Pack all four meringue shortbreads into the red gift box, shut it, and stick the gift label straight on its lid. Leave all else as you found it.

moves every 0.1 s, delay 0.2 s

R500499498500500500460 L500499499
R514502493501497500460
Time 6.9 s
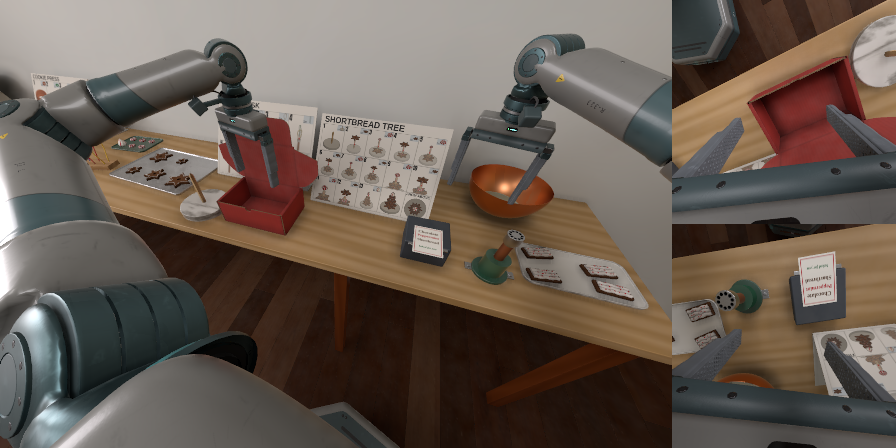C543 R589587371500600500418500557128e610536290 L444590393500600500418500557128e377541344

R535507485502493499472
R555511478503490499500 L501498498
R564513474503489499500
R564515473503488499500
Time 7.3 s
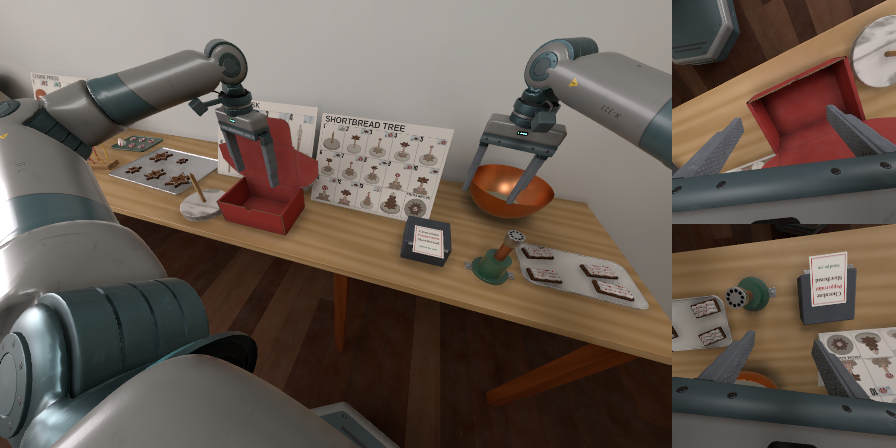C543 R596588368501600501415500553088e614537287 L445591393500600500418500557128e378541344

R560518473503488498500
R555524472503488498500
R550530470502488499500
R544538468501487500500
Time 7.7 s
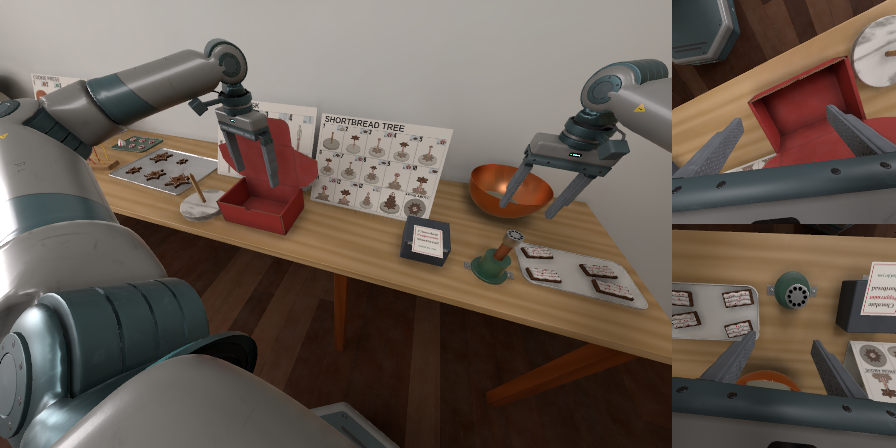C543 R617594360502600505408500540085e629541275 L444590393500600500418500557128e377541344

R538545467500487500500
R534549467500488500500
R531551466500488500500
R524541473500491500500
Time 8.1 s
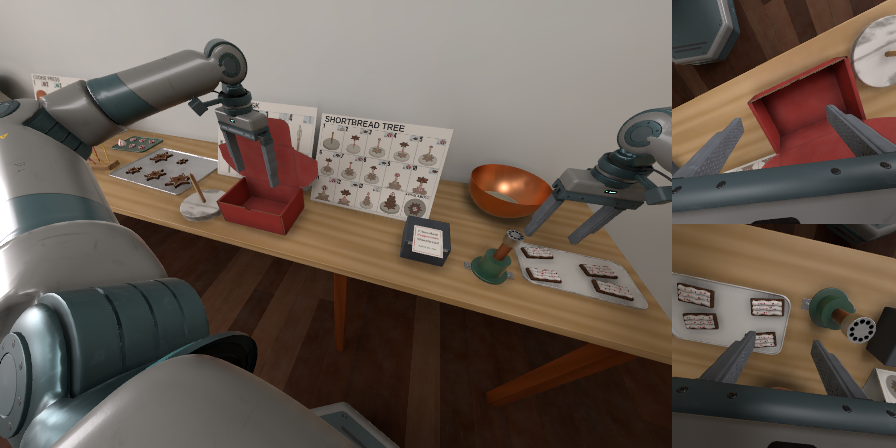C543 R632608349502600507403500525085e640549262 L444590393500600500418500557128e377541344

R513524483500494500500
hold
R500501498
hold
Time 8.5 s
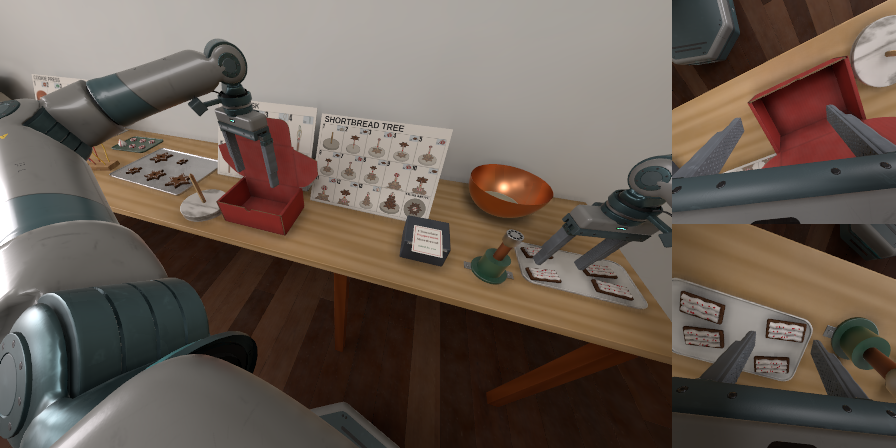C543 R640621341501600507401500515085e646557252 L444590394500600500418500557128e377541345

hold
hold
hold
R500498498
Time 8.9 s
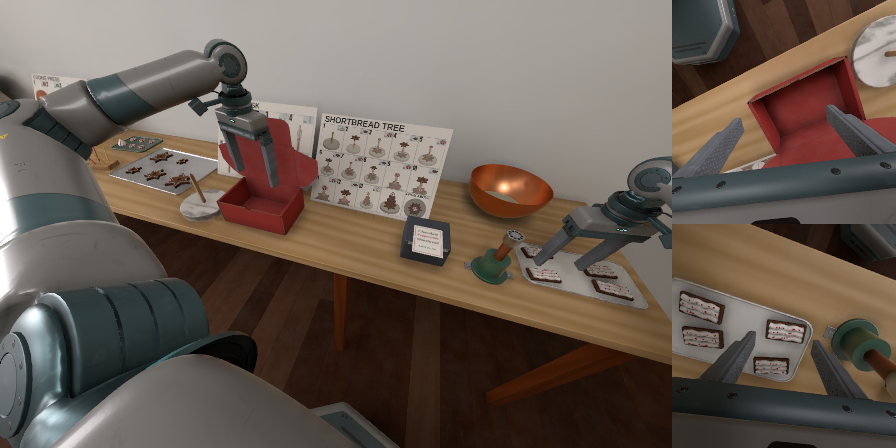C543 R640621341501600507401500515085e647558251 L444591394500600500418500557128e377541344

hold
R501498497
hold
hold
R500499499
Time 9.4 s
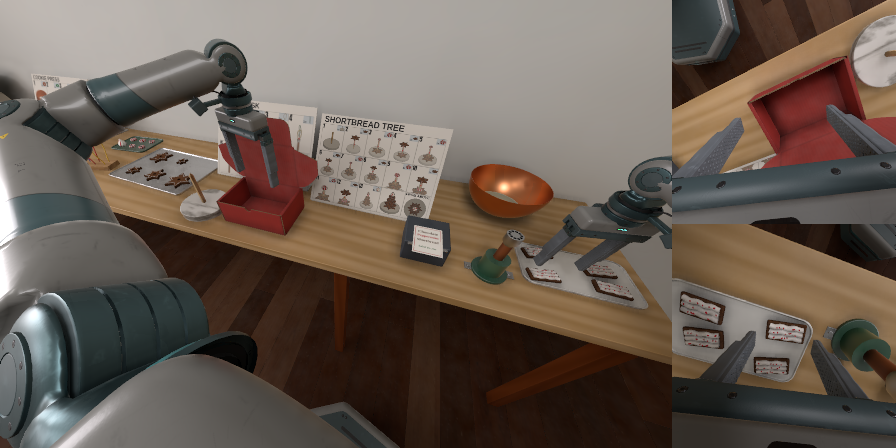C543 R640621341501600507401500515085e647557251 L444590394500600500418500557128e377541344

R499502499
R499515500
R499527500
R500529500
R500523499
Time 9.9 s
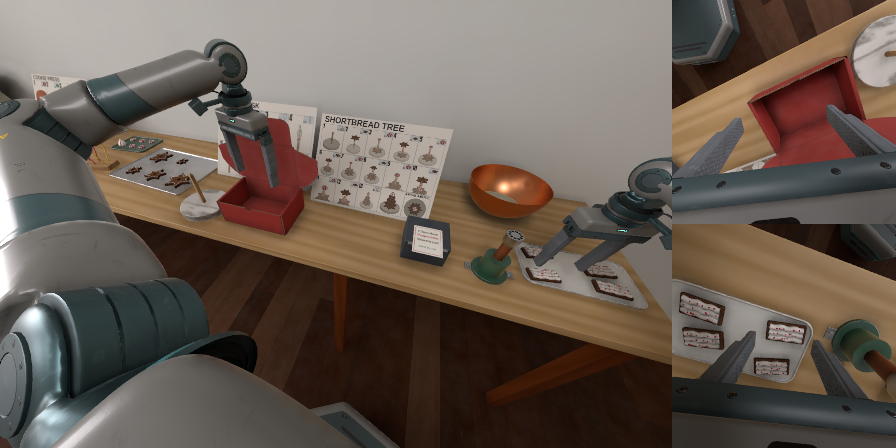C543 R640624341501600507401500515085e647560251 L444590394500600500418500557128e377541345

R500517499
R500515499
hold
R501504499
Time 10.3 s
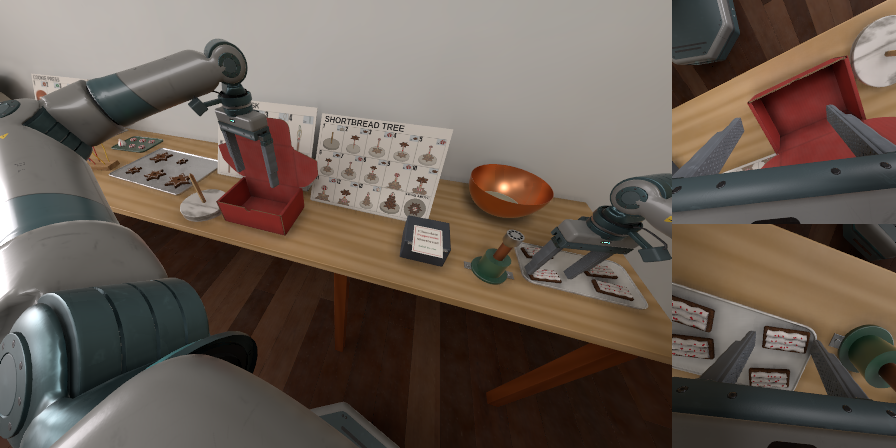C543 R640632341501600507401500515085e646563251 L444590394500600500418500557128e377541344

hold
hold
R501500499500500499483
hold
hold
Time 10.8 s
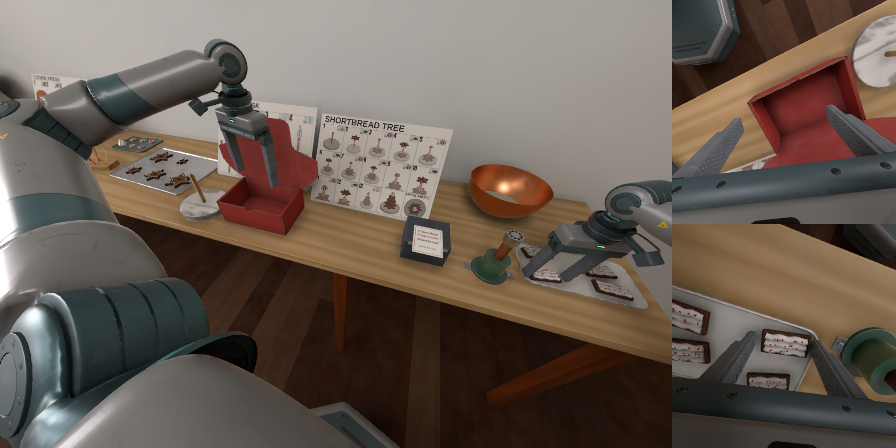C543 R640634341500600507401499515085e646564252 L444590394500600500418500557128e377541345

hold
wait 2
R498483500
R495467505
R485457520
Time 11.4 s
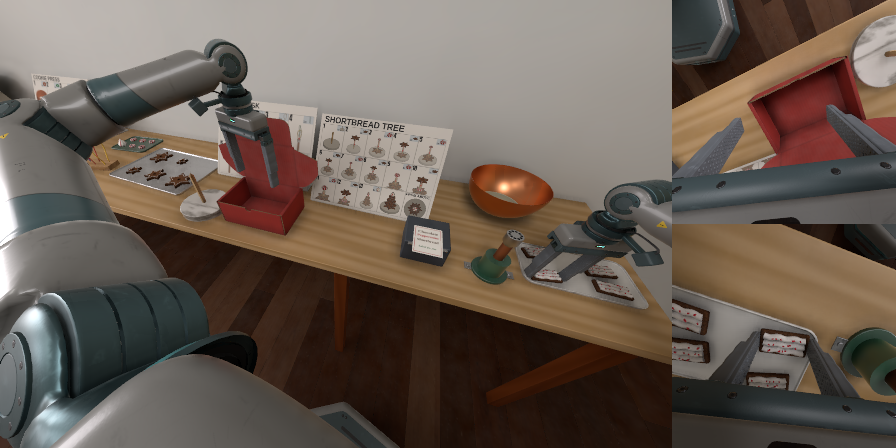C543 R640634341501600507401500515073e646564252 L444590394500600500418500557128e377541345

R474460535
R463466546
R457470549500501500500
R449474541501503500500
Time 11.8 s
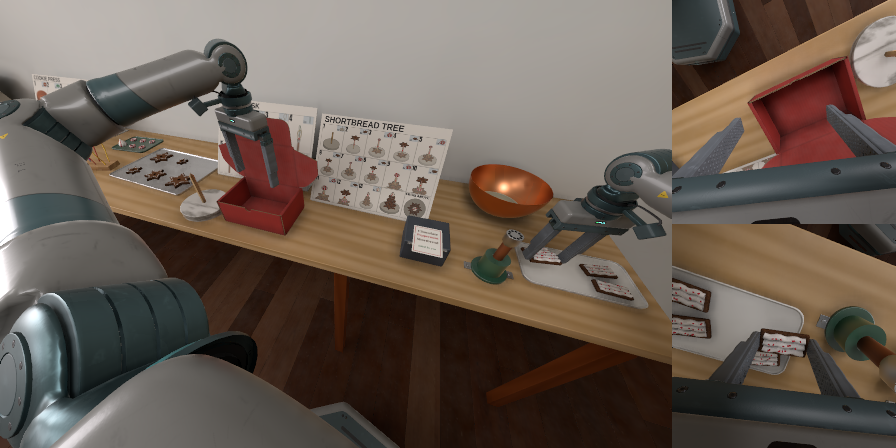C543 R634621350501600507401500515073e643558258 L444590394500600500418500557128e377541345

R443477532501506500500
R436480521501508500500
R430483514501508500500
R426485509501509501500
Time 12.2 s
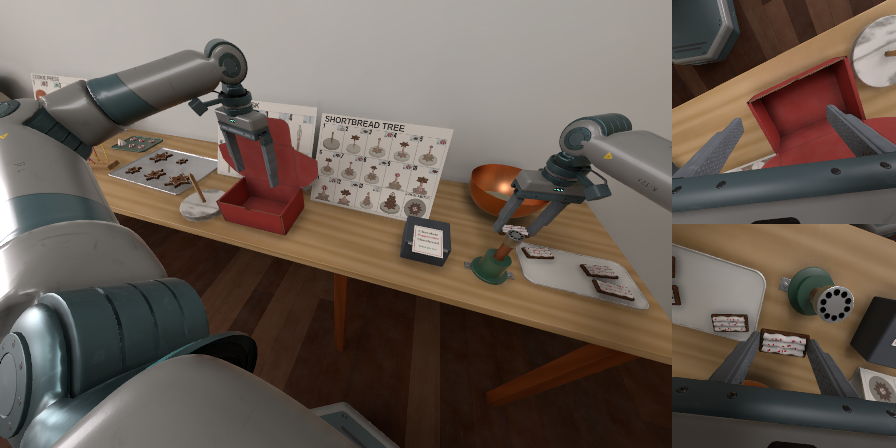C543 R616612364502600507402500519073e631552274 L444591393500600500418500557128e377541344

R425486505500510501500
R425488501500514501500
R425490497500518501500
R425491493500520500500
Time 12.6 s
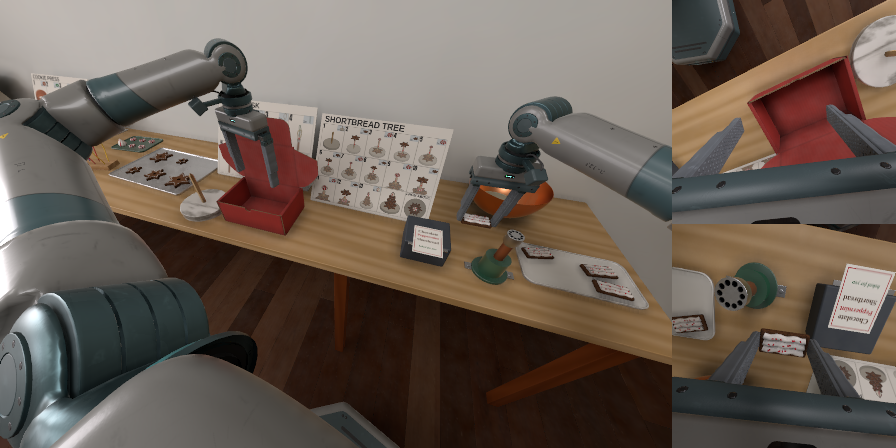C543 R590607367502600507405500531073e622549283 L444590393500600500418500557128e377541344

R425491490500521501500
R425492489500521501500
R425493489500522501500
R424493489499522501500
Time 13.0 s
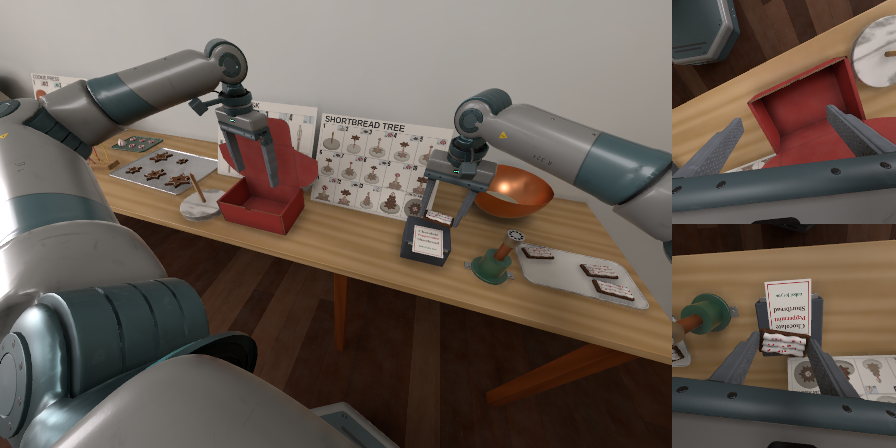C543 R561604365504600506417500555073e609546292 L445590393500600500418500557128e377541344

R428493489500521500500
R450494492500514500500
R476496495
R495498498500502501500
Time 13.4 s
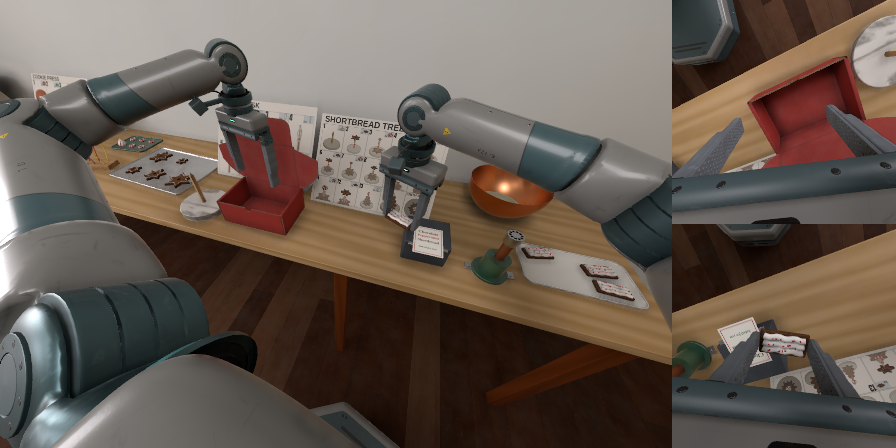C543 R536602362506600505433500574073e594544300 L445591393500600500418500557128e378541344

hold
hold
B500500501
B502504508
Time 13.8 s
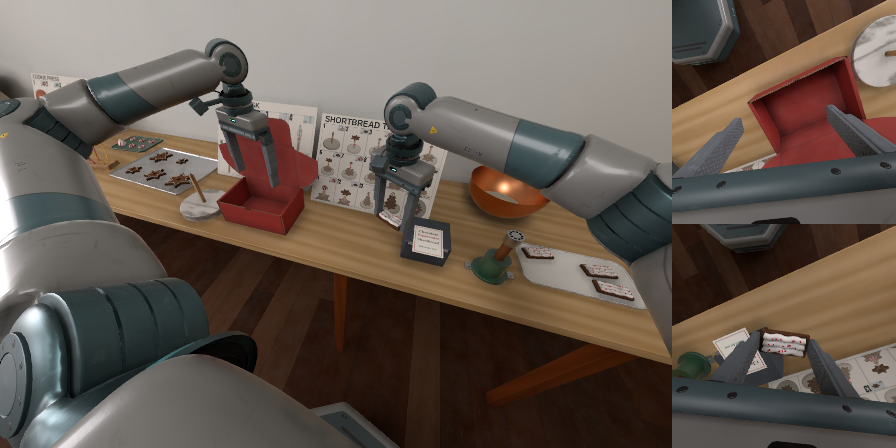C543 R535602362505600505434500575073e593544300 L445590393500600500418500557128e378541344

R500499498 B505511520
B509520535
B512527548
B514534560
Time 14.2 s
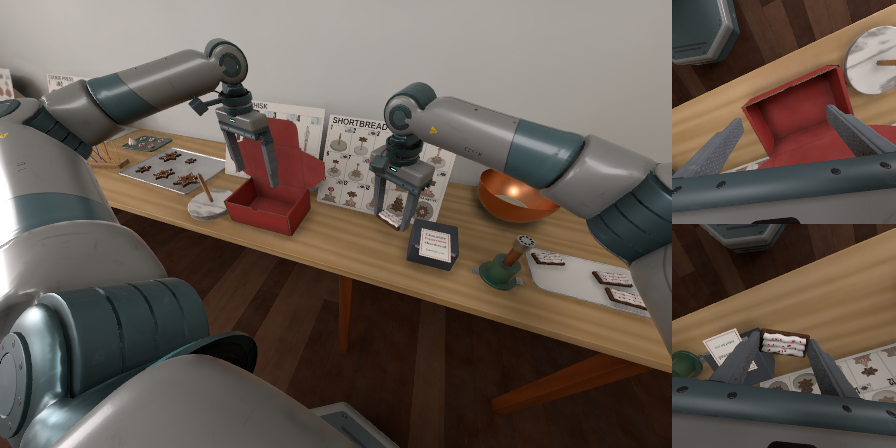C543 R534602362505600505434499575073e594544299 L444590394500600500418500557128e379541346

B516538568
B517541574
B517542576
B516542575
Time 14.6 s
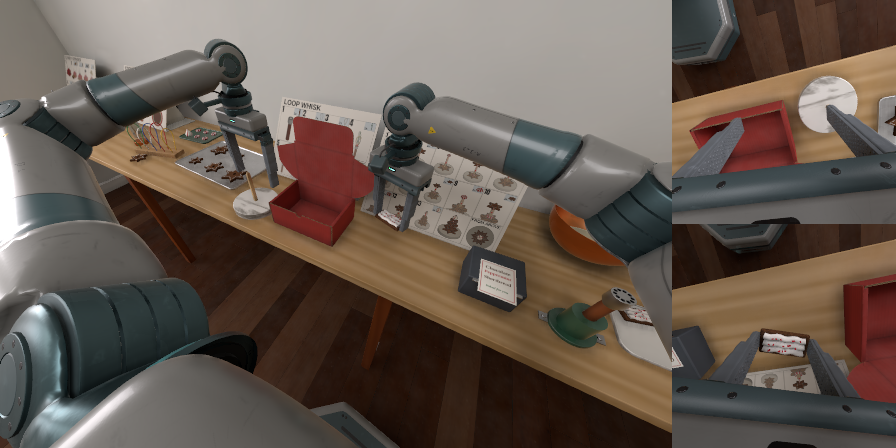C543 R534602362505600505434500575073e596544295 L444591393500600500418500557128e382541345

B516539571
B514535564
B512529553
B510522540
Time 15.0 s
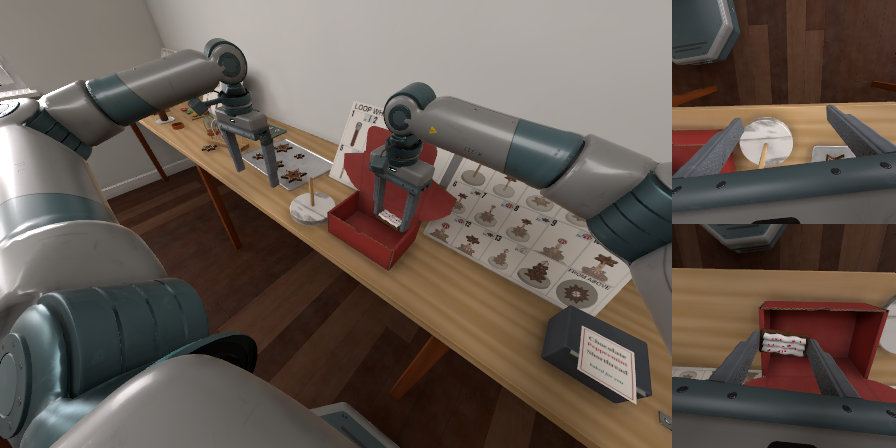C543 R535602361505600504434500575073e596544295 L445591393500600500418501557128e382541345

B507514526
B503506512
hold
hold
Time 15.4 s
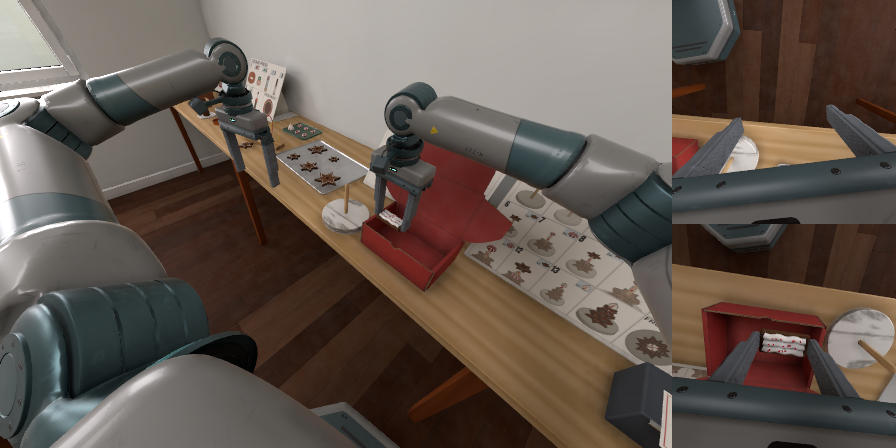C544 R535602361506600504434500575073e595544298 L445591393500600500418501557128e379541344

hold
hold
hold
hold
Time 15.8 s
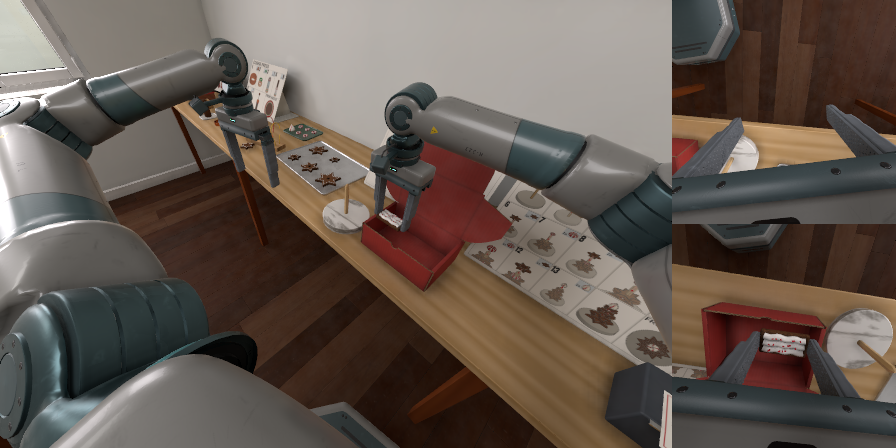C543 R535602362505600505434500575073e593544300 L445590393500600500418500557128e377541345

hold
hold
hold
hold
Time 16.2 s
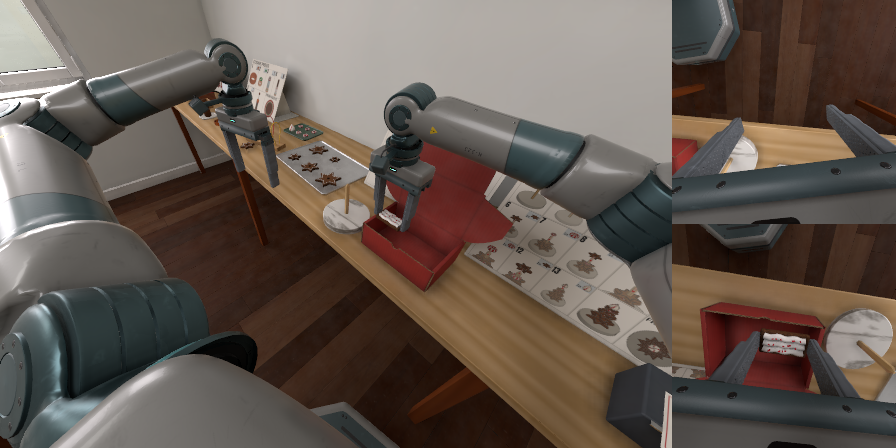C543 R535602362505600505434500575073e593544300 L445590393500600500418500557128e378541344

R509515509
R517532519
R521547523
R517552519
R510555510
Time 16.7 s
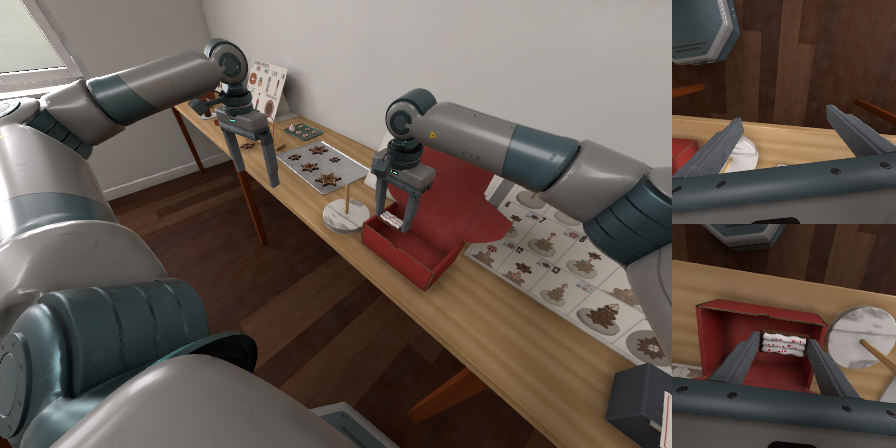C543 R537606365505600504434500575073e593547301 L445590393500600500418500557128e378541345

R504555503
R501546500
R501533499501500500510
R501518499500500500506
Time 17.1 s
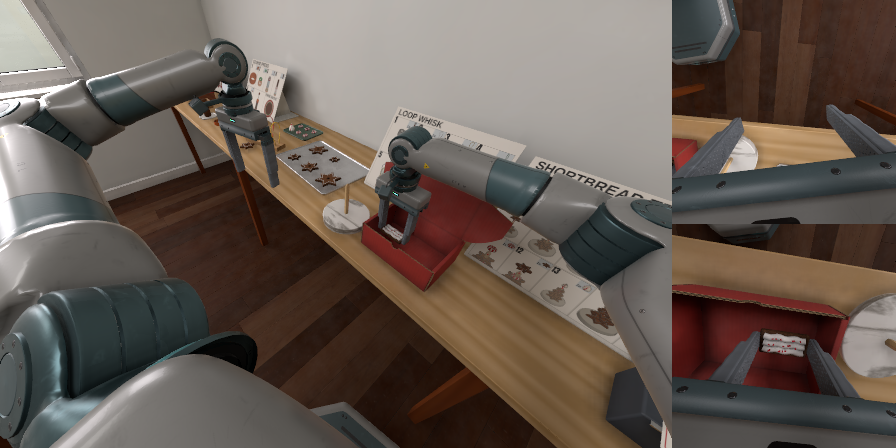C543 R542626370505600504434500575073e593558301 L445590393500600500418500557128e378541344

hold
hold
hold
hold
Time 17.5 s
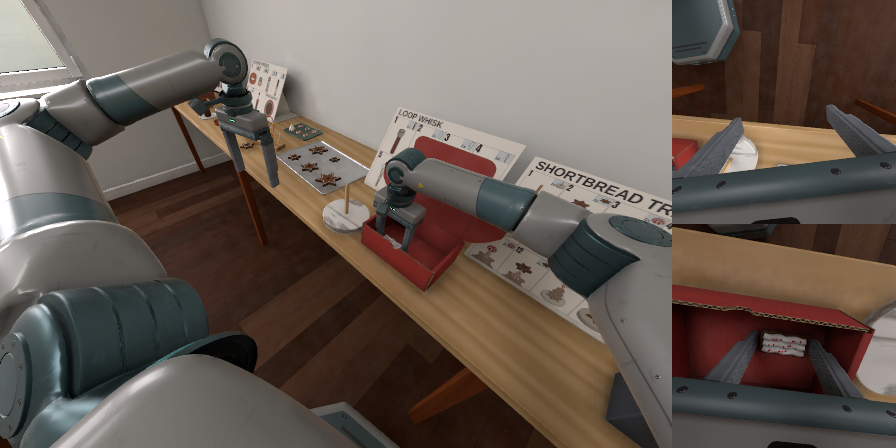C543 R542635370505600504434500575079e592563301 L445590393500600500418500557128e378541344

R500475499
R500452499
R500434499
R503435494
R516450480500502500500
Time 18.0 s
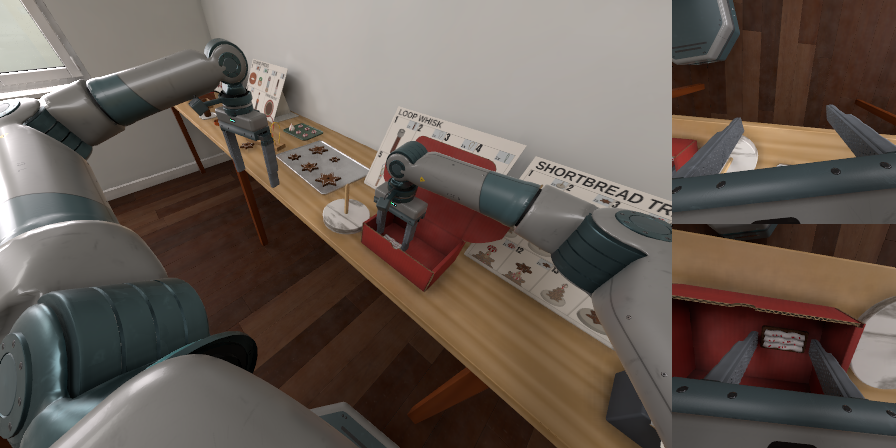C543 R542628370505600504434500575079e592559301 L445591393500600500418500557128e378541344

R531468464500504500500
R546485450500506500500
R553492442500507500500
R555495438499507500500
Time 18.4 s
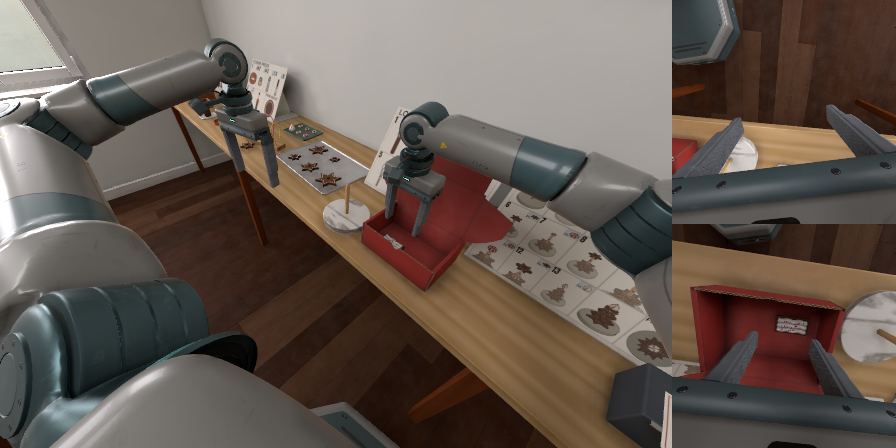C543 R546610365506600505435500576079e600548297 L445591393500600500418500557128e378541344

R555497437499507500500
R556497438499507500500
R557498439499509500500
R559499440499517501500
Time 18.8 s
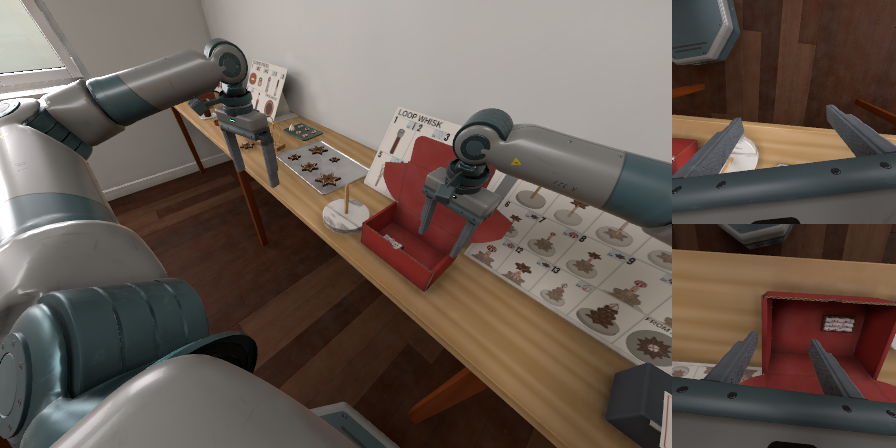C543 R564607345506600505442499581079e622547283 L445590393500600500418500557128e377541344

R561500441498526501500
R563501443498534501500
R564502445498539500500
R564503446499541500500
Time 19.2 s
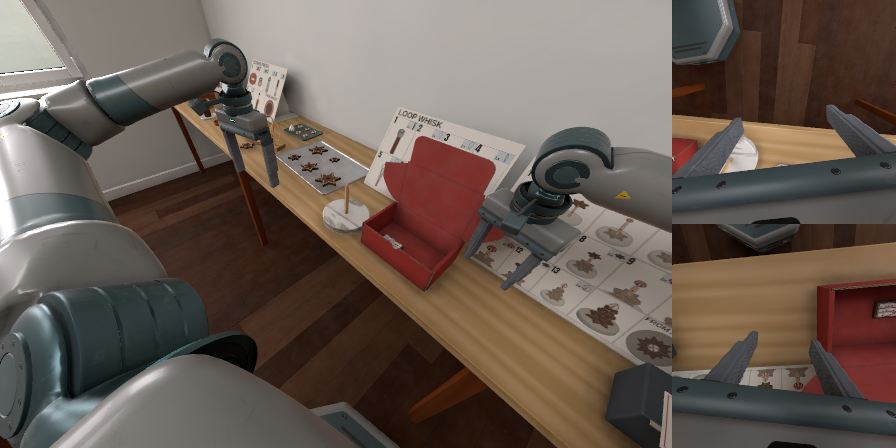C543 R585607325506600504457499590079e641548262 L444590393500600500418500557128e377541344

R564503446499542500500
R564502446499541500500
R564502446499541500500
R564502446499541500500
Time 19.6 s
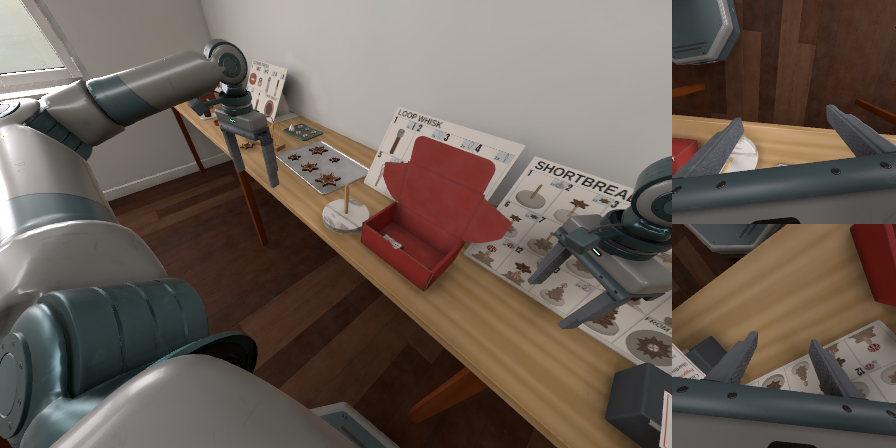C543 R607608306507600500504499600079e653550238 L444590394500600500418500557128e377541345

R564502447500541500500
R564501447500541499500e505500432
R563501447500540499500
R563501447499540499500
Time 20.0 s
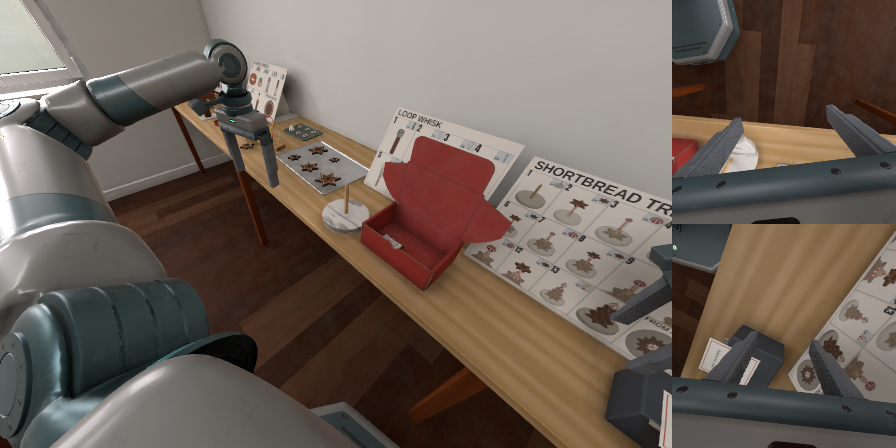C543 R629609288505600497552500586079e658552212 L444590394500600500418500557128e377541345

R563502447499540500500
R563502448499541500500
R563502448500541500500
R563501448500541499500
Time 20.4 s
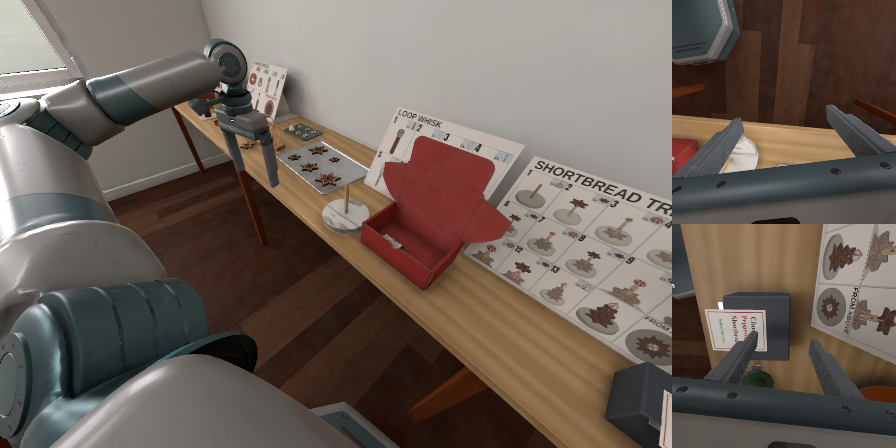C543 R654609268502600494589501545079e658553185 L444590394500600500418500557128e377541345

R562502447500540499507
R561505447499538499500e490500469
R559510446499535499500e491499474
R557515445499531499500
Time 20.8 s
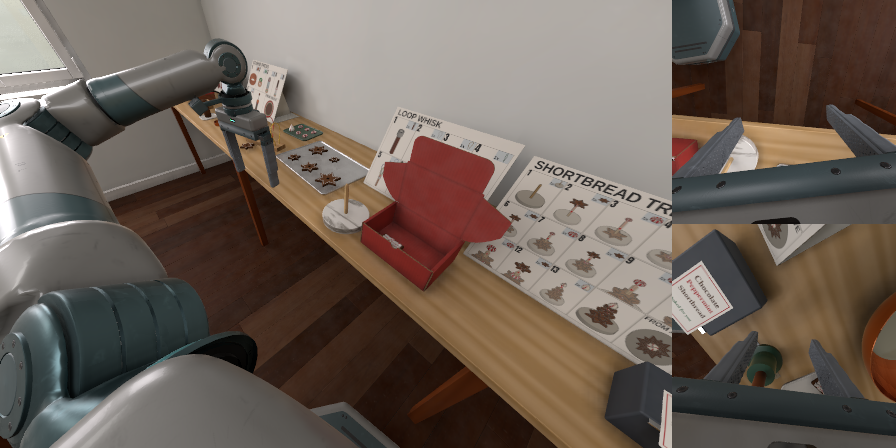C543 R674610252499600494600501503079e655553174 L444590394500600500418500557128e377541345

R554519444500527499500
R553522443500524499500
R549522446500521499500
R534516462500515498500
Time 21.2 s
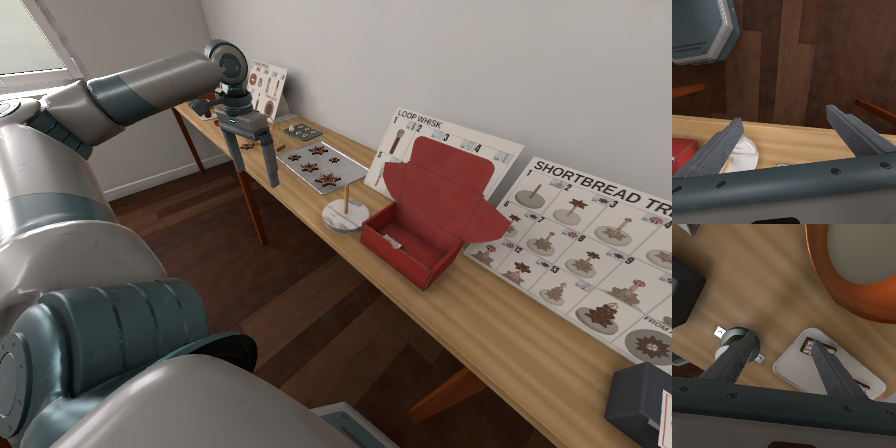C543 R694615233496600494593501463086e652554165 L444590394500600500418500557128e377541345

R517508481
hold
hold
hold
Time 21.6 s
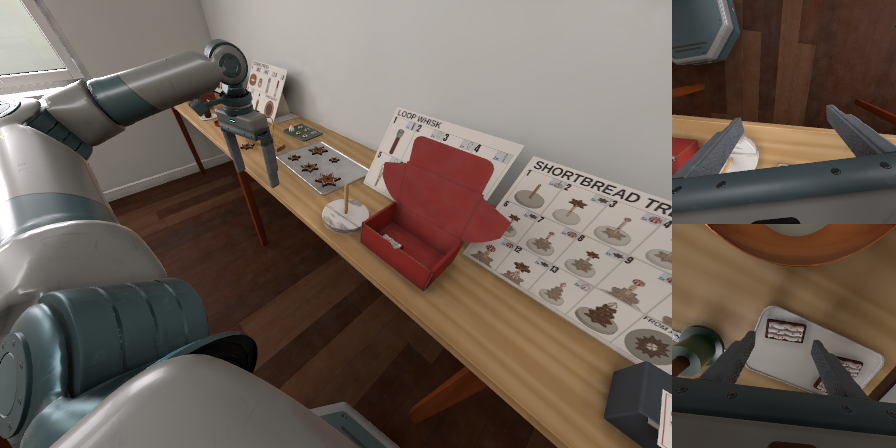C543 R707621218495600495583501445086e650555161 L444590394500600500418500557128e377541345

hold
hold
R499499501
hold
hold
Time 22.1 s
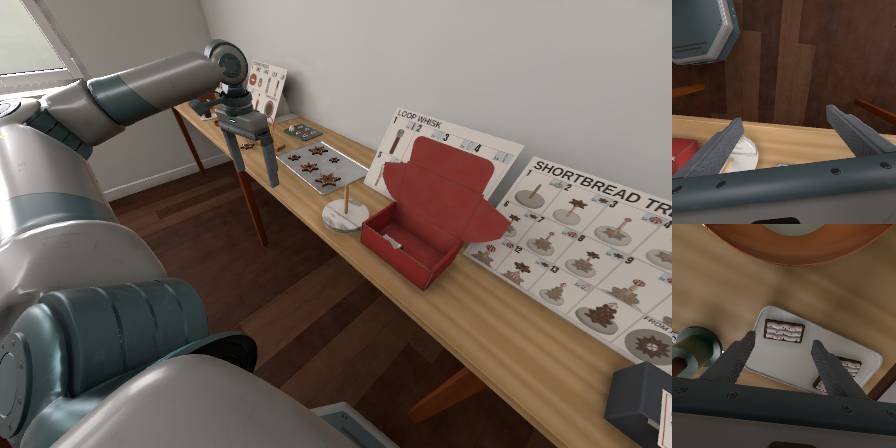C543 R707621218497600494584500445086e650555161 L444590394500600500418500557128e377541345

hold
R499499500
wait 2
R499515498
R499530496500501500500
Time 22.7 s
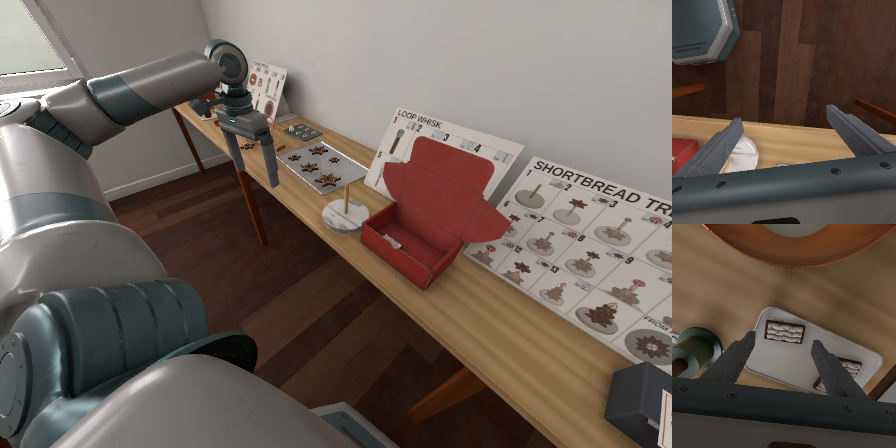C543 R707621219497600494584500445086e651555161 L444590394500600500418500557128e377541345

R499538495
R499532497
R499519499500500500500
R499508500
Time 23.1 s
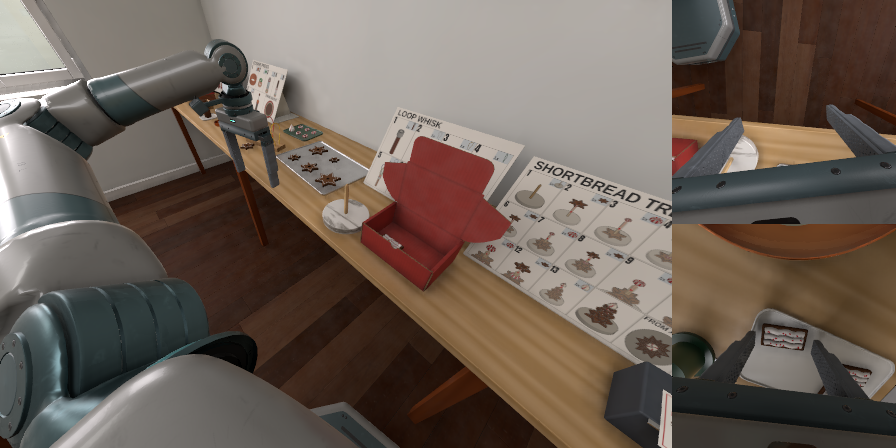C543 R707631218496600494583500445086e650557161 L444590394500600500418500557128e377541345

hold
R499501499500500500483
hold
hold
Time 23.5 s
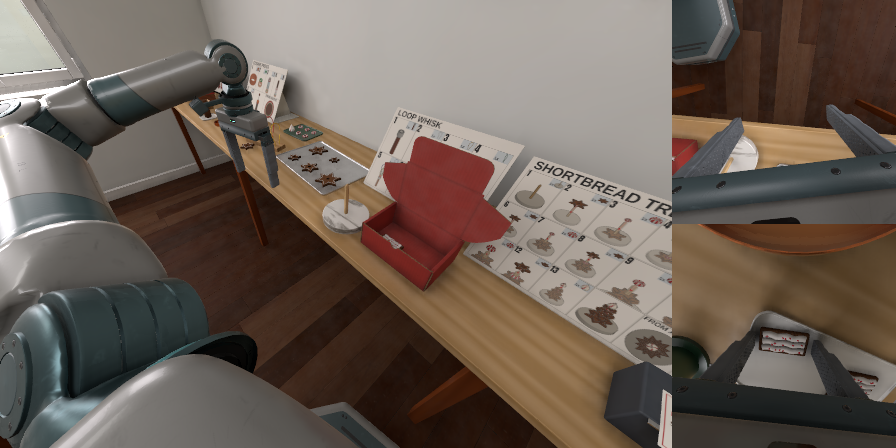C543 R707634218496600494583500445086e651558161 L444590394500600500418500557128e377541345

hold
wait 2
R498484501
R494467505500498500500
R482456520500492500500
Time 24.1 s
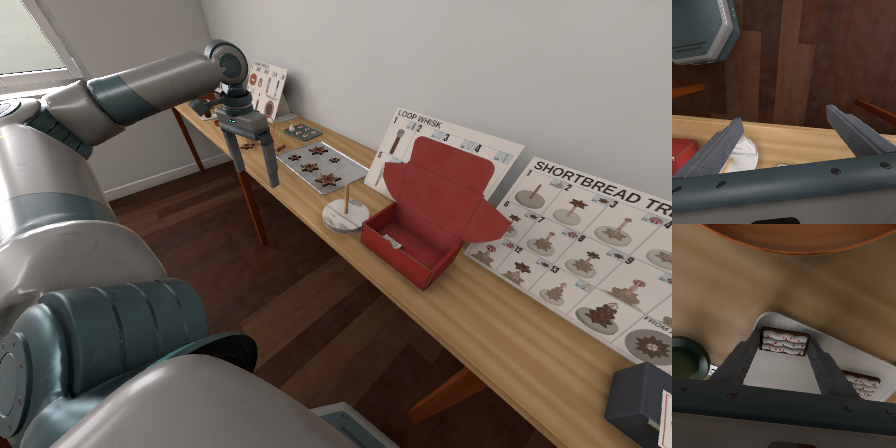C543 R707634218496600495583500445073e651558161 L444590394500600500418500557128e377541345

R467457535500485500500
R456463548499480500500e507493515
R451467553499478500500e509493521
R448472554500476501500e509493525
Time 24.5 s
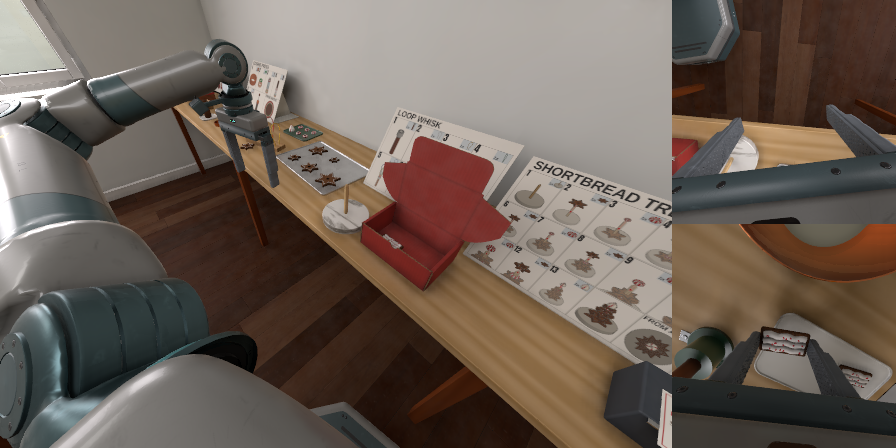C543 R700621226497600494589500454073e651556161 L444590394500600500418500557128e377541345

R445478554500472501500e510495528 Le501498500
R442484552500467501500e510496532
R439490552500463501500e510497535
R437494551500460501500
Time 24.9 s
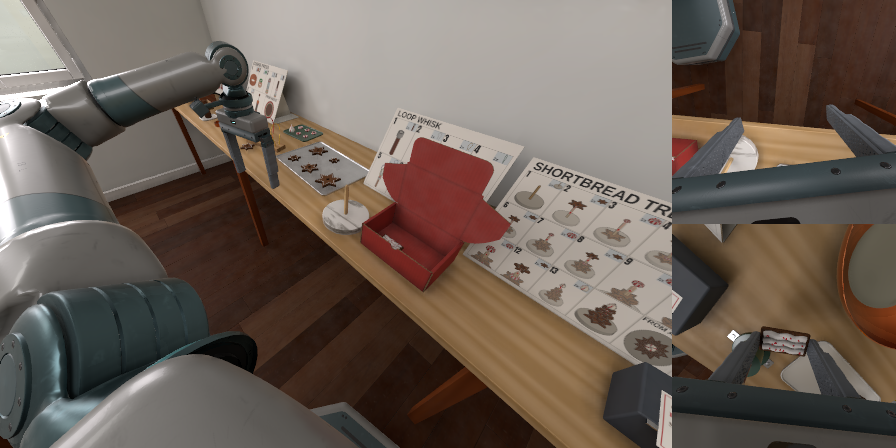C543 R682612245500600493599499483073e653554168 L444591394500600500418500557128e377541345

R437496551500459501500
R436497550500459501500
R436497550500459501500
R436498550500459501500e505497558
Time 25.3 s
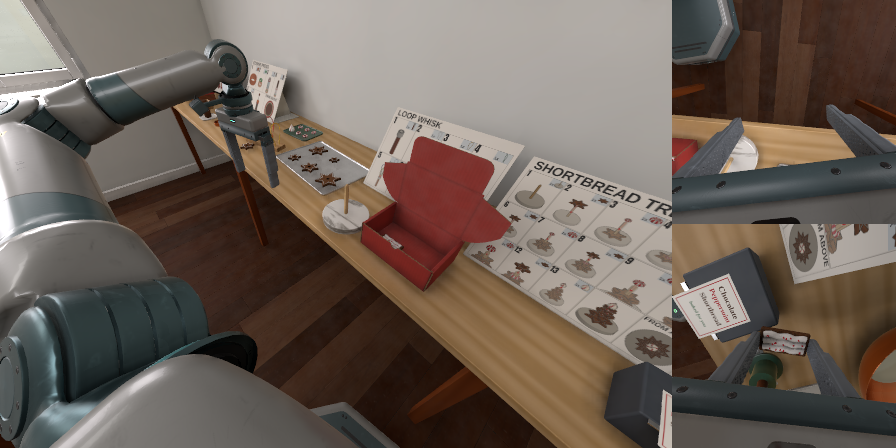C543 R661610263503600493595499531073e657553181 L444591394500600500418500557128e377540345

R436498550500460501500e503495560
R436497550501460501500
R436497550501460501500
R437497550500459501500
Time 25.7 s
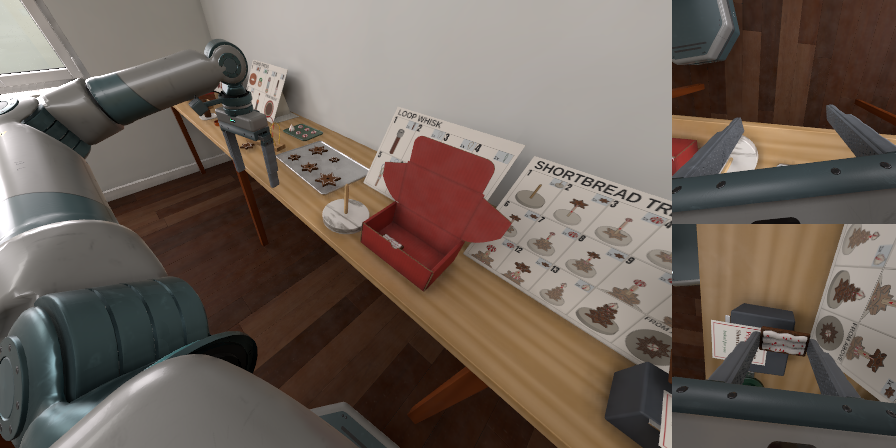C543 R639609281506600495569500572073e659551200 L444590394500600500418500557128e377540345

R437497550500459501500
R437497550500459501500e482497573
R436497550501460501500e477495572
R436497550501460500500
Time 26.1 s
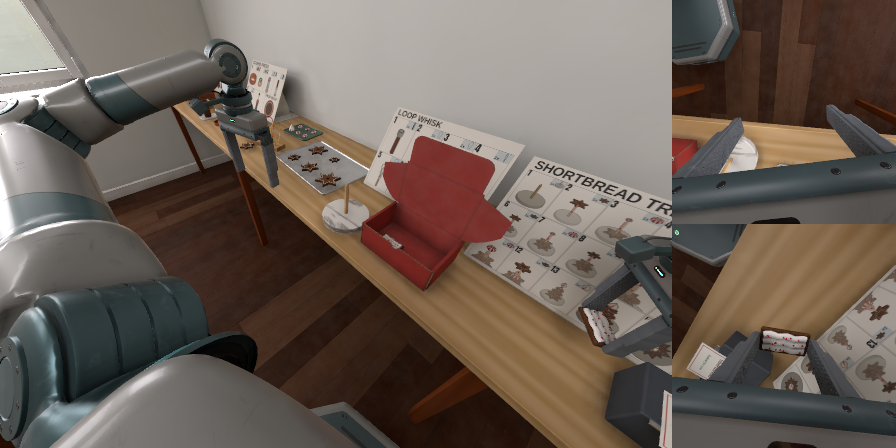C543 R616608298507600498526500597073e656551225 L444590394500600500418500557128e377540345

R437497551501460500500
R439498552501460500500
R441498553501461501500
R447500552501471501500
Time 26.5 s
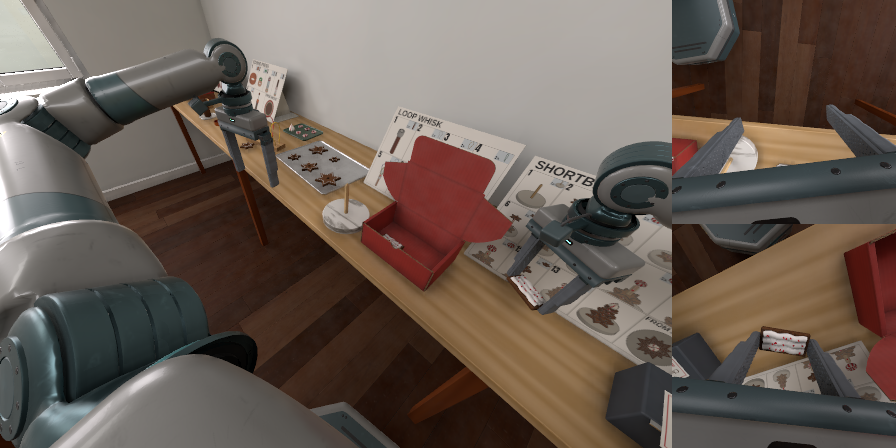C543 R594607317507600501477501597073e648549250 L444590394500600500418500557128e377540344

R453500552501482500500
R459502553501490500500
R462502555501493500500
R464503556501495500500
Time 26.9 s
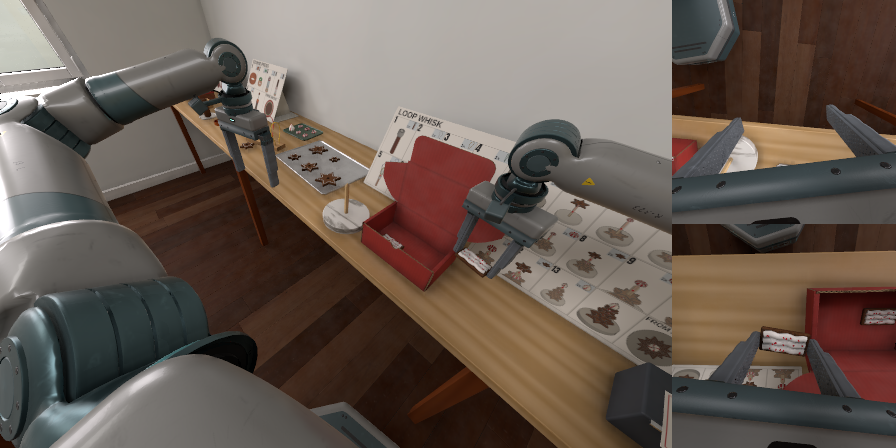C543 R576607335506600503446501584073e634549271 L444590393500600500418500557128e377540344

R465503556502495500500
R466503556502495500500
R467502556502495500500
R466502556501495500500
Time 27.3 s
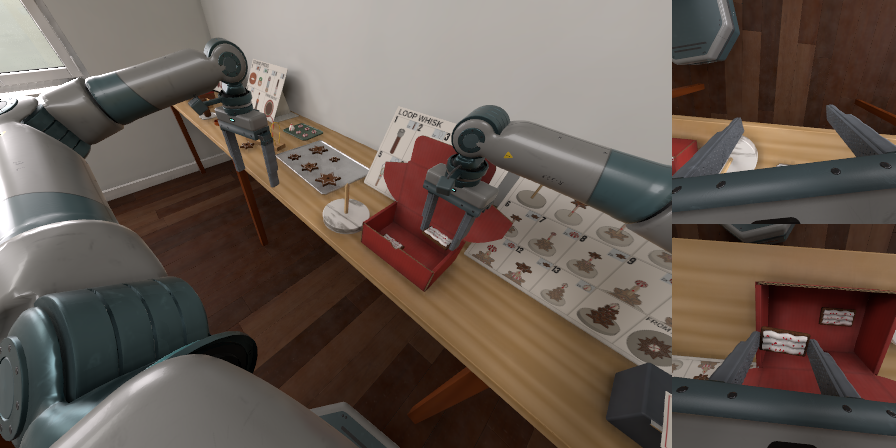C543 R563608355506600503440501580073e617549287 L445590393500600500418500557128e377540344

R468502553502495500500
R478502537
hold
R500499504
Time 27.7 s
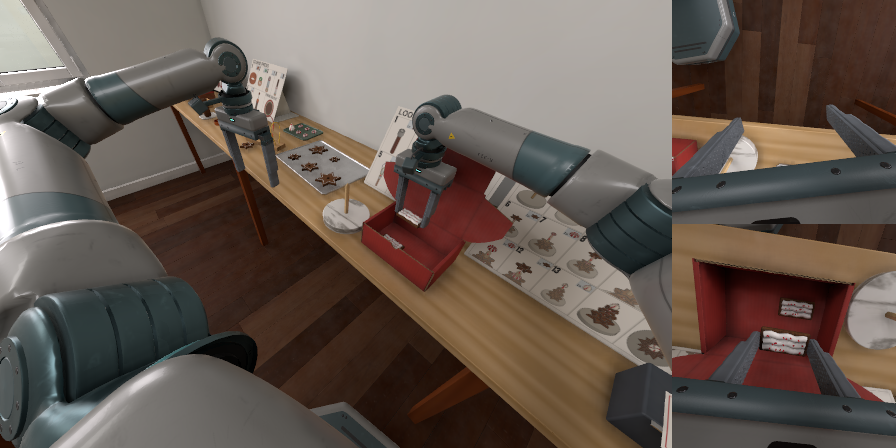C543 R551610374505600503434501575073e596549299 L445590393500600500418500557128e378540344

hold
hold
hold
hold
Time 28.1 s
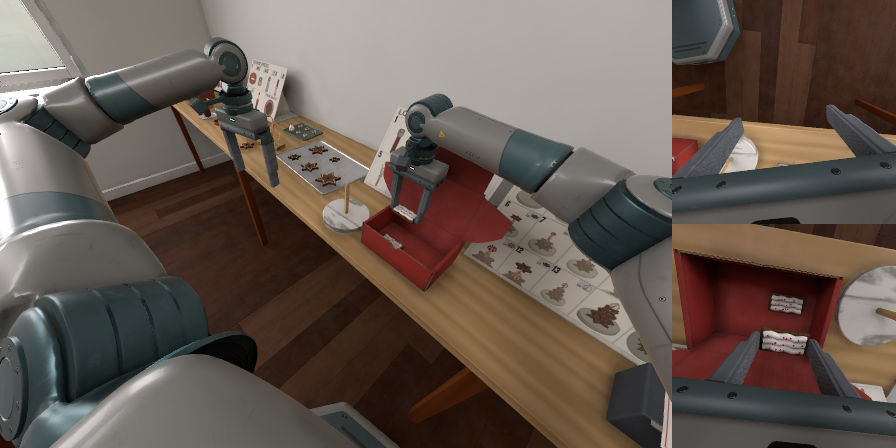C543 R549610377505600505434500575073e591549301 L445590393500600500418500557128e377540344

hold
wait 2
R501519498
R501539498500501500500
R501555498
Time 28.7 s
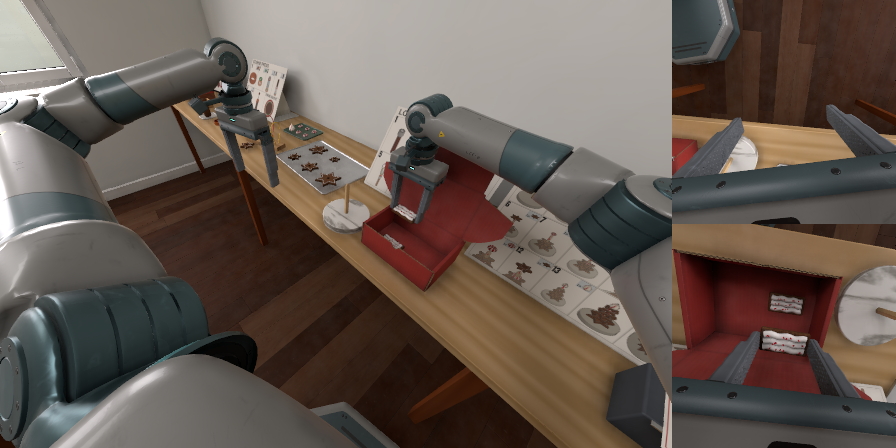C543 R549610377505600505434500575073e591549301 L445590393500600500418500557128e378540344

R501555499
R500544498
R500532498500500500510
R499516498500500500506
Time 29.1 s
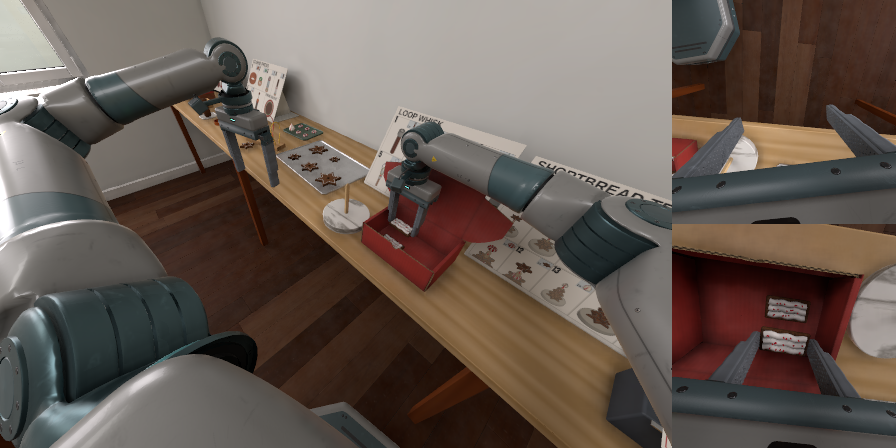C543 R550626377505600504435500576073e591558301 L445590393500600500418500557128e378540344

R500507499
hold
hold
hold
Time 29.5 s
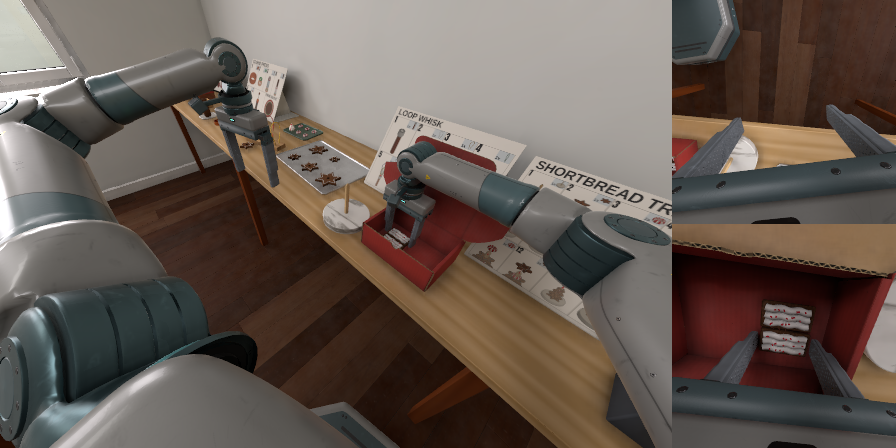C543 R550634377505600504435500576079e591563301 L445590393500600500418500557128e378540344

hold
hold
R501498498
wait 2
R500499498
hold
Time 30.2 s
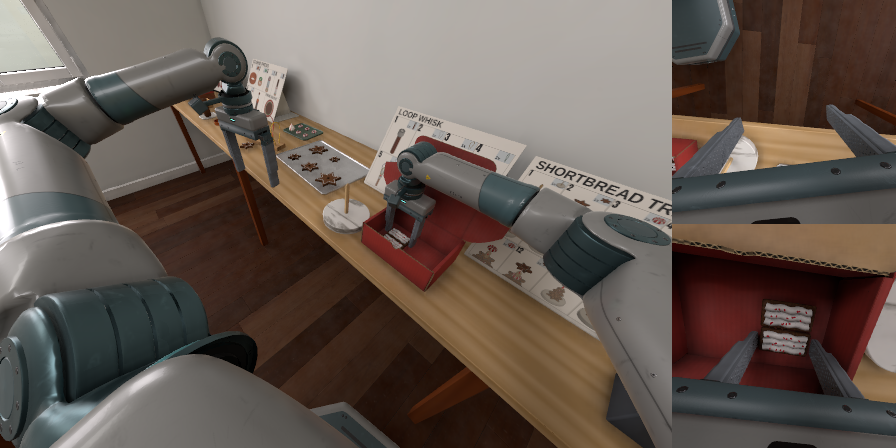C543 R550634377505600504435500576079e591563301 L445590393500600500418500557128e378540344

hold
R500476498
R500453498
R501434499
R502435495
R512450479500502500500
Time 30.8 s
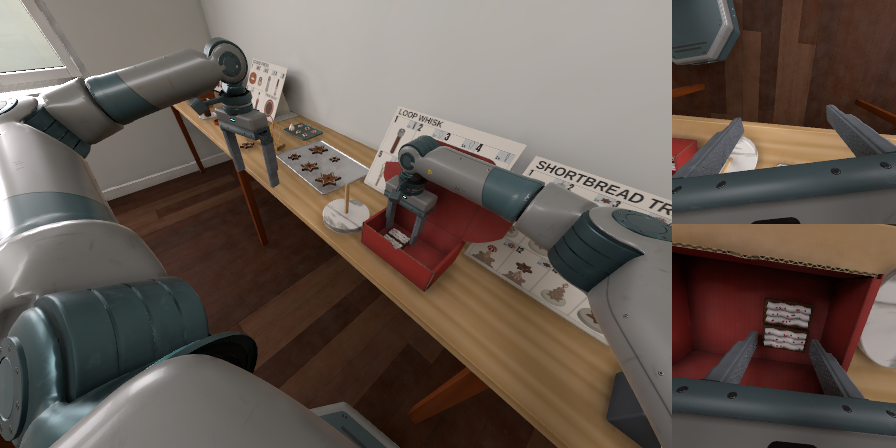C543 R550628377506600504435500576079e591559301 L445590393500600500418500557128e377540344

R523468461500504500500
R535484443500506500500
R541491434500507501500
R543495430499508501500
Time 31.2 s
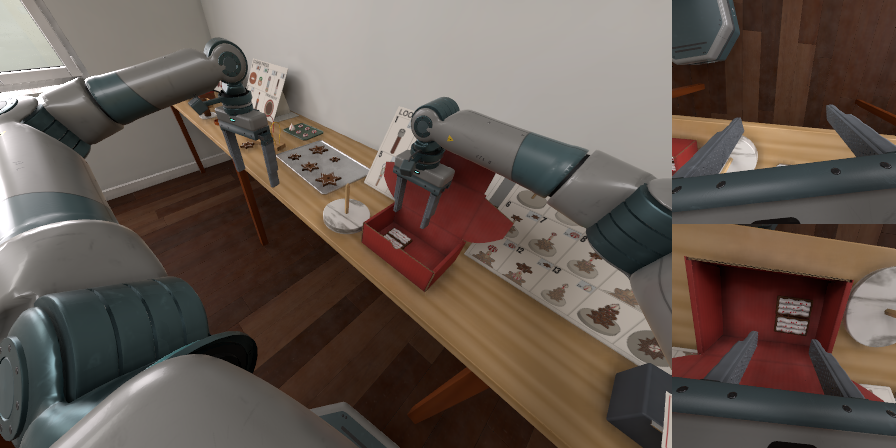C543 R553610371506600505436500577079e599548298 L445590393500600500418500557128e378540344

R543497428499508500500
R543498429498508500500
R544498430499509500500
R548499434498514501500
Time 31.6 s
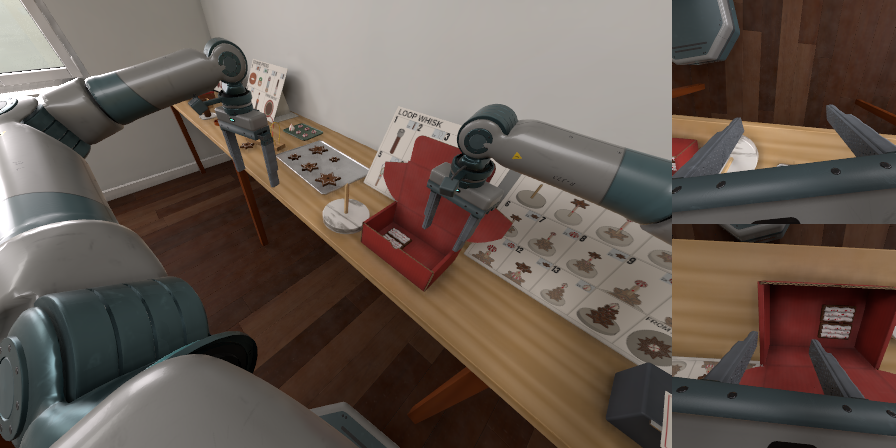C543 R567607349506600505443499582079e621548283 L445590393500600500418500557128e377540344

R553500436499522501500
R557501440498529501500
R561501443499534500500
R562502445499537500500
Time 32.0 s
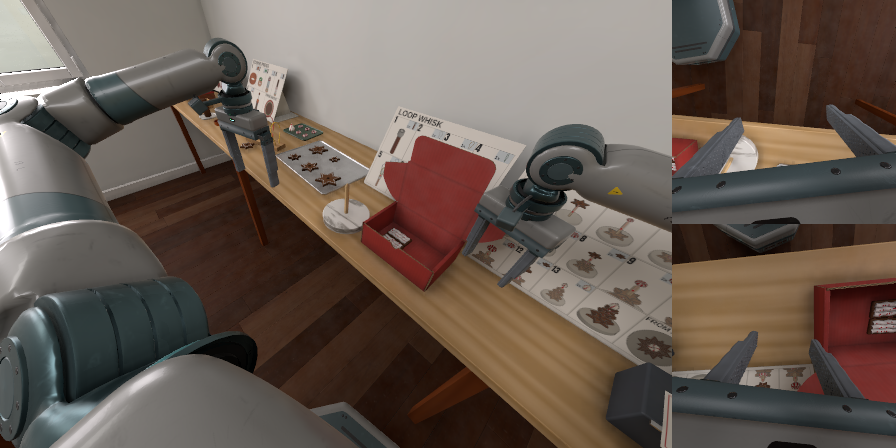C543 R583607326506600504457499590079e639548263 L444590393500600500418500557128e377540344

R563502446499538500500
R563502446499538500500
R563502447499537500500
R563502447499537500500
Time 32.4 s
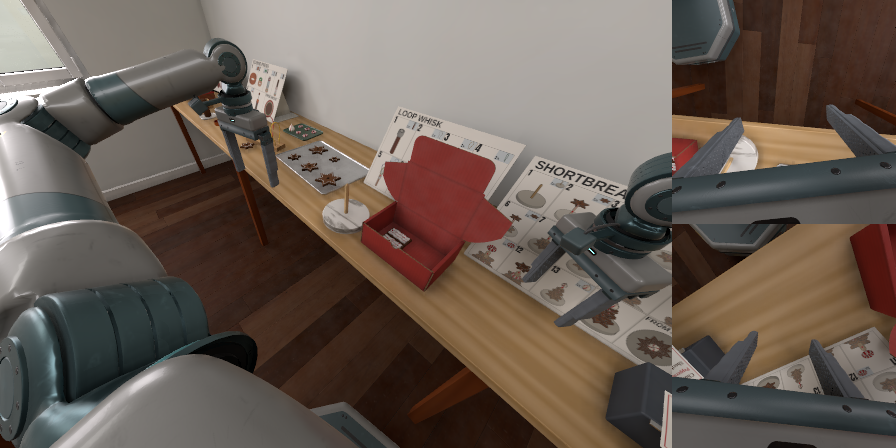C543 R605607307507600501499499600079e652550239 L444590394500600500418500557128e377540344

R563502447499537500500e511501429
R563501447499537500500
R562501447500537500500
R562502447500537500500
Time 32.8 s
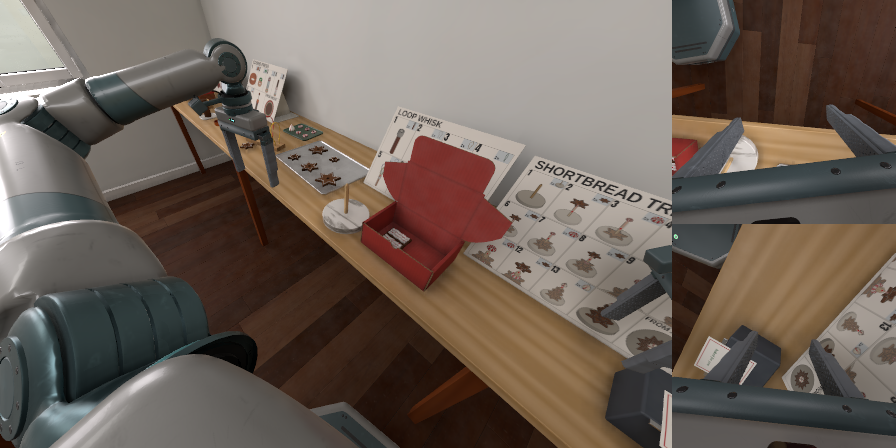C543 R627608289506600497543500590079e658552214 L444590394500600500418500557128e377540345

R562502447500537499500
R563501448499537499500
R562501448499537499500
R562502448499537500500
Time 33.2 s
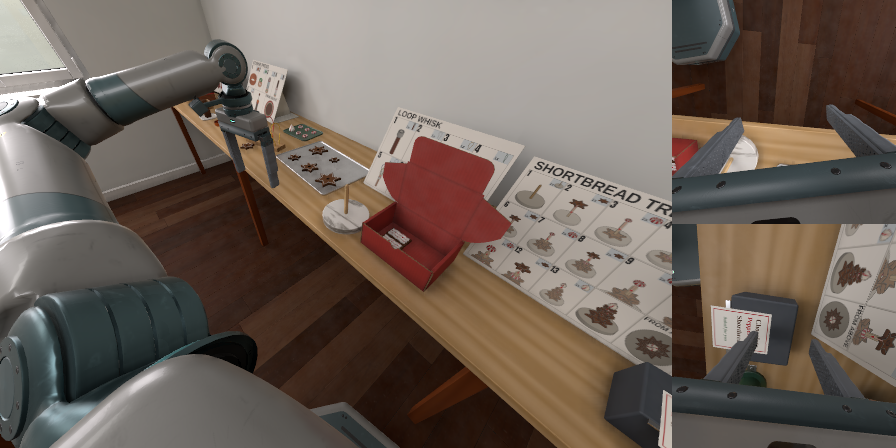C543 R649609271504600495578500562079e658553190 L444591394500600500418500557128e377541345

R561502447500537500507
R558503446500536499500
R555504443500535499500
R549506439499532499500
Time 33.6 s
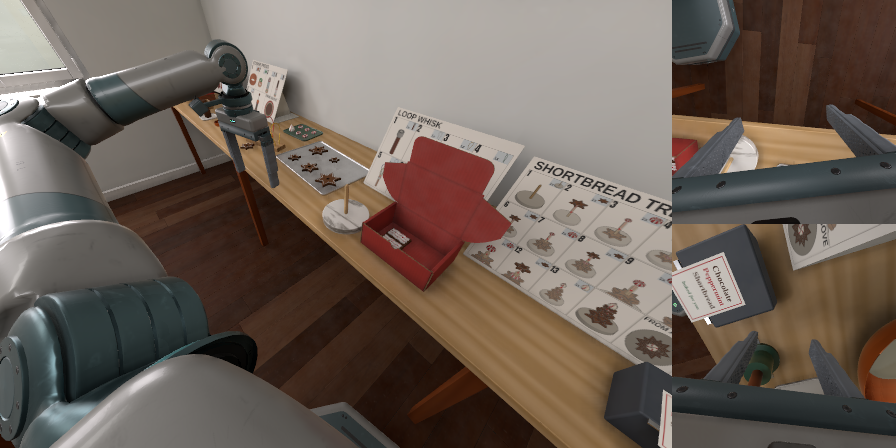C543 R670610253500600493598501522081e655554174 L444591394500600500418500557128e377540345

R545507435500529499500
R540509432500527499500
R537510430500526499500
R536511429499526499500
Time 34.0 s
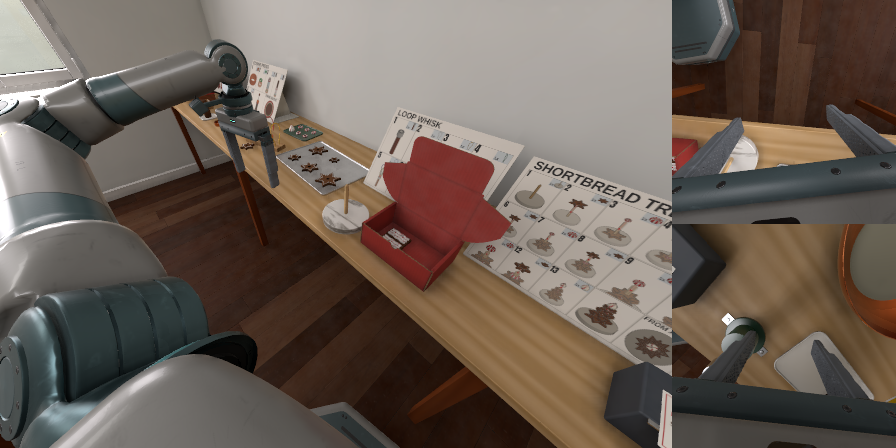C543 R689612232498600493598501481086e651554162 L444591394500600500418500557128e377540345

R536511429499525499500
R536511429499526499500
R536511429500526499500
R535511428500526499500
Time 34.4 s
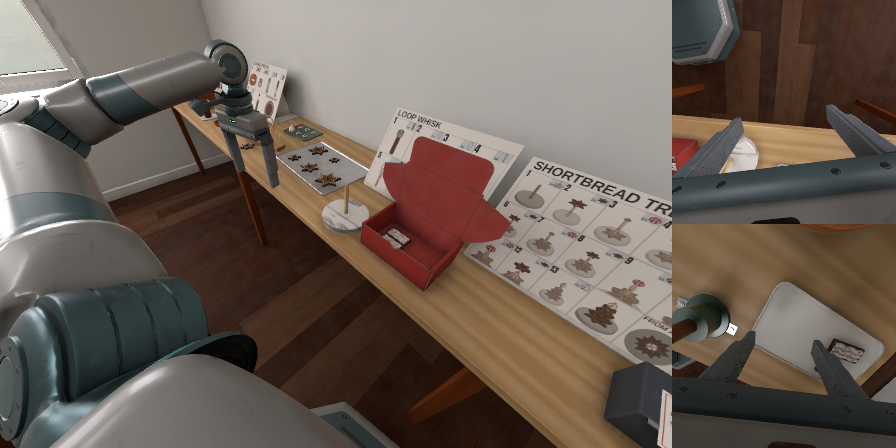C543 R702616208496600494587501451086e646554151 L444590394500600500418500557128e377540345

R533510433500524499500
R523506453499517499500
R512503477
hold
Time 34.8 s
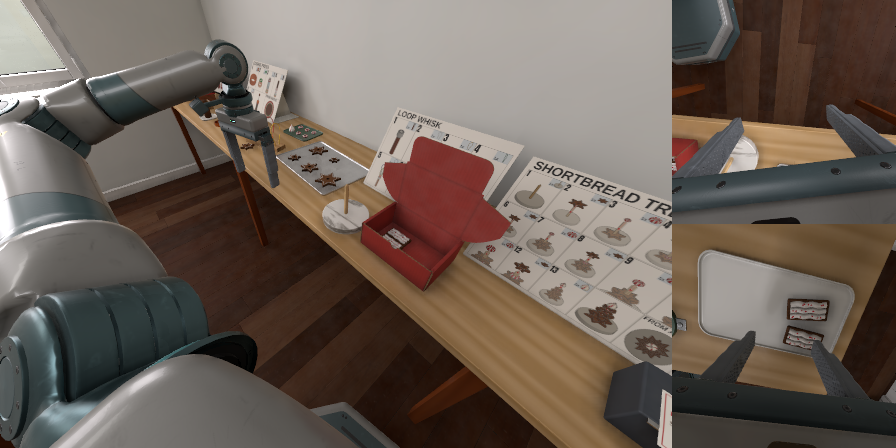C543 R716621181494600496565501424086e643554146 L444590394500600500418500557128e377540345

R500499500
hold
hold
hold
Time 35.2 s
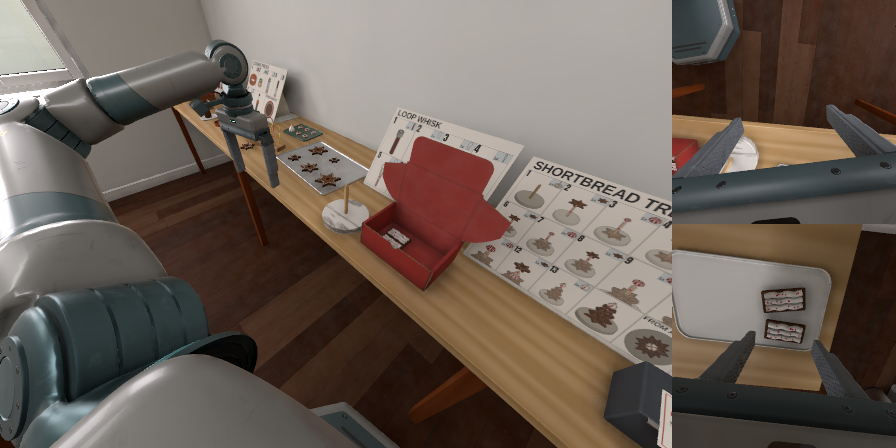C543 R718622177494600496562500422086e643554147 L444591394500600500418500557128e377540345

R499499501
hold
R498499501
hold
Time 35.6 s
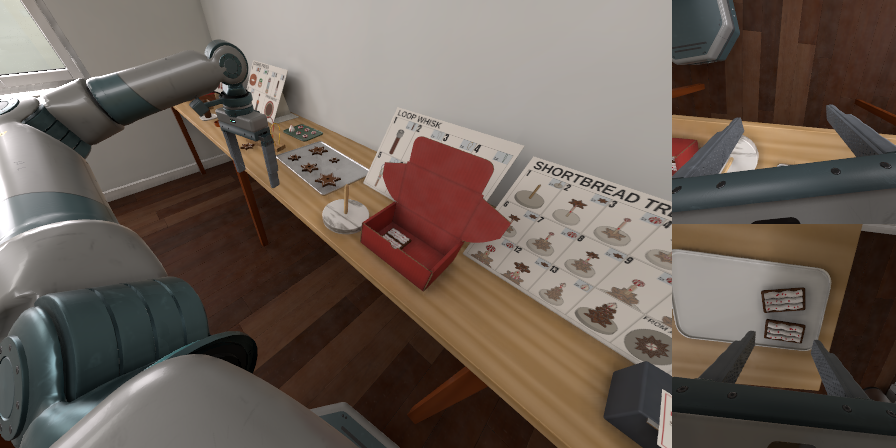C543 R718622178494600496562500422086e643554147 L444590394500600500418500557128e377540345

hold
hold
R499515498
R499530496500501500500
R499537495
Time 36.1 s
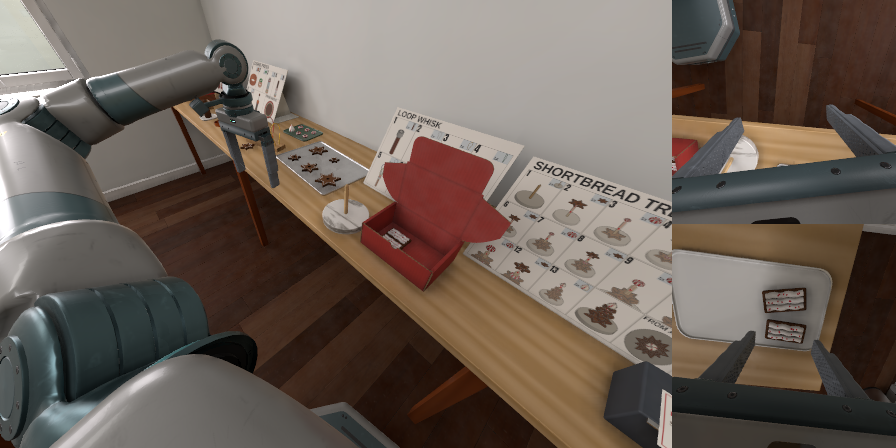C543 R717622178495600496562500422086e643554146 L444590394500600500418500557128e377540345

R499532497
R499519499
hold
hold
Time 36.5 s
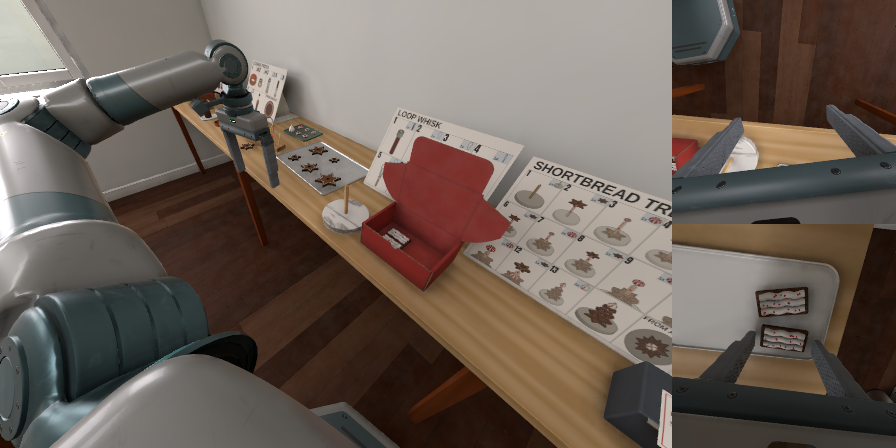C543 R717633177494600495562500421086e643555147 L444590394500600500418500557128e377540345

R499499499500500500483
hold
hold
hold
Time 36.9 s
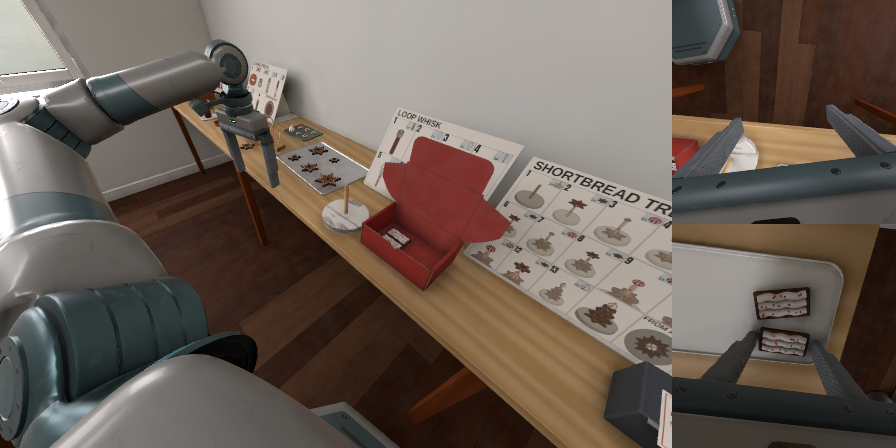C543 R717635177494600495562500421073e643555147 L444590394500600500418500557128e377540345

R499499500500500499496
hold
hold
hold
R498482502
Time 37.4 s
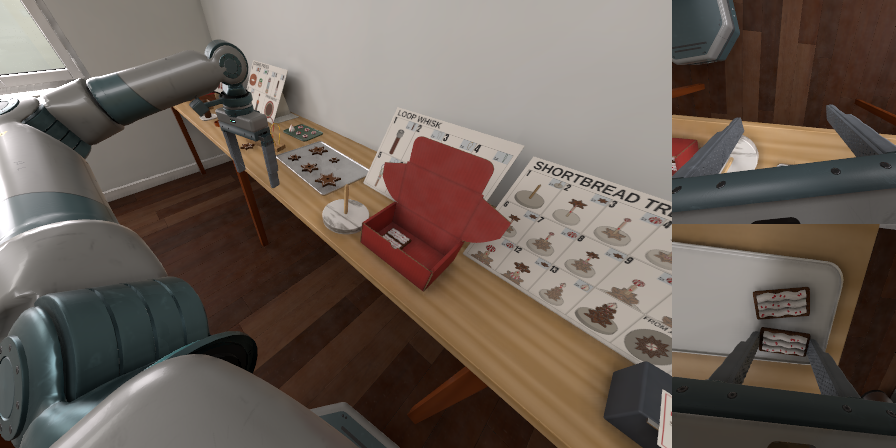C543 R717635177495600495562500421073e643555147 L444590394500600500418500557128e377540345

R496467507500498500500
R487461525501491500500
R476469544500483501500
R468477560500477501500
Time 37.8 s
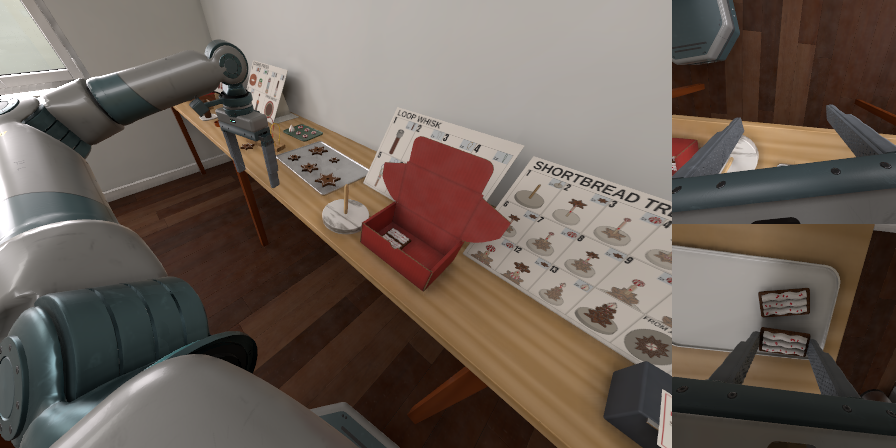C543 R716628178495600495563500422073e643554146 L444590394500600500418500557128e377540345

R465482567500475501500
R464483569500475501500
R464484569500475501500
R464483569501475501500
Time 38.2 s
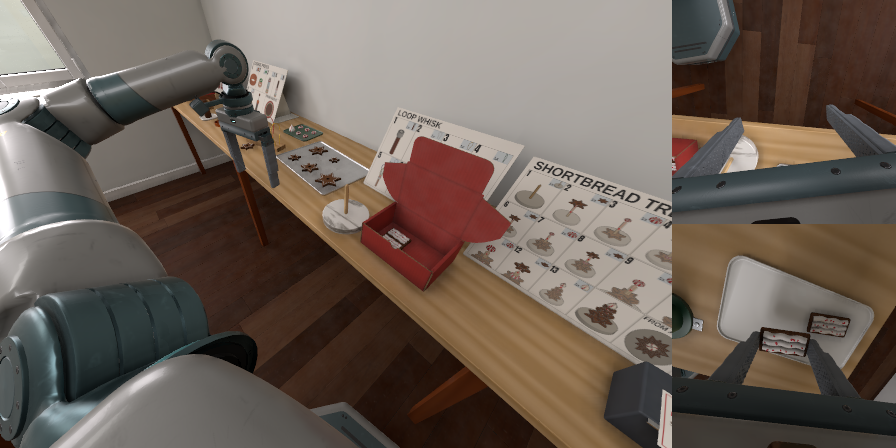C543 R706620199496600494581499441073e643554147 L444591394500600500418500557128e377540345

R464484569501475501500
R463484569501475501500e517502535
R461485568500474500500e517501538
R457487565500472500500e516500538
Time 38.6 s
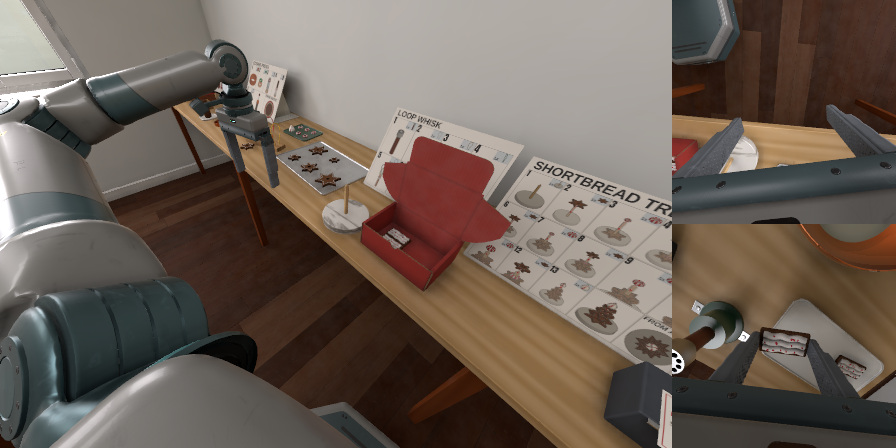C543 R694615223498600493595500469073e648555155 L444591394500600500418500557128e377540345

R452490561500469500500
R447492556500467501500
R442494552500465501500
R440496550500464501500
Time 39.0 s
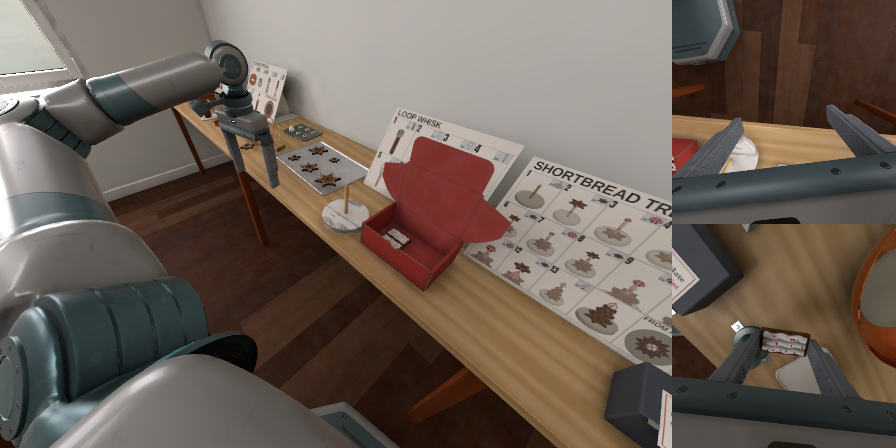C543 R679611245501600493600499503073e653556168 L444591394500600500418500557128e377540345

R438497550501464501500
R438498550500463501500e509501549
R438498550500463501500
R438497550500463501500
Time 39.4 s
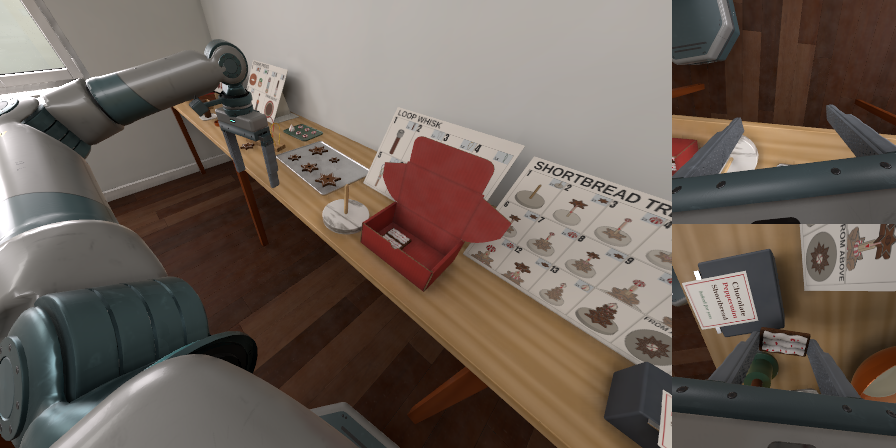C543 R658609263504600494589499545073e657557182 L444590394500600500418500557128e377540345

R438497550500464501500
R438497549501464501500e499492564
R438497549501464501500e495488567
R438497549501463501500e491490569
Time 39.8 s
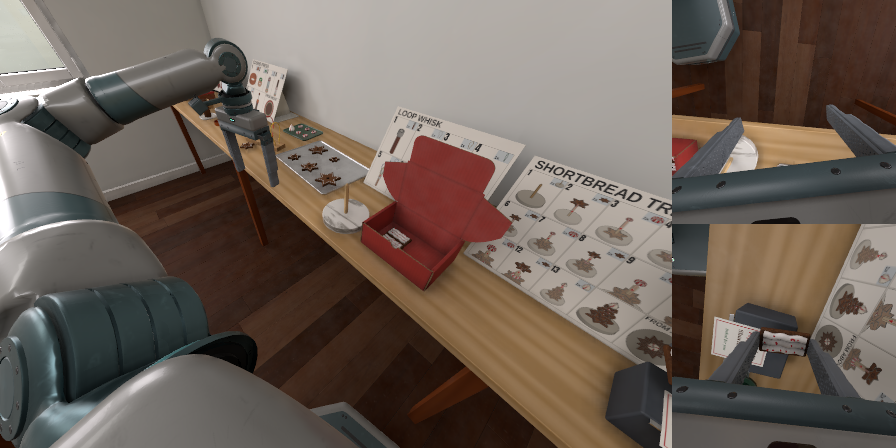C543 R637608281506600495561500580073e659557202 L444590394500600500418500557128e377540345

R438497550500463501500e486496572
R438498550500463500500e482498572
R438497550501464500500e477494571
R437497549501464500500e473484568
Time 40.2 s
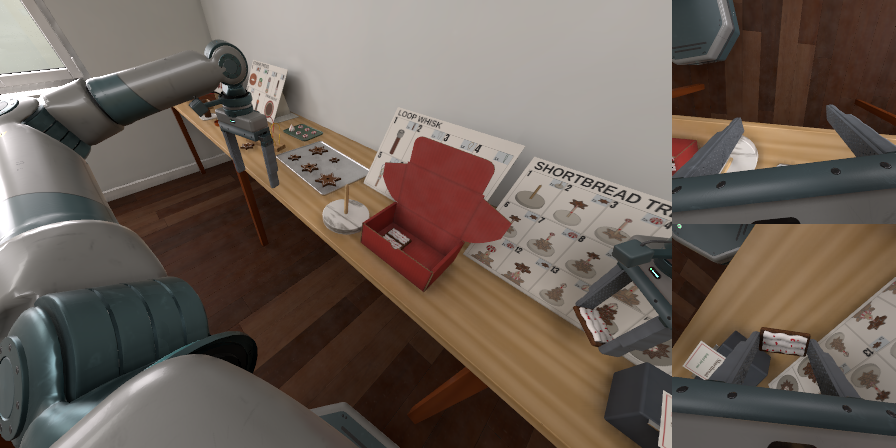C543 R615608299507600498520501598073e656554226 L444591394500600500418500557128e377541345

R438497549501464501500e469483565
R439498550501463501500
R440499550501465501500
R444500550501472500500
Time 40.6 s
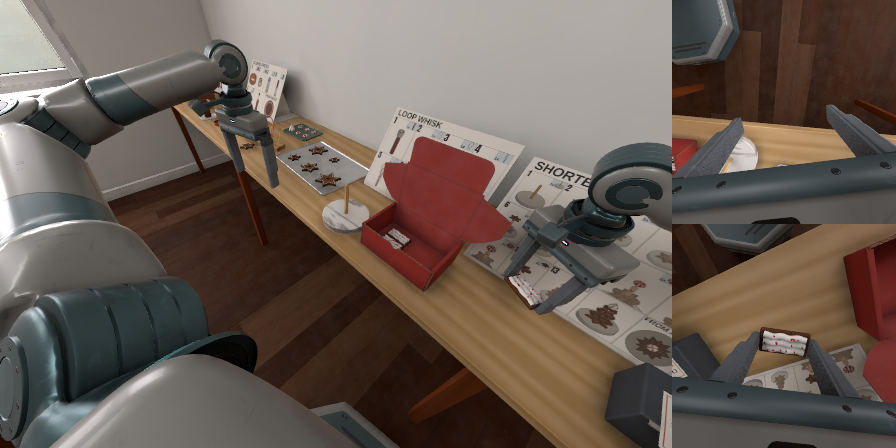C543 R593607317507600501476501597073e647549251 L444591394500600500418500557128e377540344

R449501548501481500500
R453503547501487500500
R455504546501489500500
R455505546501490500500
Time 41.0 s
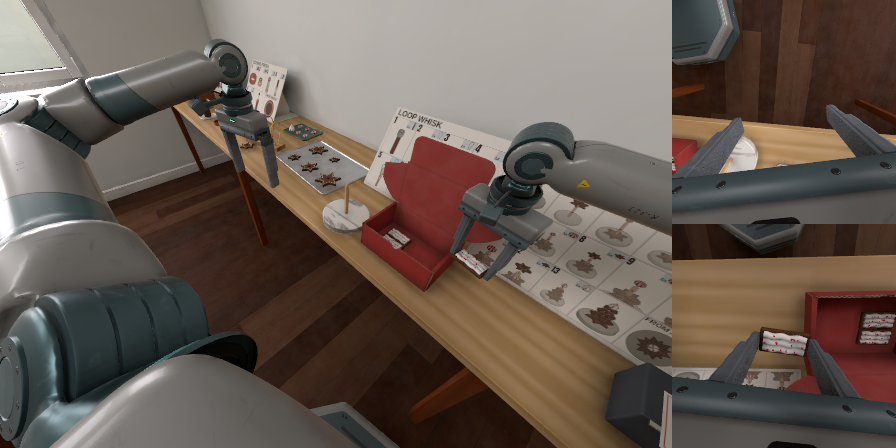C543 R574608334506600503446501584073e633548272 L444591393500600500418500557128e377540344

R458505544501491500500
R471504531501494500500
hold
R498500503
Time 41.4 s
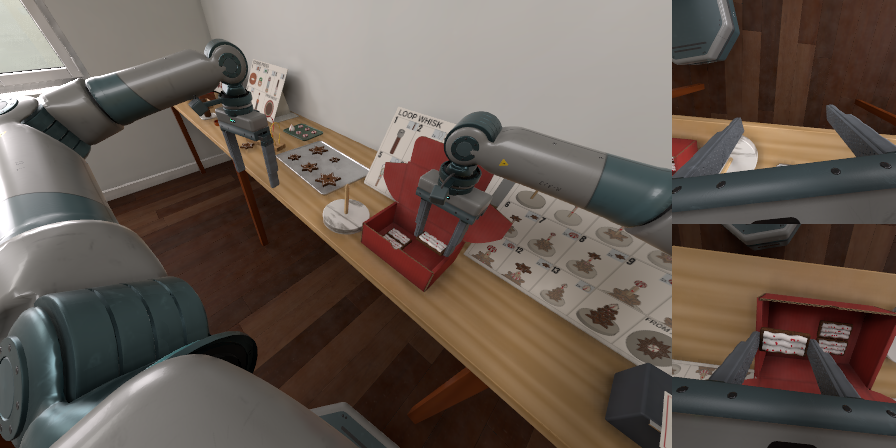C543 R558610350506600503436501577073e617549287 L445591393500600500418500557128e377540344

R502499499501500501500
R501499498
hold
R500502499
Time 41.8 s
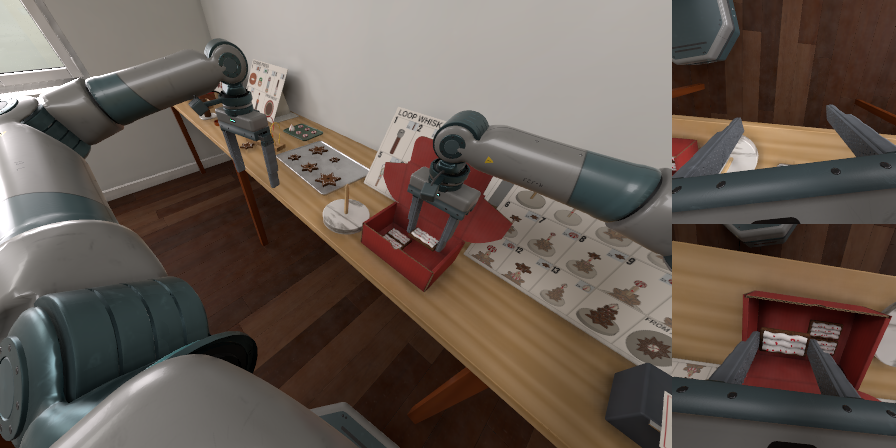C543 R556610353505600504434500576073e613549290 L445590393500600500418500557128e377540344

R500519499
R501539499500499500500
R501553499
R501554500501499500500
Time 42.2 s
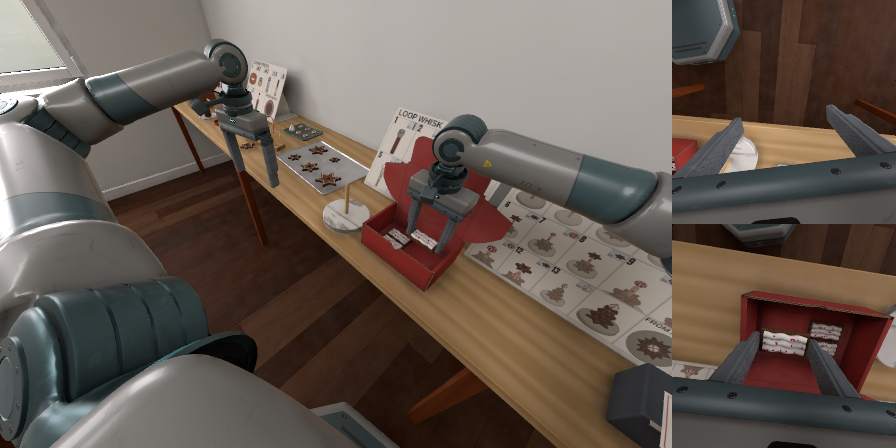C543 R556614353505600504434500576073e613551290 L445591393500600500418500557128e378540344

R500544499
R500532498501500500510
R500517498501500500506
hold
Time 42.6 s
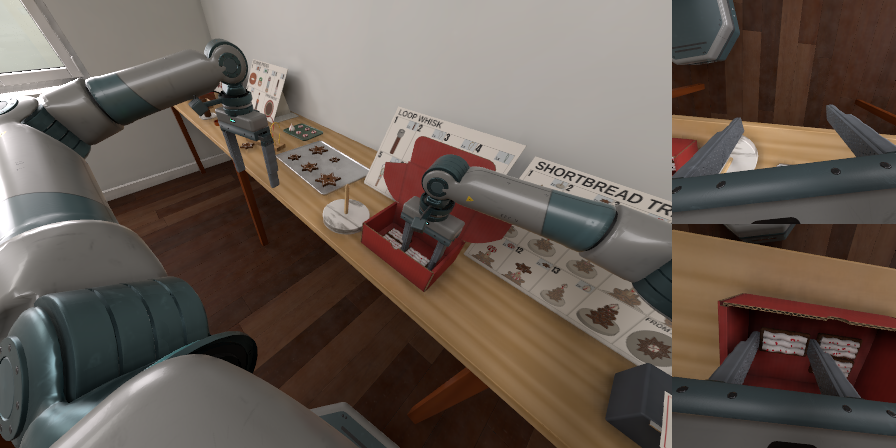C543 R556633353505600504434500575075e613563289 L445591393500600500418500557128e377540344

R500501499
hold
hold
R500476499
R500453499
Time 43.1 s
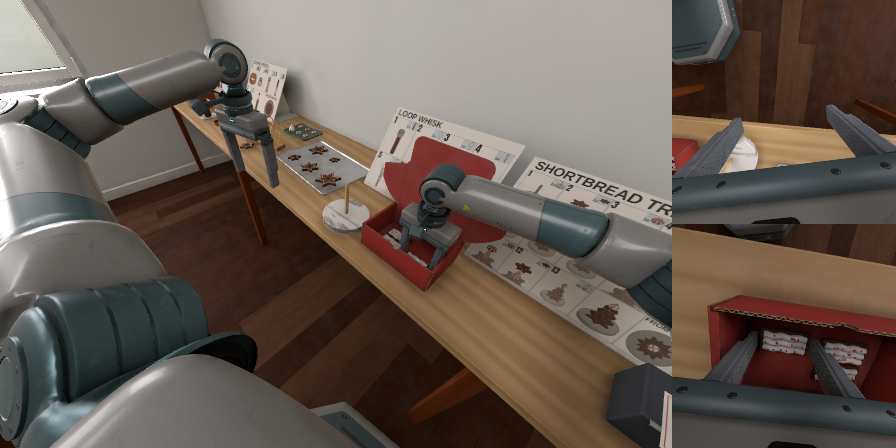C543 R556635353505600505434500575079e613564289 L445591393500600500418500557128e377540344

R500434499
R503434495
R517449481499503500500
R533466466499507500500
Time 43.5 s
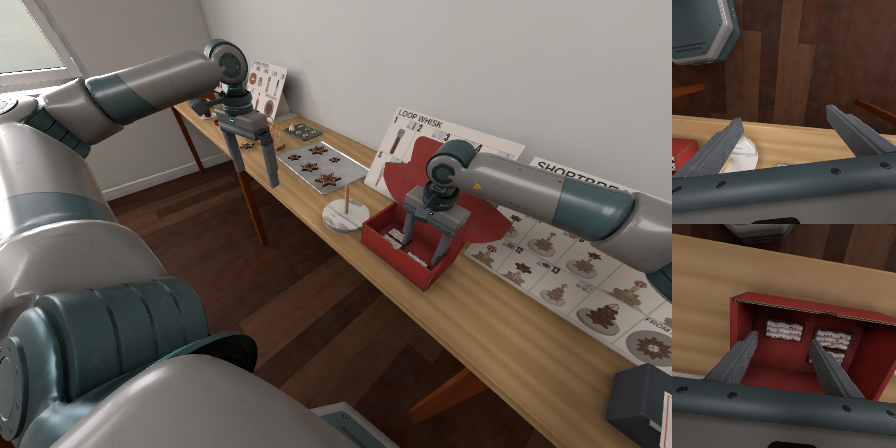C543 R556617353505600505434500575079e614553289 L445591393500600500418500557128e377540344

R546483451500510500500
R554491444500512500500
R557495441500515500500
R559497442499519500500
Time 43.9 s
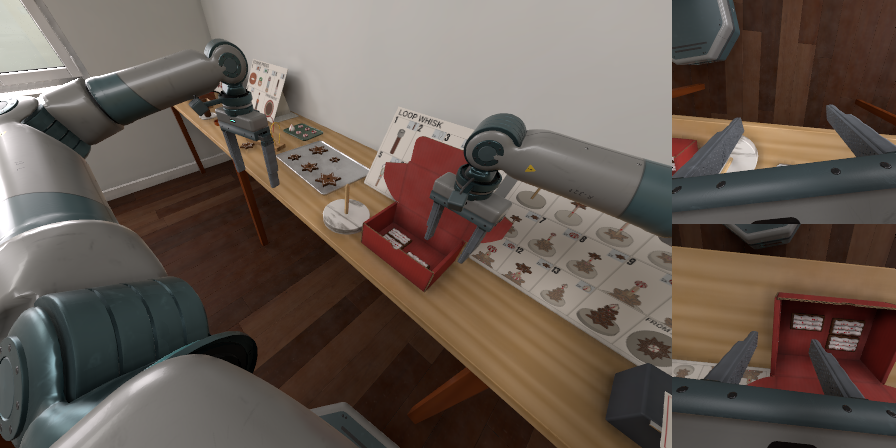C543 R568608341506600505440500580079e623548282 L445591393500600500418500557128e377540344

R561499443499525500500
R563501445499531501500
R564502446499534501500
R564502446499536500500e532501432
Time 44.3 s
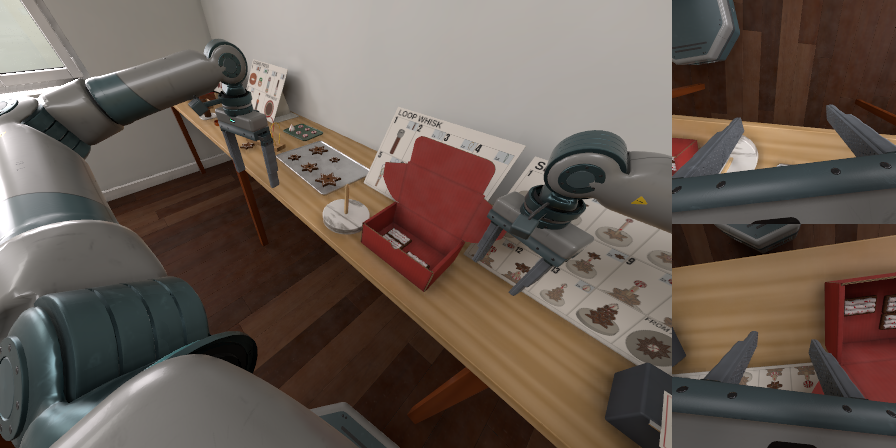C543 R588607322507600504461499592079e641549261 L444591393500600500418500557128e377540344

R564502447499535500500
R564502447499535500500
R564502447499535500500
R564502447499535500500
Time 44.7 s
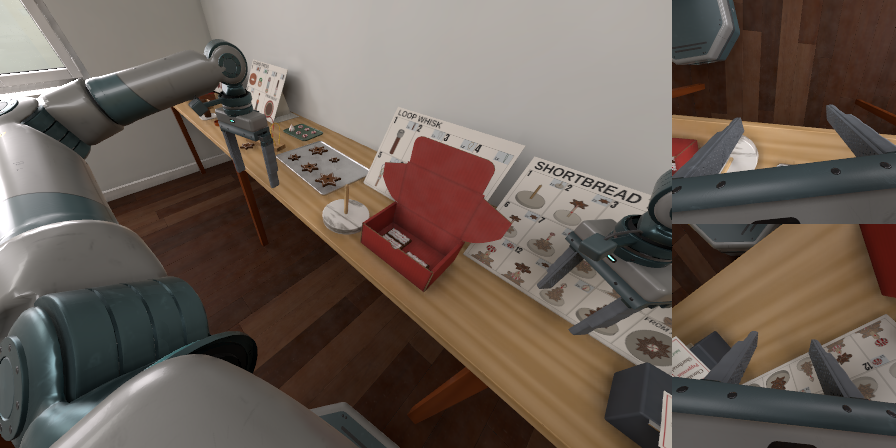C543 R610608304507600501503499600079e653550237 L444591394500600500418500557128e377541344

R564501447499535500500
R564501447499535500500e505502432
R563501448500535499500e501500436
R563501448500535499500e498501439
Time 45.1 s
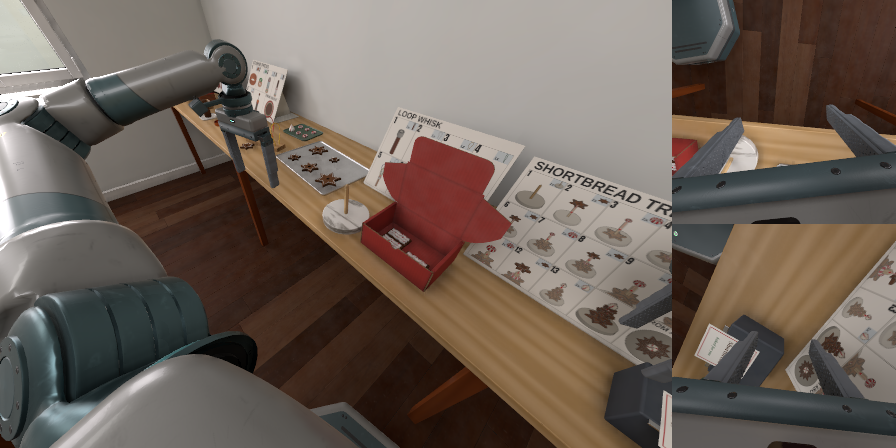C543 R636609284505600497549500587079e659552205 L444591394500600500418500557128e377541345

R563502448500535499500e495502445
R563502448499535500500e493501449
R563502448499535500500
R563501448500535499500
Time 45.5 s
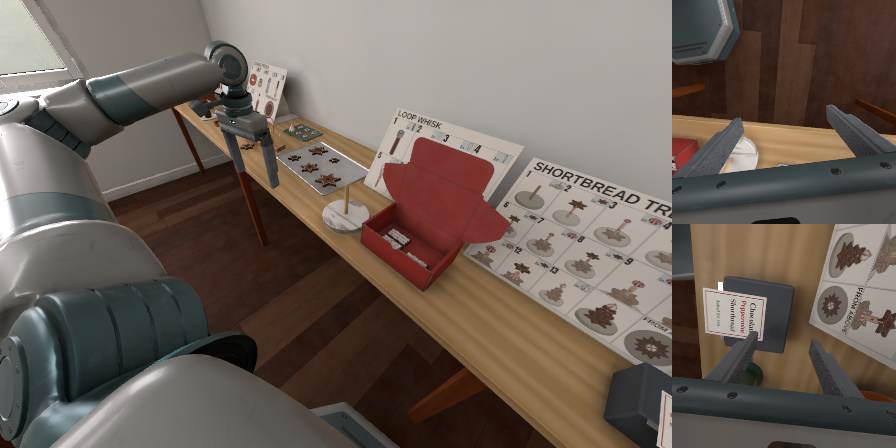C543 R655610268504600495578500563079e658552189 L444591394500600500418500557128e377541345

R562501447500535499500
R560503446500534499507
R557505443499531499500
R554508441499528499500
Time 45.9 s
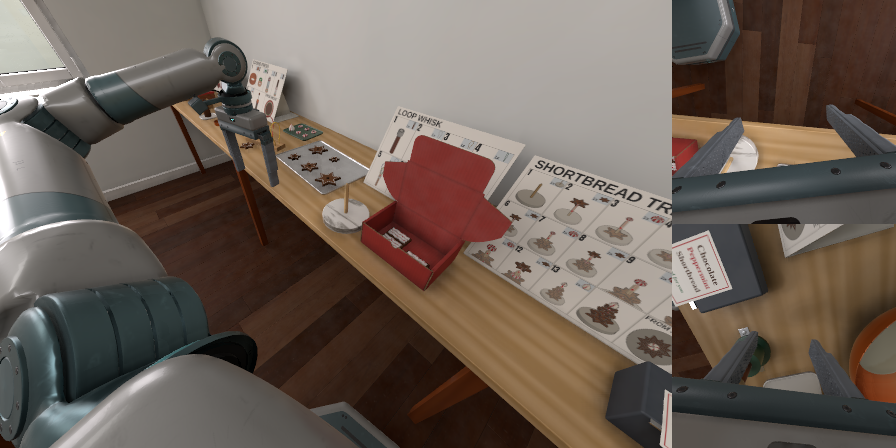C543 R680610248500600494598501520086e654552171 L444590394500600500418500557128e377540345

R551510438499526499500
R549511436500526499500
R548511435500525499500
R547511435500525499500e493499485
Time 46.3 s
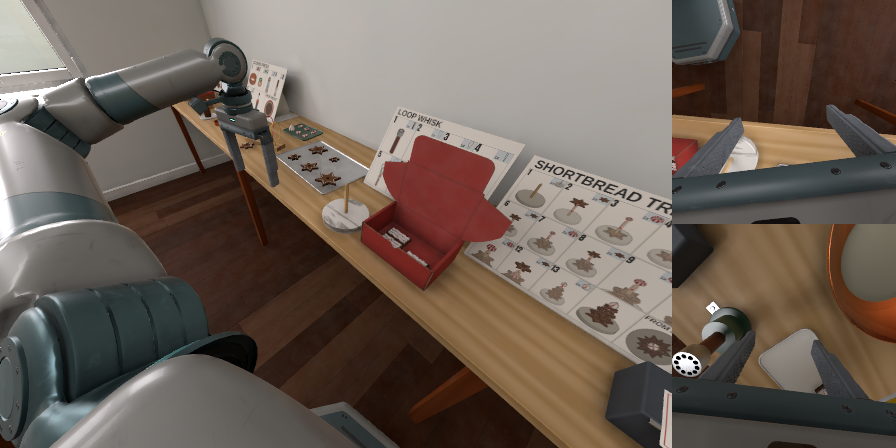C543 R696613229498600493599501490086e652553164 L444590394500600500418500557128e377540345

R547511435499525499500e496499491
R547512435499525499500e499500498
R547512436499525499500e503502506
R544511440499524499500e506502512
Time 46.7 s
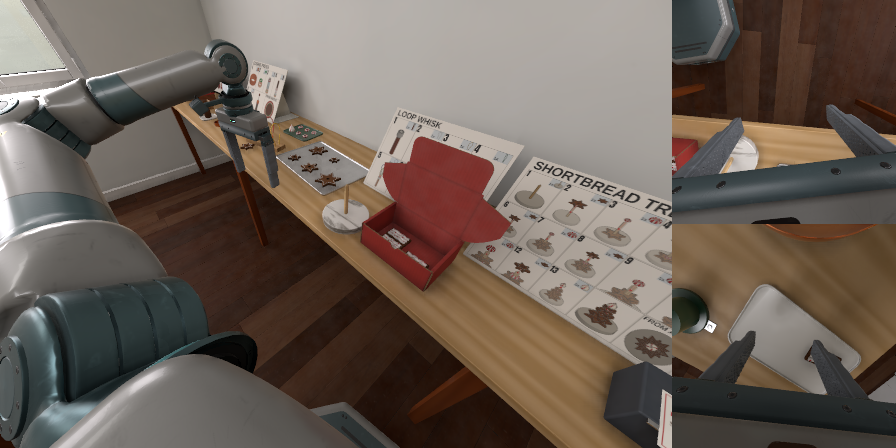C543 R713618207496600494592501460086e649554157 L444591394500600500418500557128e377541345

R531507458499516498500e506501512
R515503479499508498500
hold
hold
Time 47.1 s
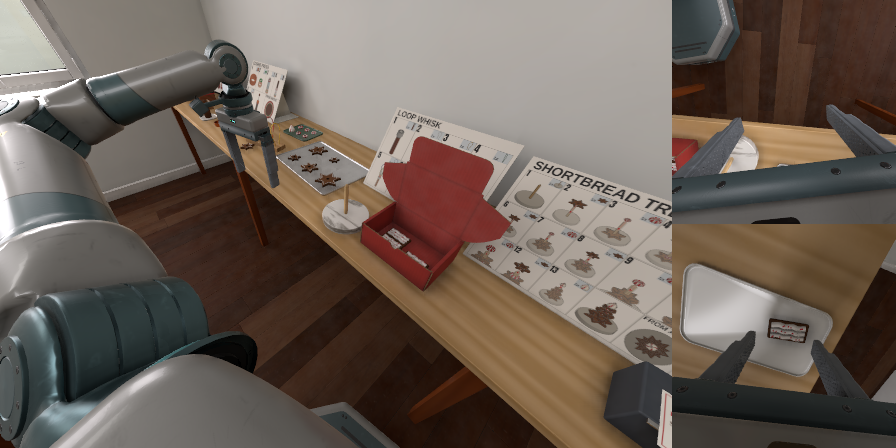C543 R726622188494600495578501438086e650555160 L444590394500600500418500557128e377540345

hold
R500499500
hold
R500508500
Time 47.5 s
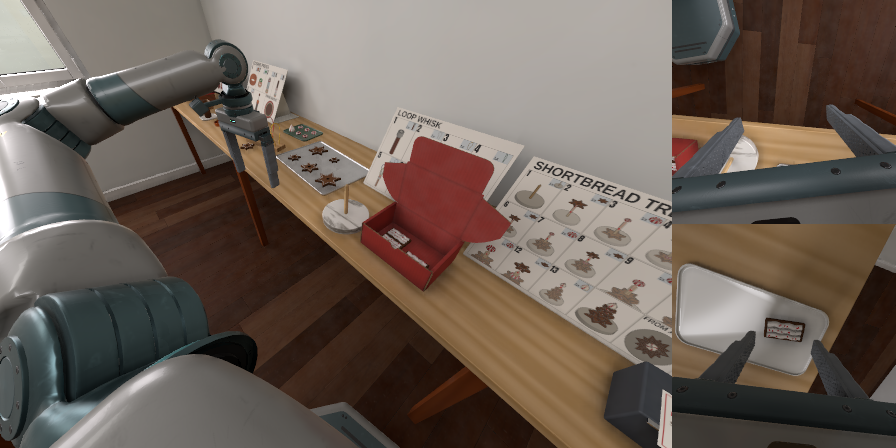C543 R727621187496600495578500437086e650555160 L444590394500600500418500557128e377540345

R499523500
R499534500
R499535499500501500500
R499525499
R499513499
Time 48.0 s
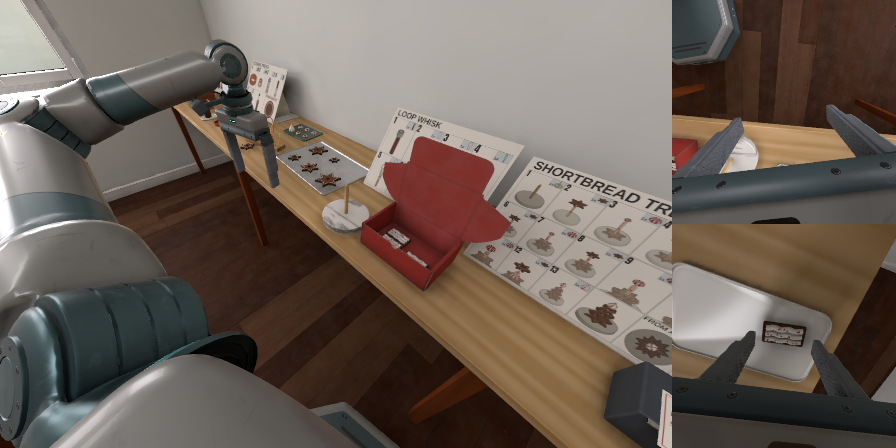C543 R727630187496600494578500437086e651557161 L444590394500600500418500557128e377540345

hold
hold
R499498500500500500483
hold
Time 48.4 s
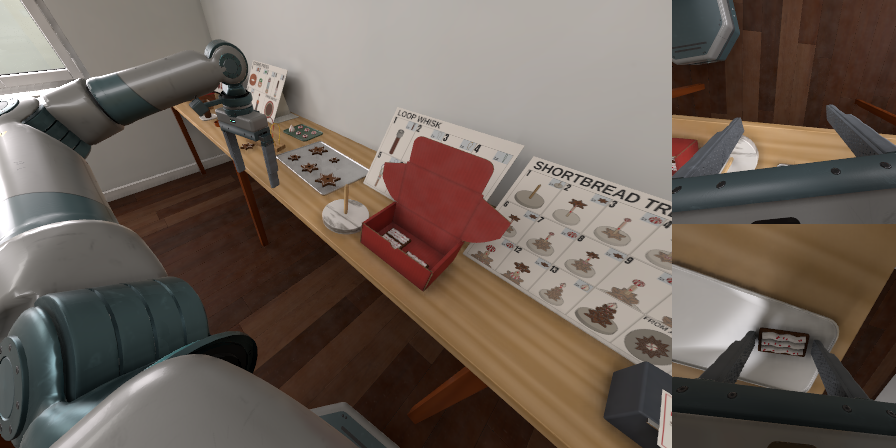C543 R727635187496600494577500437086e650558161 L444590394500600500418500557128e377540345

hold
hold
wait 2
R497482502501499500500
R493466508501498500500
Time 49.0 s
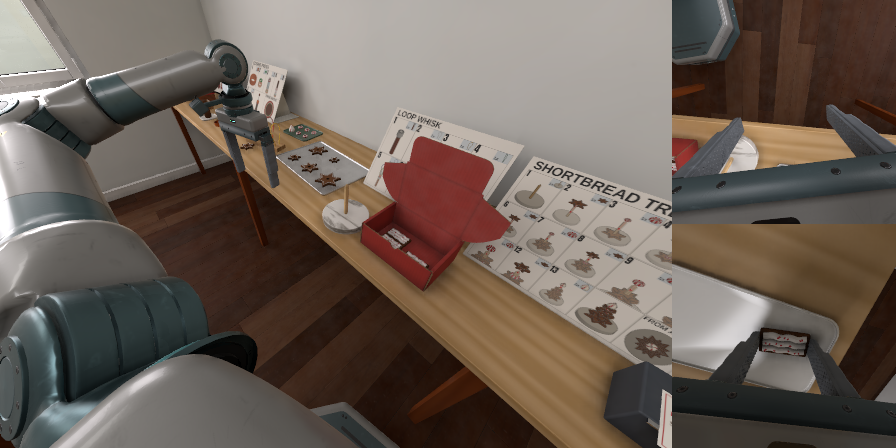C543 R727635187495600494577500437073e651558162 L444590394500600500418500557128e377540345

R481460525500490500500
R467467543500482500500
R457476557499476500500
R452481563500475501500
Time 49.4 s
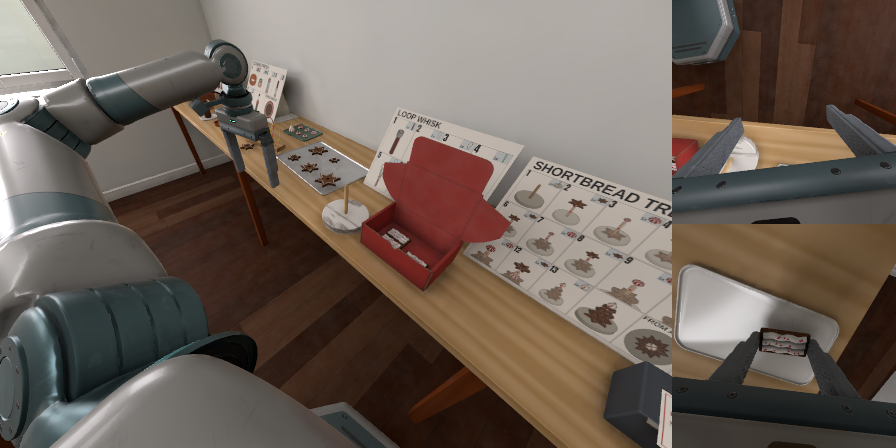C543 R723625193496600495581500442073e650556159 L444590394500600500418500557128e377540345

R450482565500474501500
R450482566501474501500
R450482566501474501500e508495519 Le501500501
R450483566500474502500
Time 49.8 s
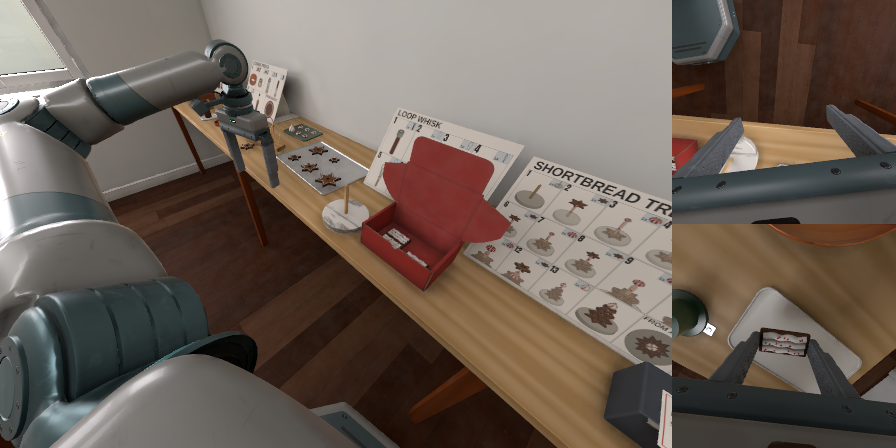C543 R707618214499600493595499469073e649555157 L444591394500600500418500557128e377540345

R448484564500474502500
R446487563500473501500
R442489560501470501500
R439492557501466501500
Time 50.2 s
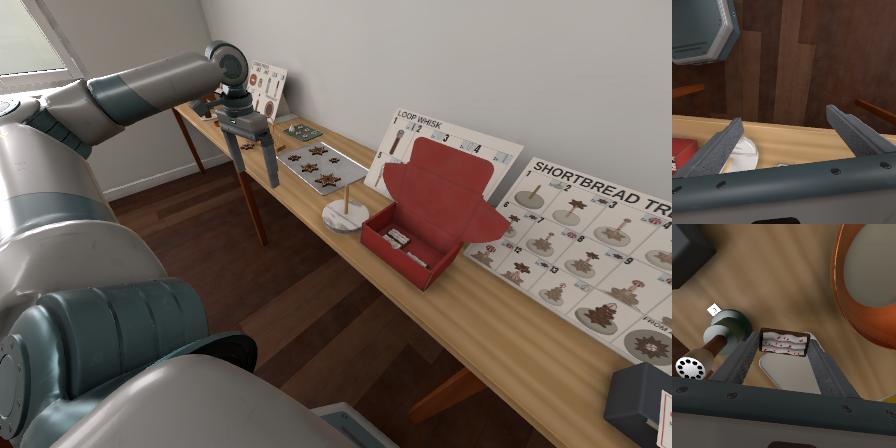C543 R690613237501600492600499500073e652554164 L444591394500600500418500557128e377541345

R436495554500464501500e510496537 Le501500501
R435496553500464501500
R434497552500464501500
R434497552500464501500
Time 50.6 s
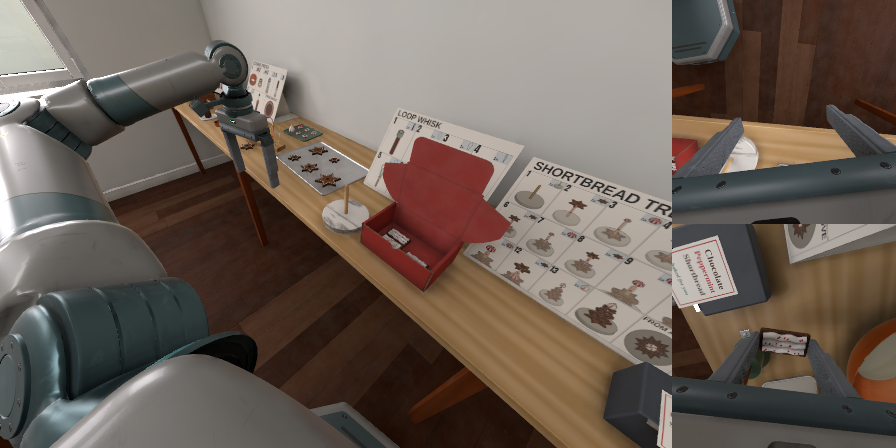C543 R669610257504600494592499540073e655553175 L444591394500600500418500557128e377541345

R434498552500464501500
R434498552500464501500e504497562
R434498552500464501500e501495565
R434497551500464501500e497496569
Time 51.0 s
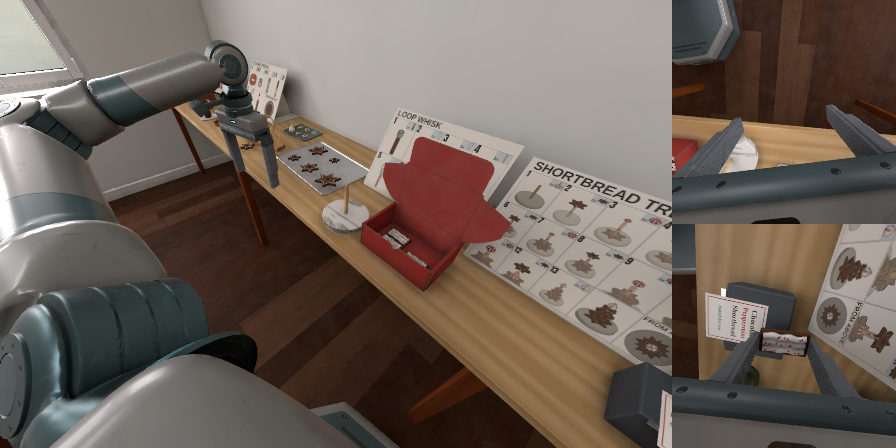C543 R646609275506600495566500575073e658552193 L444591394500600500418500557128e377541345

R433496551501464501500e492496572
R433497551501464501500 Le500498500
R434497552501464501500
R435497552500464500500
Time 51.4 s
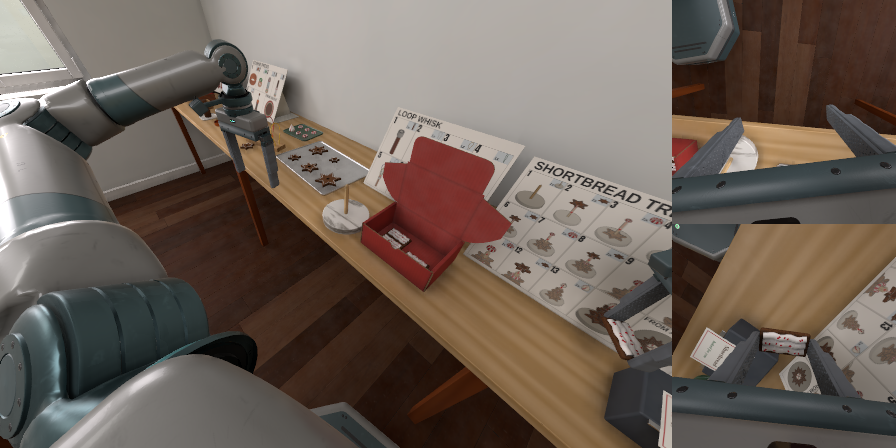C543 R623608293507600498528500596073e658550216 L444590394500600500418500557128e377541345

R434497551500464500500
R434497551501464500500
R436497553501464501500
R440499555501466501500
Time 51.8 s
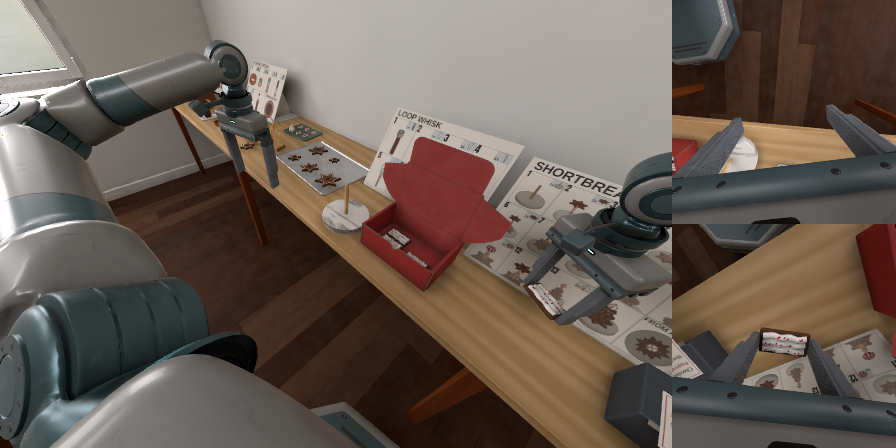C543 R597608314508600501478501598073e648549249 L444591394500600500418500557128e377541344

R448501556501473501500
R456502556501481500500
R463503557501487500500
R467504559501490500500
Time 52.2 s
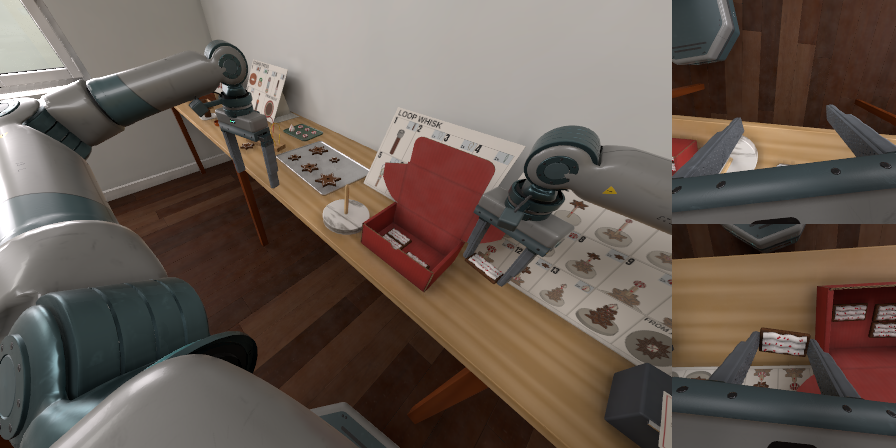C543 R580608331506600503448501585073e637550267 L444591394500600500418500557128e377541344

R469505560502491500500
R472506558502491500500
R481504540
hold
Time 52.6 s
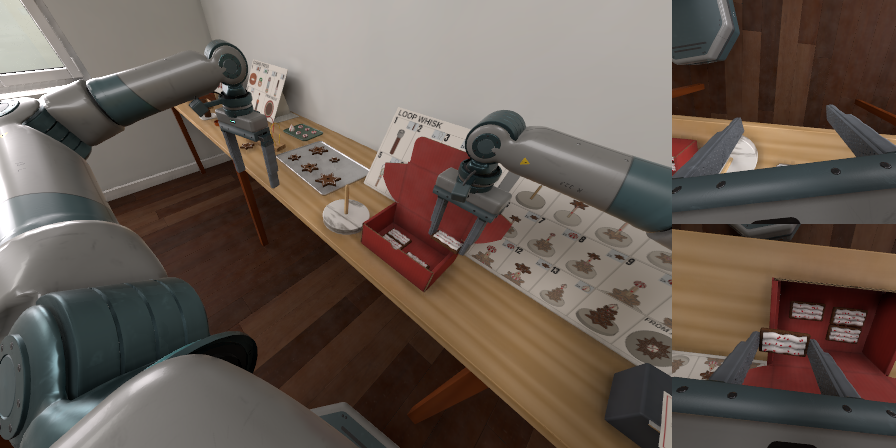C543 R568610352505600503437501577073e621550283 L444591393500600500418500557128e377541344

hold
hold
hold
R501499499500500500500
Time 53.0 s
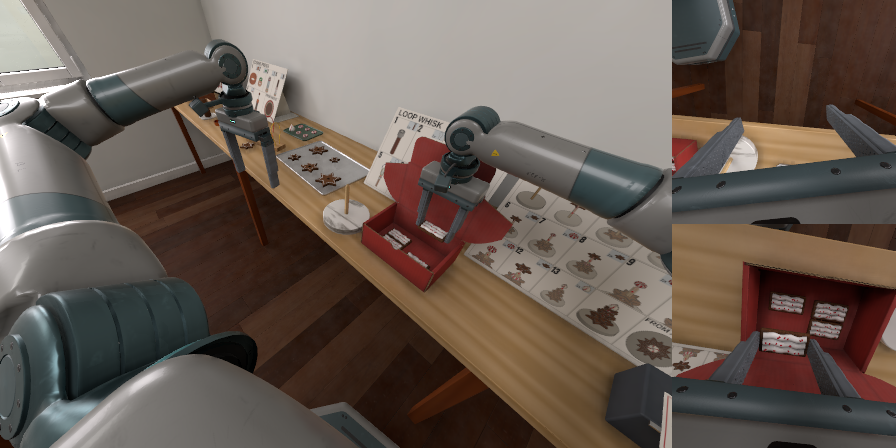C543 R564610360505600505434500575073e613550290 L445591393500600500418500557128e377541344

hold
R500510499
R501529499
R501547499
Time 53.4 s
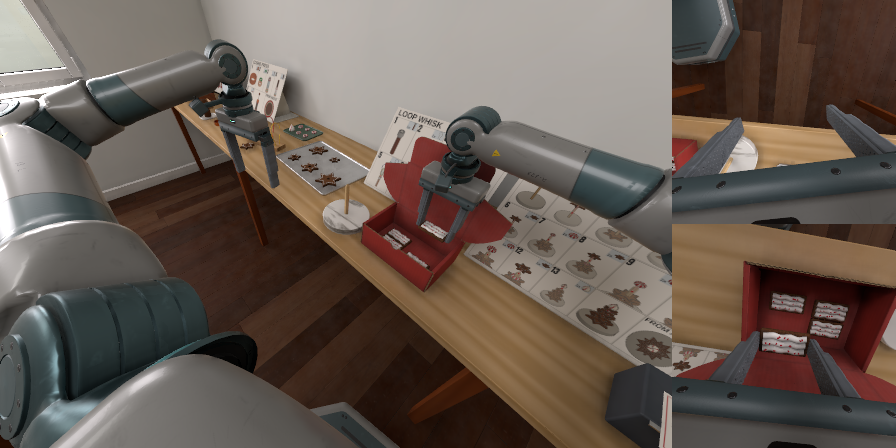C543 R564610360505600505434500575073e613550289 L445591393500600500418500557128e377541344

R501555499
R500550499
R500539499
R500524499501500500510
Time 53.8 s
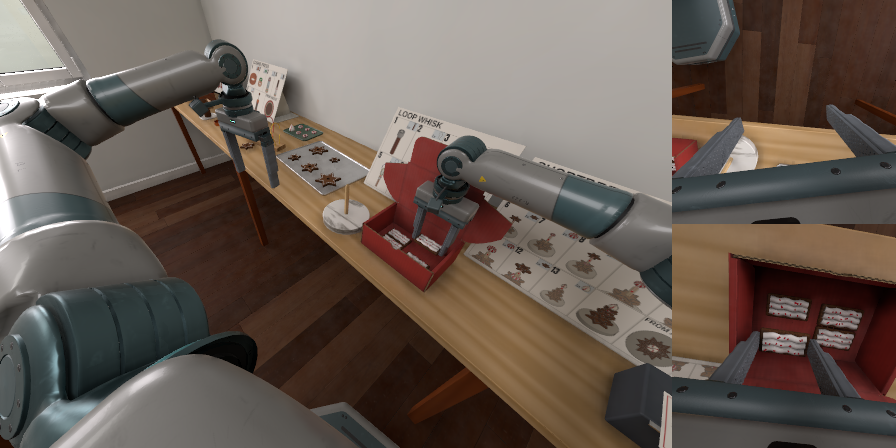C543 R564626360505600504434500575073e613558289 L445591393500600500418500557128e377541344

R500511498500500500506
R500503498
hold
hold
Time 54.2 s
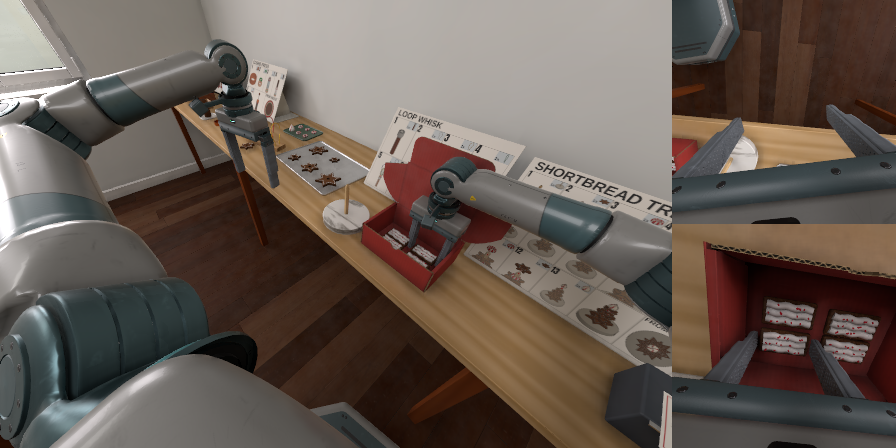C543 R564635360505600504434500575079e613564289 L445591393500600500418500557128e377541344

hold
hold
hold
R501499498
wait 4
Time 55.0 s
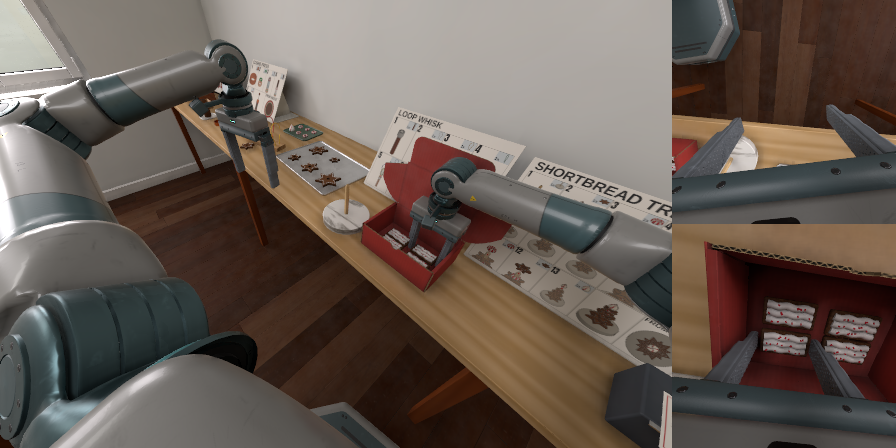C543 R565635360505600504434500575079e613564289 L445591393500600500418500557128e377541344

R500495499 L500495498
R500488499e499489501 L500488498e501488501
R500480499e499480501 L500480499e501479501
R500472498e499473501 L500472499e502471501
R500470498e499474501 L500469498e502473502
R500470498e499474501 L501469498e502473502
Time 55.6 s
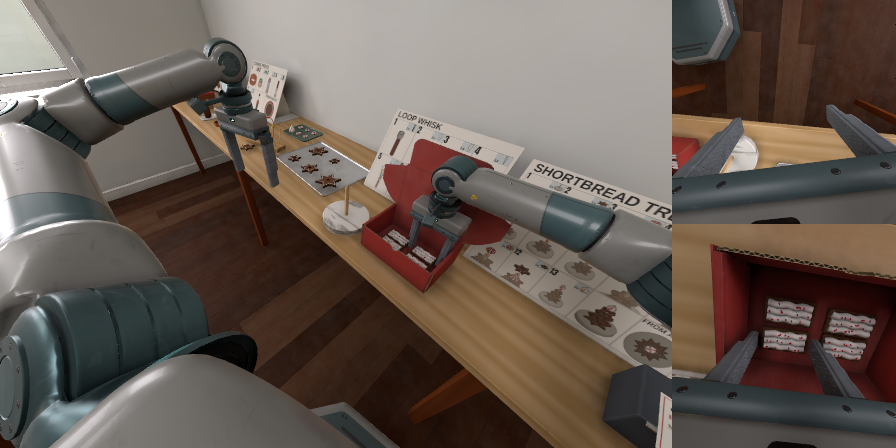C543 R565634360505600504434500575079e613564289 L444590393500600500418500557128e377540344

R500472499e499474501 L501471499e502473502
R500474499e499475501 L500474499e501473501
R501474499e499476501 L500474498e501474501
R501474499e499477501 L500474498e501474501
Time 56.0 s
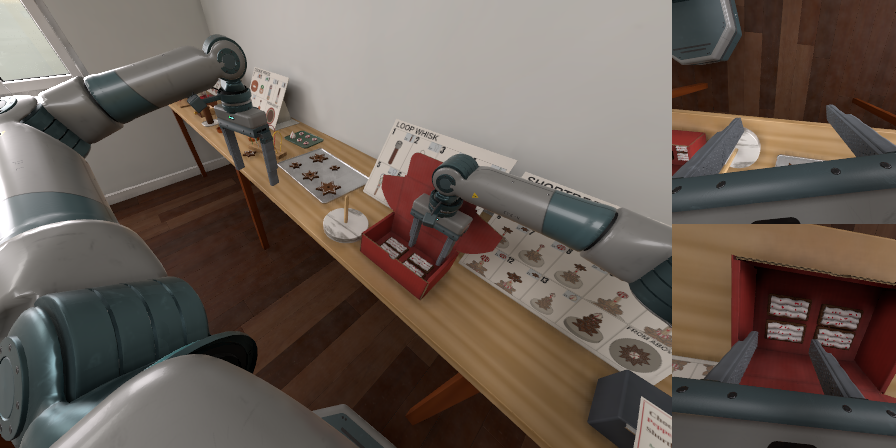C543 R565633360505600504434500575079e613563289 L445589393500600500418500557128e378540344

R501476499e499478501 L500476498e501476501
R500477499e498479501 L501477499e502477502
R500476499e498478501 L501476499e502476502
R500475499e498477501 L500475498e502475502
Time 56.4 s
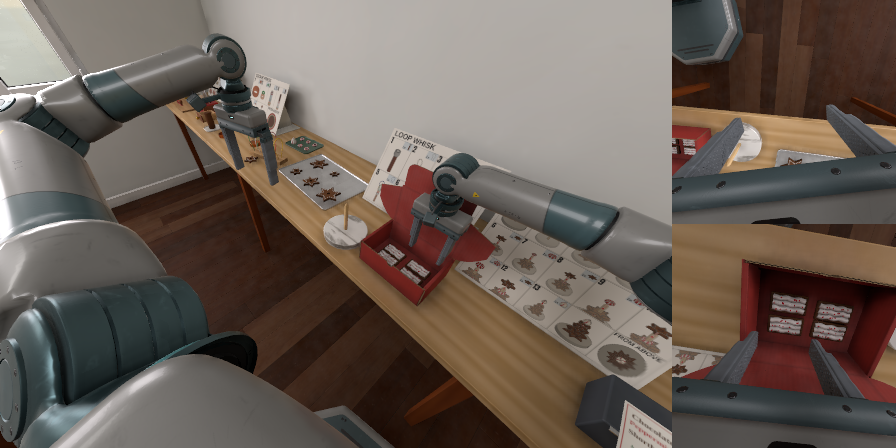C543 R565633360505600504434500575079e613563289 L444589393500600500418500557128e378539344

R500477498e499477501 L500476498e501475501
R500482498e498481501 L500481498e501478501
R500489498e498488501 Le501484501
hold
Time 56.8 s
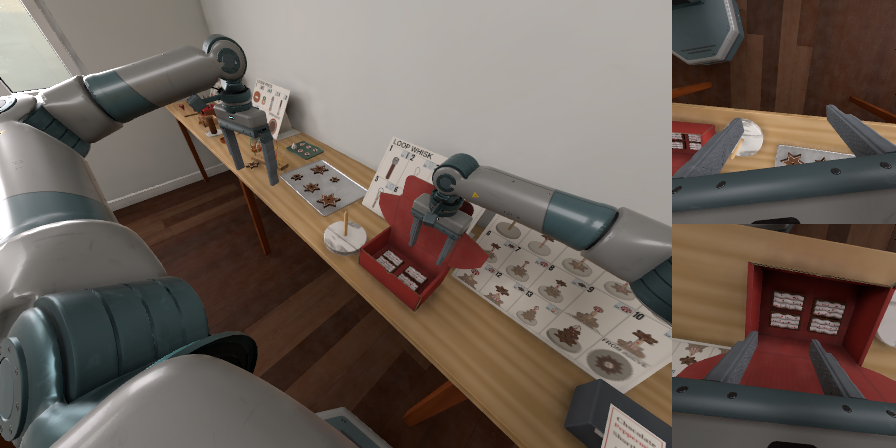C543 R565633360505600504434500575079e613563289 L444589393500600500418500557128e378540344

hold
hold
hold
L500497498
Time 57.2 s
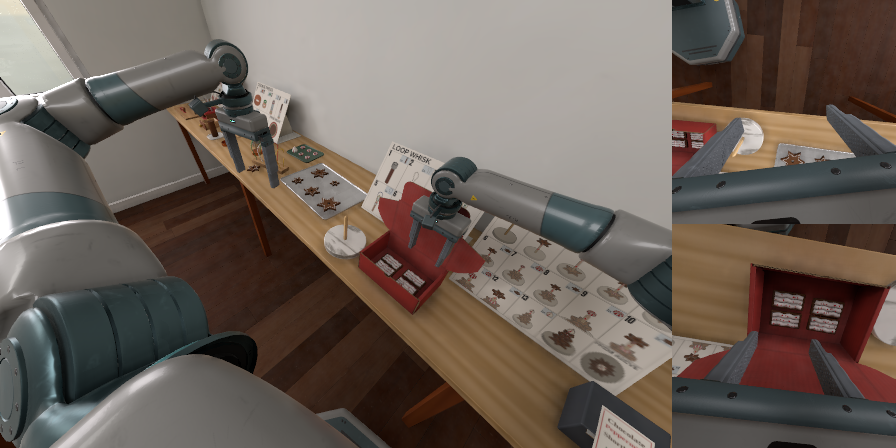C543 R565635360505600504434500575079e613564289 L445591393500600500418500557128e377540344

B497506497
B491518490
B484532483
B478543477
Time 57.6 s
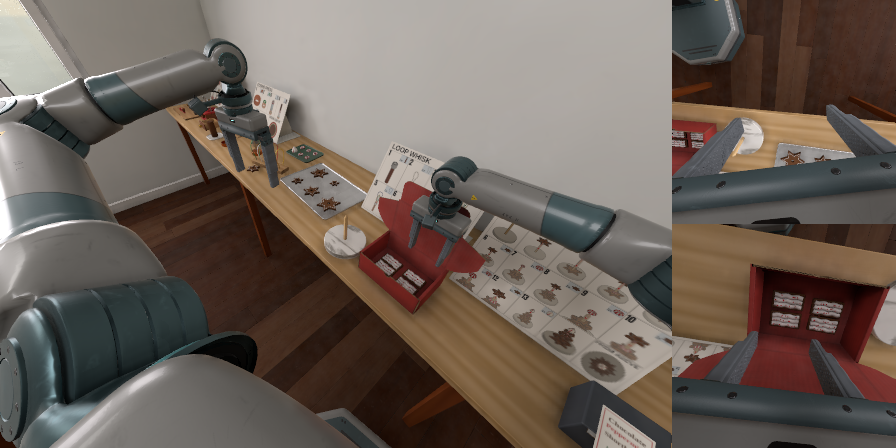C543 R564635360505600504434500575079e613563289 L444590393500600500418500557128e376540343

B475551473
B474555471
B474554472
B476548474
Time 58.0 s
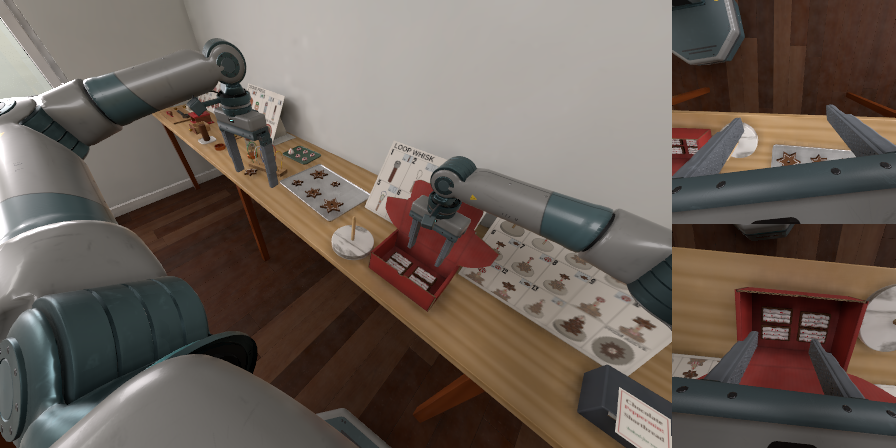C543 R564634360506600504434500575079e613563290 L444590393500600500418500557128e377540344

B481538479
B487526485
B494513493
hold
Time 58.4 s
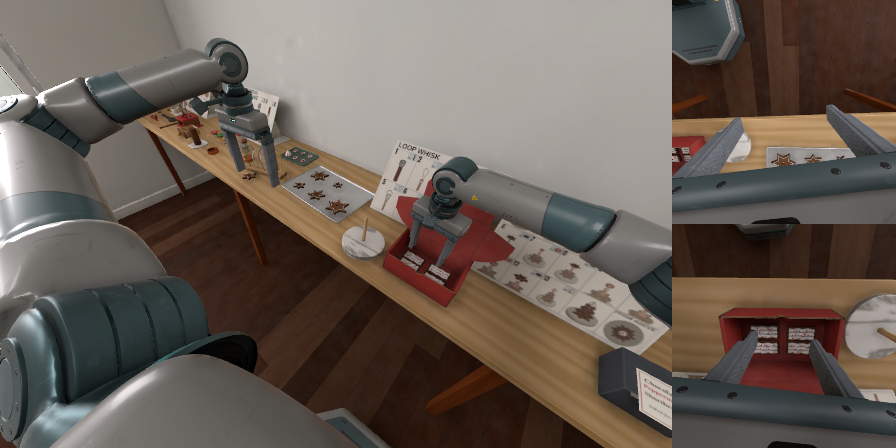C543 R566634360506600504434501575079e616564289 L445591393500600500418500557128e380540343

hold
hold
hold
hold
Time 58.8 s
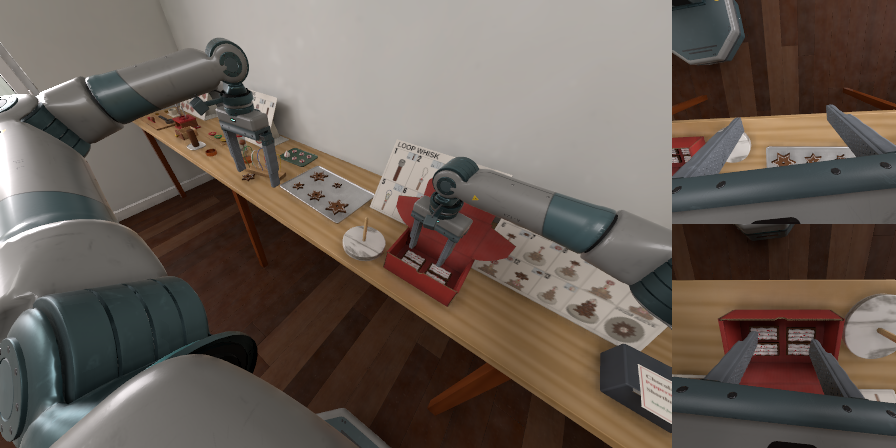C543 R565635360505600504434500575079e613564289 L445590393500600500418500557128e377540344

hold
hold
hold
hold
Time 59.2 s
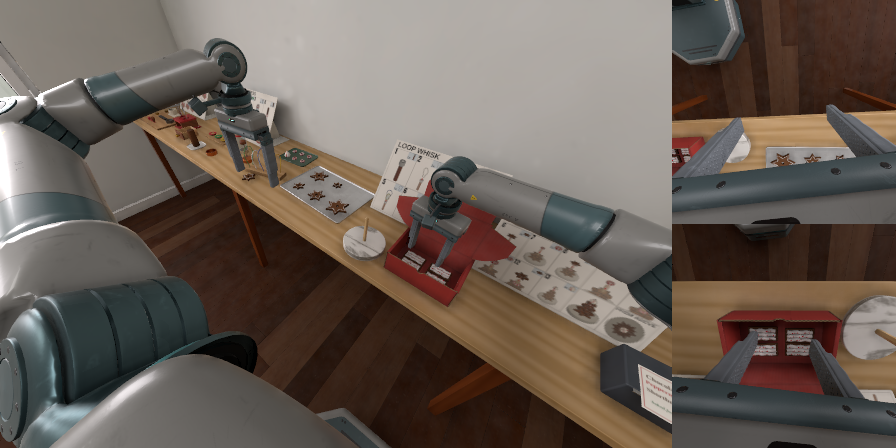C543 R565634360505600504434500575079e614563289 L445590393500600500418500557128e378540344

hold
hold
R512490495500510500460 L528503501500512500460
R525481491500520501460 L556507504500523500460
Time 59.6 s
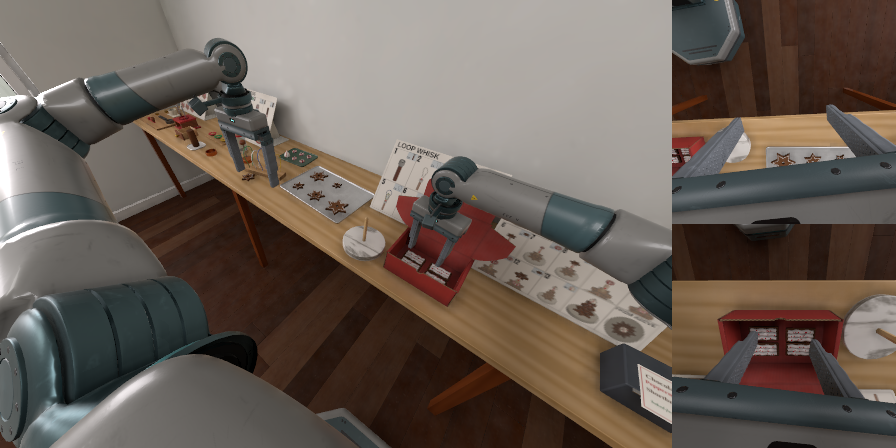C543 R565634360505600504434500575079e613563289 L444590393500600500418500557128e377540344

R536473489500527502469 L579509506500532500460
R538473488500529502500 L585510507500534500460e562463537
R536472488500529502500 L584511507501534499460e568469536
R534472487500529501500 L582512507501534499460e571475533
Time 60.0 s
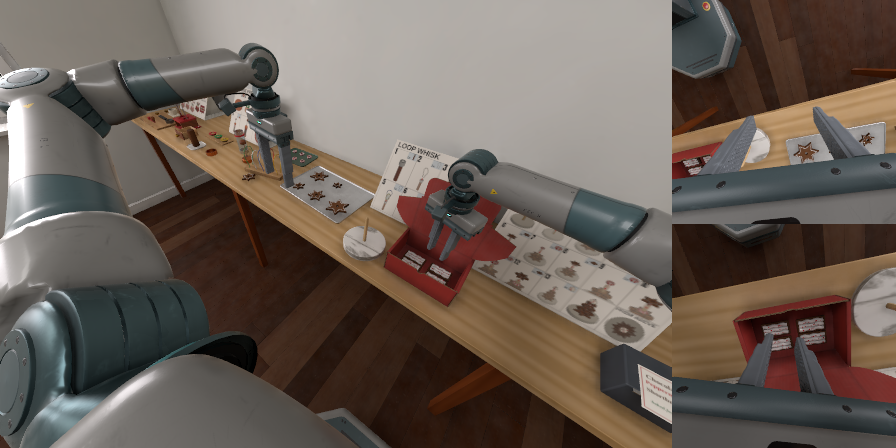C543 R573628357505600503452500588034e618561286 L463593395499600499436500576088e387532351

R534471487500529501500 L581511507501534499500e574483531
R535472487500529501500 L583511507501535499470e577489528
R536473488500529502500 L584511507500535499500e579496525
R536474489500529502500 L584511507500534499500e580501521
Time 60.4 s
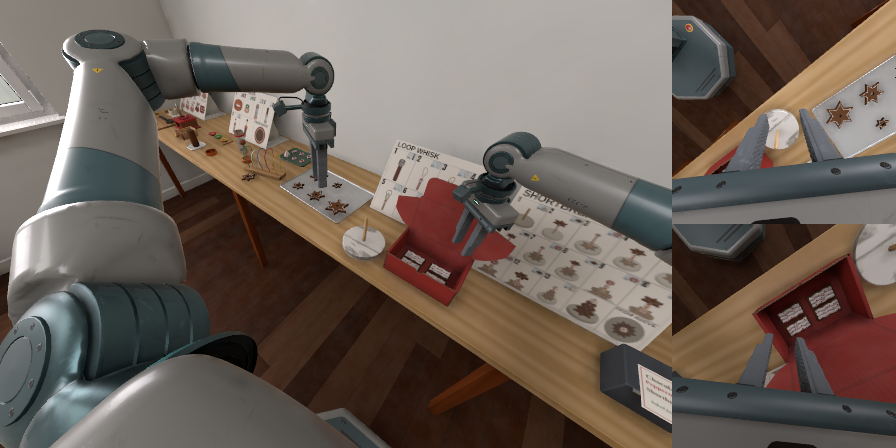C543 R585619353504600502486499599034e625556279 L491597398499600499472500596035e411522363

R535476493500529502500 L583511507500534499500e581506517
R533479497500529501500 L583511507501534499500e582510512
R533484506500529501500 L583511507501535498500e583515508
R534489514500529501500 L583511507501535498500e585518503
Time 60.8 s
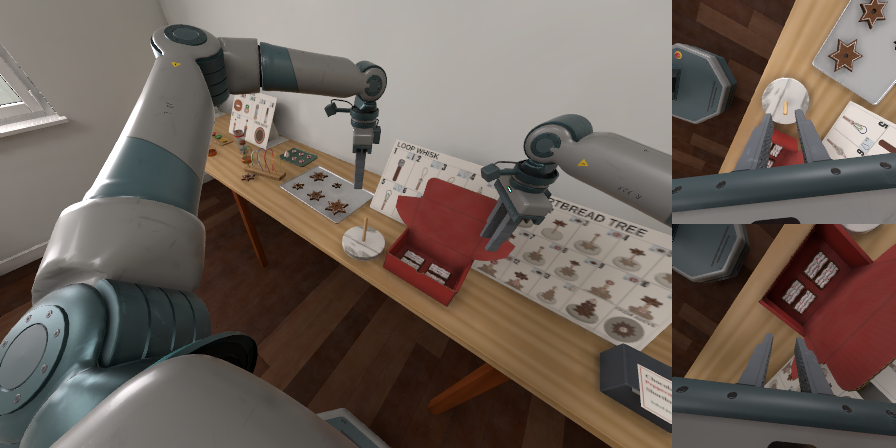C543 R597611350502600501522499598034e631552273 L520601401499600499513501599034e438521370

R534495522500529501500 L583511507501534499500e587522497
R532498525500527501500 L579511506501532499500e585523491
R521499518500519501500 L555508504501523499500
R511499508 L527503501
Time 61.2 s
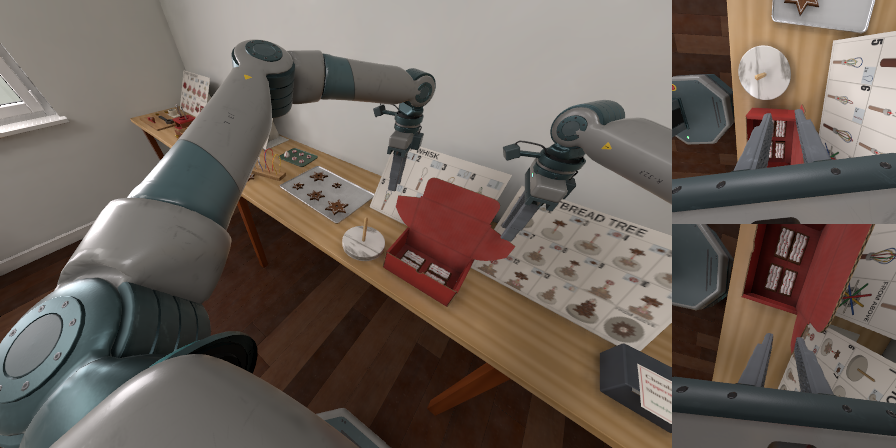C543 R609607356500600500554500584034e631549273 L549606404499600499552501585034e467526372

hold
hold
hold
hold
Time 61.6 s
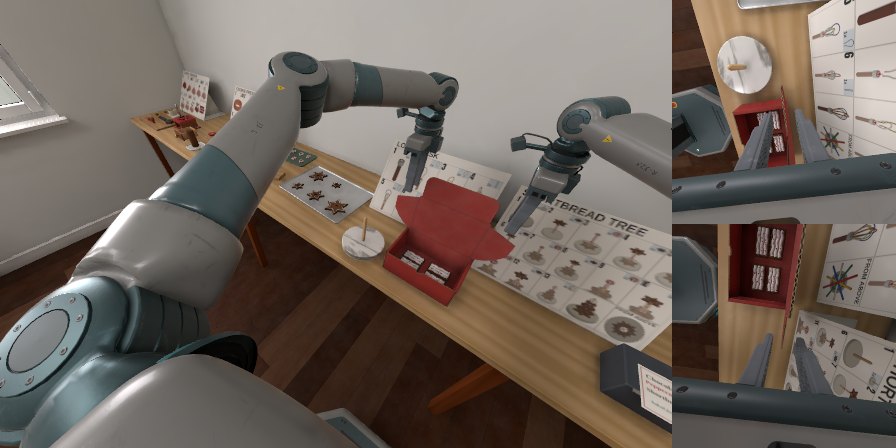C543 R613607360499600500565501576034e628549276 L559607405500600499564501576034e481530370

hold
R500501500
hold
R499500499
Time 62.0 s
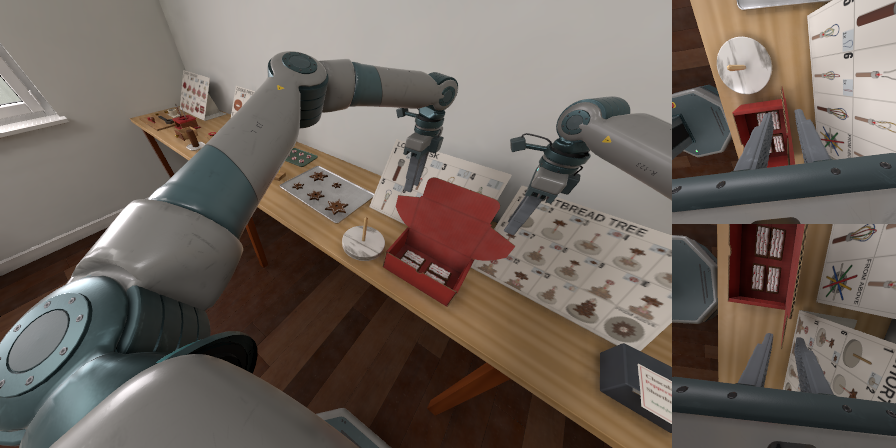C543 R613607360500600500564500576034e628549276 L559607405500600500564500577034e481530370

hold
hold
R501512500 L500512500
R501524500 L500524500
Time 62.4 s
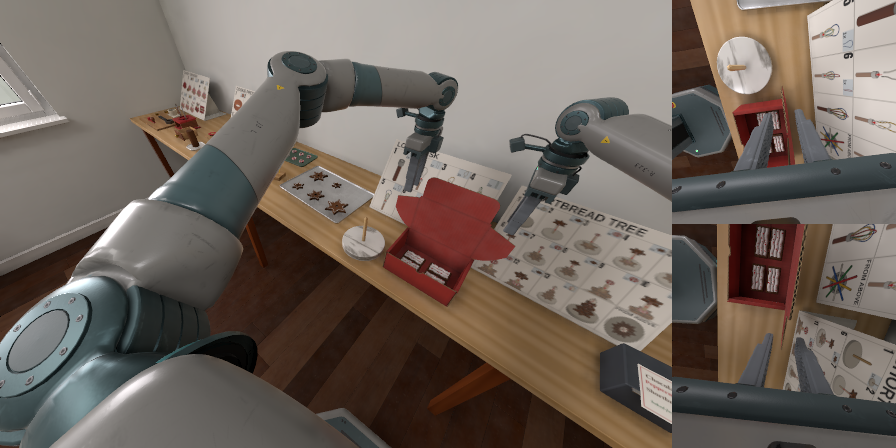C543 R613607360500600500564500577034e628549276 L559607405500600500564500577034e481530370

R500533500 L500533499
R500530500 L500531499
R499520499 L499520499
hold
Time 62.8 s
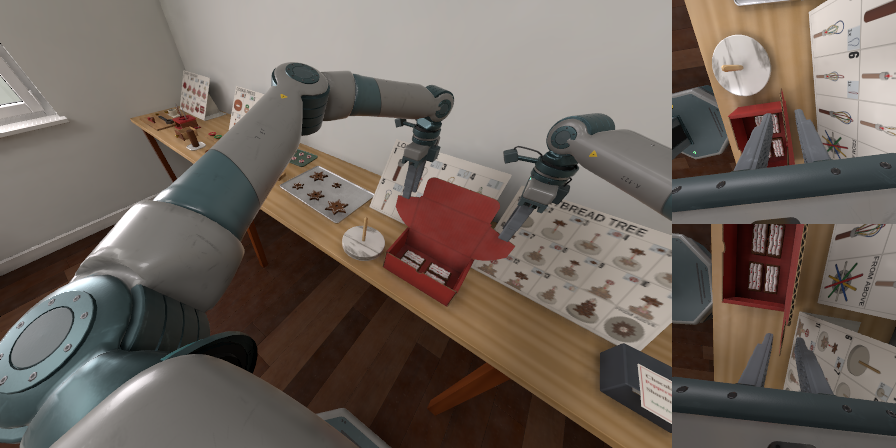C543 R613616360500600500564501577034e628553276 L559615405500600500564500577034e481534371

hold
R500499498501500500466 L499499498501500500466
hold
L500499499
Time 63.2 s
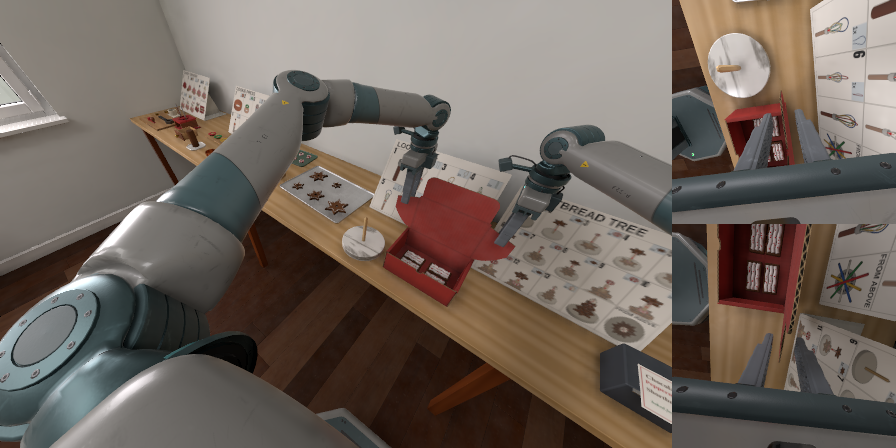C543 R613619360500600500564500577019e628556276 L559619405500600500564500577033e481537371

hold
hold
hold
hold
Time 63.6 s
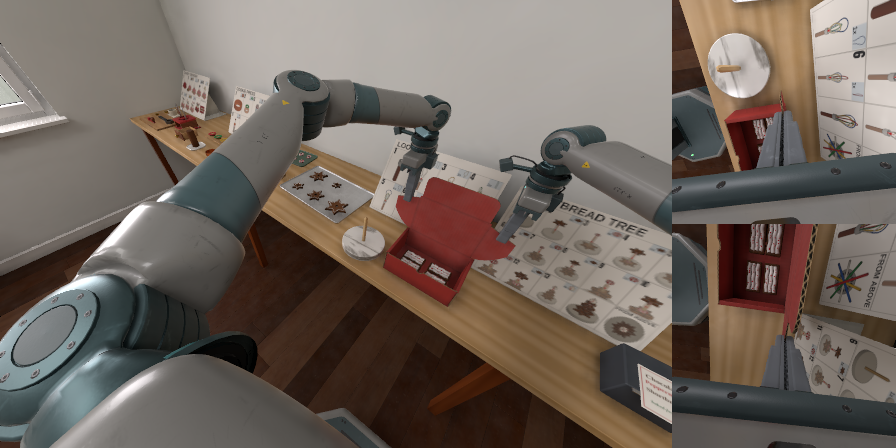C543 R613619360500600500564500577002e628556276 L559619405500600500564500577002e482537371

hold
R500499499500500499500 L499497498
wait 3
R498498497499504500500 L499497497500496500500
R497498496499508500500 L498496496500491500500e503499499
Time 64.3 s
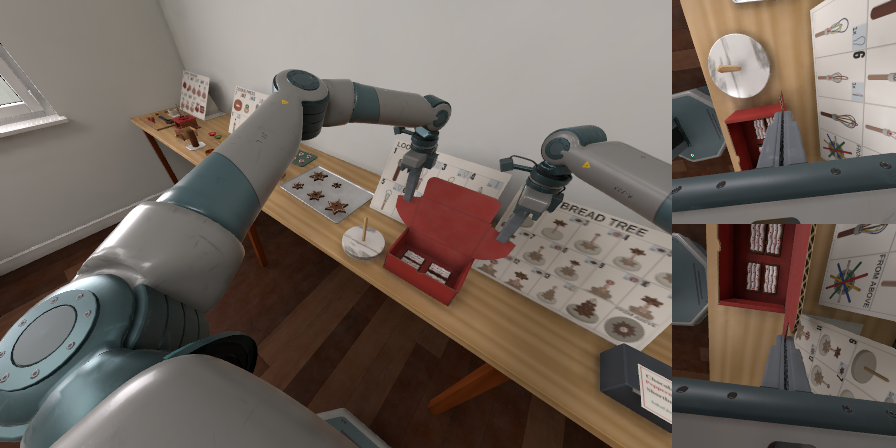C543 R613619360500600501564500577002e628556276 L559619405500600500564500577002e481536371

R496497495500514499500 L497496494500485500500e502497499
R495497494500519499500 L496496493500481499500e501495500
R494498494499522499500 L496496491500478499500
R493498494499523500500 L496497491499477500500
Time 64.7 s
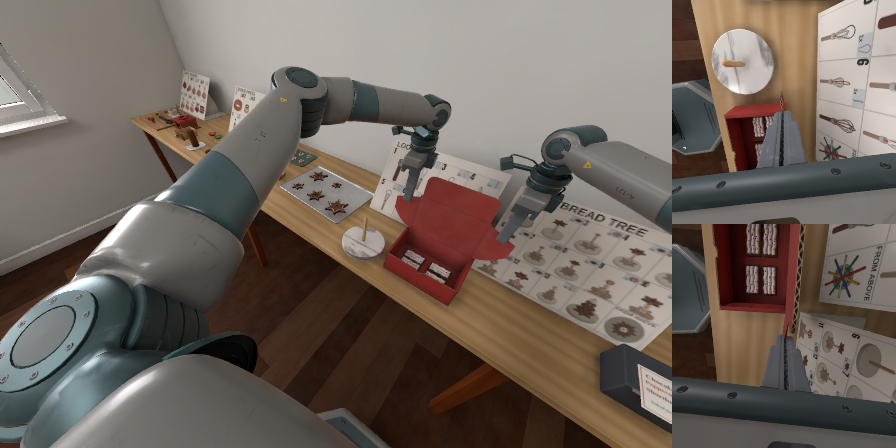C543 R612619359500600501572500569002e629556275 L558618404500600501555500584002e481535371

R493499495499523500500 L497497491499477500500
R493499495499523500500 L498498491499477500500
R492499495499523500500 L498498491500477499500
R492499495499523500500 L499498490500477499500e501496499
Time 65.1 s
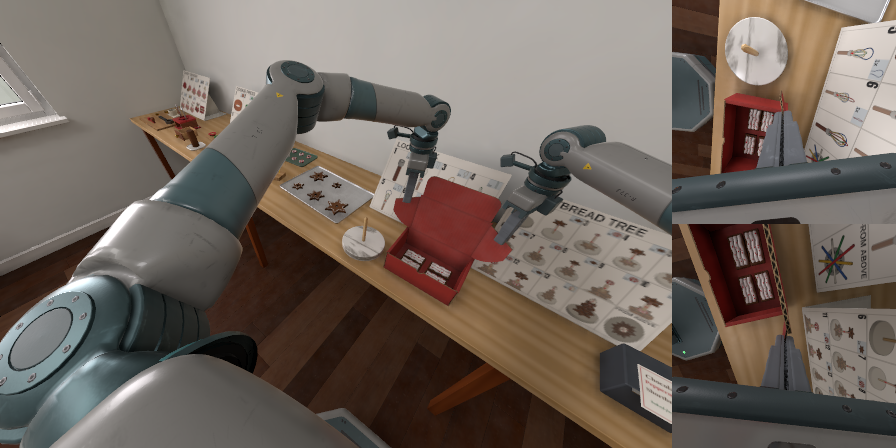C543 R610619358500600501588500547002e630556274 L557618402499600500530500595002e479533371

R492499496499523500500 L499498491500477499500e502494498
R492499497499523500500 L500498491500477499500e503495498
R492499498499523500500 L501498491500477499500
R491500498500523500500 L501498491500477499500
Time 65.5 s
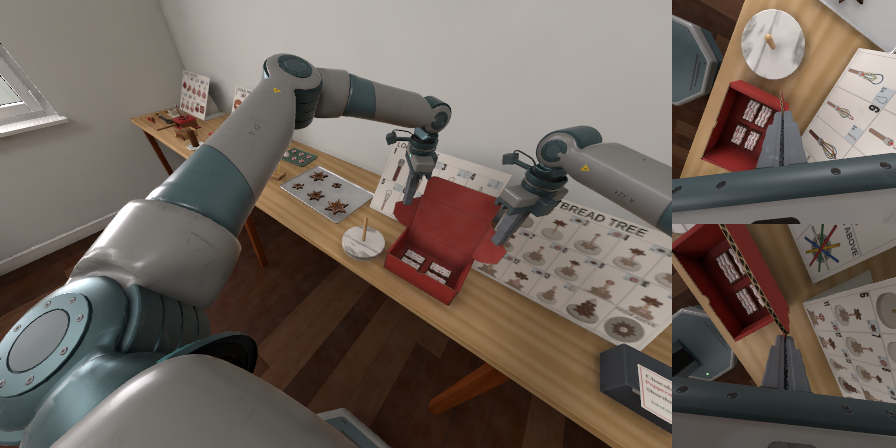C543 R608618357500600501598500521002e630556274 L556618399500600500503500600002e478531371

R491500498500523500500 L501498490500477499500
R490500497501523499500 L500499489501477498500
R489500497502523498500 L500499488502478497500
R488501496504523498500 L500500487503478495500e493490499
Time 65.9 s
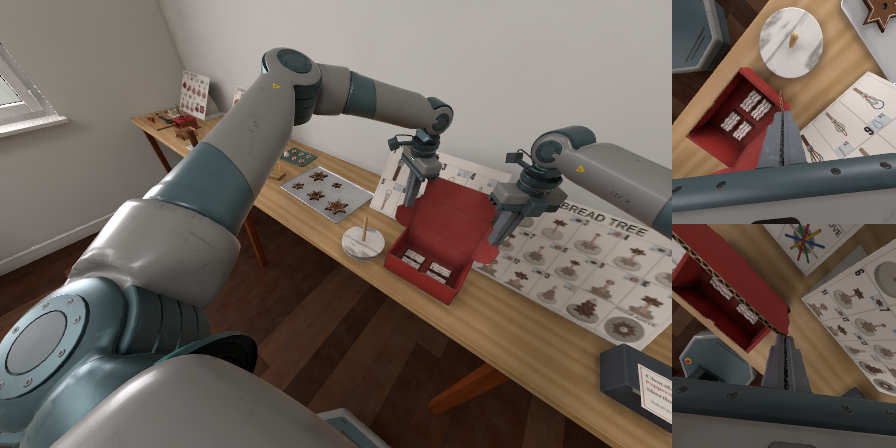C543 R605618357500600501600500493002e630556274 L557618396500600501475499597002e478529370

R488502496505522497500 L499500487504477494500e492489499
R487503495507522497500 L499501486505477493500
R487504495508521496500 L499502485505478492500
R486505494509521496500 L498503485506480491500
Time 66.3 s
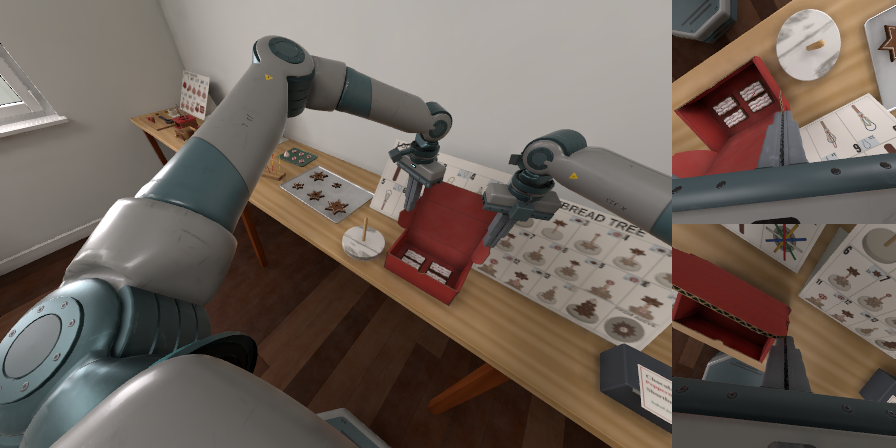C543 R601619356505600506594498465002e631557273 L557619392504600506449497586002e475525370

R486506493511519495500 L496505485507481489500e481499503
R485507492514517494500 L495507484509483487500e478504505
R486509491515516493500 L494508484510484486500e476512507
R486511491516514493500 L494509484510486485500e477517508
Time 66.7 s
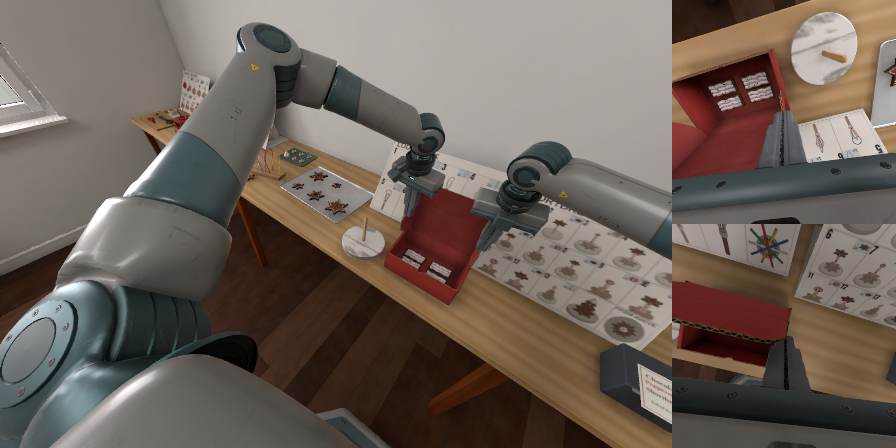C543 R597621354514598516582498443002e632558271 L556621388513598516429497571002e470521370

R487514490516511492500 L493512484511489485500e479521508
R488516489517508490500 L492515485512493484500
R489518488518504487500 L491516486514496484500
R490518487518502486500 L491517487515498485500
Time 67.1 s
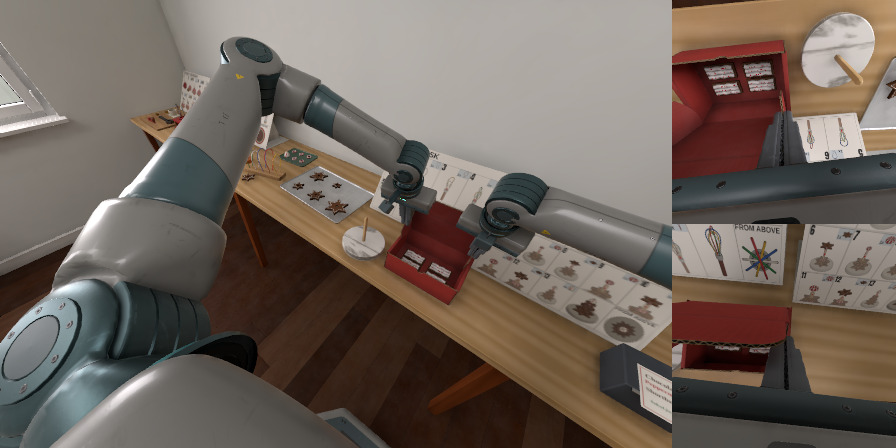C543 R592625351529589534571504430002e634563269 L553625382528589535419503558002e459527373

R492519488518501485500 L492518488517500485500
R493520490518500485500 L493519489516500485500e492547507
R494521491517500486500e488519509 L494519491516500486500e497548506
R495519492516500486500e484511514 L495518492515500487500
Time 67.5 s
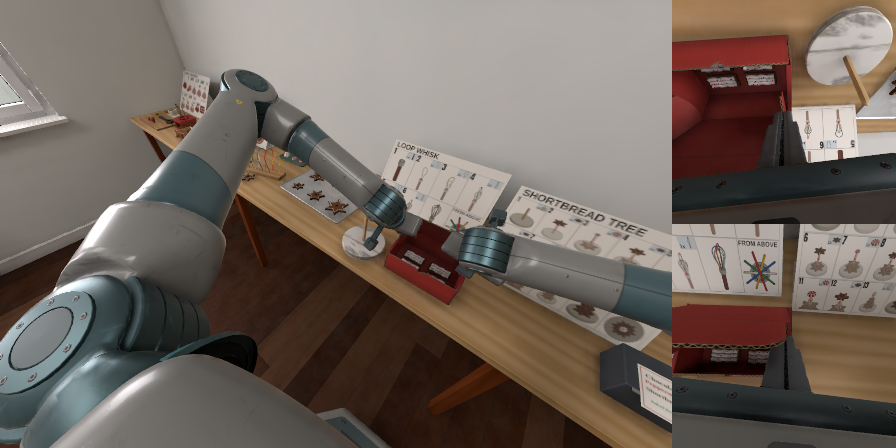C543 R589631348541576550571507430002e633569270 L551631379541576551418506558002e456537376

R496518494514500488500e483505517 L496516493514501488500e493553500
R496517495513500489500e482504518 L497516494512501489500e490555498
R496516496510500491500e479494522 L498514495510501491500e490547498
R498512497508501493500e478483525 L499511496507500493500
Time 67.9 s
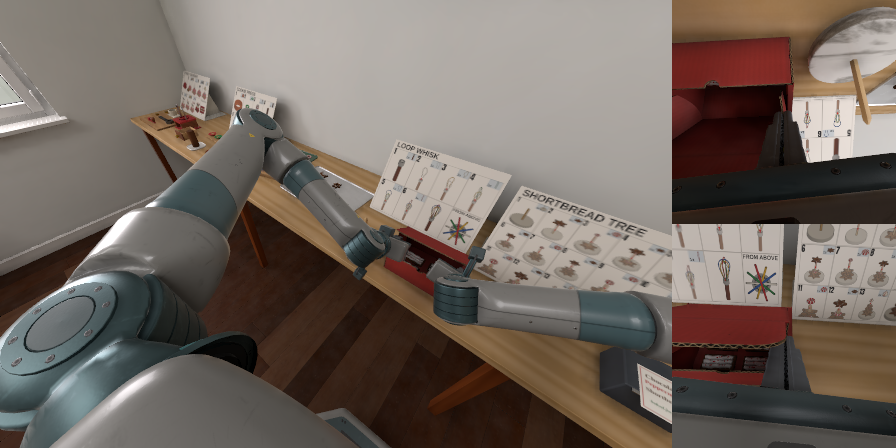C543 R587639346553556564573509432002e627575275 L549638377553556564420508559002e453560377

R499507498505500496500e483481520 L500506497504500496500
hold
hold
hold
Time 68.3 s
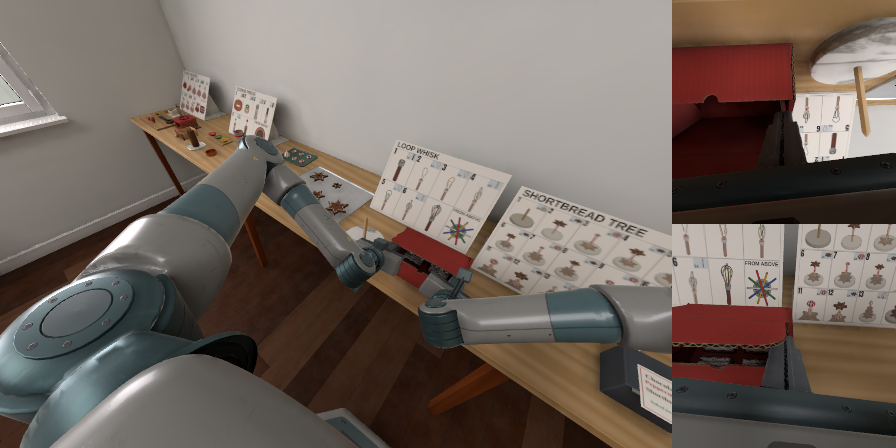C543 R586642345556548568573510433002e621570282 L549642376556547568420509559002e453569376

hold
R501500499500500499518 L500500498500501501518
hold
L500499498
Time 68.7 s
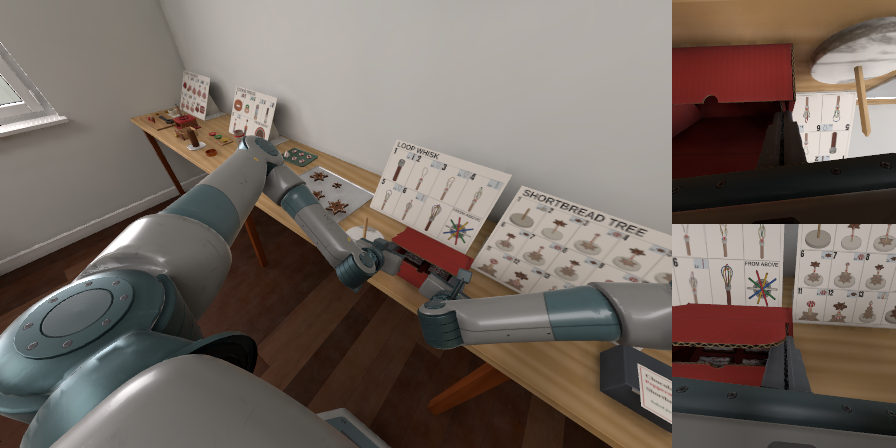C543 R586642345556548568573510433002e621569282 L549642376556547568420509559002e452569376

hold
R499496497499500501500 L499497497499500501500
R494486486493499503500 L491489490497501505500
R489475474486497506500 L482480483494503510500
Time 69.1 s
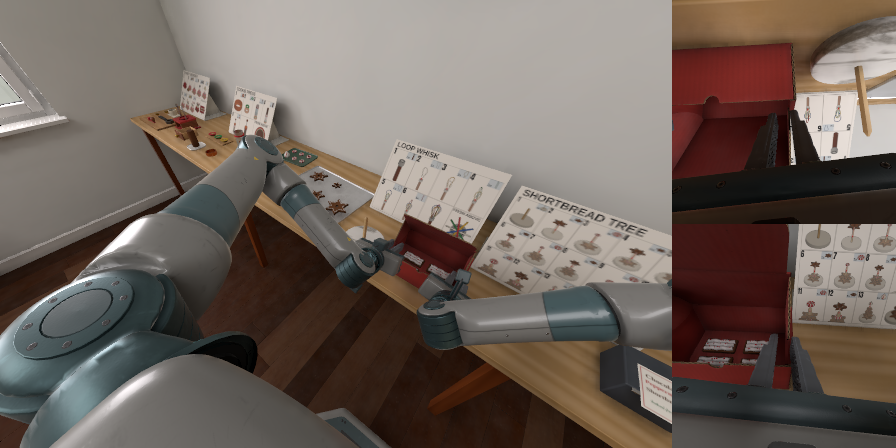C543 R586643345556547568573509433020e621570282 L549642376556548568421509560020e452569376

R497470470481496508500 L477474487492504514500e485455502
R508472474480496510500e519471486 L477476495491504515500e480448501
R518477484480497512500 L480478505491504516500e479447499
R520480494480497514500e530456465 L484479509490505516504e477454496
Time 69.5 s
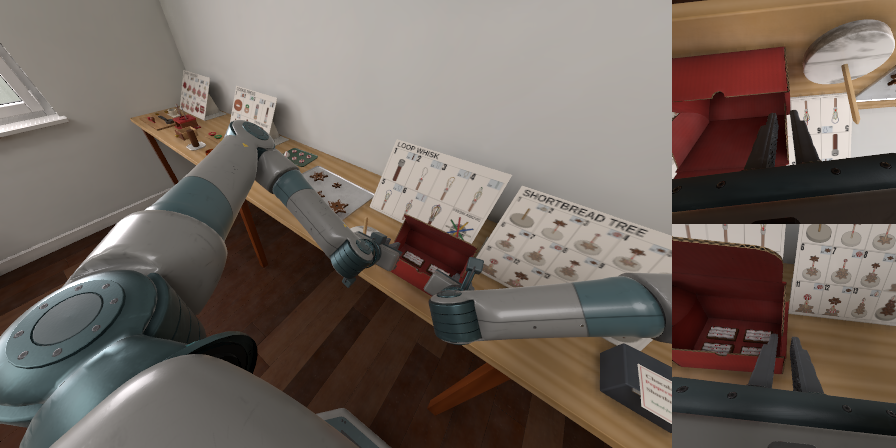C543 R585635337550562561575503434020e625562279 L543636372552558562422504562020e449561377

R519479504481498515500e524455469 L490474510490505515500e480453495
R515480510482499515500e515464478 L496469508490506514500e487450493
R514481514482500516500 L500465506490507514500e497446491
R516484517483500516500 L504462505490508514500e503446489
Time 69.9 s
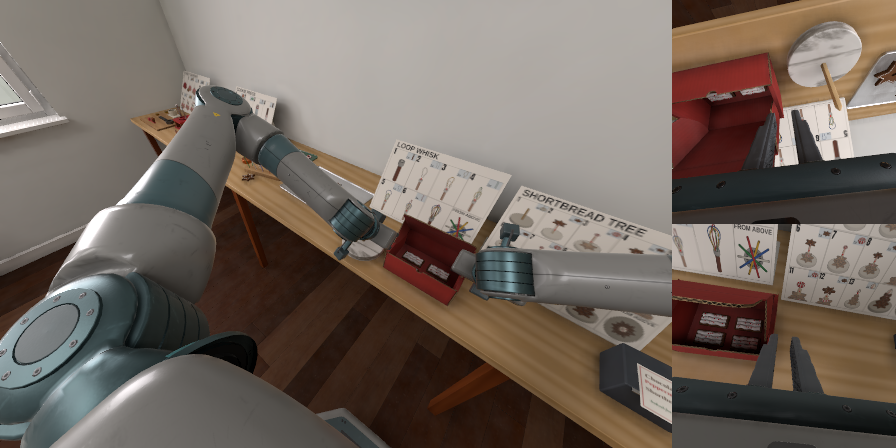C543 R591628336538581545577499436020e635548268 L537628375543574552426497567024e441544376

R521490524484499517500 L506461504490508514500e508449488
R526496531486499518500 L507461504490507514500e511454488
R529501537487499520500 L506461503490507514500e514460488
R528506539488498520530 L506461503490508514500e516467489
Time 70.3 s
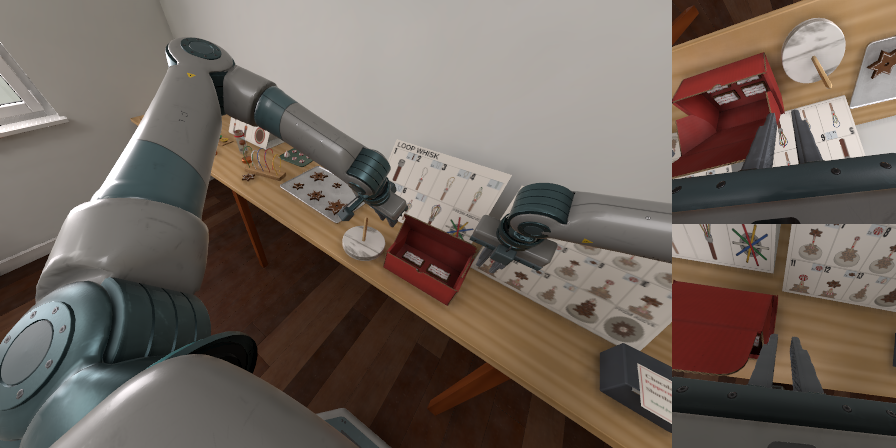C543 R597624343521594526577501436020e638541264 L539615378534586539433493574024e440525372

R517512544493498518500 L506462502490508514500e518473491
R505520548498498516500 L508465500490508513500e523480493
R492527552502499515500 L515473493491508512500
R484532553505499514500 L523482486492509510500
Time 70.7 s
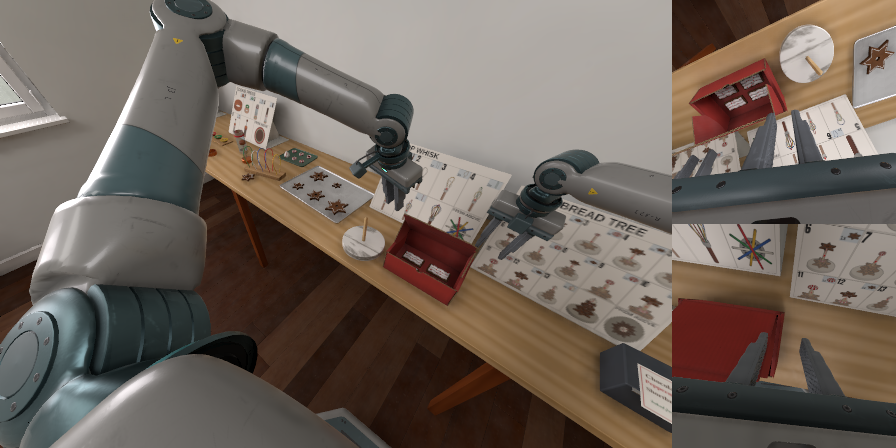C543 R605627360495599513577512437050e633549270 L541600379521595524443492582024e446511367

R479536548506500512500 L532493478493509509500
R477540541506500510500 L538500472494509508500
R475543531506500507500 L542504469494509507500e559505496
R475543522505500505500 L543506468494509507500e561506493
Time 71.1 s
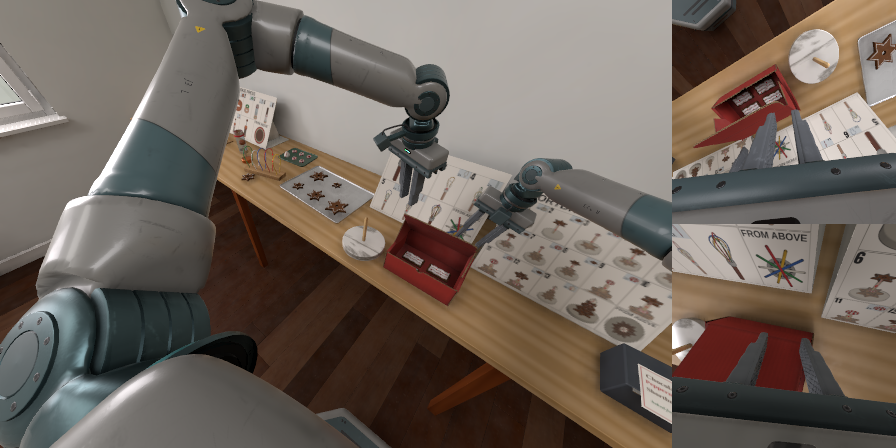C543 R600637376480597517574526438050e625559279 L549596375512598514452494587024e456508366

R478535511 L543505468494509506500
R482525502502500501500 L541505470494508506500
R489512498 L528503479496506504500
R494505497 L514502488
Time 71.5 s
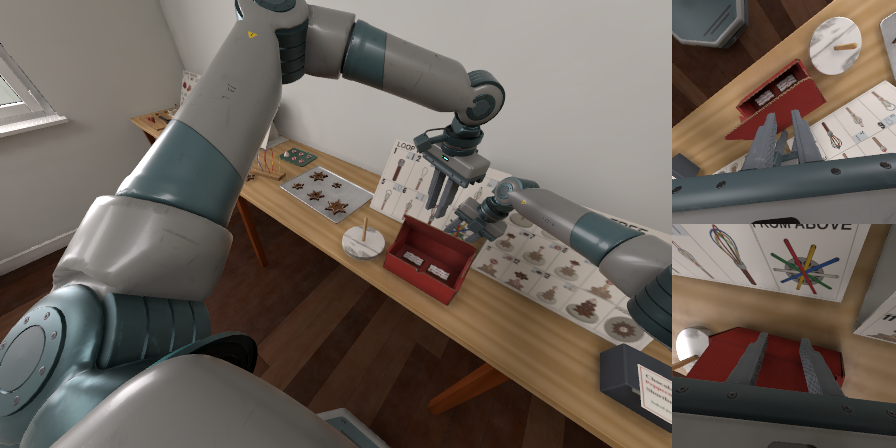C543 R592651384474594521572534439050e616571285 L564598364505600505462497592024e476510364

L503500496
hold
hold
hold
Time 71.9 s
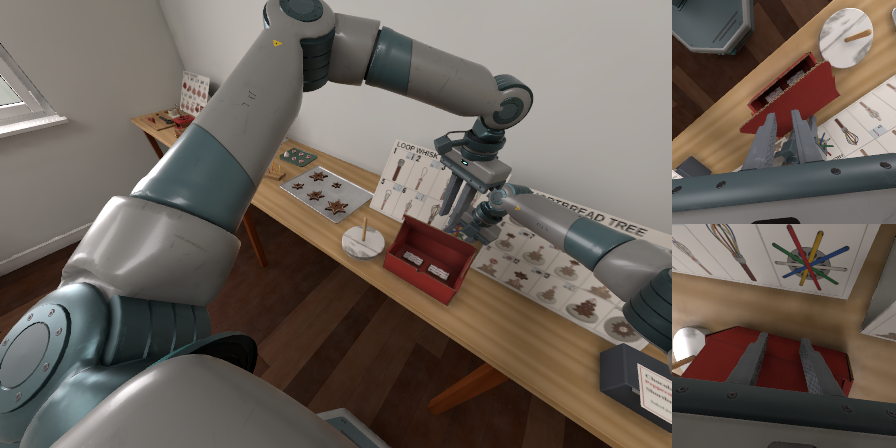C543 R590654384474594522572534440050e615573285 L570599360502600503466498594024e485512363

hold
R499498498
L500499500
R499497498
hold
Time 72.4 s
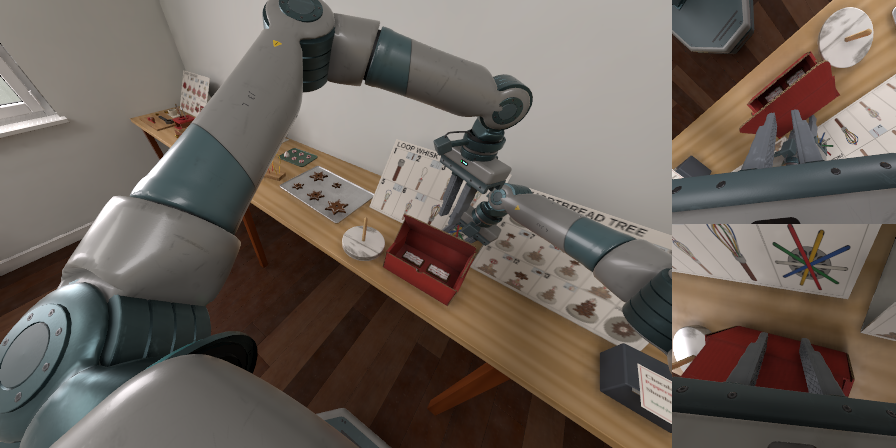C543 R590654384474594522572534440050e615573285 L570599360502600503466498594024e485512363

hold
hold
L493507490503500498500
L486515482506500495500e489494501
L480522476510500492500
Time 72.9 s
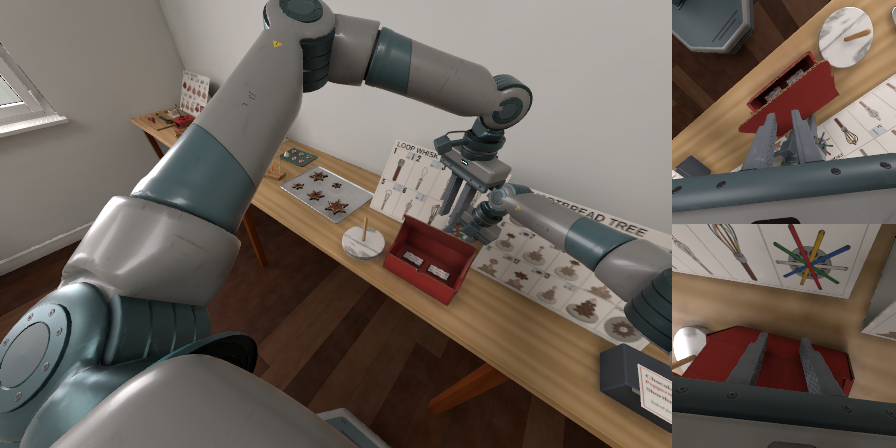C543 R590653383474594522572534440050e616573285 L570599361502600503466498594024e485512363

L479523476512500490500
L481523478514500488500
L483524480515500487500
L485525482517500486500
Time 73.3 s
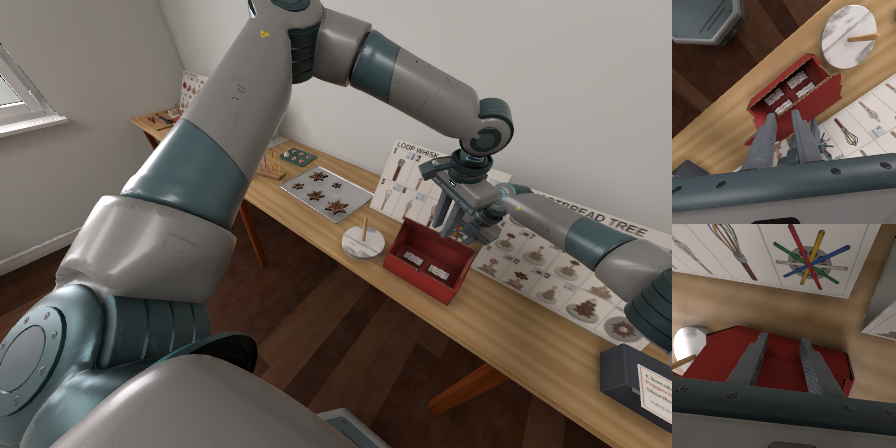C543 R590653383474594522572534440050e616573285 L565606354510599513465491593024e480509363

L487525484517500486500
L492522490517500486500
L498518495515500486500
L502517499512500489500
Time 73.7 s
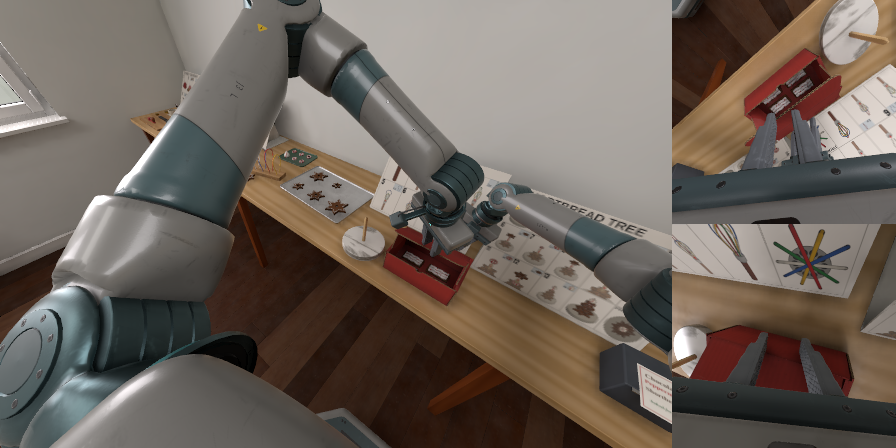C543 R591653384474594522572534440050e616573285 L559615348526591533462478590024e480508362

L503520502509500492500
L505523505
L506526507
L507526509501499500500e506530508
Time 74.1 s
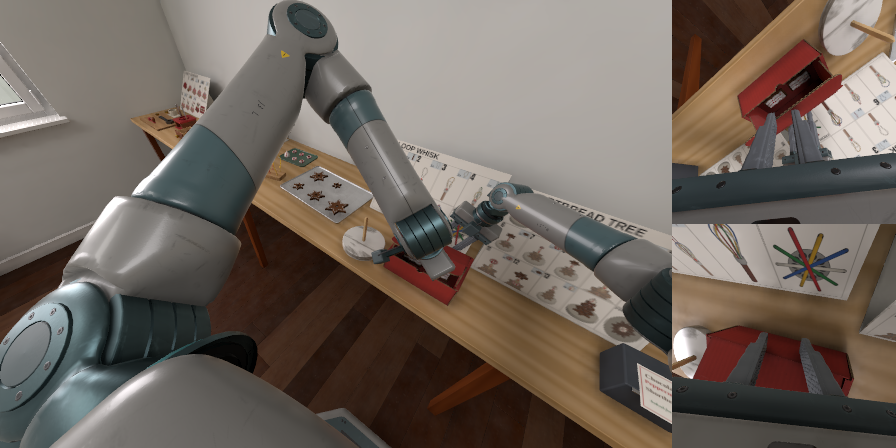C543 R591653384474594522572534440050e616573285 L558621346538581545460471587024e486516365

L506525508499500502500e499533510
L506523508496500504500
R497500497 L507522509493500506500
L508519510489499509500
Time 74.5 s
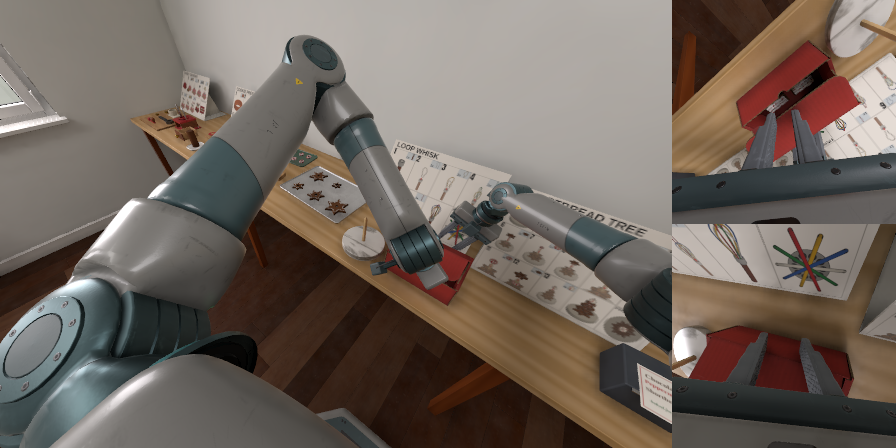C543 R591653384474594522572534440050e616573285 L559630348539580546459470586024e487526367

L508515511486499512500
L509511511483499515500
L509508510483500514500
L507504507487500509500
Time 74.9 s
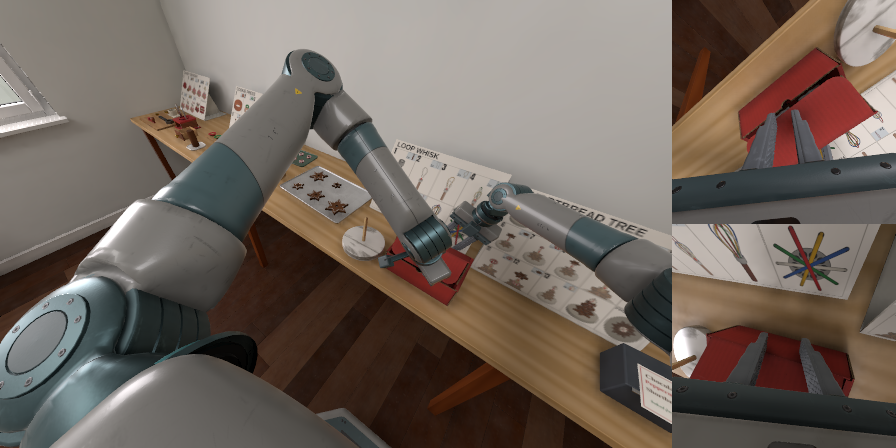C543 R591653384474594522572534440050e616573285 L561637350530588536462476589023e487529368

hold
L502499501498500501500
hold
hold
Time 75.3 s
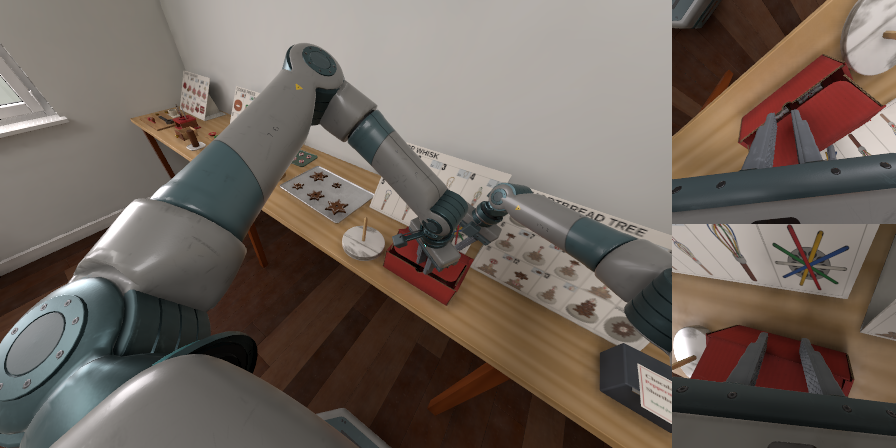C543 R591653384474594522572534440050e616573285 L563640353518596521464486592023e487527368

L499505499494500505500
L497510497488500510500
L495513494484500513500
L494509491484500512500e508517501
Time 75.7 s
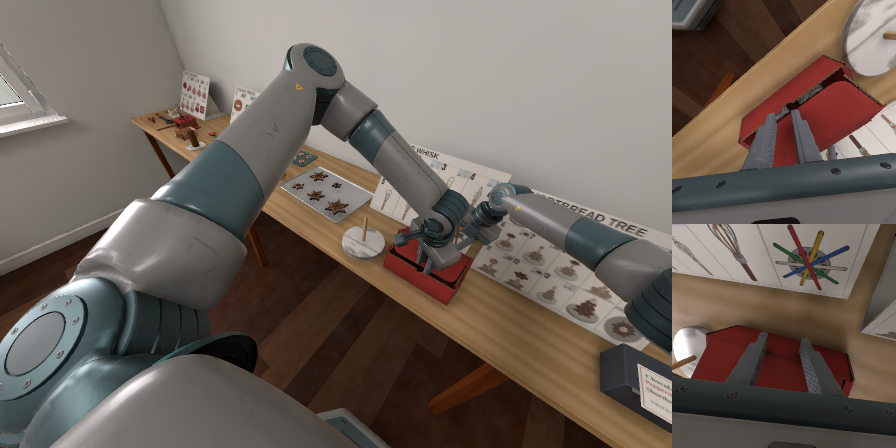C543 R591653384474594522572534440050e616573285 L563640353516597520464487593023e488528367

L493494489488500509500e503504500
L492475489
L496455493
L501446500
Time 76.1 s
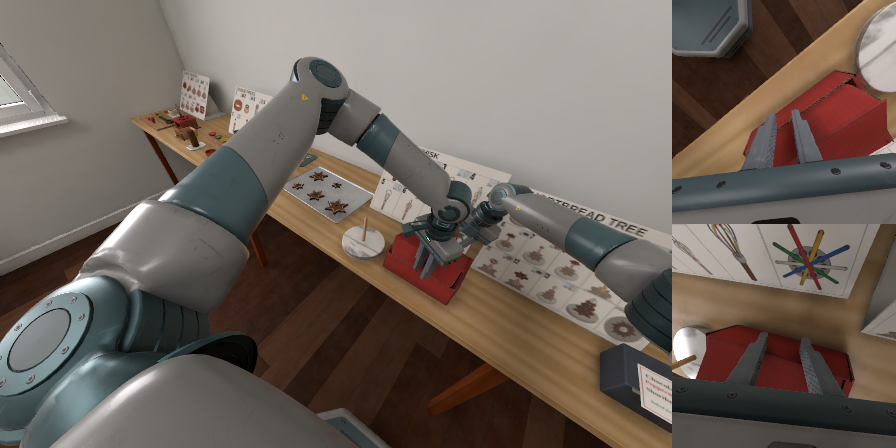C543 R590653383474594522572534440050e616573285 L561643349501600501465499594024e489530367

L516459517e501487496
L527482531e514505496
L529508534e521521498
L522524526e522527499
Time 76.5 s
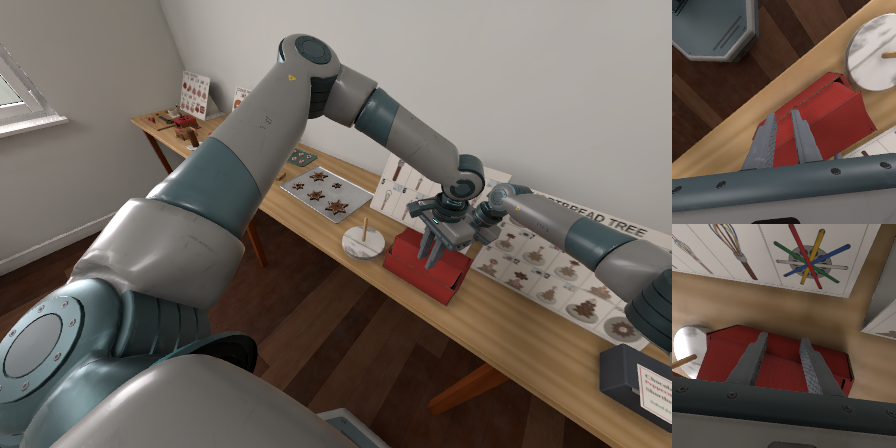C543 R590653383474594522572534440050e616573285 L562628351501600501466499594024e486524367

L510534512500500500500
L501538501
L496538496
L496534496
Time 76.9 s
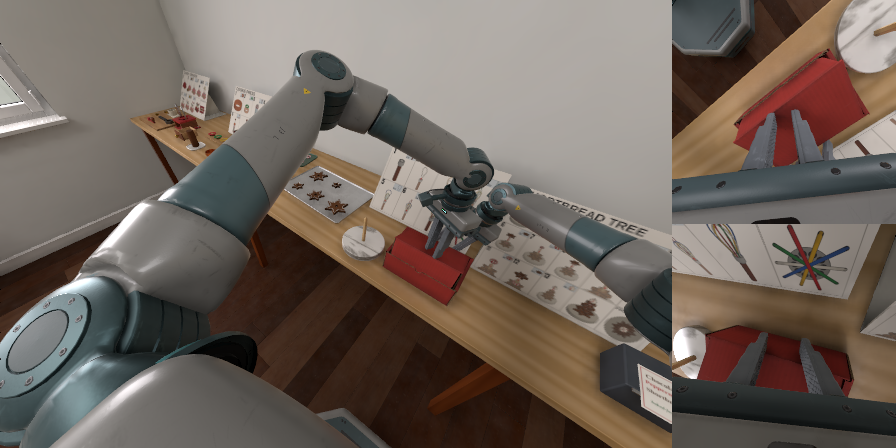C543 R590653383474594522572534440050e616573285 L570633360499600500466500594024e492530366

L498526497
L499520498
L500512499
hold
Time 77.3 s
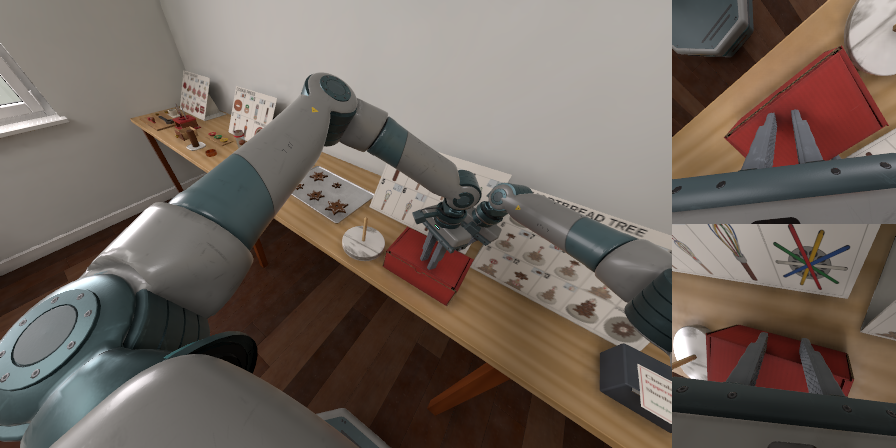C543 R590653383474594522572534440050e616573285 L569646359500600500466500594024e494538367

hold
hold
R506478497500500500480 L500497499499505500500e502500499
R512458495501500501500 L500491499499509500500
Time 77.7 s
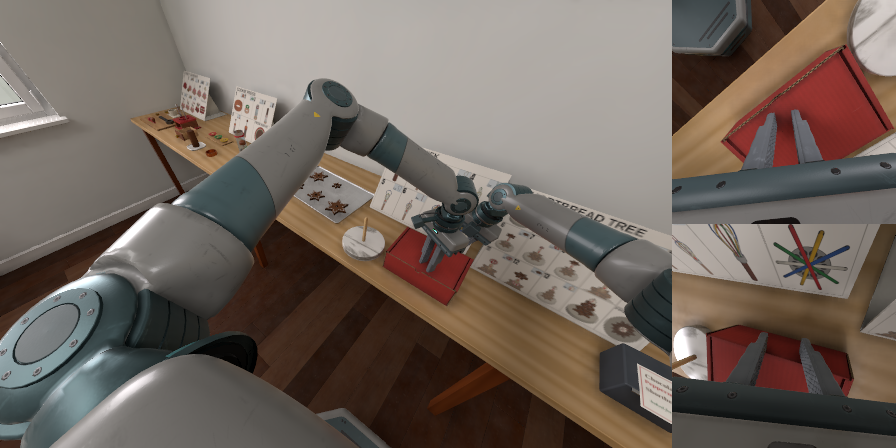C543 R591653384474594522572534440050e616573285 L569648360500600501465499594024e495540367

R518445488505503507500 L500486499500512500500
R520452479510506514500 L500481499500513500500
R521462469515509523500 L500481499500513500500
R522470462518512529500 L501481499500513500483
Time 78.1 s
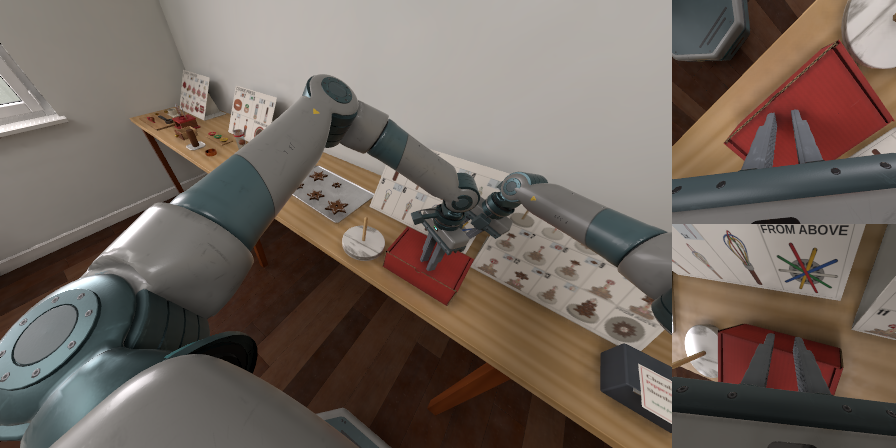C543 R594642382472593524571536440030e621567281 L569646359500600500473500596024e494538367

R523476458519516532500 L501482501500513500500
R523478456519520532500 L502483502500513500500
R522478455517522531500 L502486504500513500500
R522478454514524531500 L503488505500514500500
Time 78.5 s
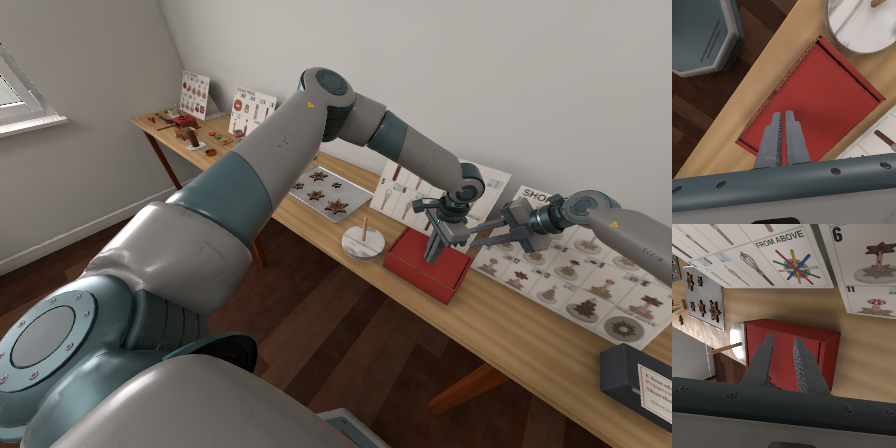C543 R602630369450571549542570442030e645578247 L569639360500600500491500600003e492535368

R522482453511525531500 L504490507500513500500e505500498
R523488452509527532500 L504491508500513500500
R524495449507528531500 L505491509500513500500
R526500445505529529500 L505491509500513500500
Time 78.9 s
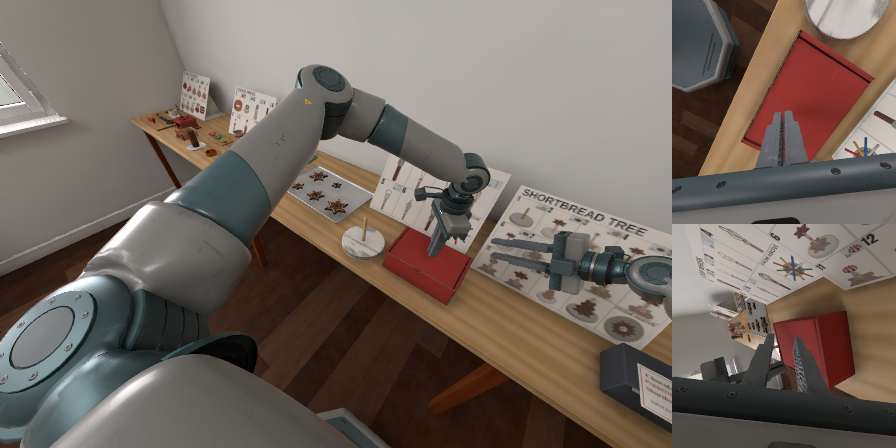C543 R609624356446545571503586448030e651587222 L571635362500600500506500600003e492534368

R529503439504530524500 L505491509500513500500
R532505433504531517500 L505491509501513500500
R535505429504532509500 L504491509501513500500
R536506426504532503500 L505491510500513500500
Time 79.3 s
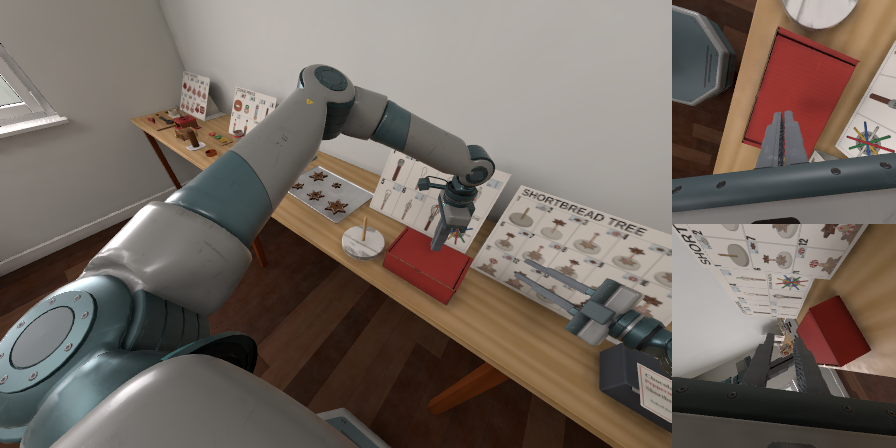C543 R618623337463524590458582461030e650593192 L573632365500600500521500598003e493534367

R536506425504533499500 L505491510500513500500
R536506424503533496500 L505492510500513499500
R537506425499531489500 L505492509500513499500
R537506426494527482500 L505491509500513500500e507501497
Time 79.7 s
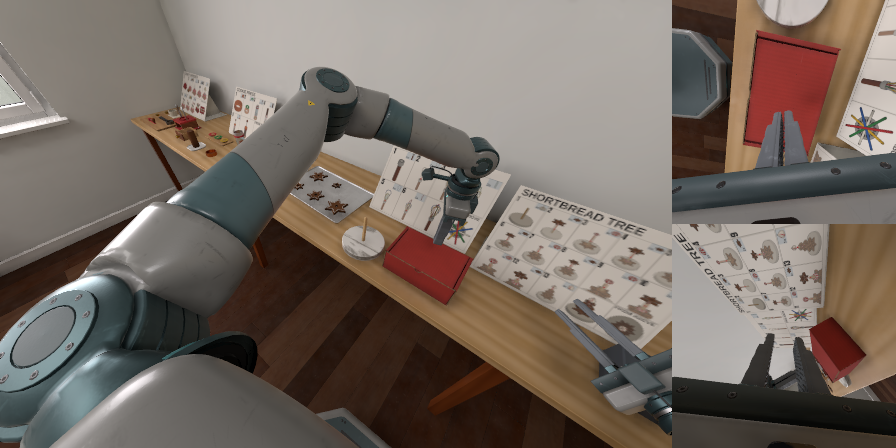C543 R631625312499517598441579485030e648584167 L575629369499600500537500593003e494535367

R536506427488523475500 L506491509500513500500e509500496
R536507428484521471500 L506491509501513500500
R536506428482520469500 L505491509501513500500
R533505433482519470500 L504491509501513500500
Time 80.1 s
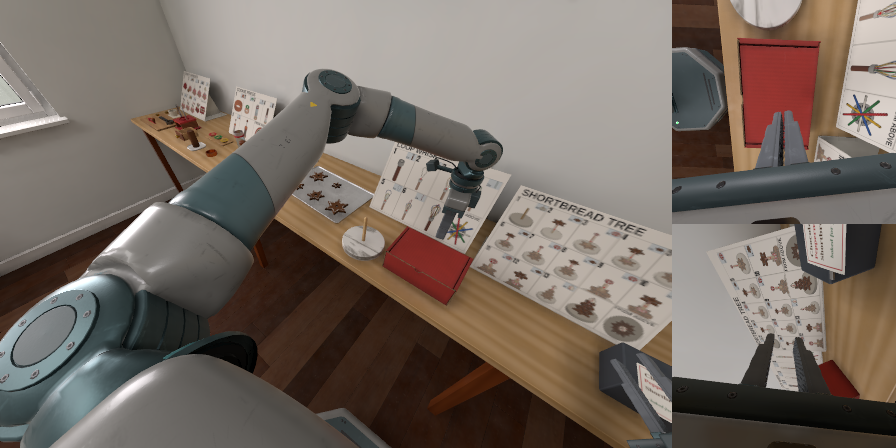C543 R644627286535519592454589499030e644574153 L577627372500600499551501586003e495536367

R522502453487514479500 L502494507500509500500
R511501476 L501497503
R503500493498503496500
hold
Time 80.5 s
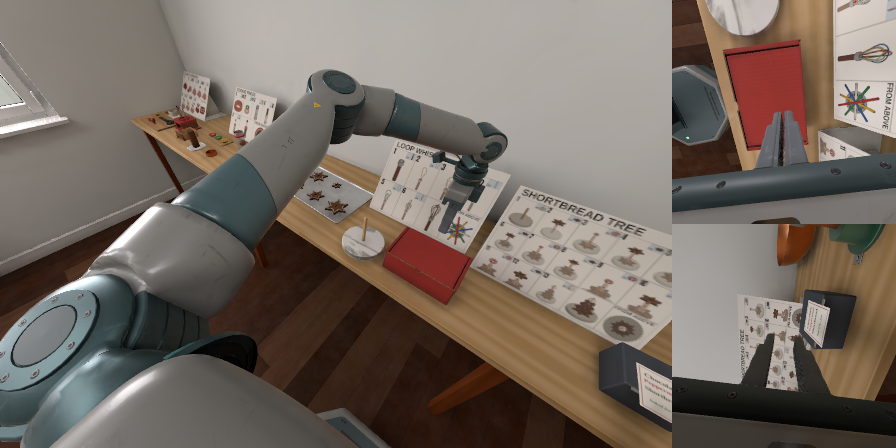C543 R655629263560520578485598487030e642566147 L579624375499600500563500577003e497536366

R499499500500500499500
hold
hold
L498499500
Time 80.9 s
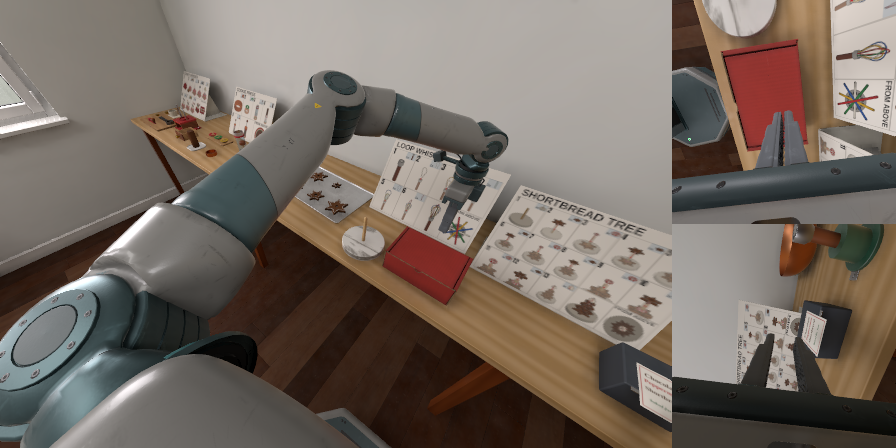C543 R656629261562519576488598485030e642567147 L580624375499600500564500577003e497536366

R498499500 L497499500
R498499501 L496499501
hold
hold
hold
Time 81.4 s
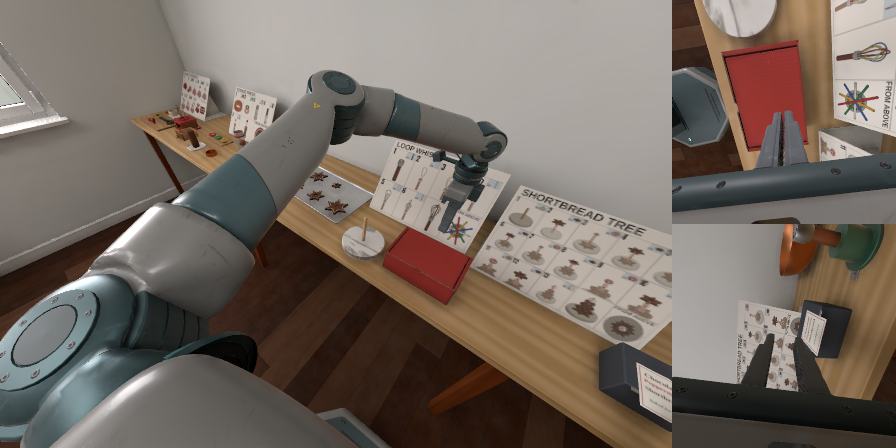C543 R656630262562519576488598485030e642567147 L579624376499600500564500577003e497536366

R499520501
R500541503501500499500
R503552505
R506545508501500499500
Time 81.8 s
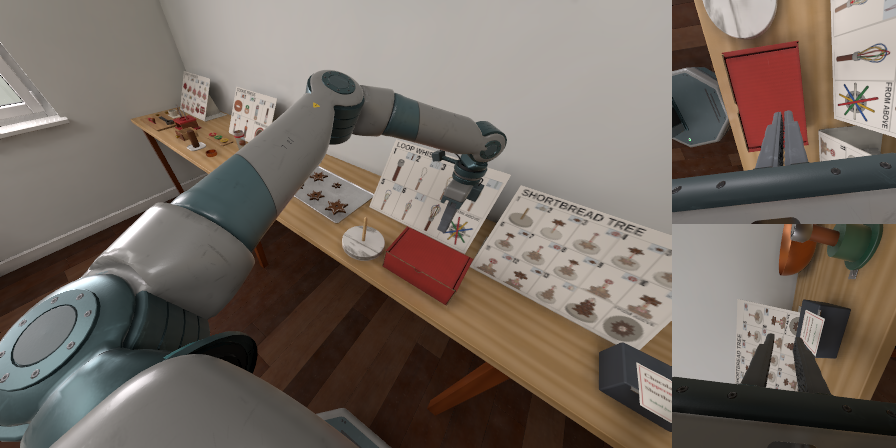C543 R657633262562519576488598485030e642568148 L579624376499600500564500577003e497536366

R509529512
R511515516
R514505518500501500500
R514501518e504507513
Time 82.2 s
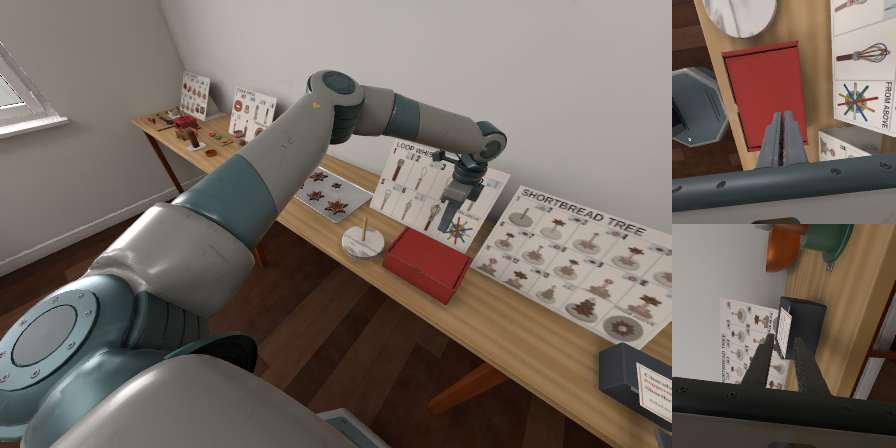C543 R659648265562517576489598487030e642582152 L579624376499600500564500577003e497536366

R510500513
hold
hold
R498499499500500500470
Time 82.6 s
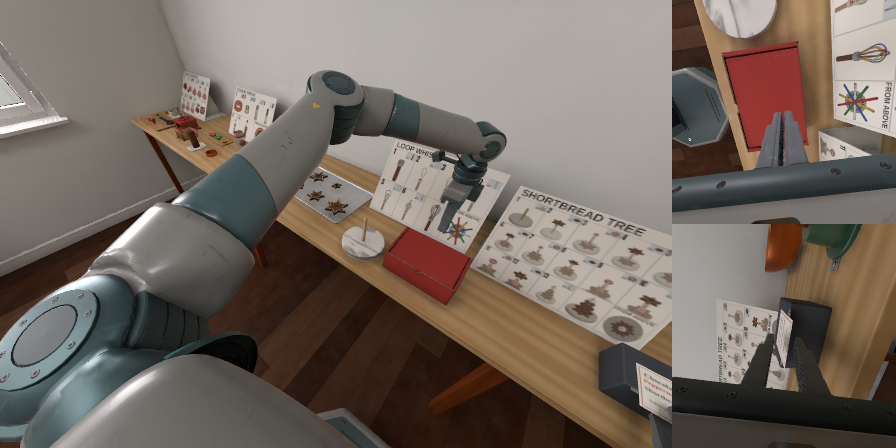C543 R664649271563517576489599487030e643585156 L579624376499600500564500577003e497536366

hold
hold
R499499500
hold
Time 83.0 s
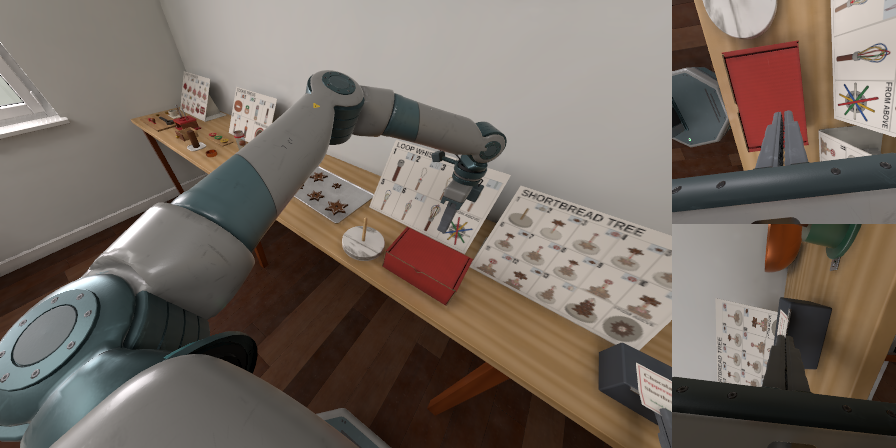C543 R664649271563517576489599487000e643585156 L579624376499600500564500577003e497536366

hold
R497483497
R494468495
R489456495
R484458502
R473468520
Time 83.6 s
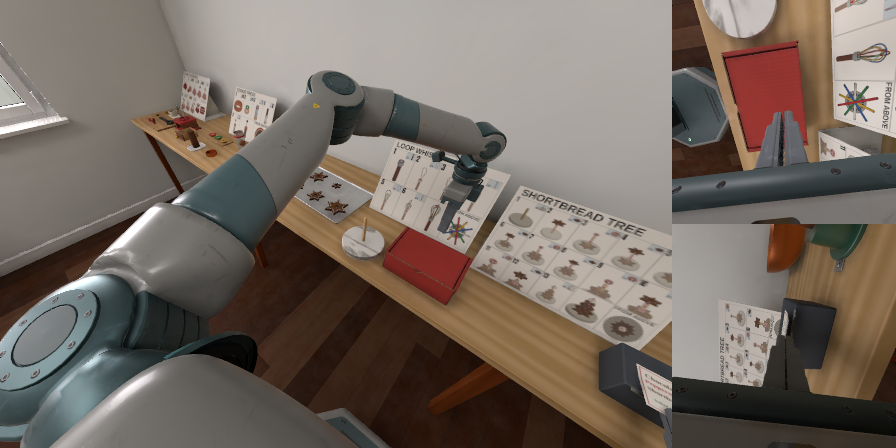C543 R663645270563517576489598487000e643582155 L579624376499600500564500577003e496536366

R460479540 L499499500
R450487555
R445491561e500565559
R443494561e495567568
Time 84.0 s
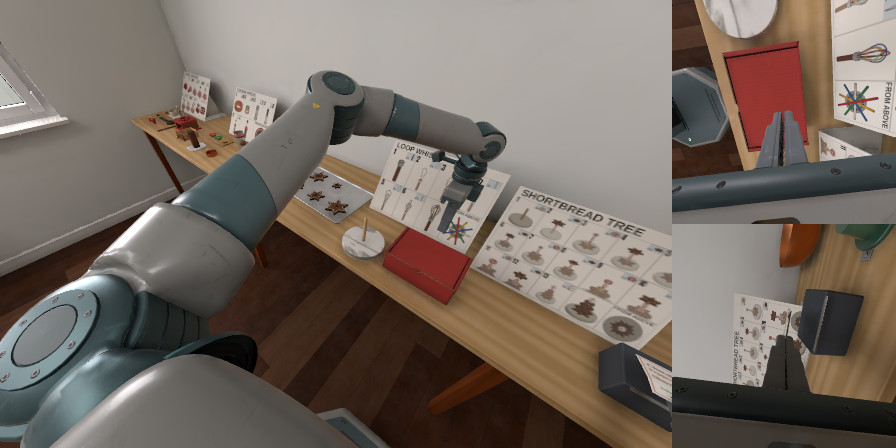C543 R653633278563518576489598487000e644587161 L579624376499600500564500577003e497536366

R441497560e488567575
R440499559501500499500e480565577
R439501558e473560580
R439502558e467553581
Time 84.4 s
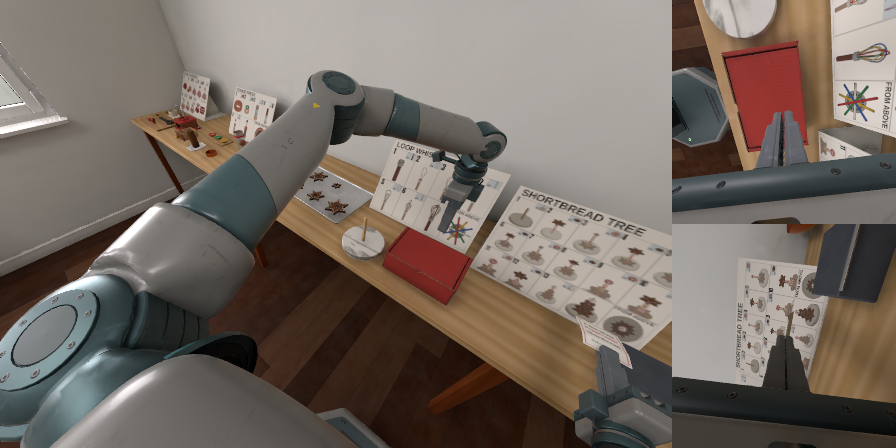C543 R636631297563517576489598487000e642605178 L579624376499600500564500577003e497536366

R439502559e462547580
R440502559501500499500e458540578
R440502558e454533576
R439503558e451526573
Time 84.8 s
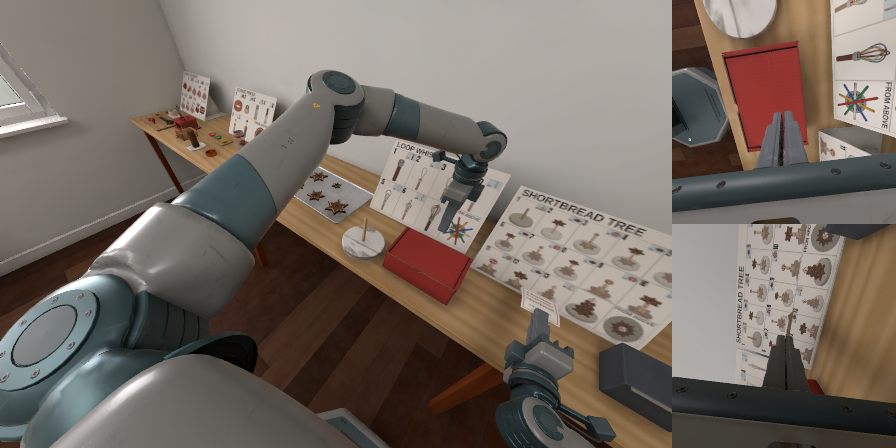C543 R615632317563517576489599487000e632625206 L579624375499600500564500577003e497536366

R439502558e449520570
R440501558501499500500e447514566
R440502557e445509562
R440502557e444504559
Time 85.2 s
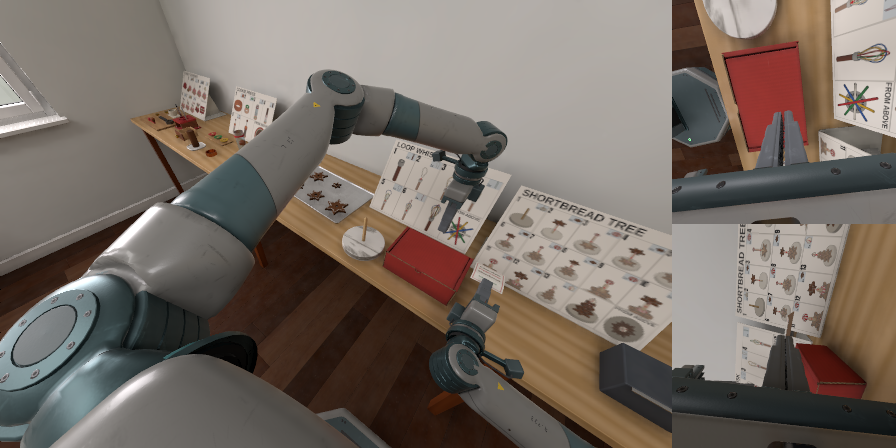C543 R595633338564515576490599488000e615635232 L579624375499600500564500577003e497536366

R443502554501500500500e445499554
R460501538
R479501518500499500500
hold
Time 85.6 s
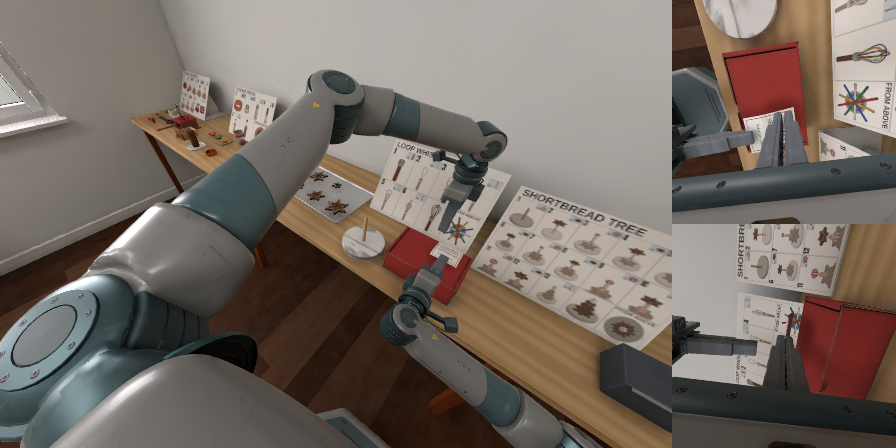C543 R574634358564514576491599489000e595638253 L579624375499600500564500577003e497536366

hold
hold
R501499499
hold
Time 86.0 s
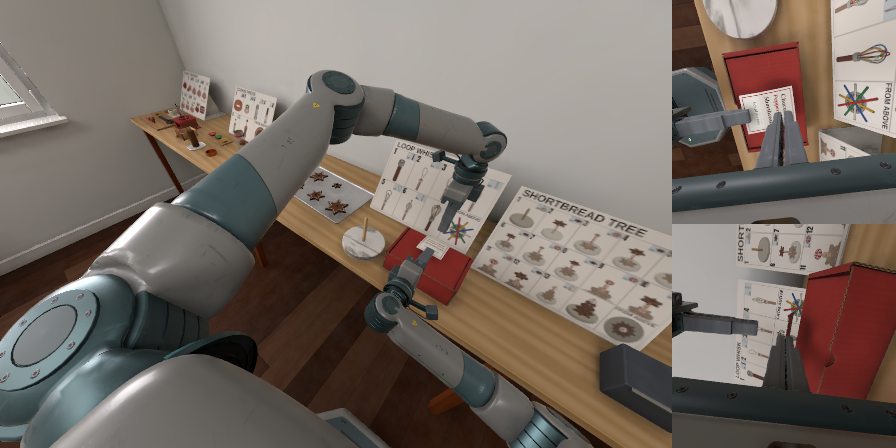C543 R569634363564514576491599489000e590637258 L579624375500600500564500577003e497536366

R501499499
R502499499
hold
hold
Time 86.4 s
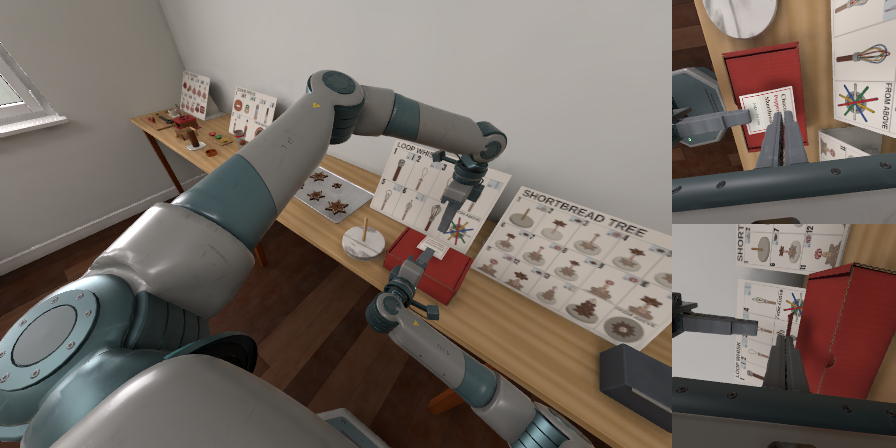C543 R569634363563514576491599489000e590637257 L579624375500600500564500577003e497536365

hold
R498504499500501500500 L499511499
R497509498499501501500 L499523500
R496513498 L499533500
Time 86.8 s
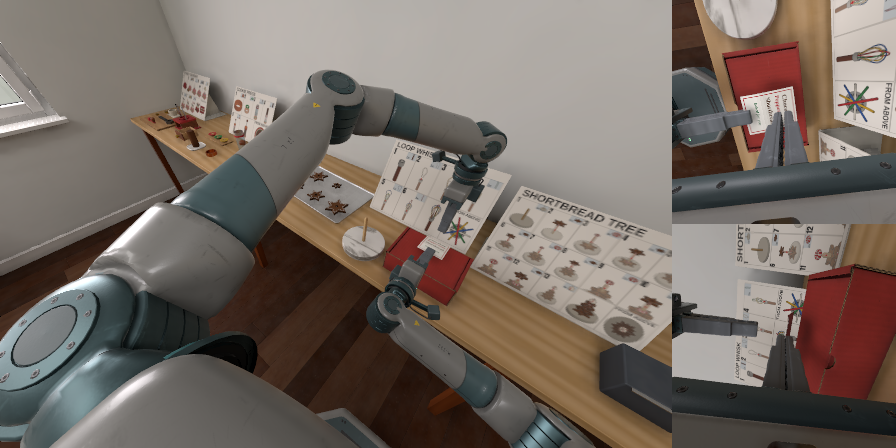C543 R570635363563514576491599489000e591637257 L579624375500600500564500577003e497536366

R496514499498501502500 L499535501e505521500
R497515499495501504500 L499535500
R498515499493500506500 L499533500
R499510498494500505500 L499527499500501499500
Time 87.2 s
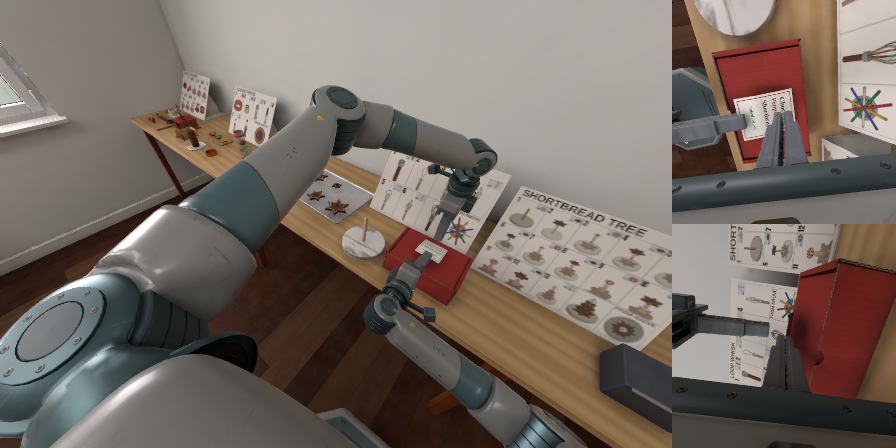C543 R568640363564518575488598486000e588639257 L579637376499600500564501577003e498543366

L499520499
L500514499
L500511499
L500506499
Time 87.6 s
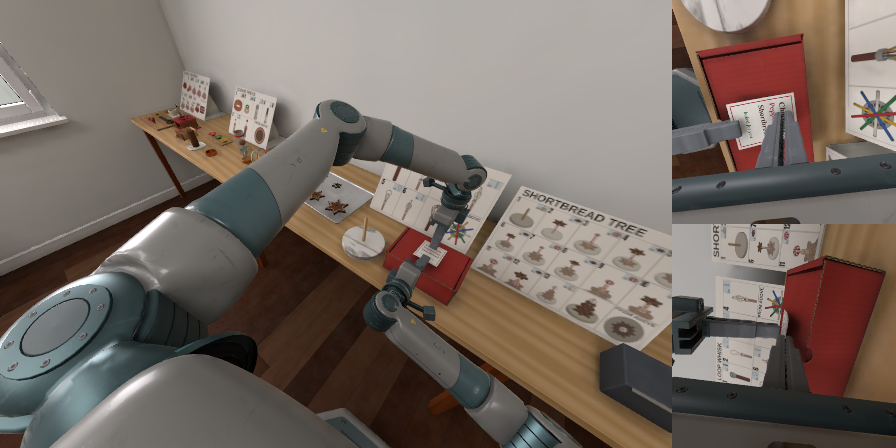C543 R568643363563525574484597481000e587639256 L579645376500600500565500576003e499548366

hold
hold
hold
hold
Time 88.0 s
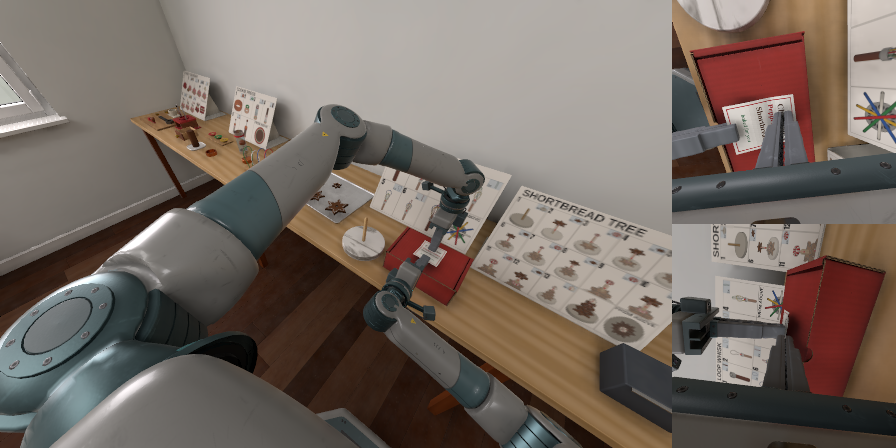C543 R568643363563525574484597481000e587639256 L579647376500600500565500576003e499550366

hold
L500500498
L501500498
R499499499
hold
L501500497
hold
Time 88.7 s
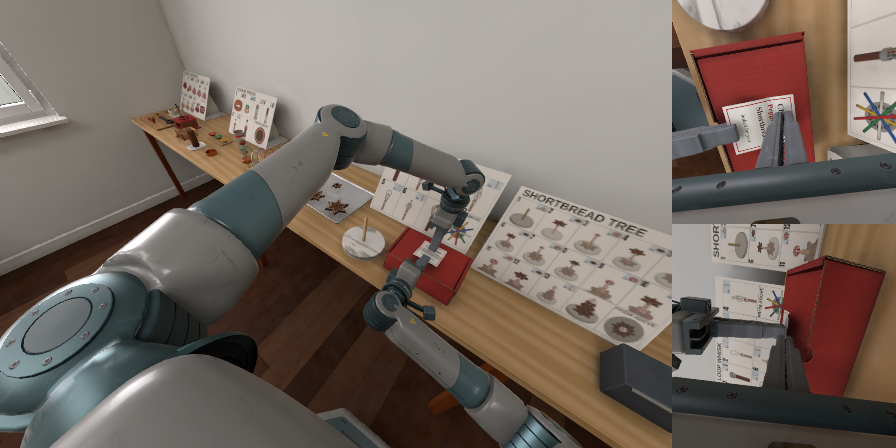C543 R568643363563525573484597481000e587639257 L579647376500600500565500576003e499550366

L501500498500500500500
R499499499500500500510 L501500498
R499499499500499500508
hold
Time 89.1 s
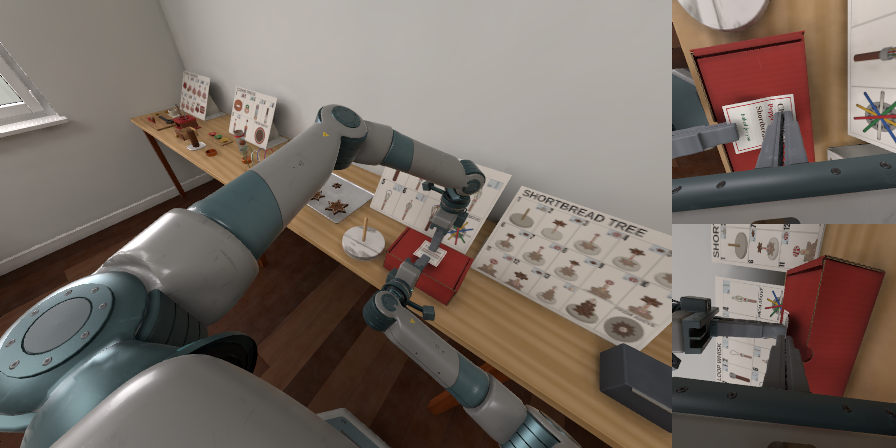C543 R568643363563525573484597481010e587639257 L579647376500600500564500576003e500550366

hold
R498497496
R493495490
R488490483
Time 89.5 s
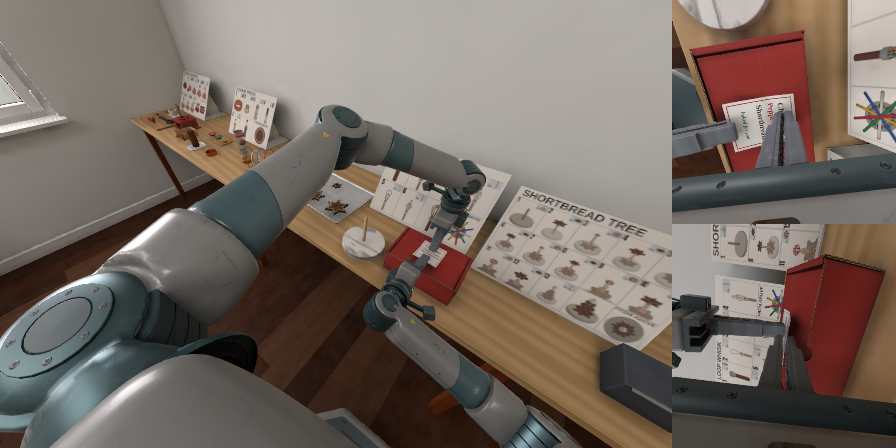C543 R568643363563525574484597481006e587639256 L579647376500600500564500576003e500550366

R488485479 L500502499
R491478478 L500503499
R495470478e493507493 L500505498
R498469481e488511491
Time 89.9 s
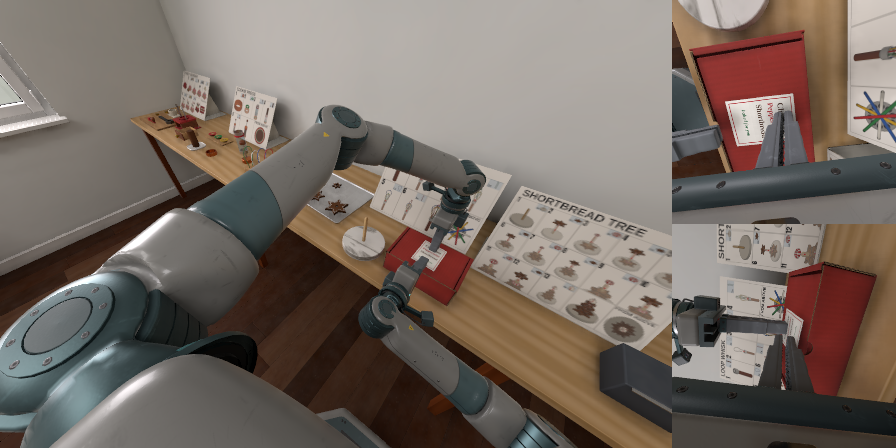C543 R564639358563525574484597481006e586640256 L579647376500600500564500576003e500550366

R500479487e489510492
R501490494
L500506499
hold
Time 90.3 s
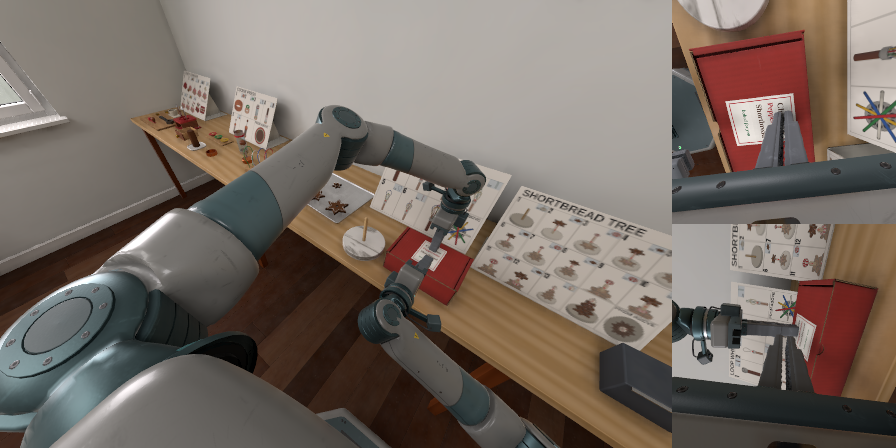C543 R564630352562525574484597481006e584643253 L580647376500600500564500576003e500550367

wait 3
R501500500
R501500501
hold
hold
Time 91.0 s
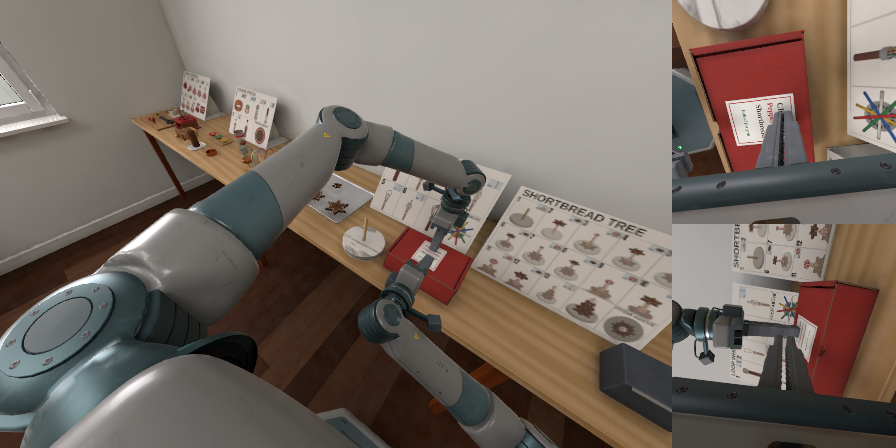C543 R564630352563525574484597481006e584643253 L580647376500600500564500576003e500550366

hold
L500498498e501498499
L498492496e501494500
L490491486e492487503
L481493477
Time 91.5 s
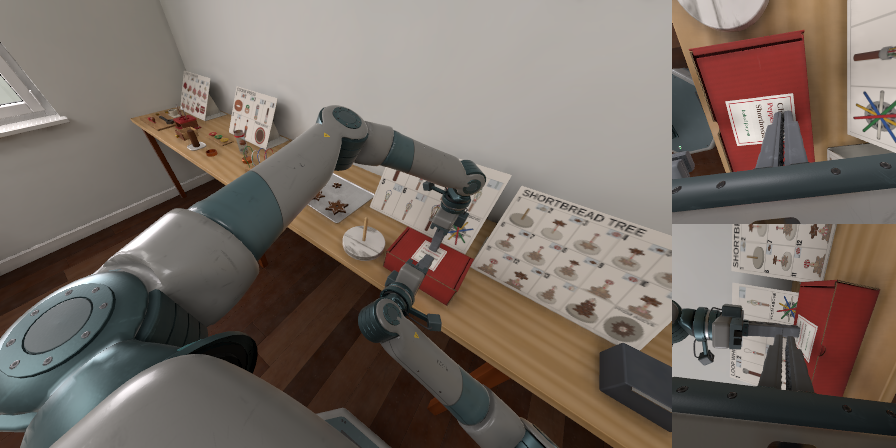C543 R564630353563525574484597481006e584643253 L580647376500600500564500576004e500550366

L481502478
L488511487
L497511496
L500507499
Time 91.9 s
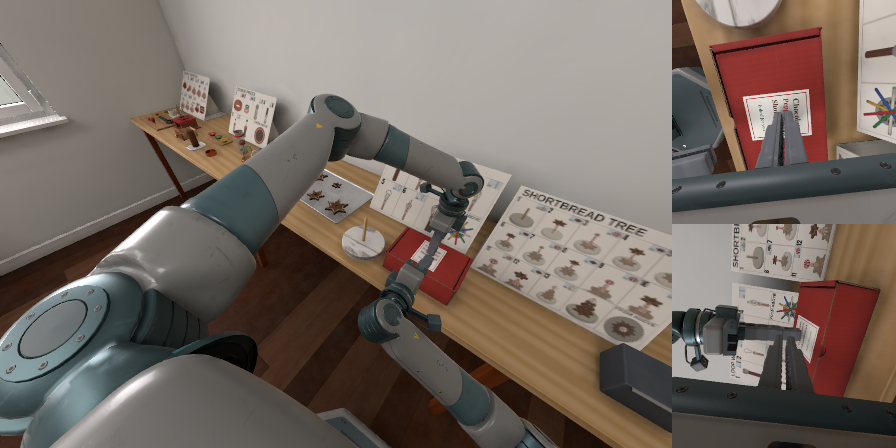C543 R564630352563525574484597481006e583643253 L575646370500600500565500576003e496546368

hold
hold
L500497499
L498491497
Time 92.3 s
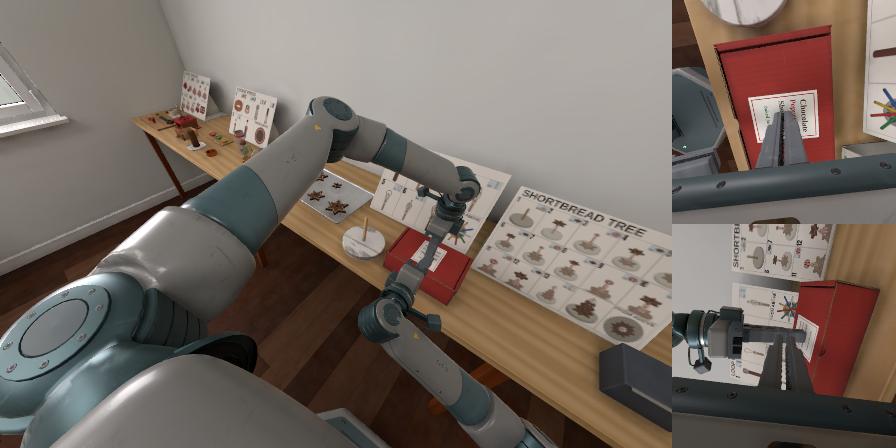C543 R564630352563525574484597481006e583643253 L574647370500600500565500576003e496547368

L490490487
L481493477
L482504478e492496503
L489513487e499505501
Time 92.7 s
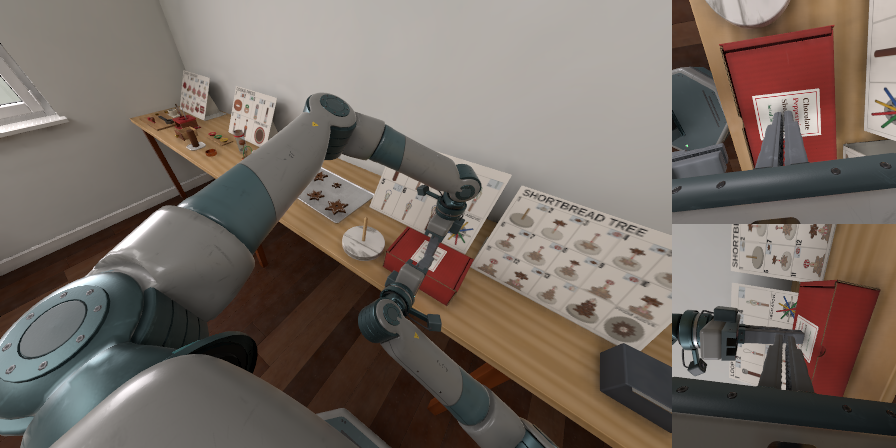C543 R564630352563525574484597481006e583643252 L572645367500600500565500576003e494545368

L497513496
hold
hold
hold
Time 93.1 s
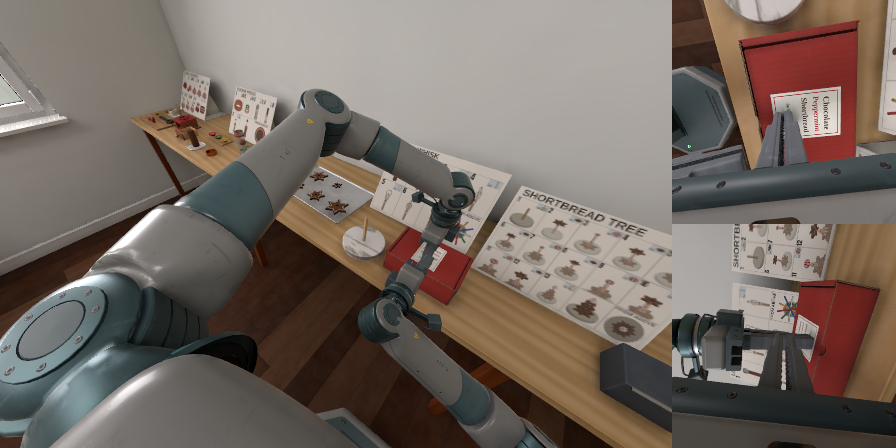C543 R564630352563525574484597481006e583643253 L569647363500600500565500576003e492544370

R510493489500500500534e499507486 L502484501500500500537
R520486479e505509478 L504462504
R527481471e510510472 L509442509
R528478469e509510472 L512436513
R528478469e511508474 L515438516
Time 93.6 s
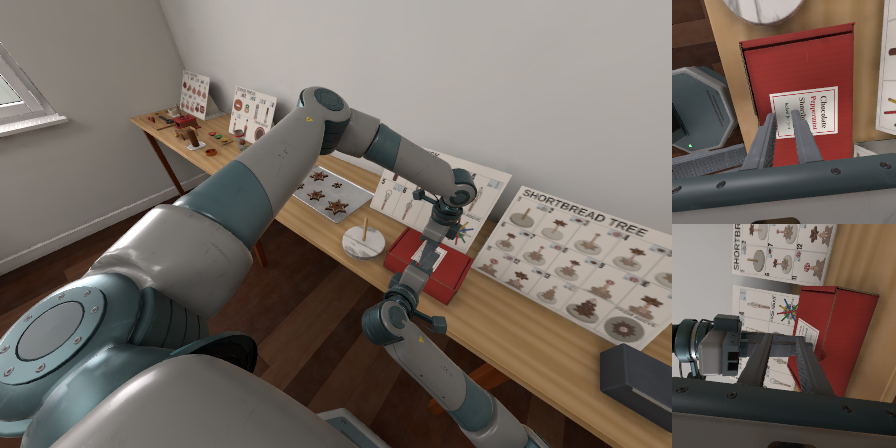C543 R566629349563525574484597481040e583645249 L569643363500600500565500576039e491542369

R527480471e515503479 L516442517
R519486480 L511460512
L505479505
R502498497
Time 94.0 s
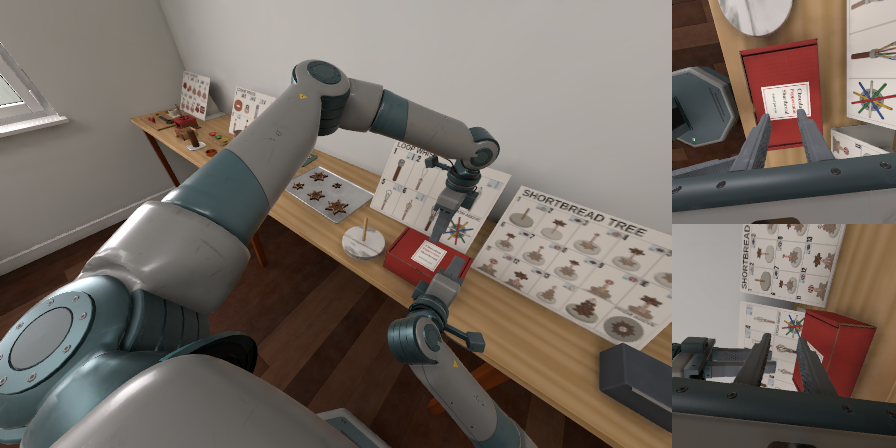C543 R576621339562525574484597481040e588648240 L574622369500600500565500576040e492532367

hold
hold
L500499499
hold
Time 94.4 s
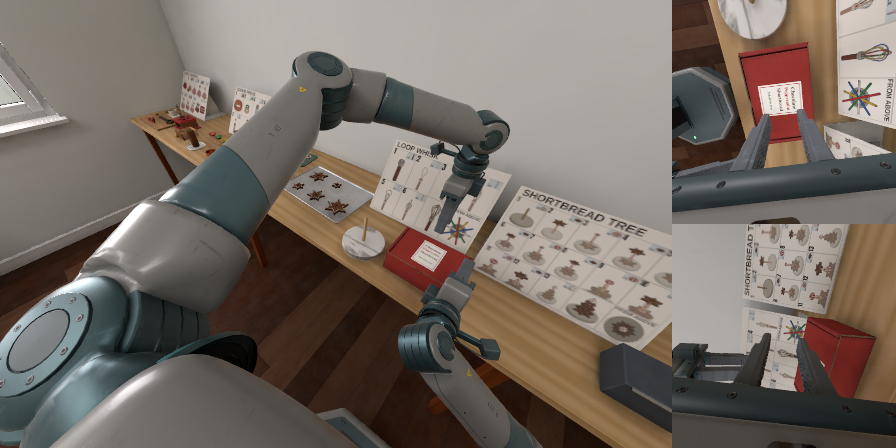C543 R579620337563525574484597481040e590648238 L575617371500600500565500576040e492529366

hold
R499499498
hold
hold
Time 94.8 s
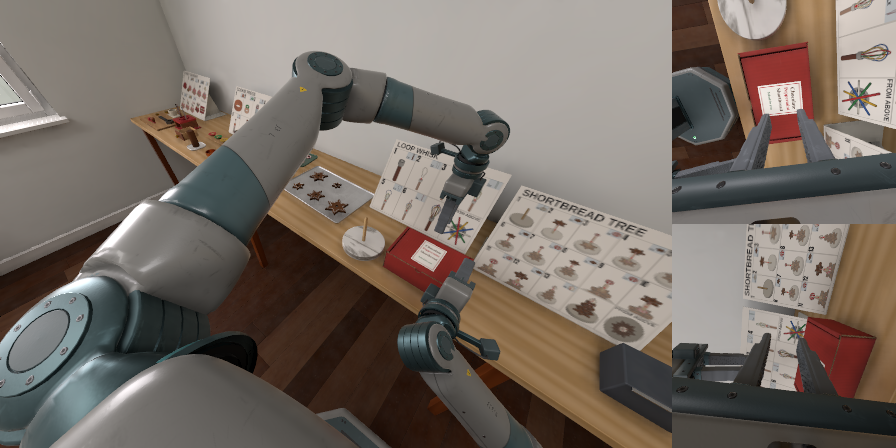C543 R579620337563525574484597481040e589648239 L575617371500600500565500576040e492529366

hold
hold
hold
hold
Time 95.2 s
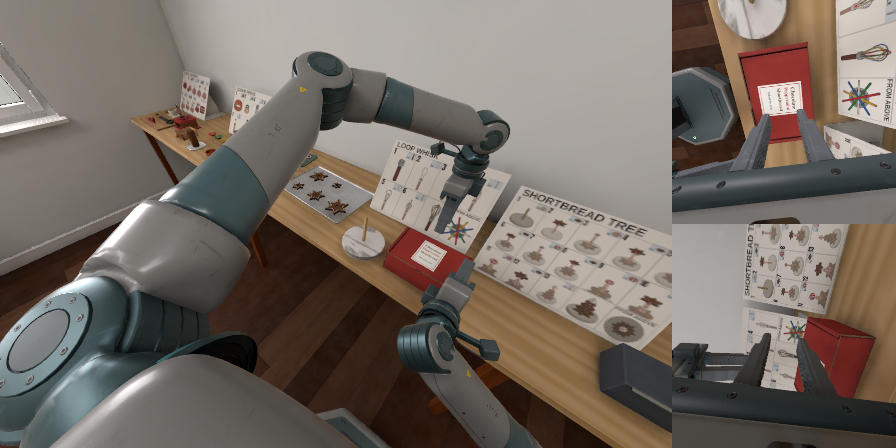C543 R578620337563525574484597481040e589648239 L575617371500600500565500576040e492529366

hold
hold
hold
hold
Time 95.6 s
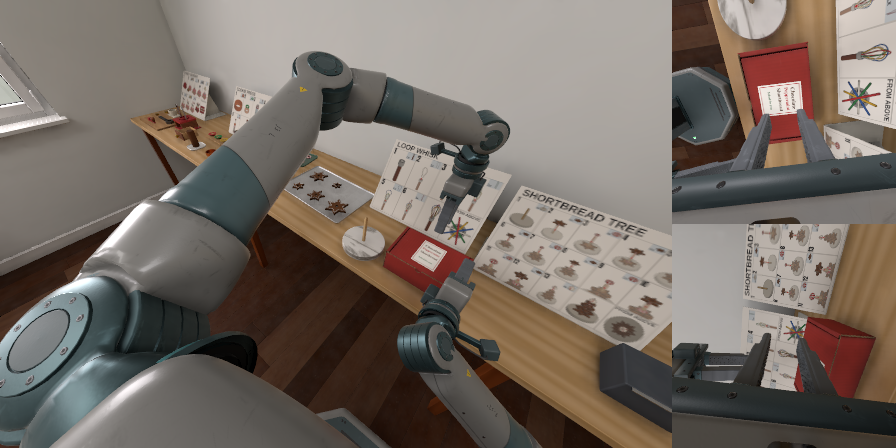C543 R578620337563525574484597481040e589648238 L575617371500600500565500576040e492529366

done
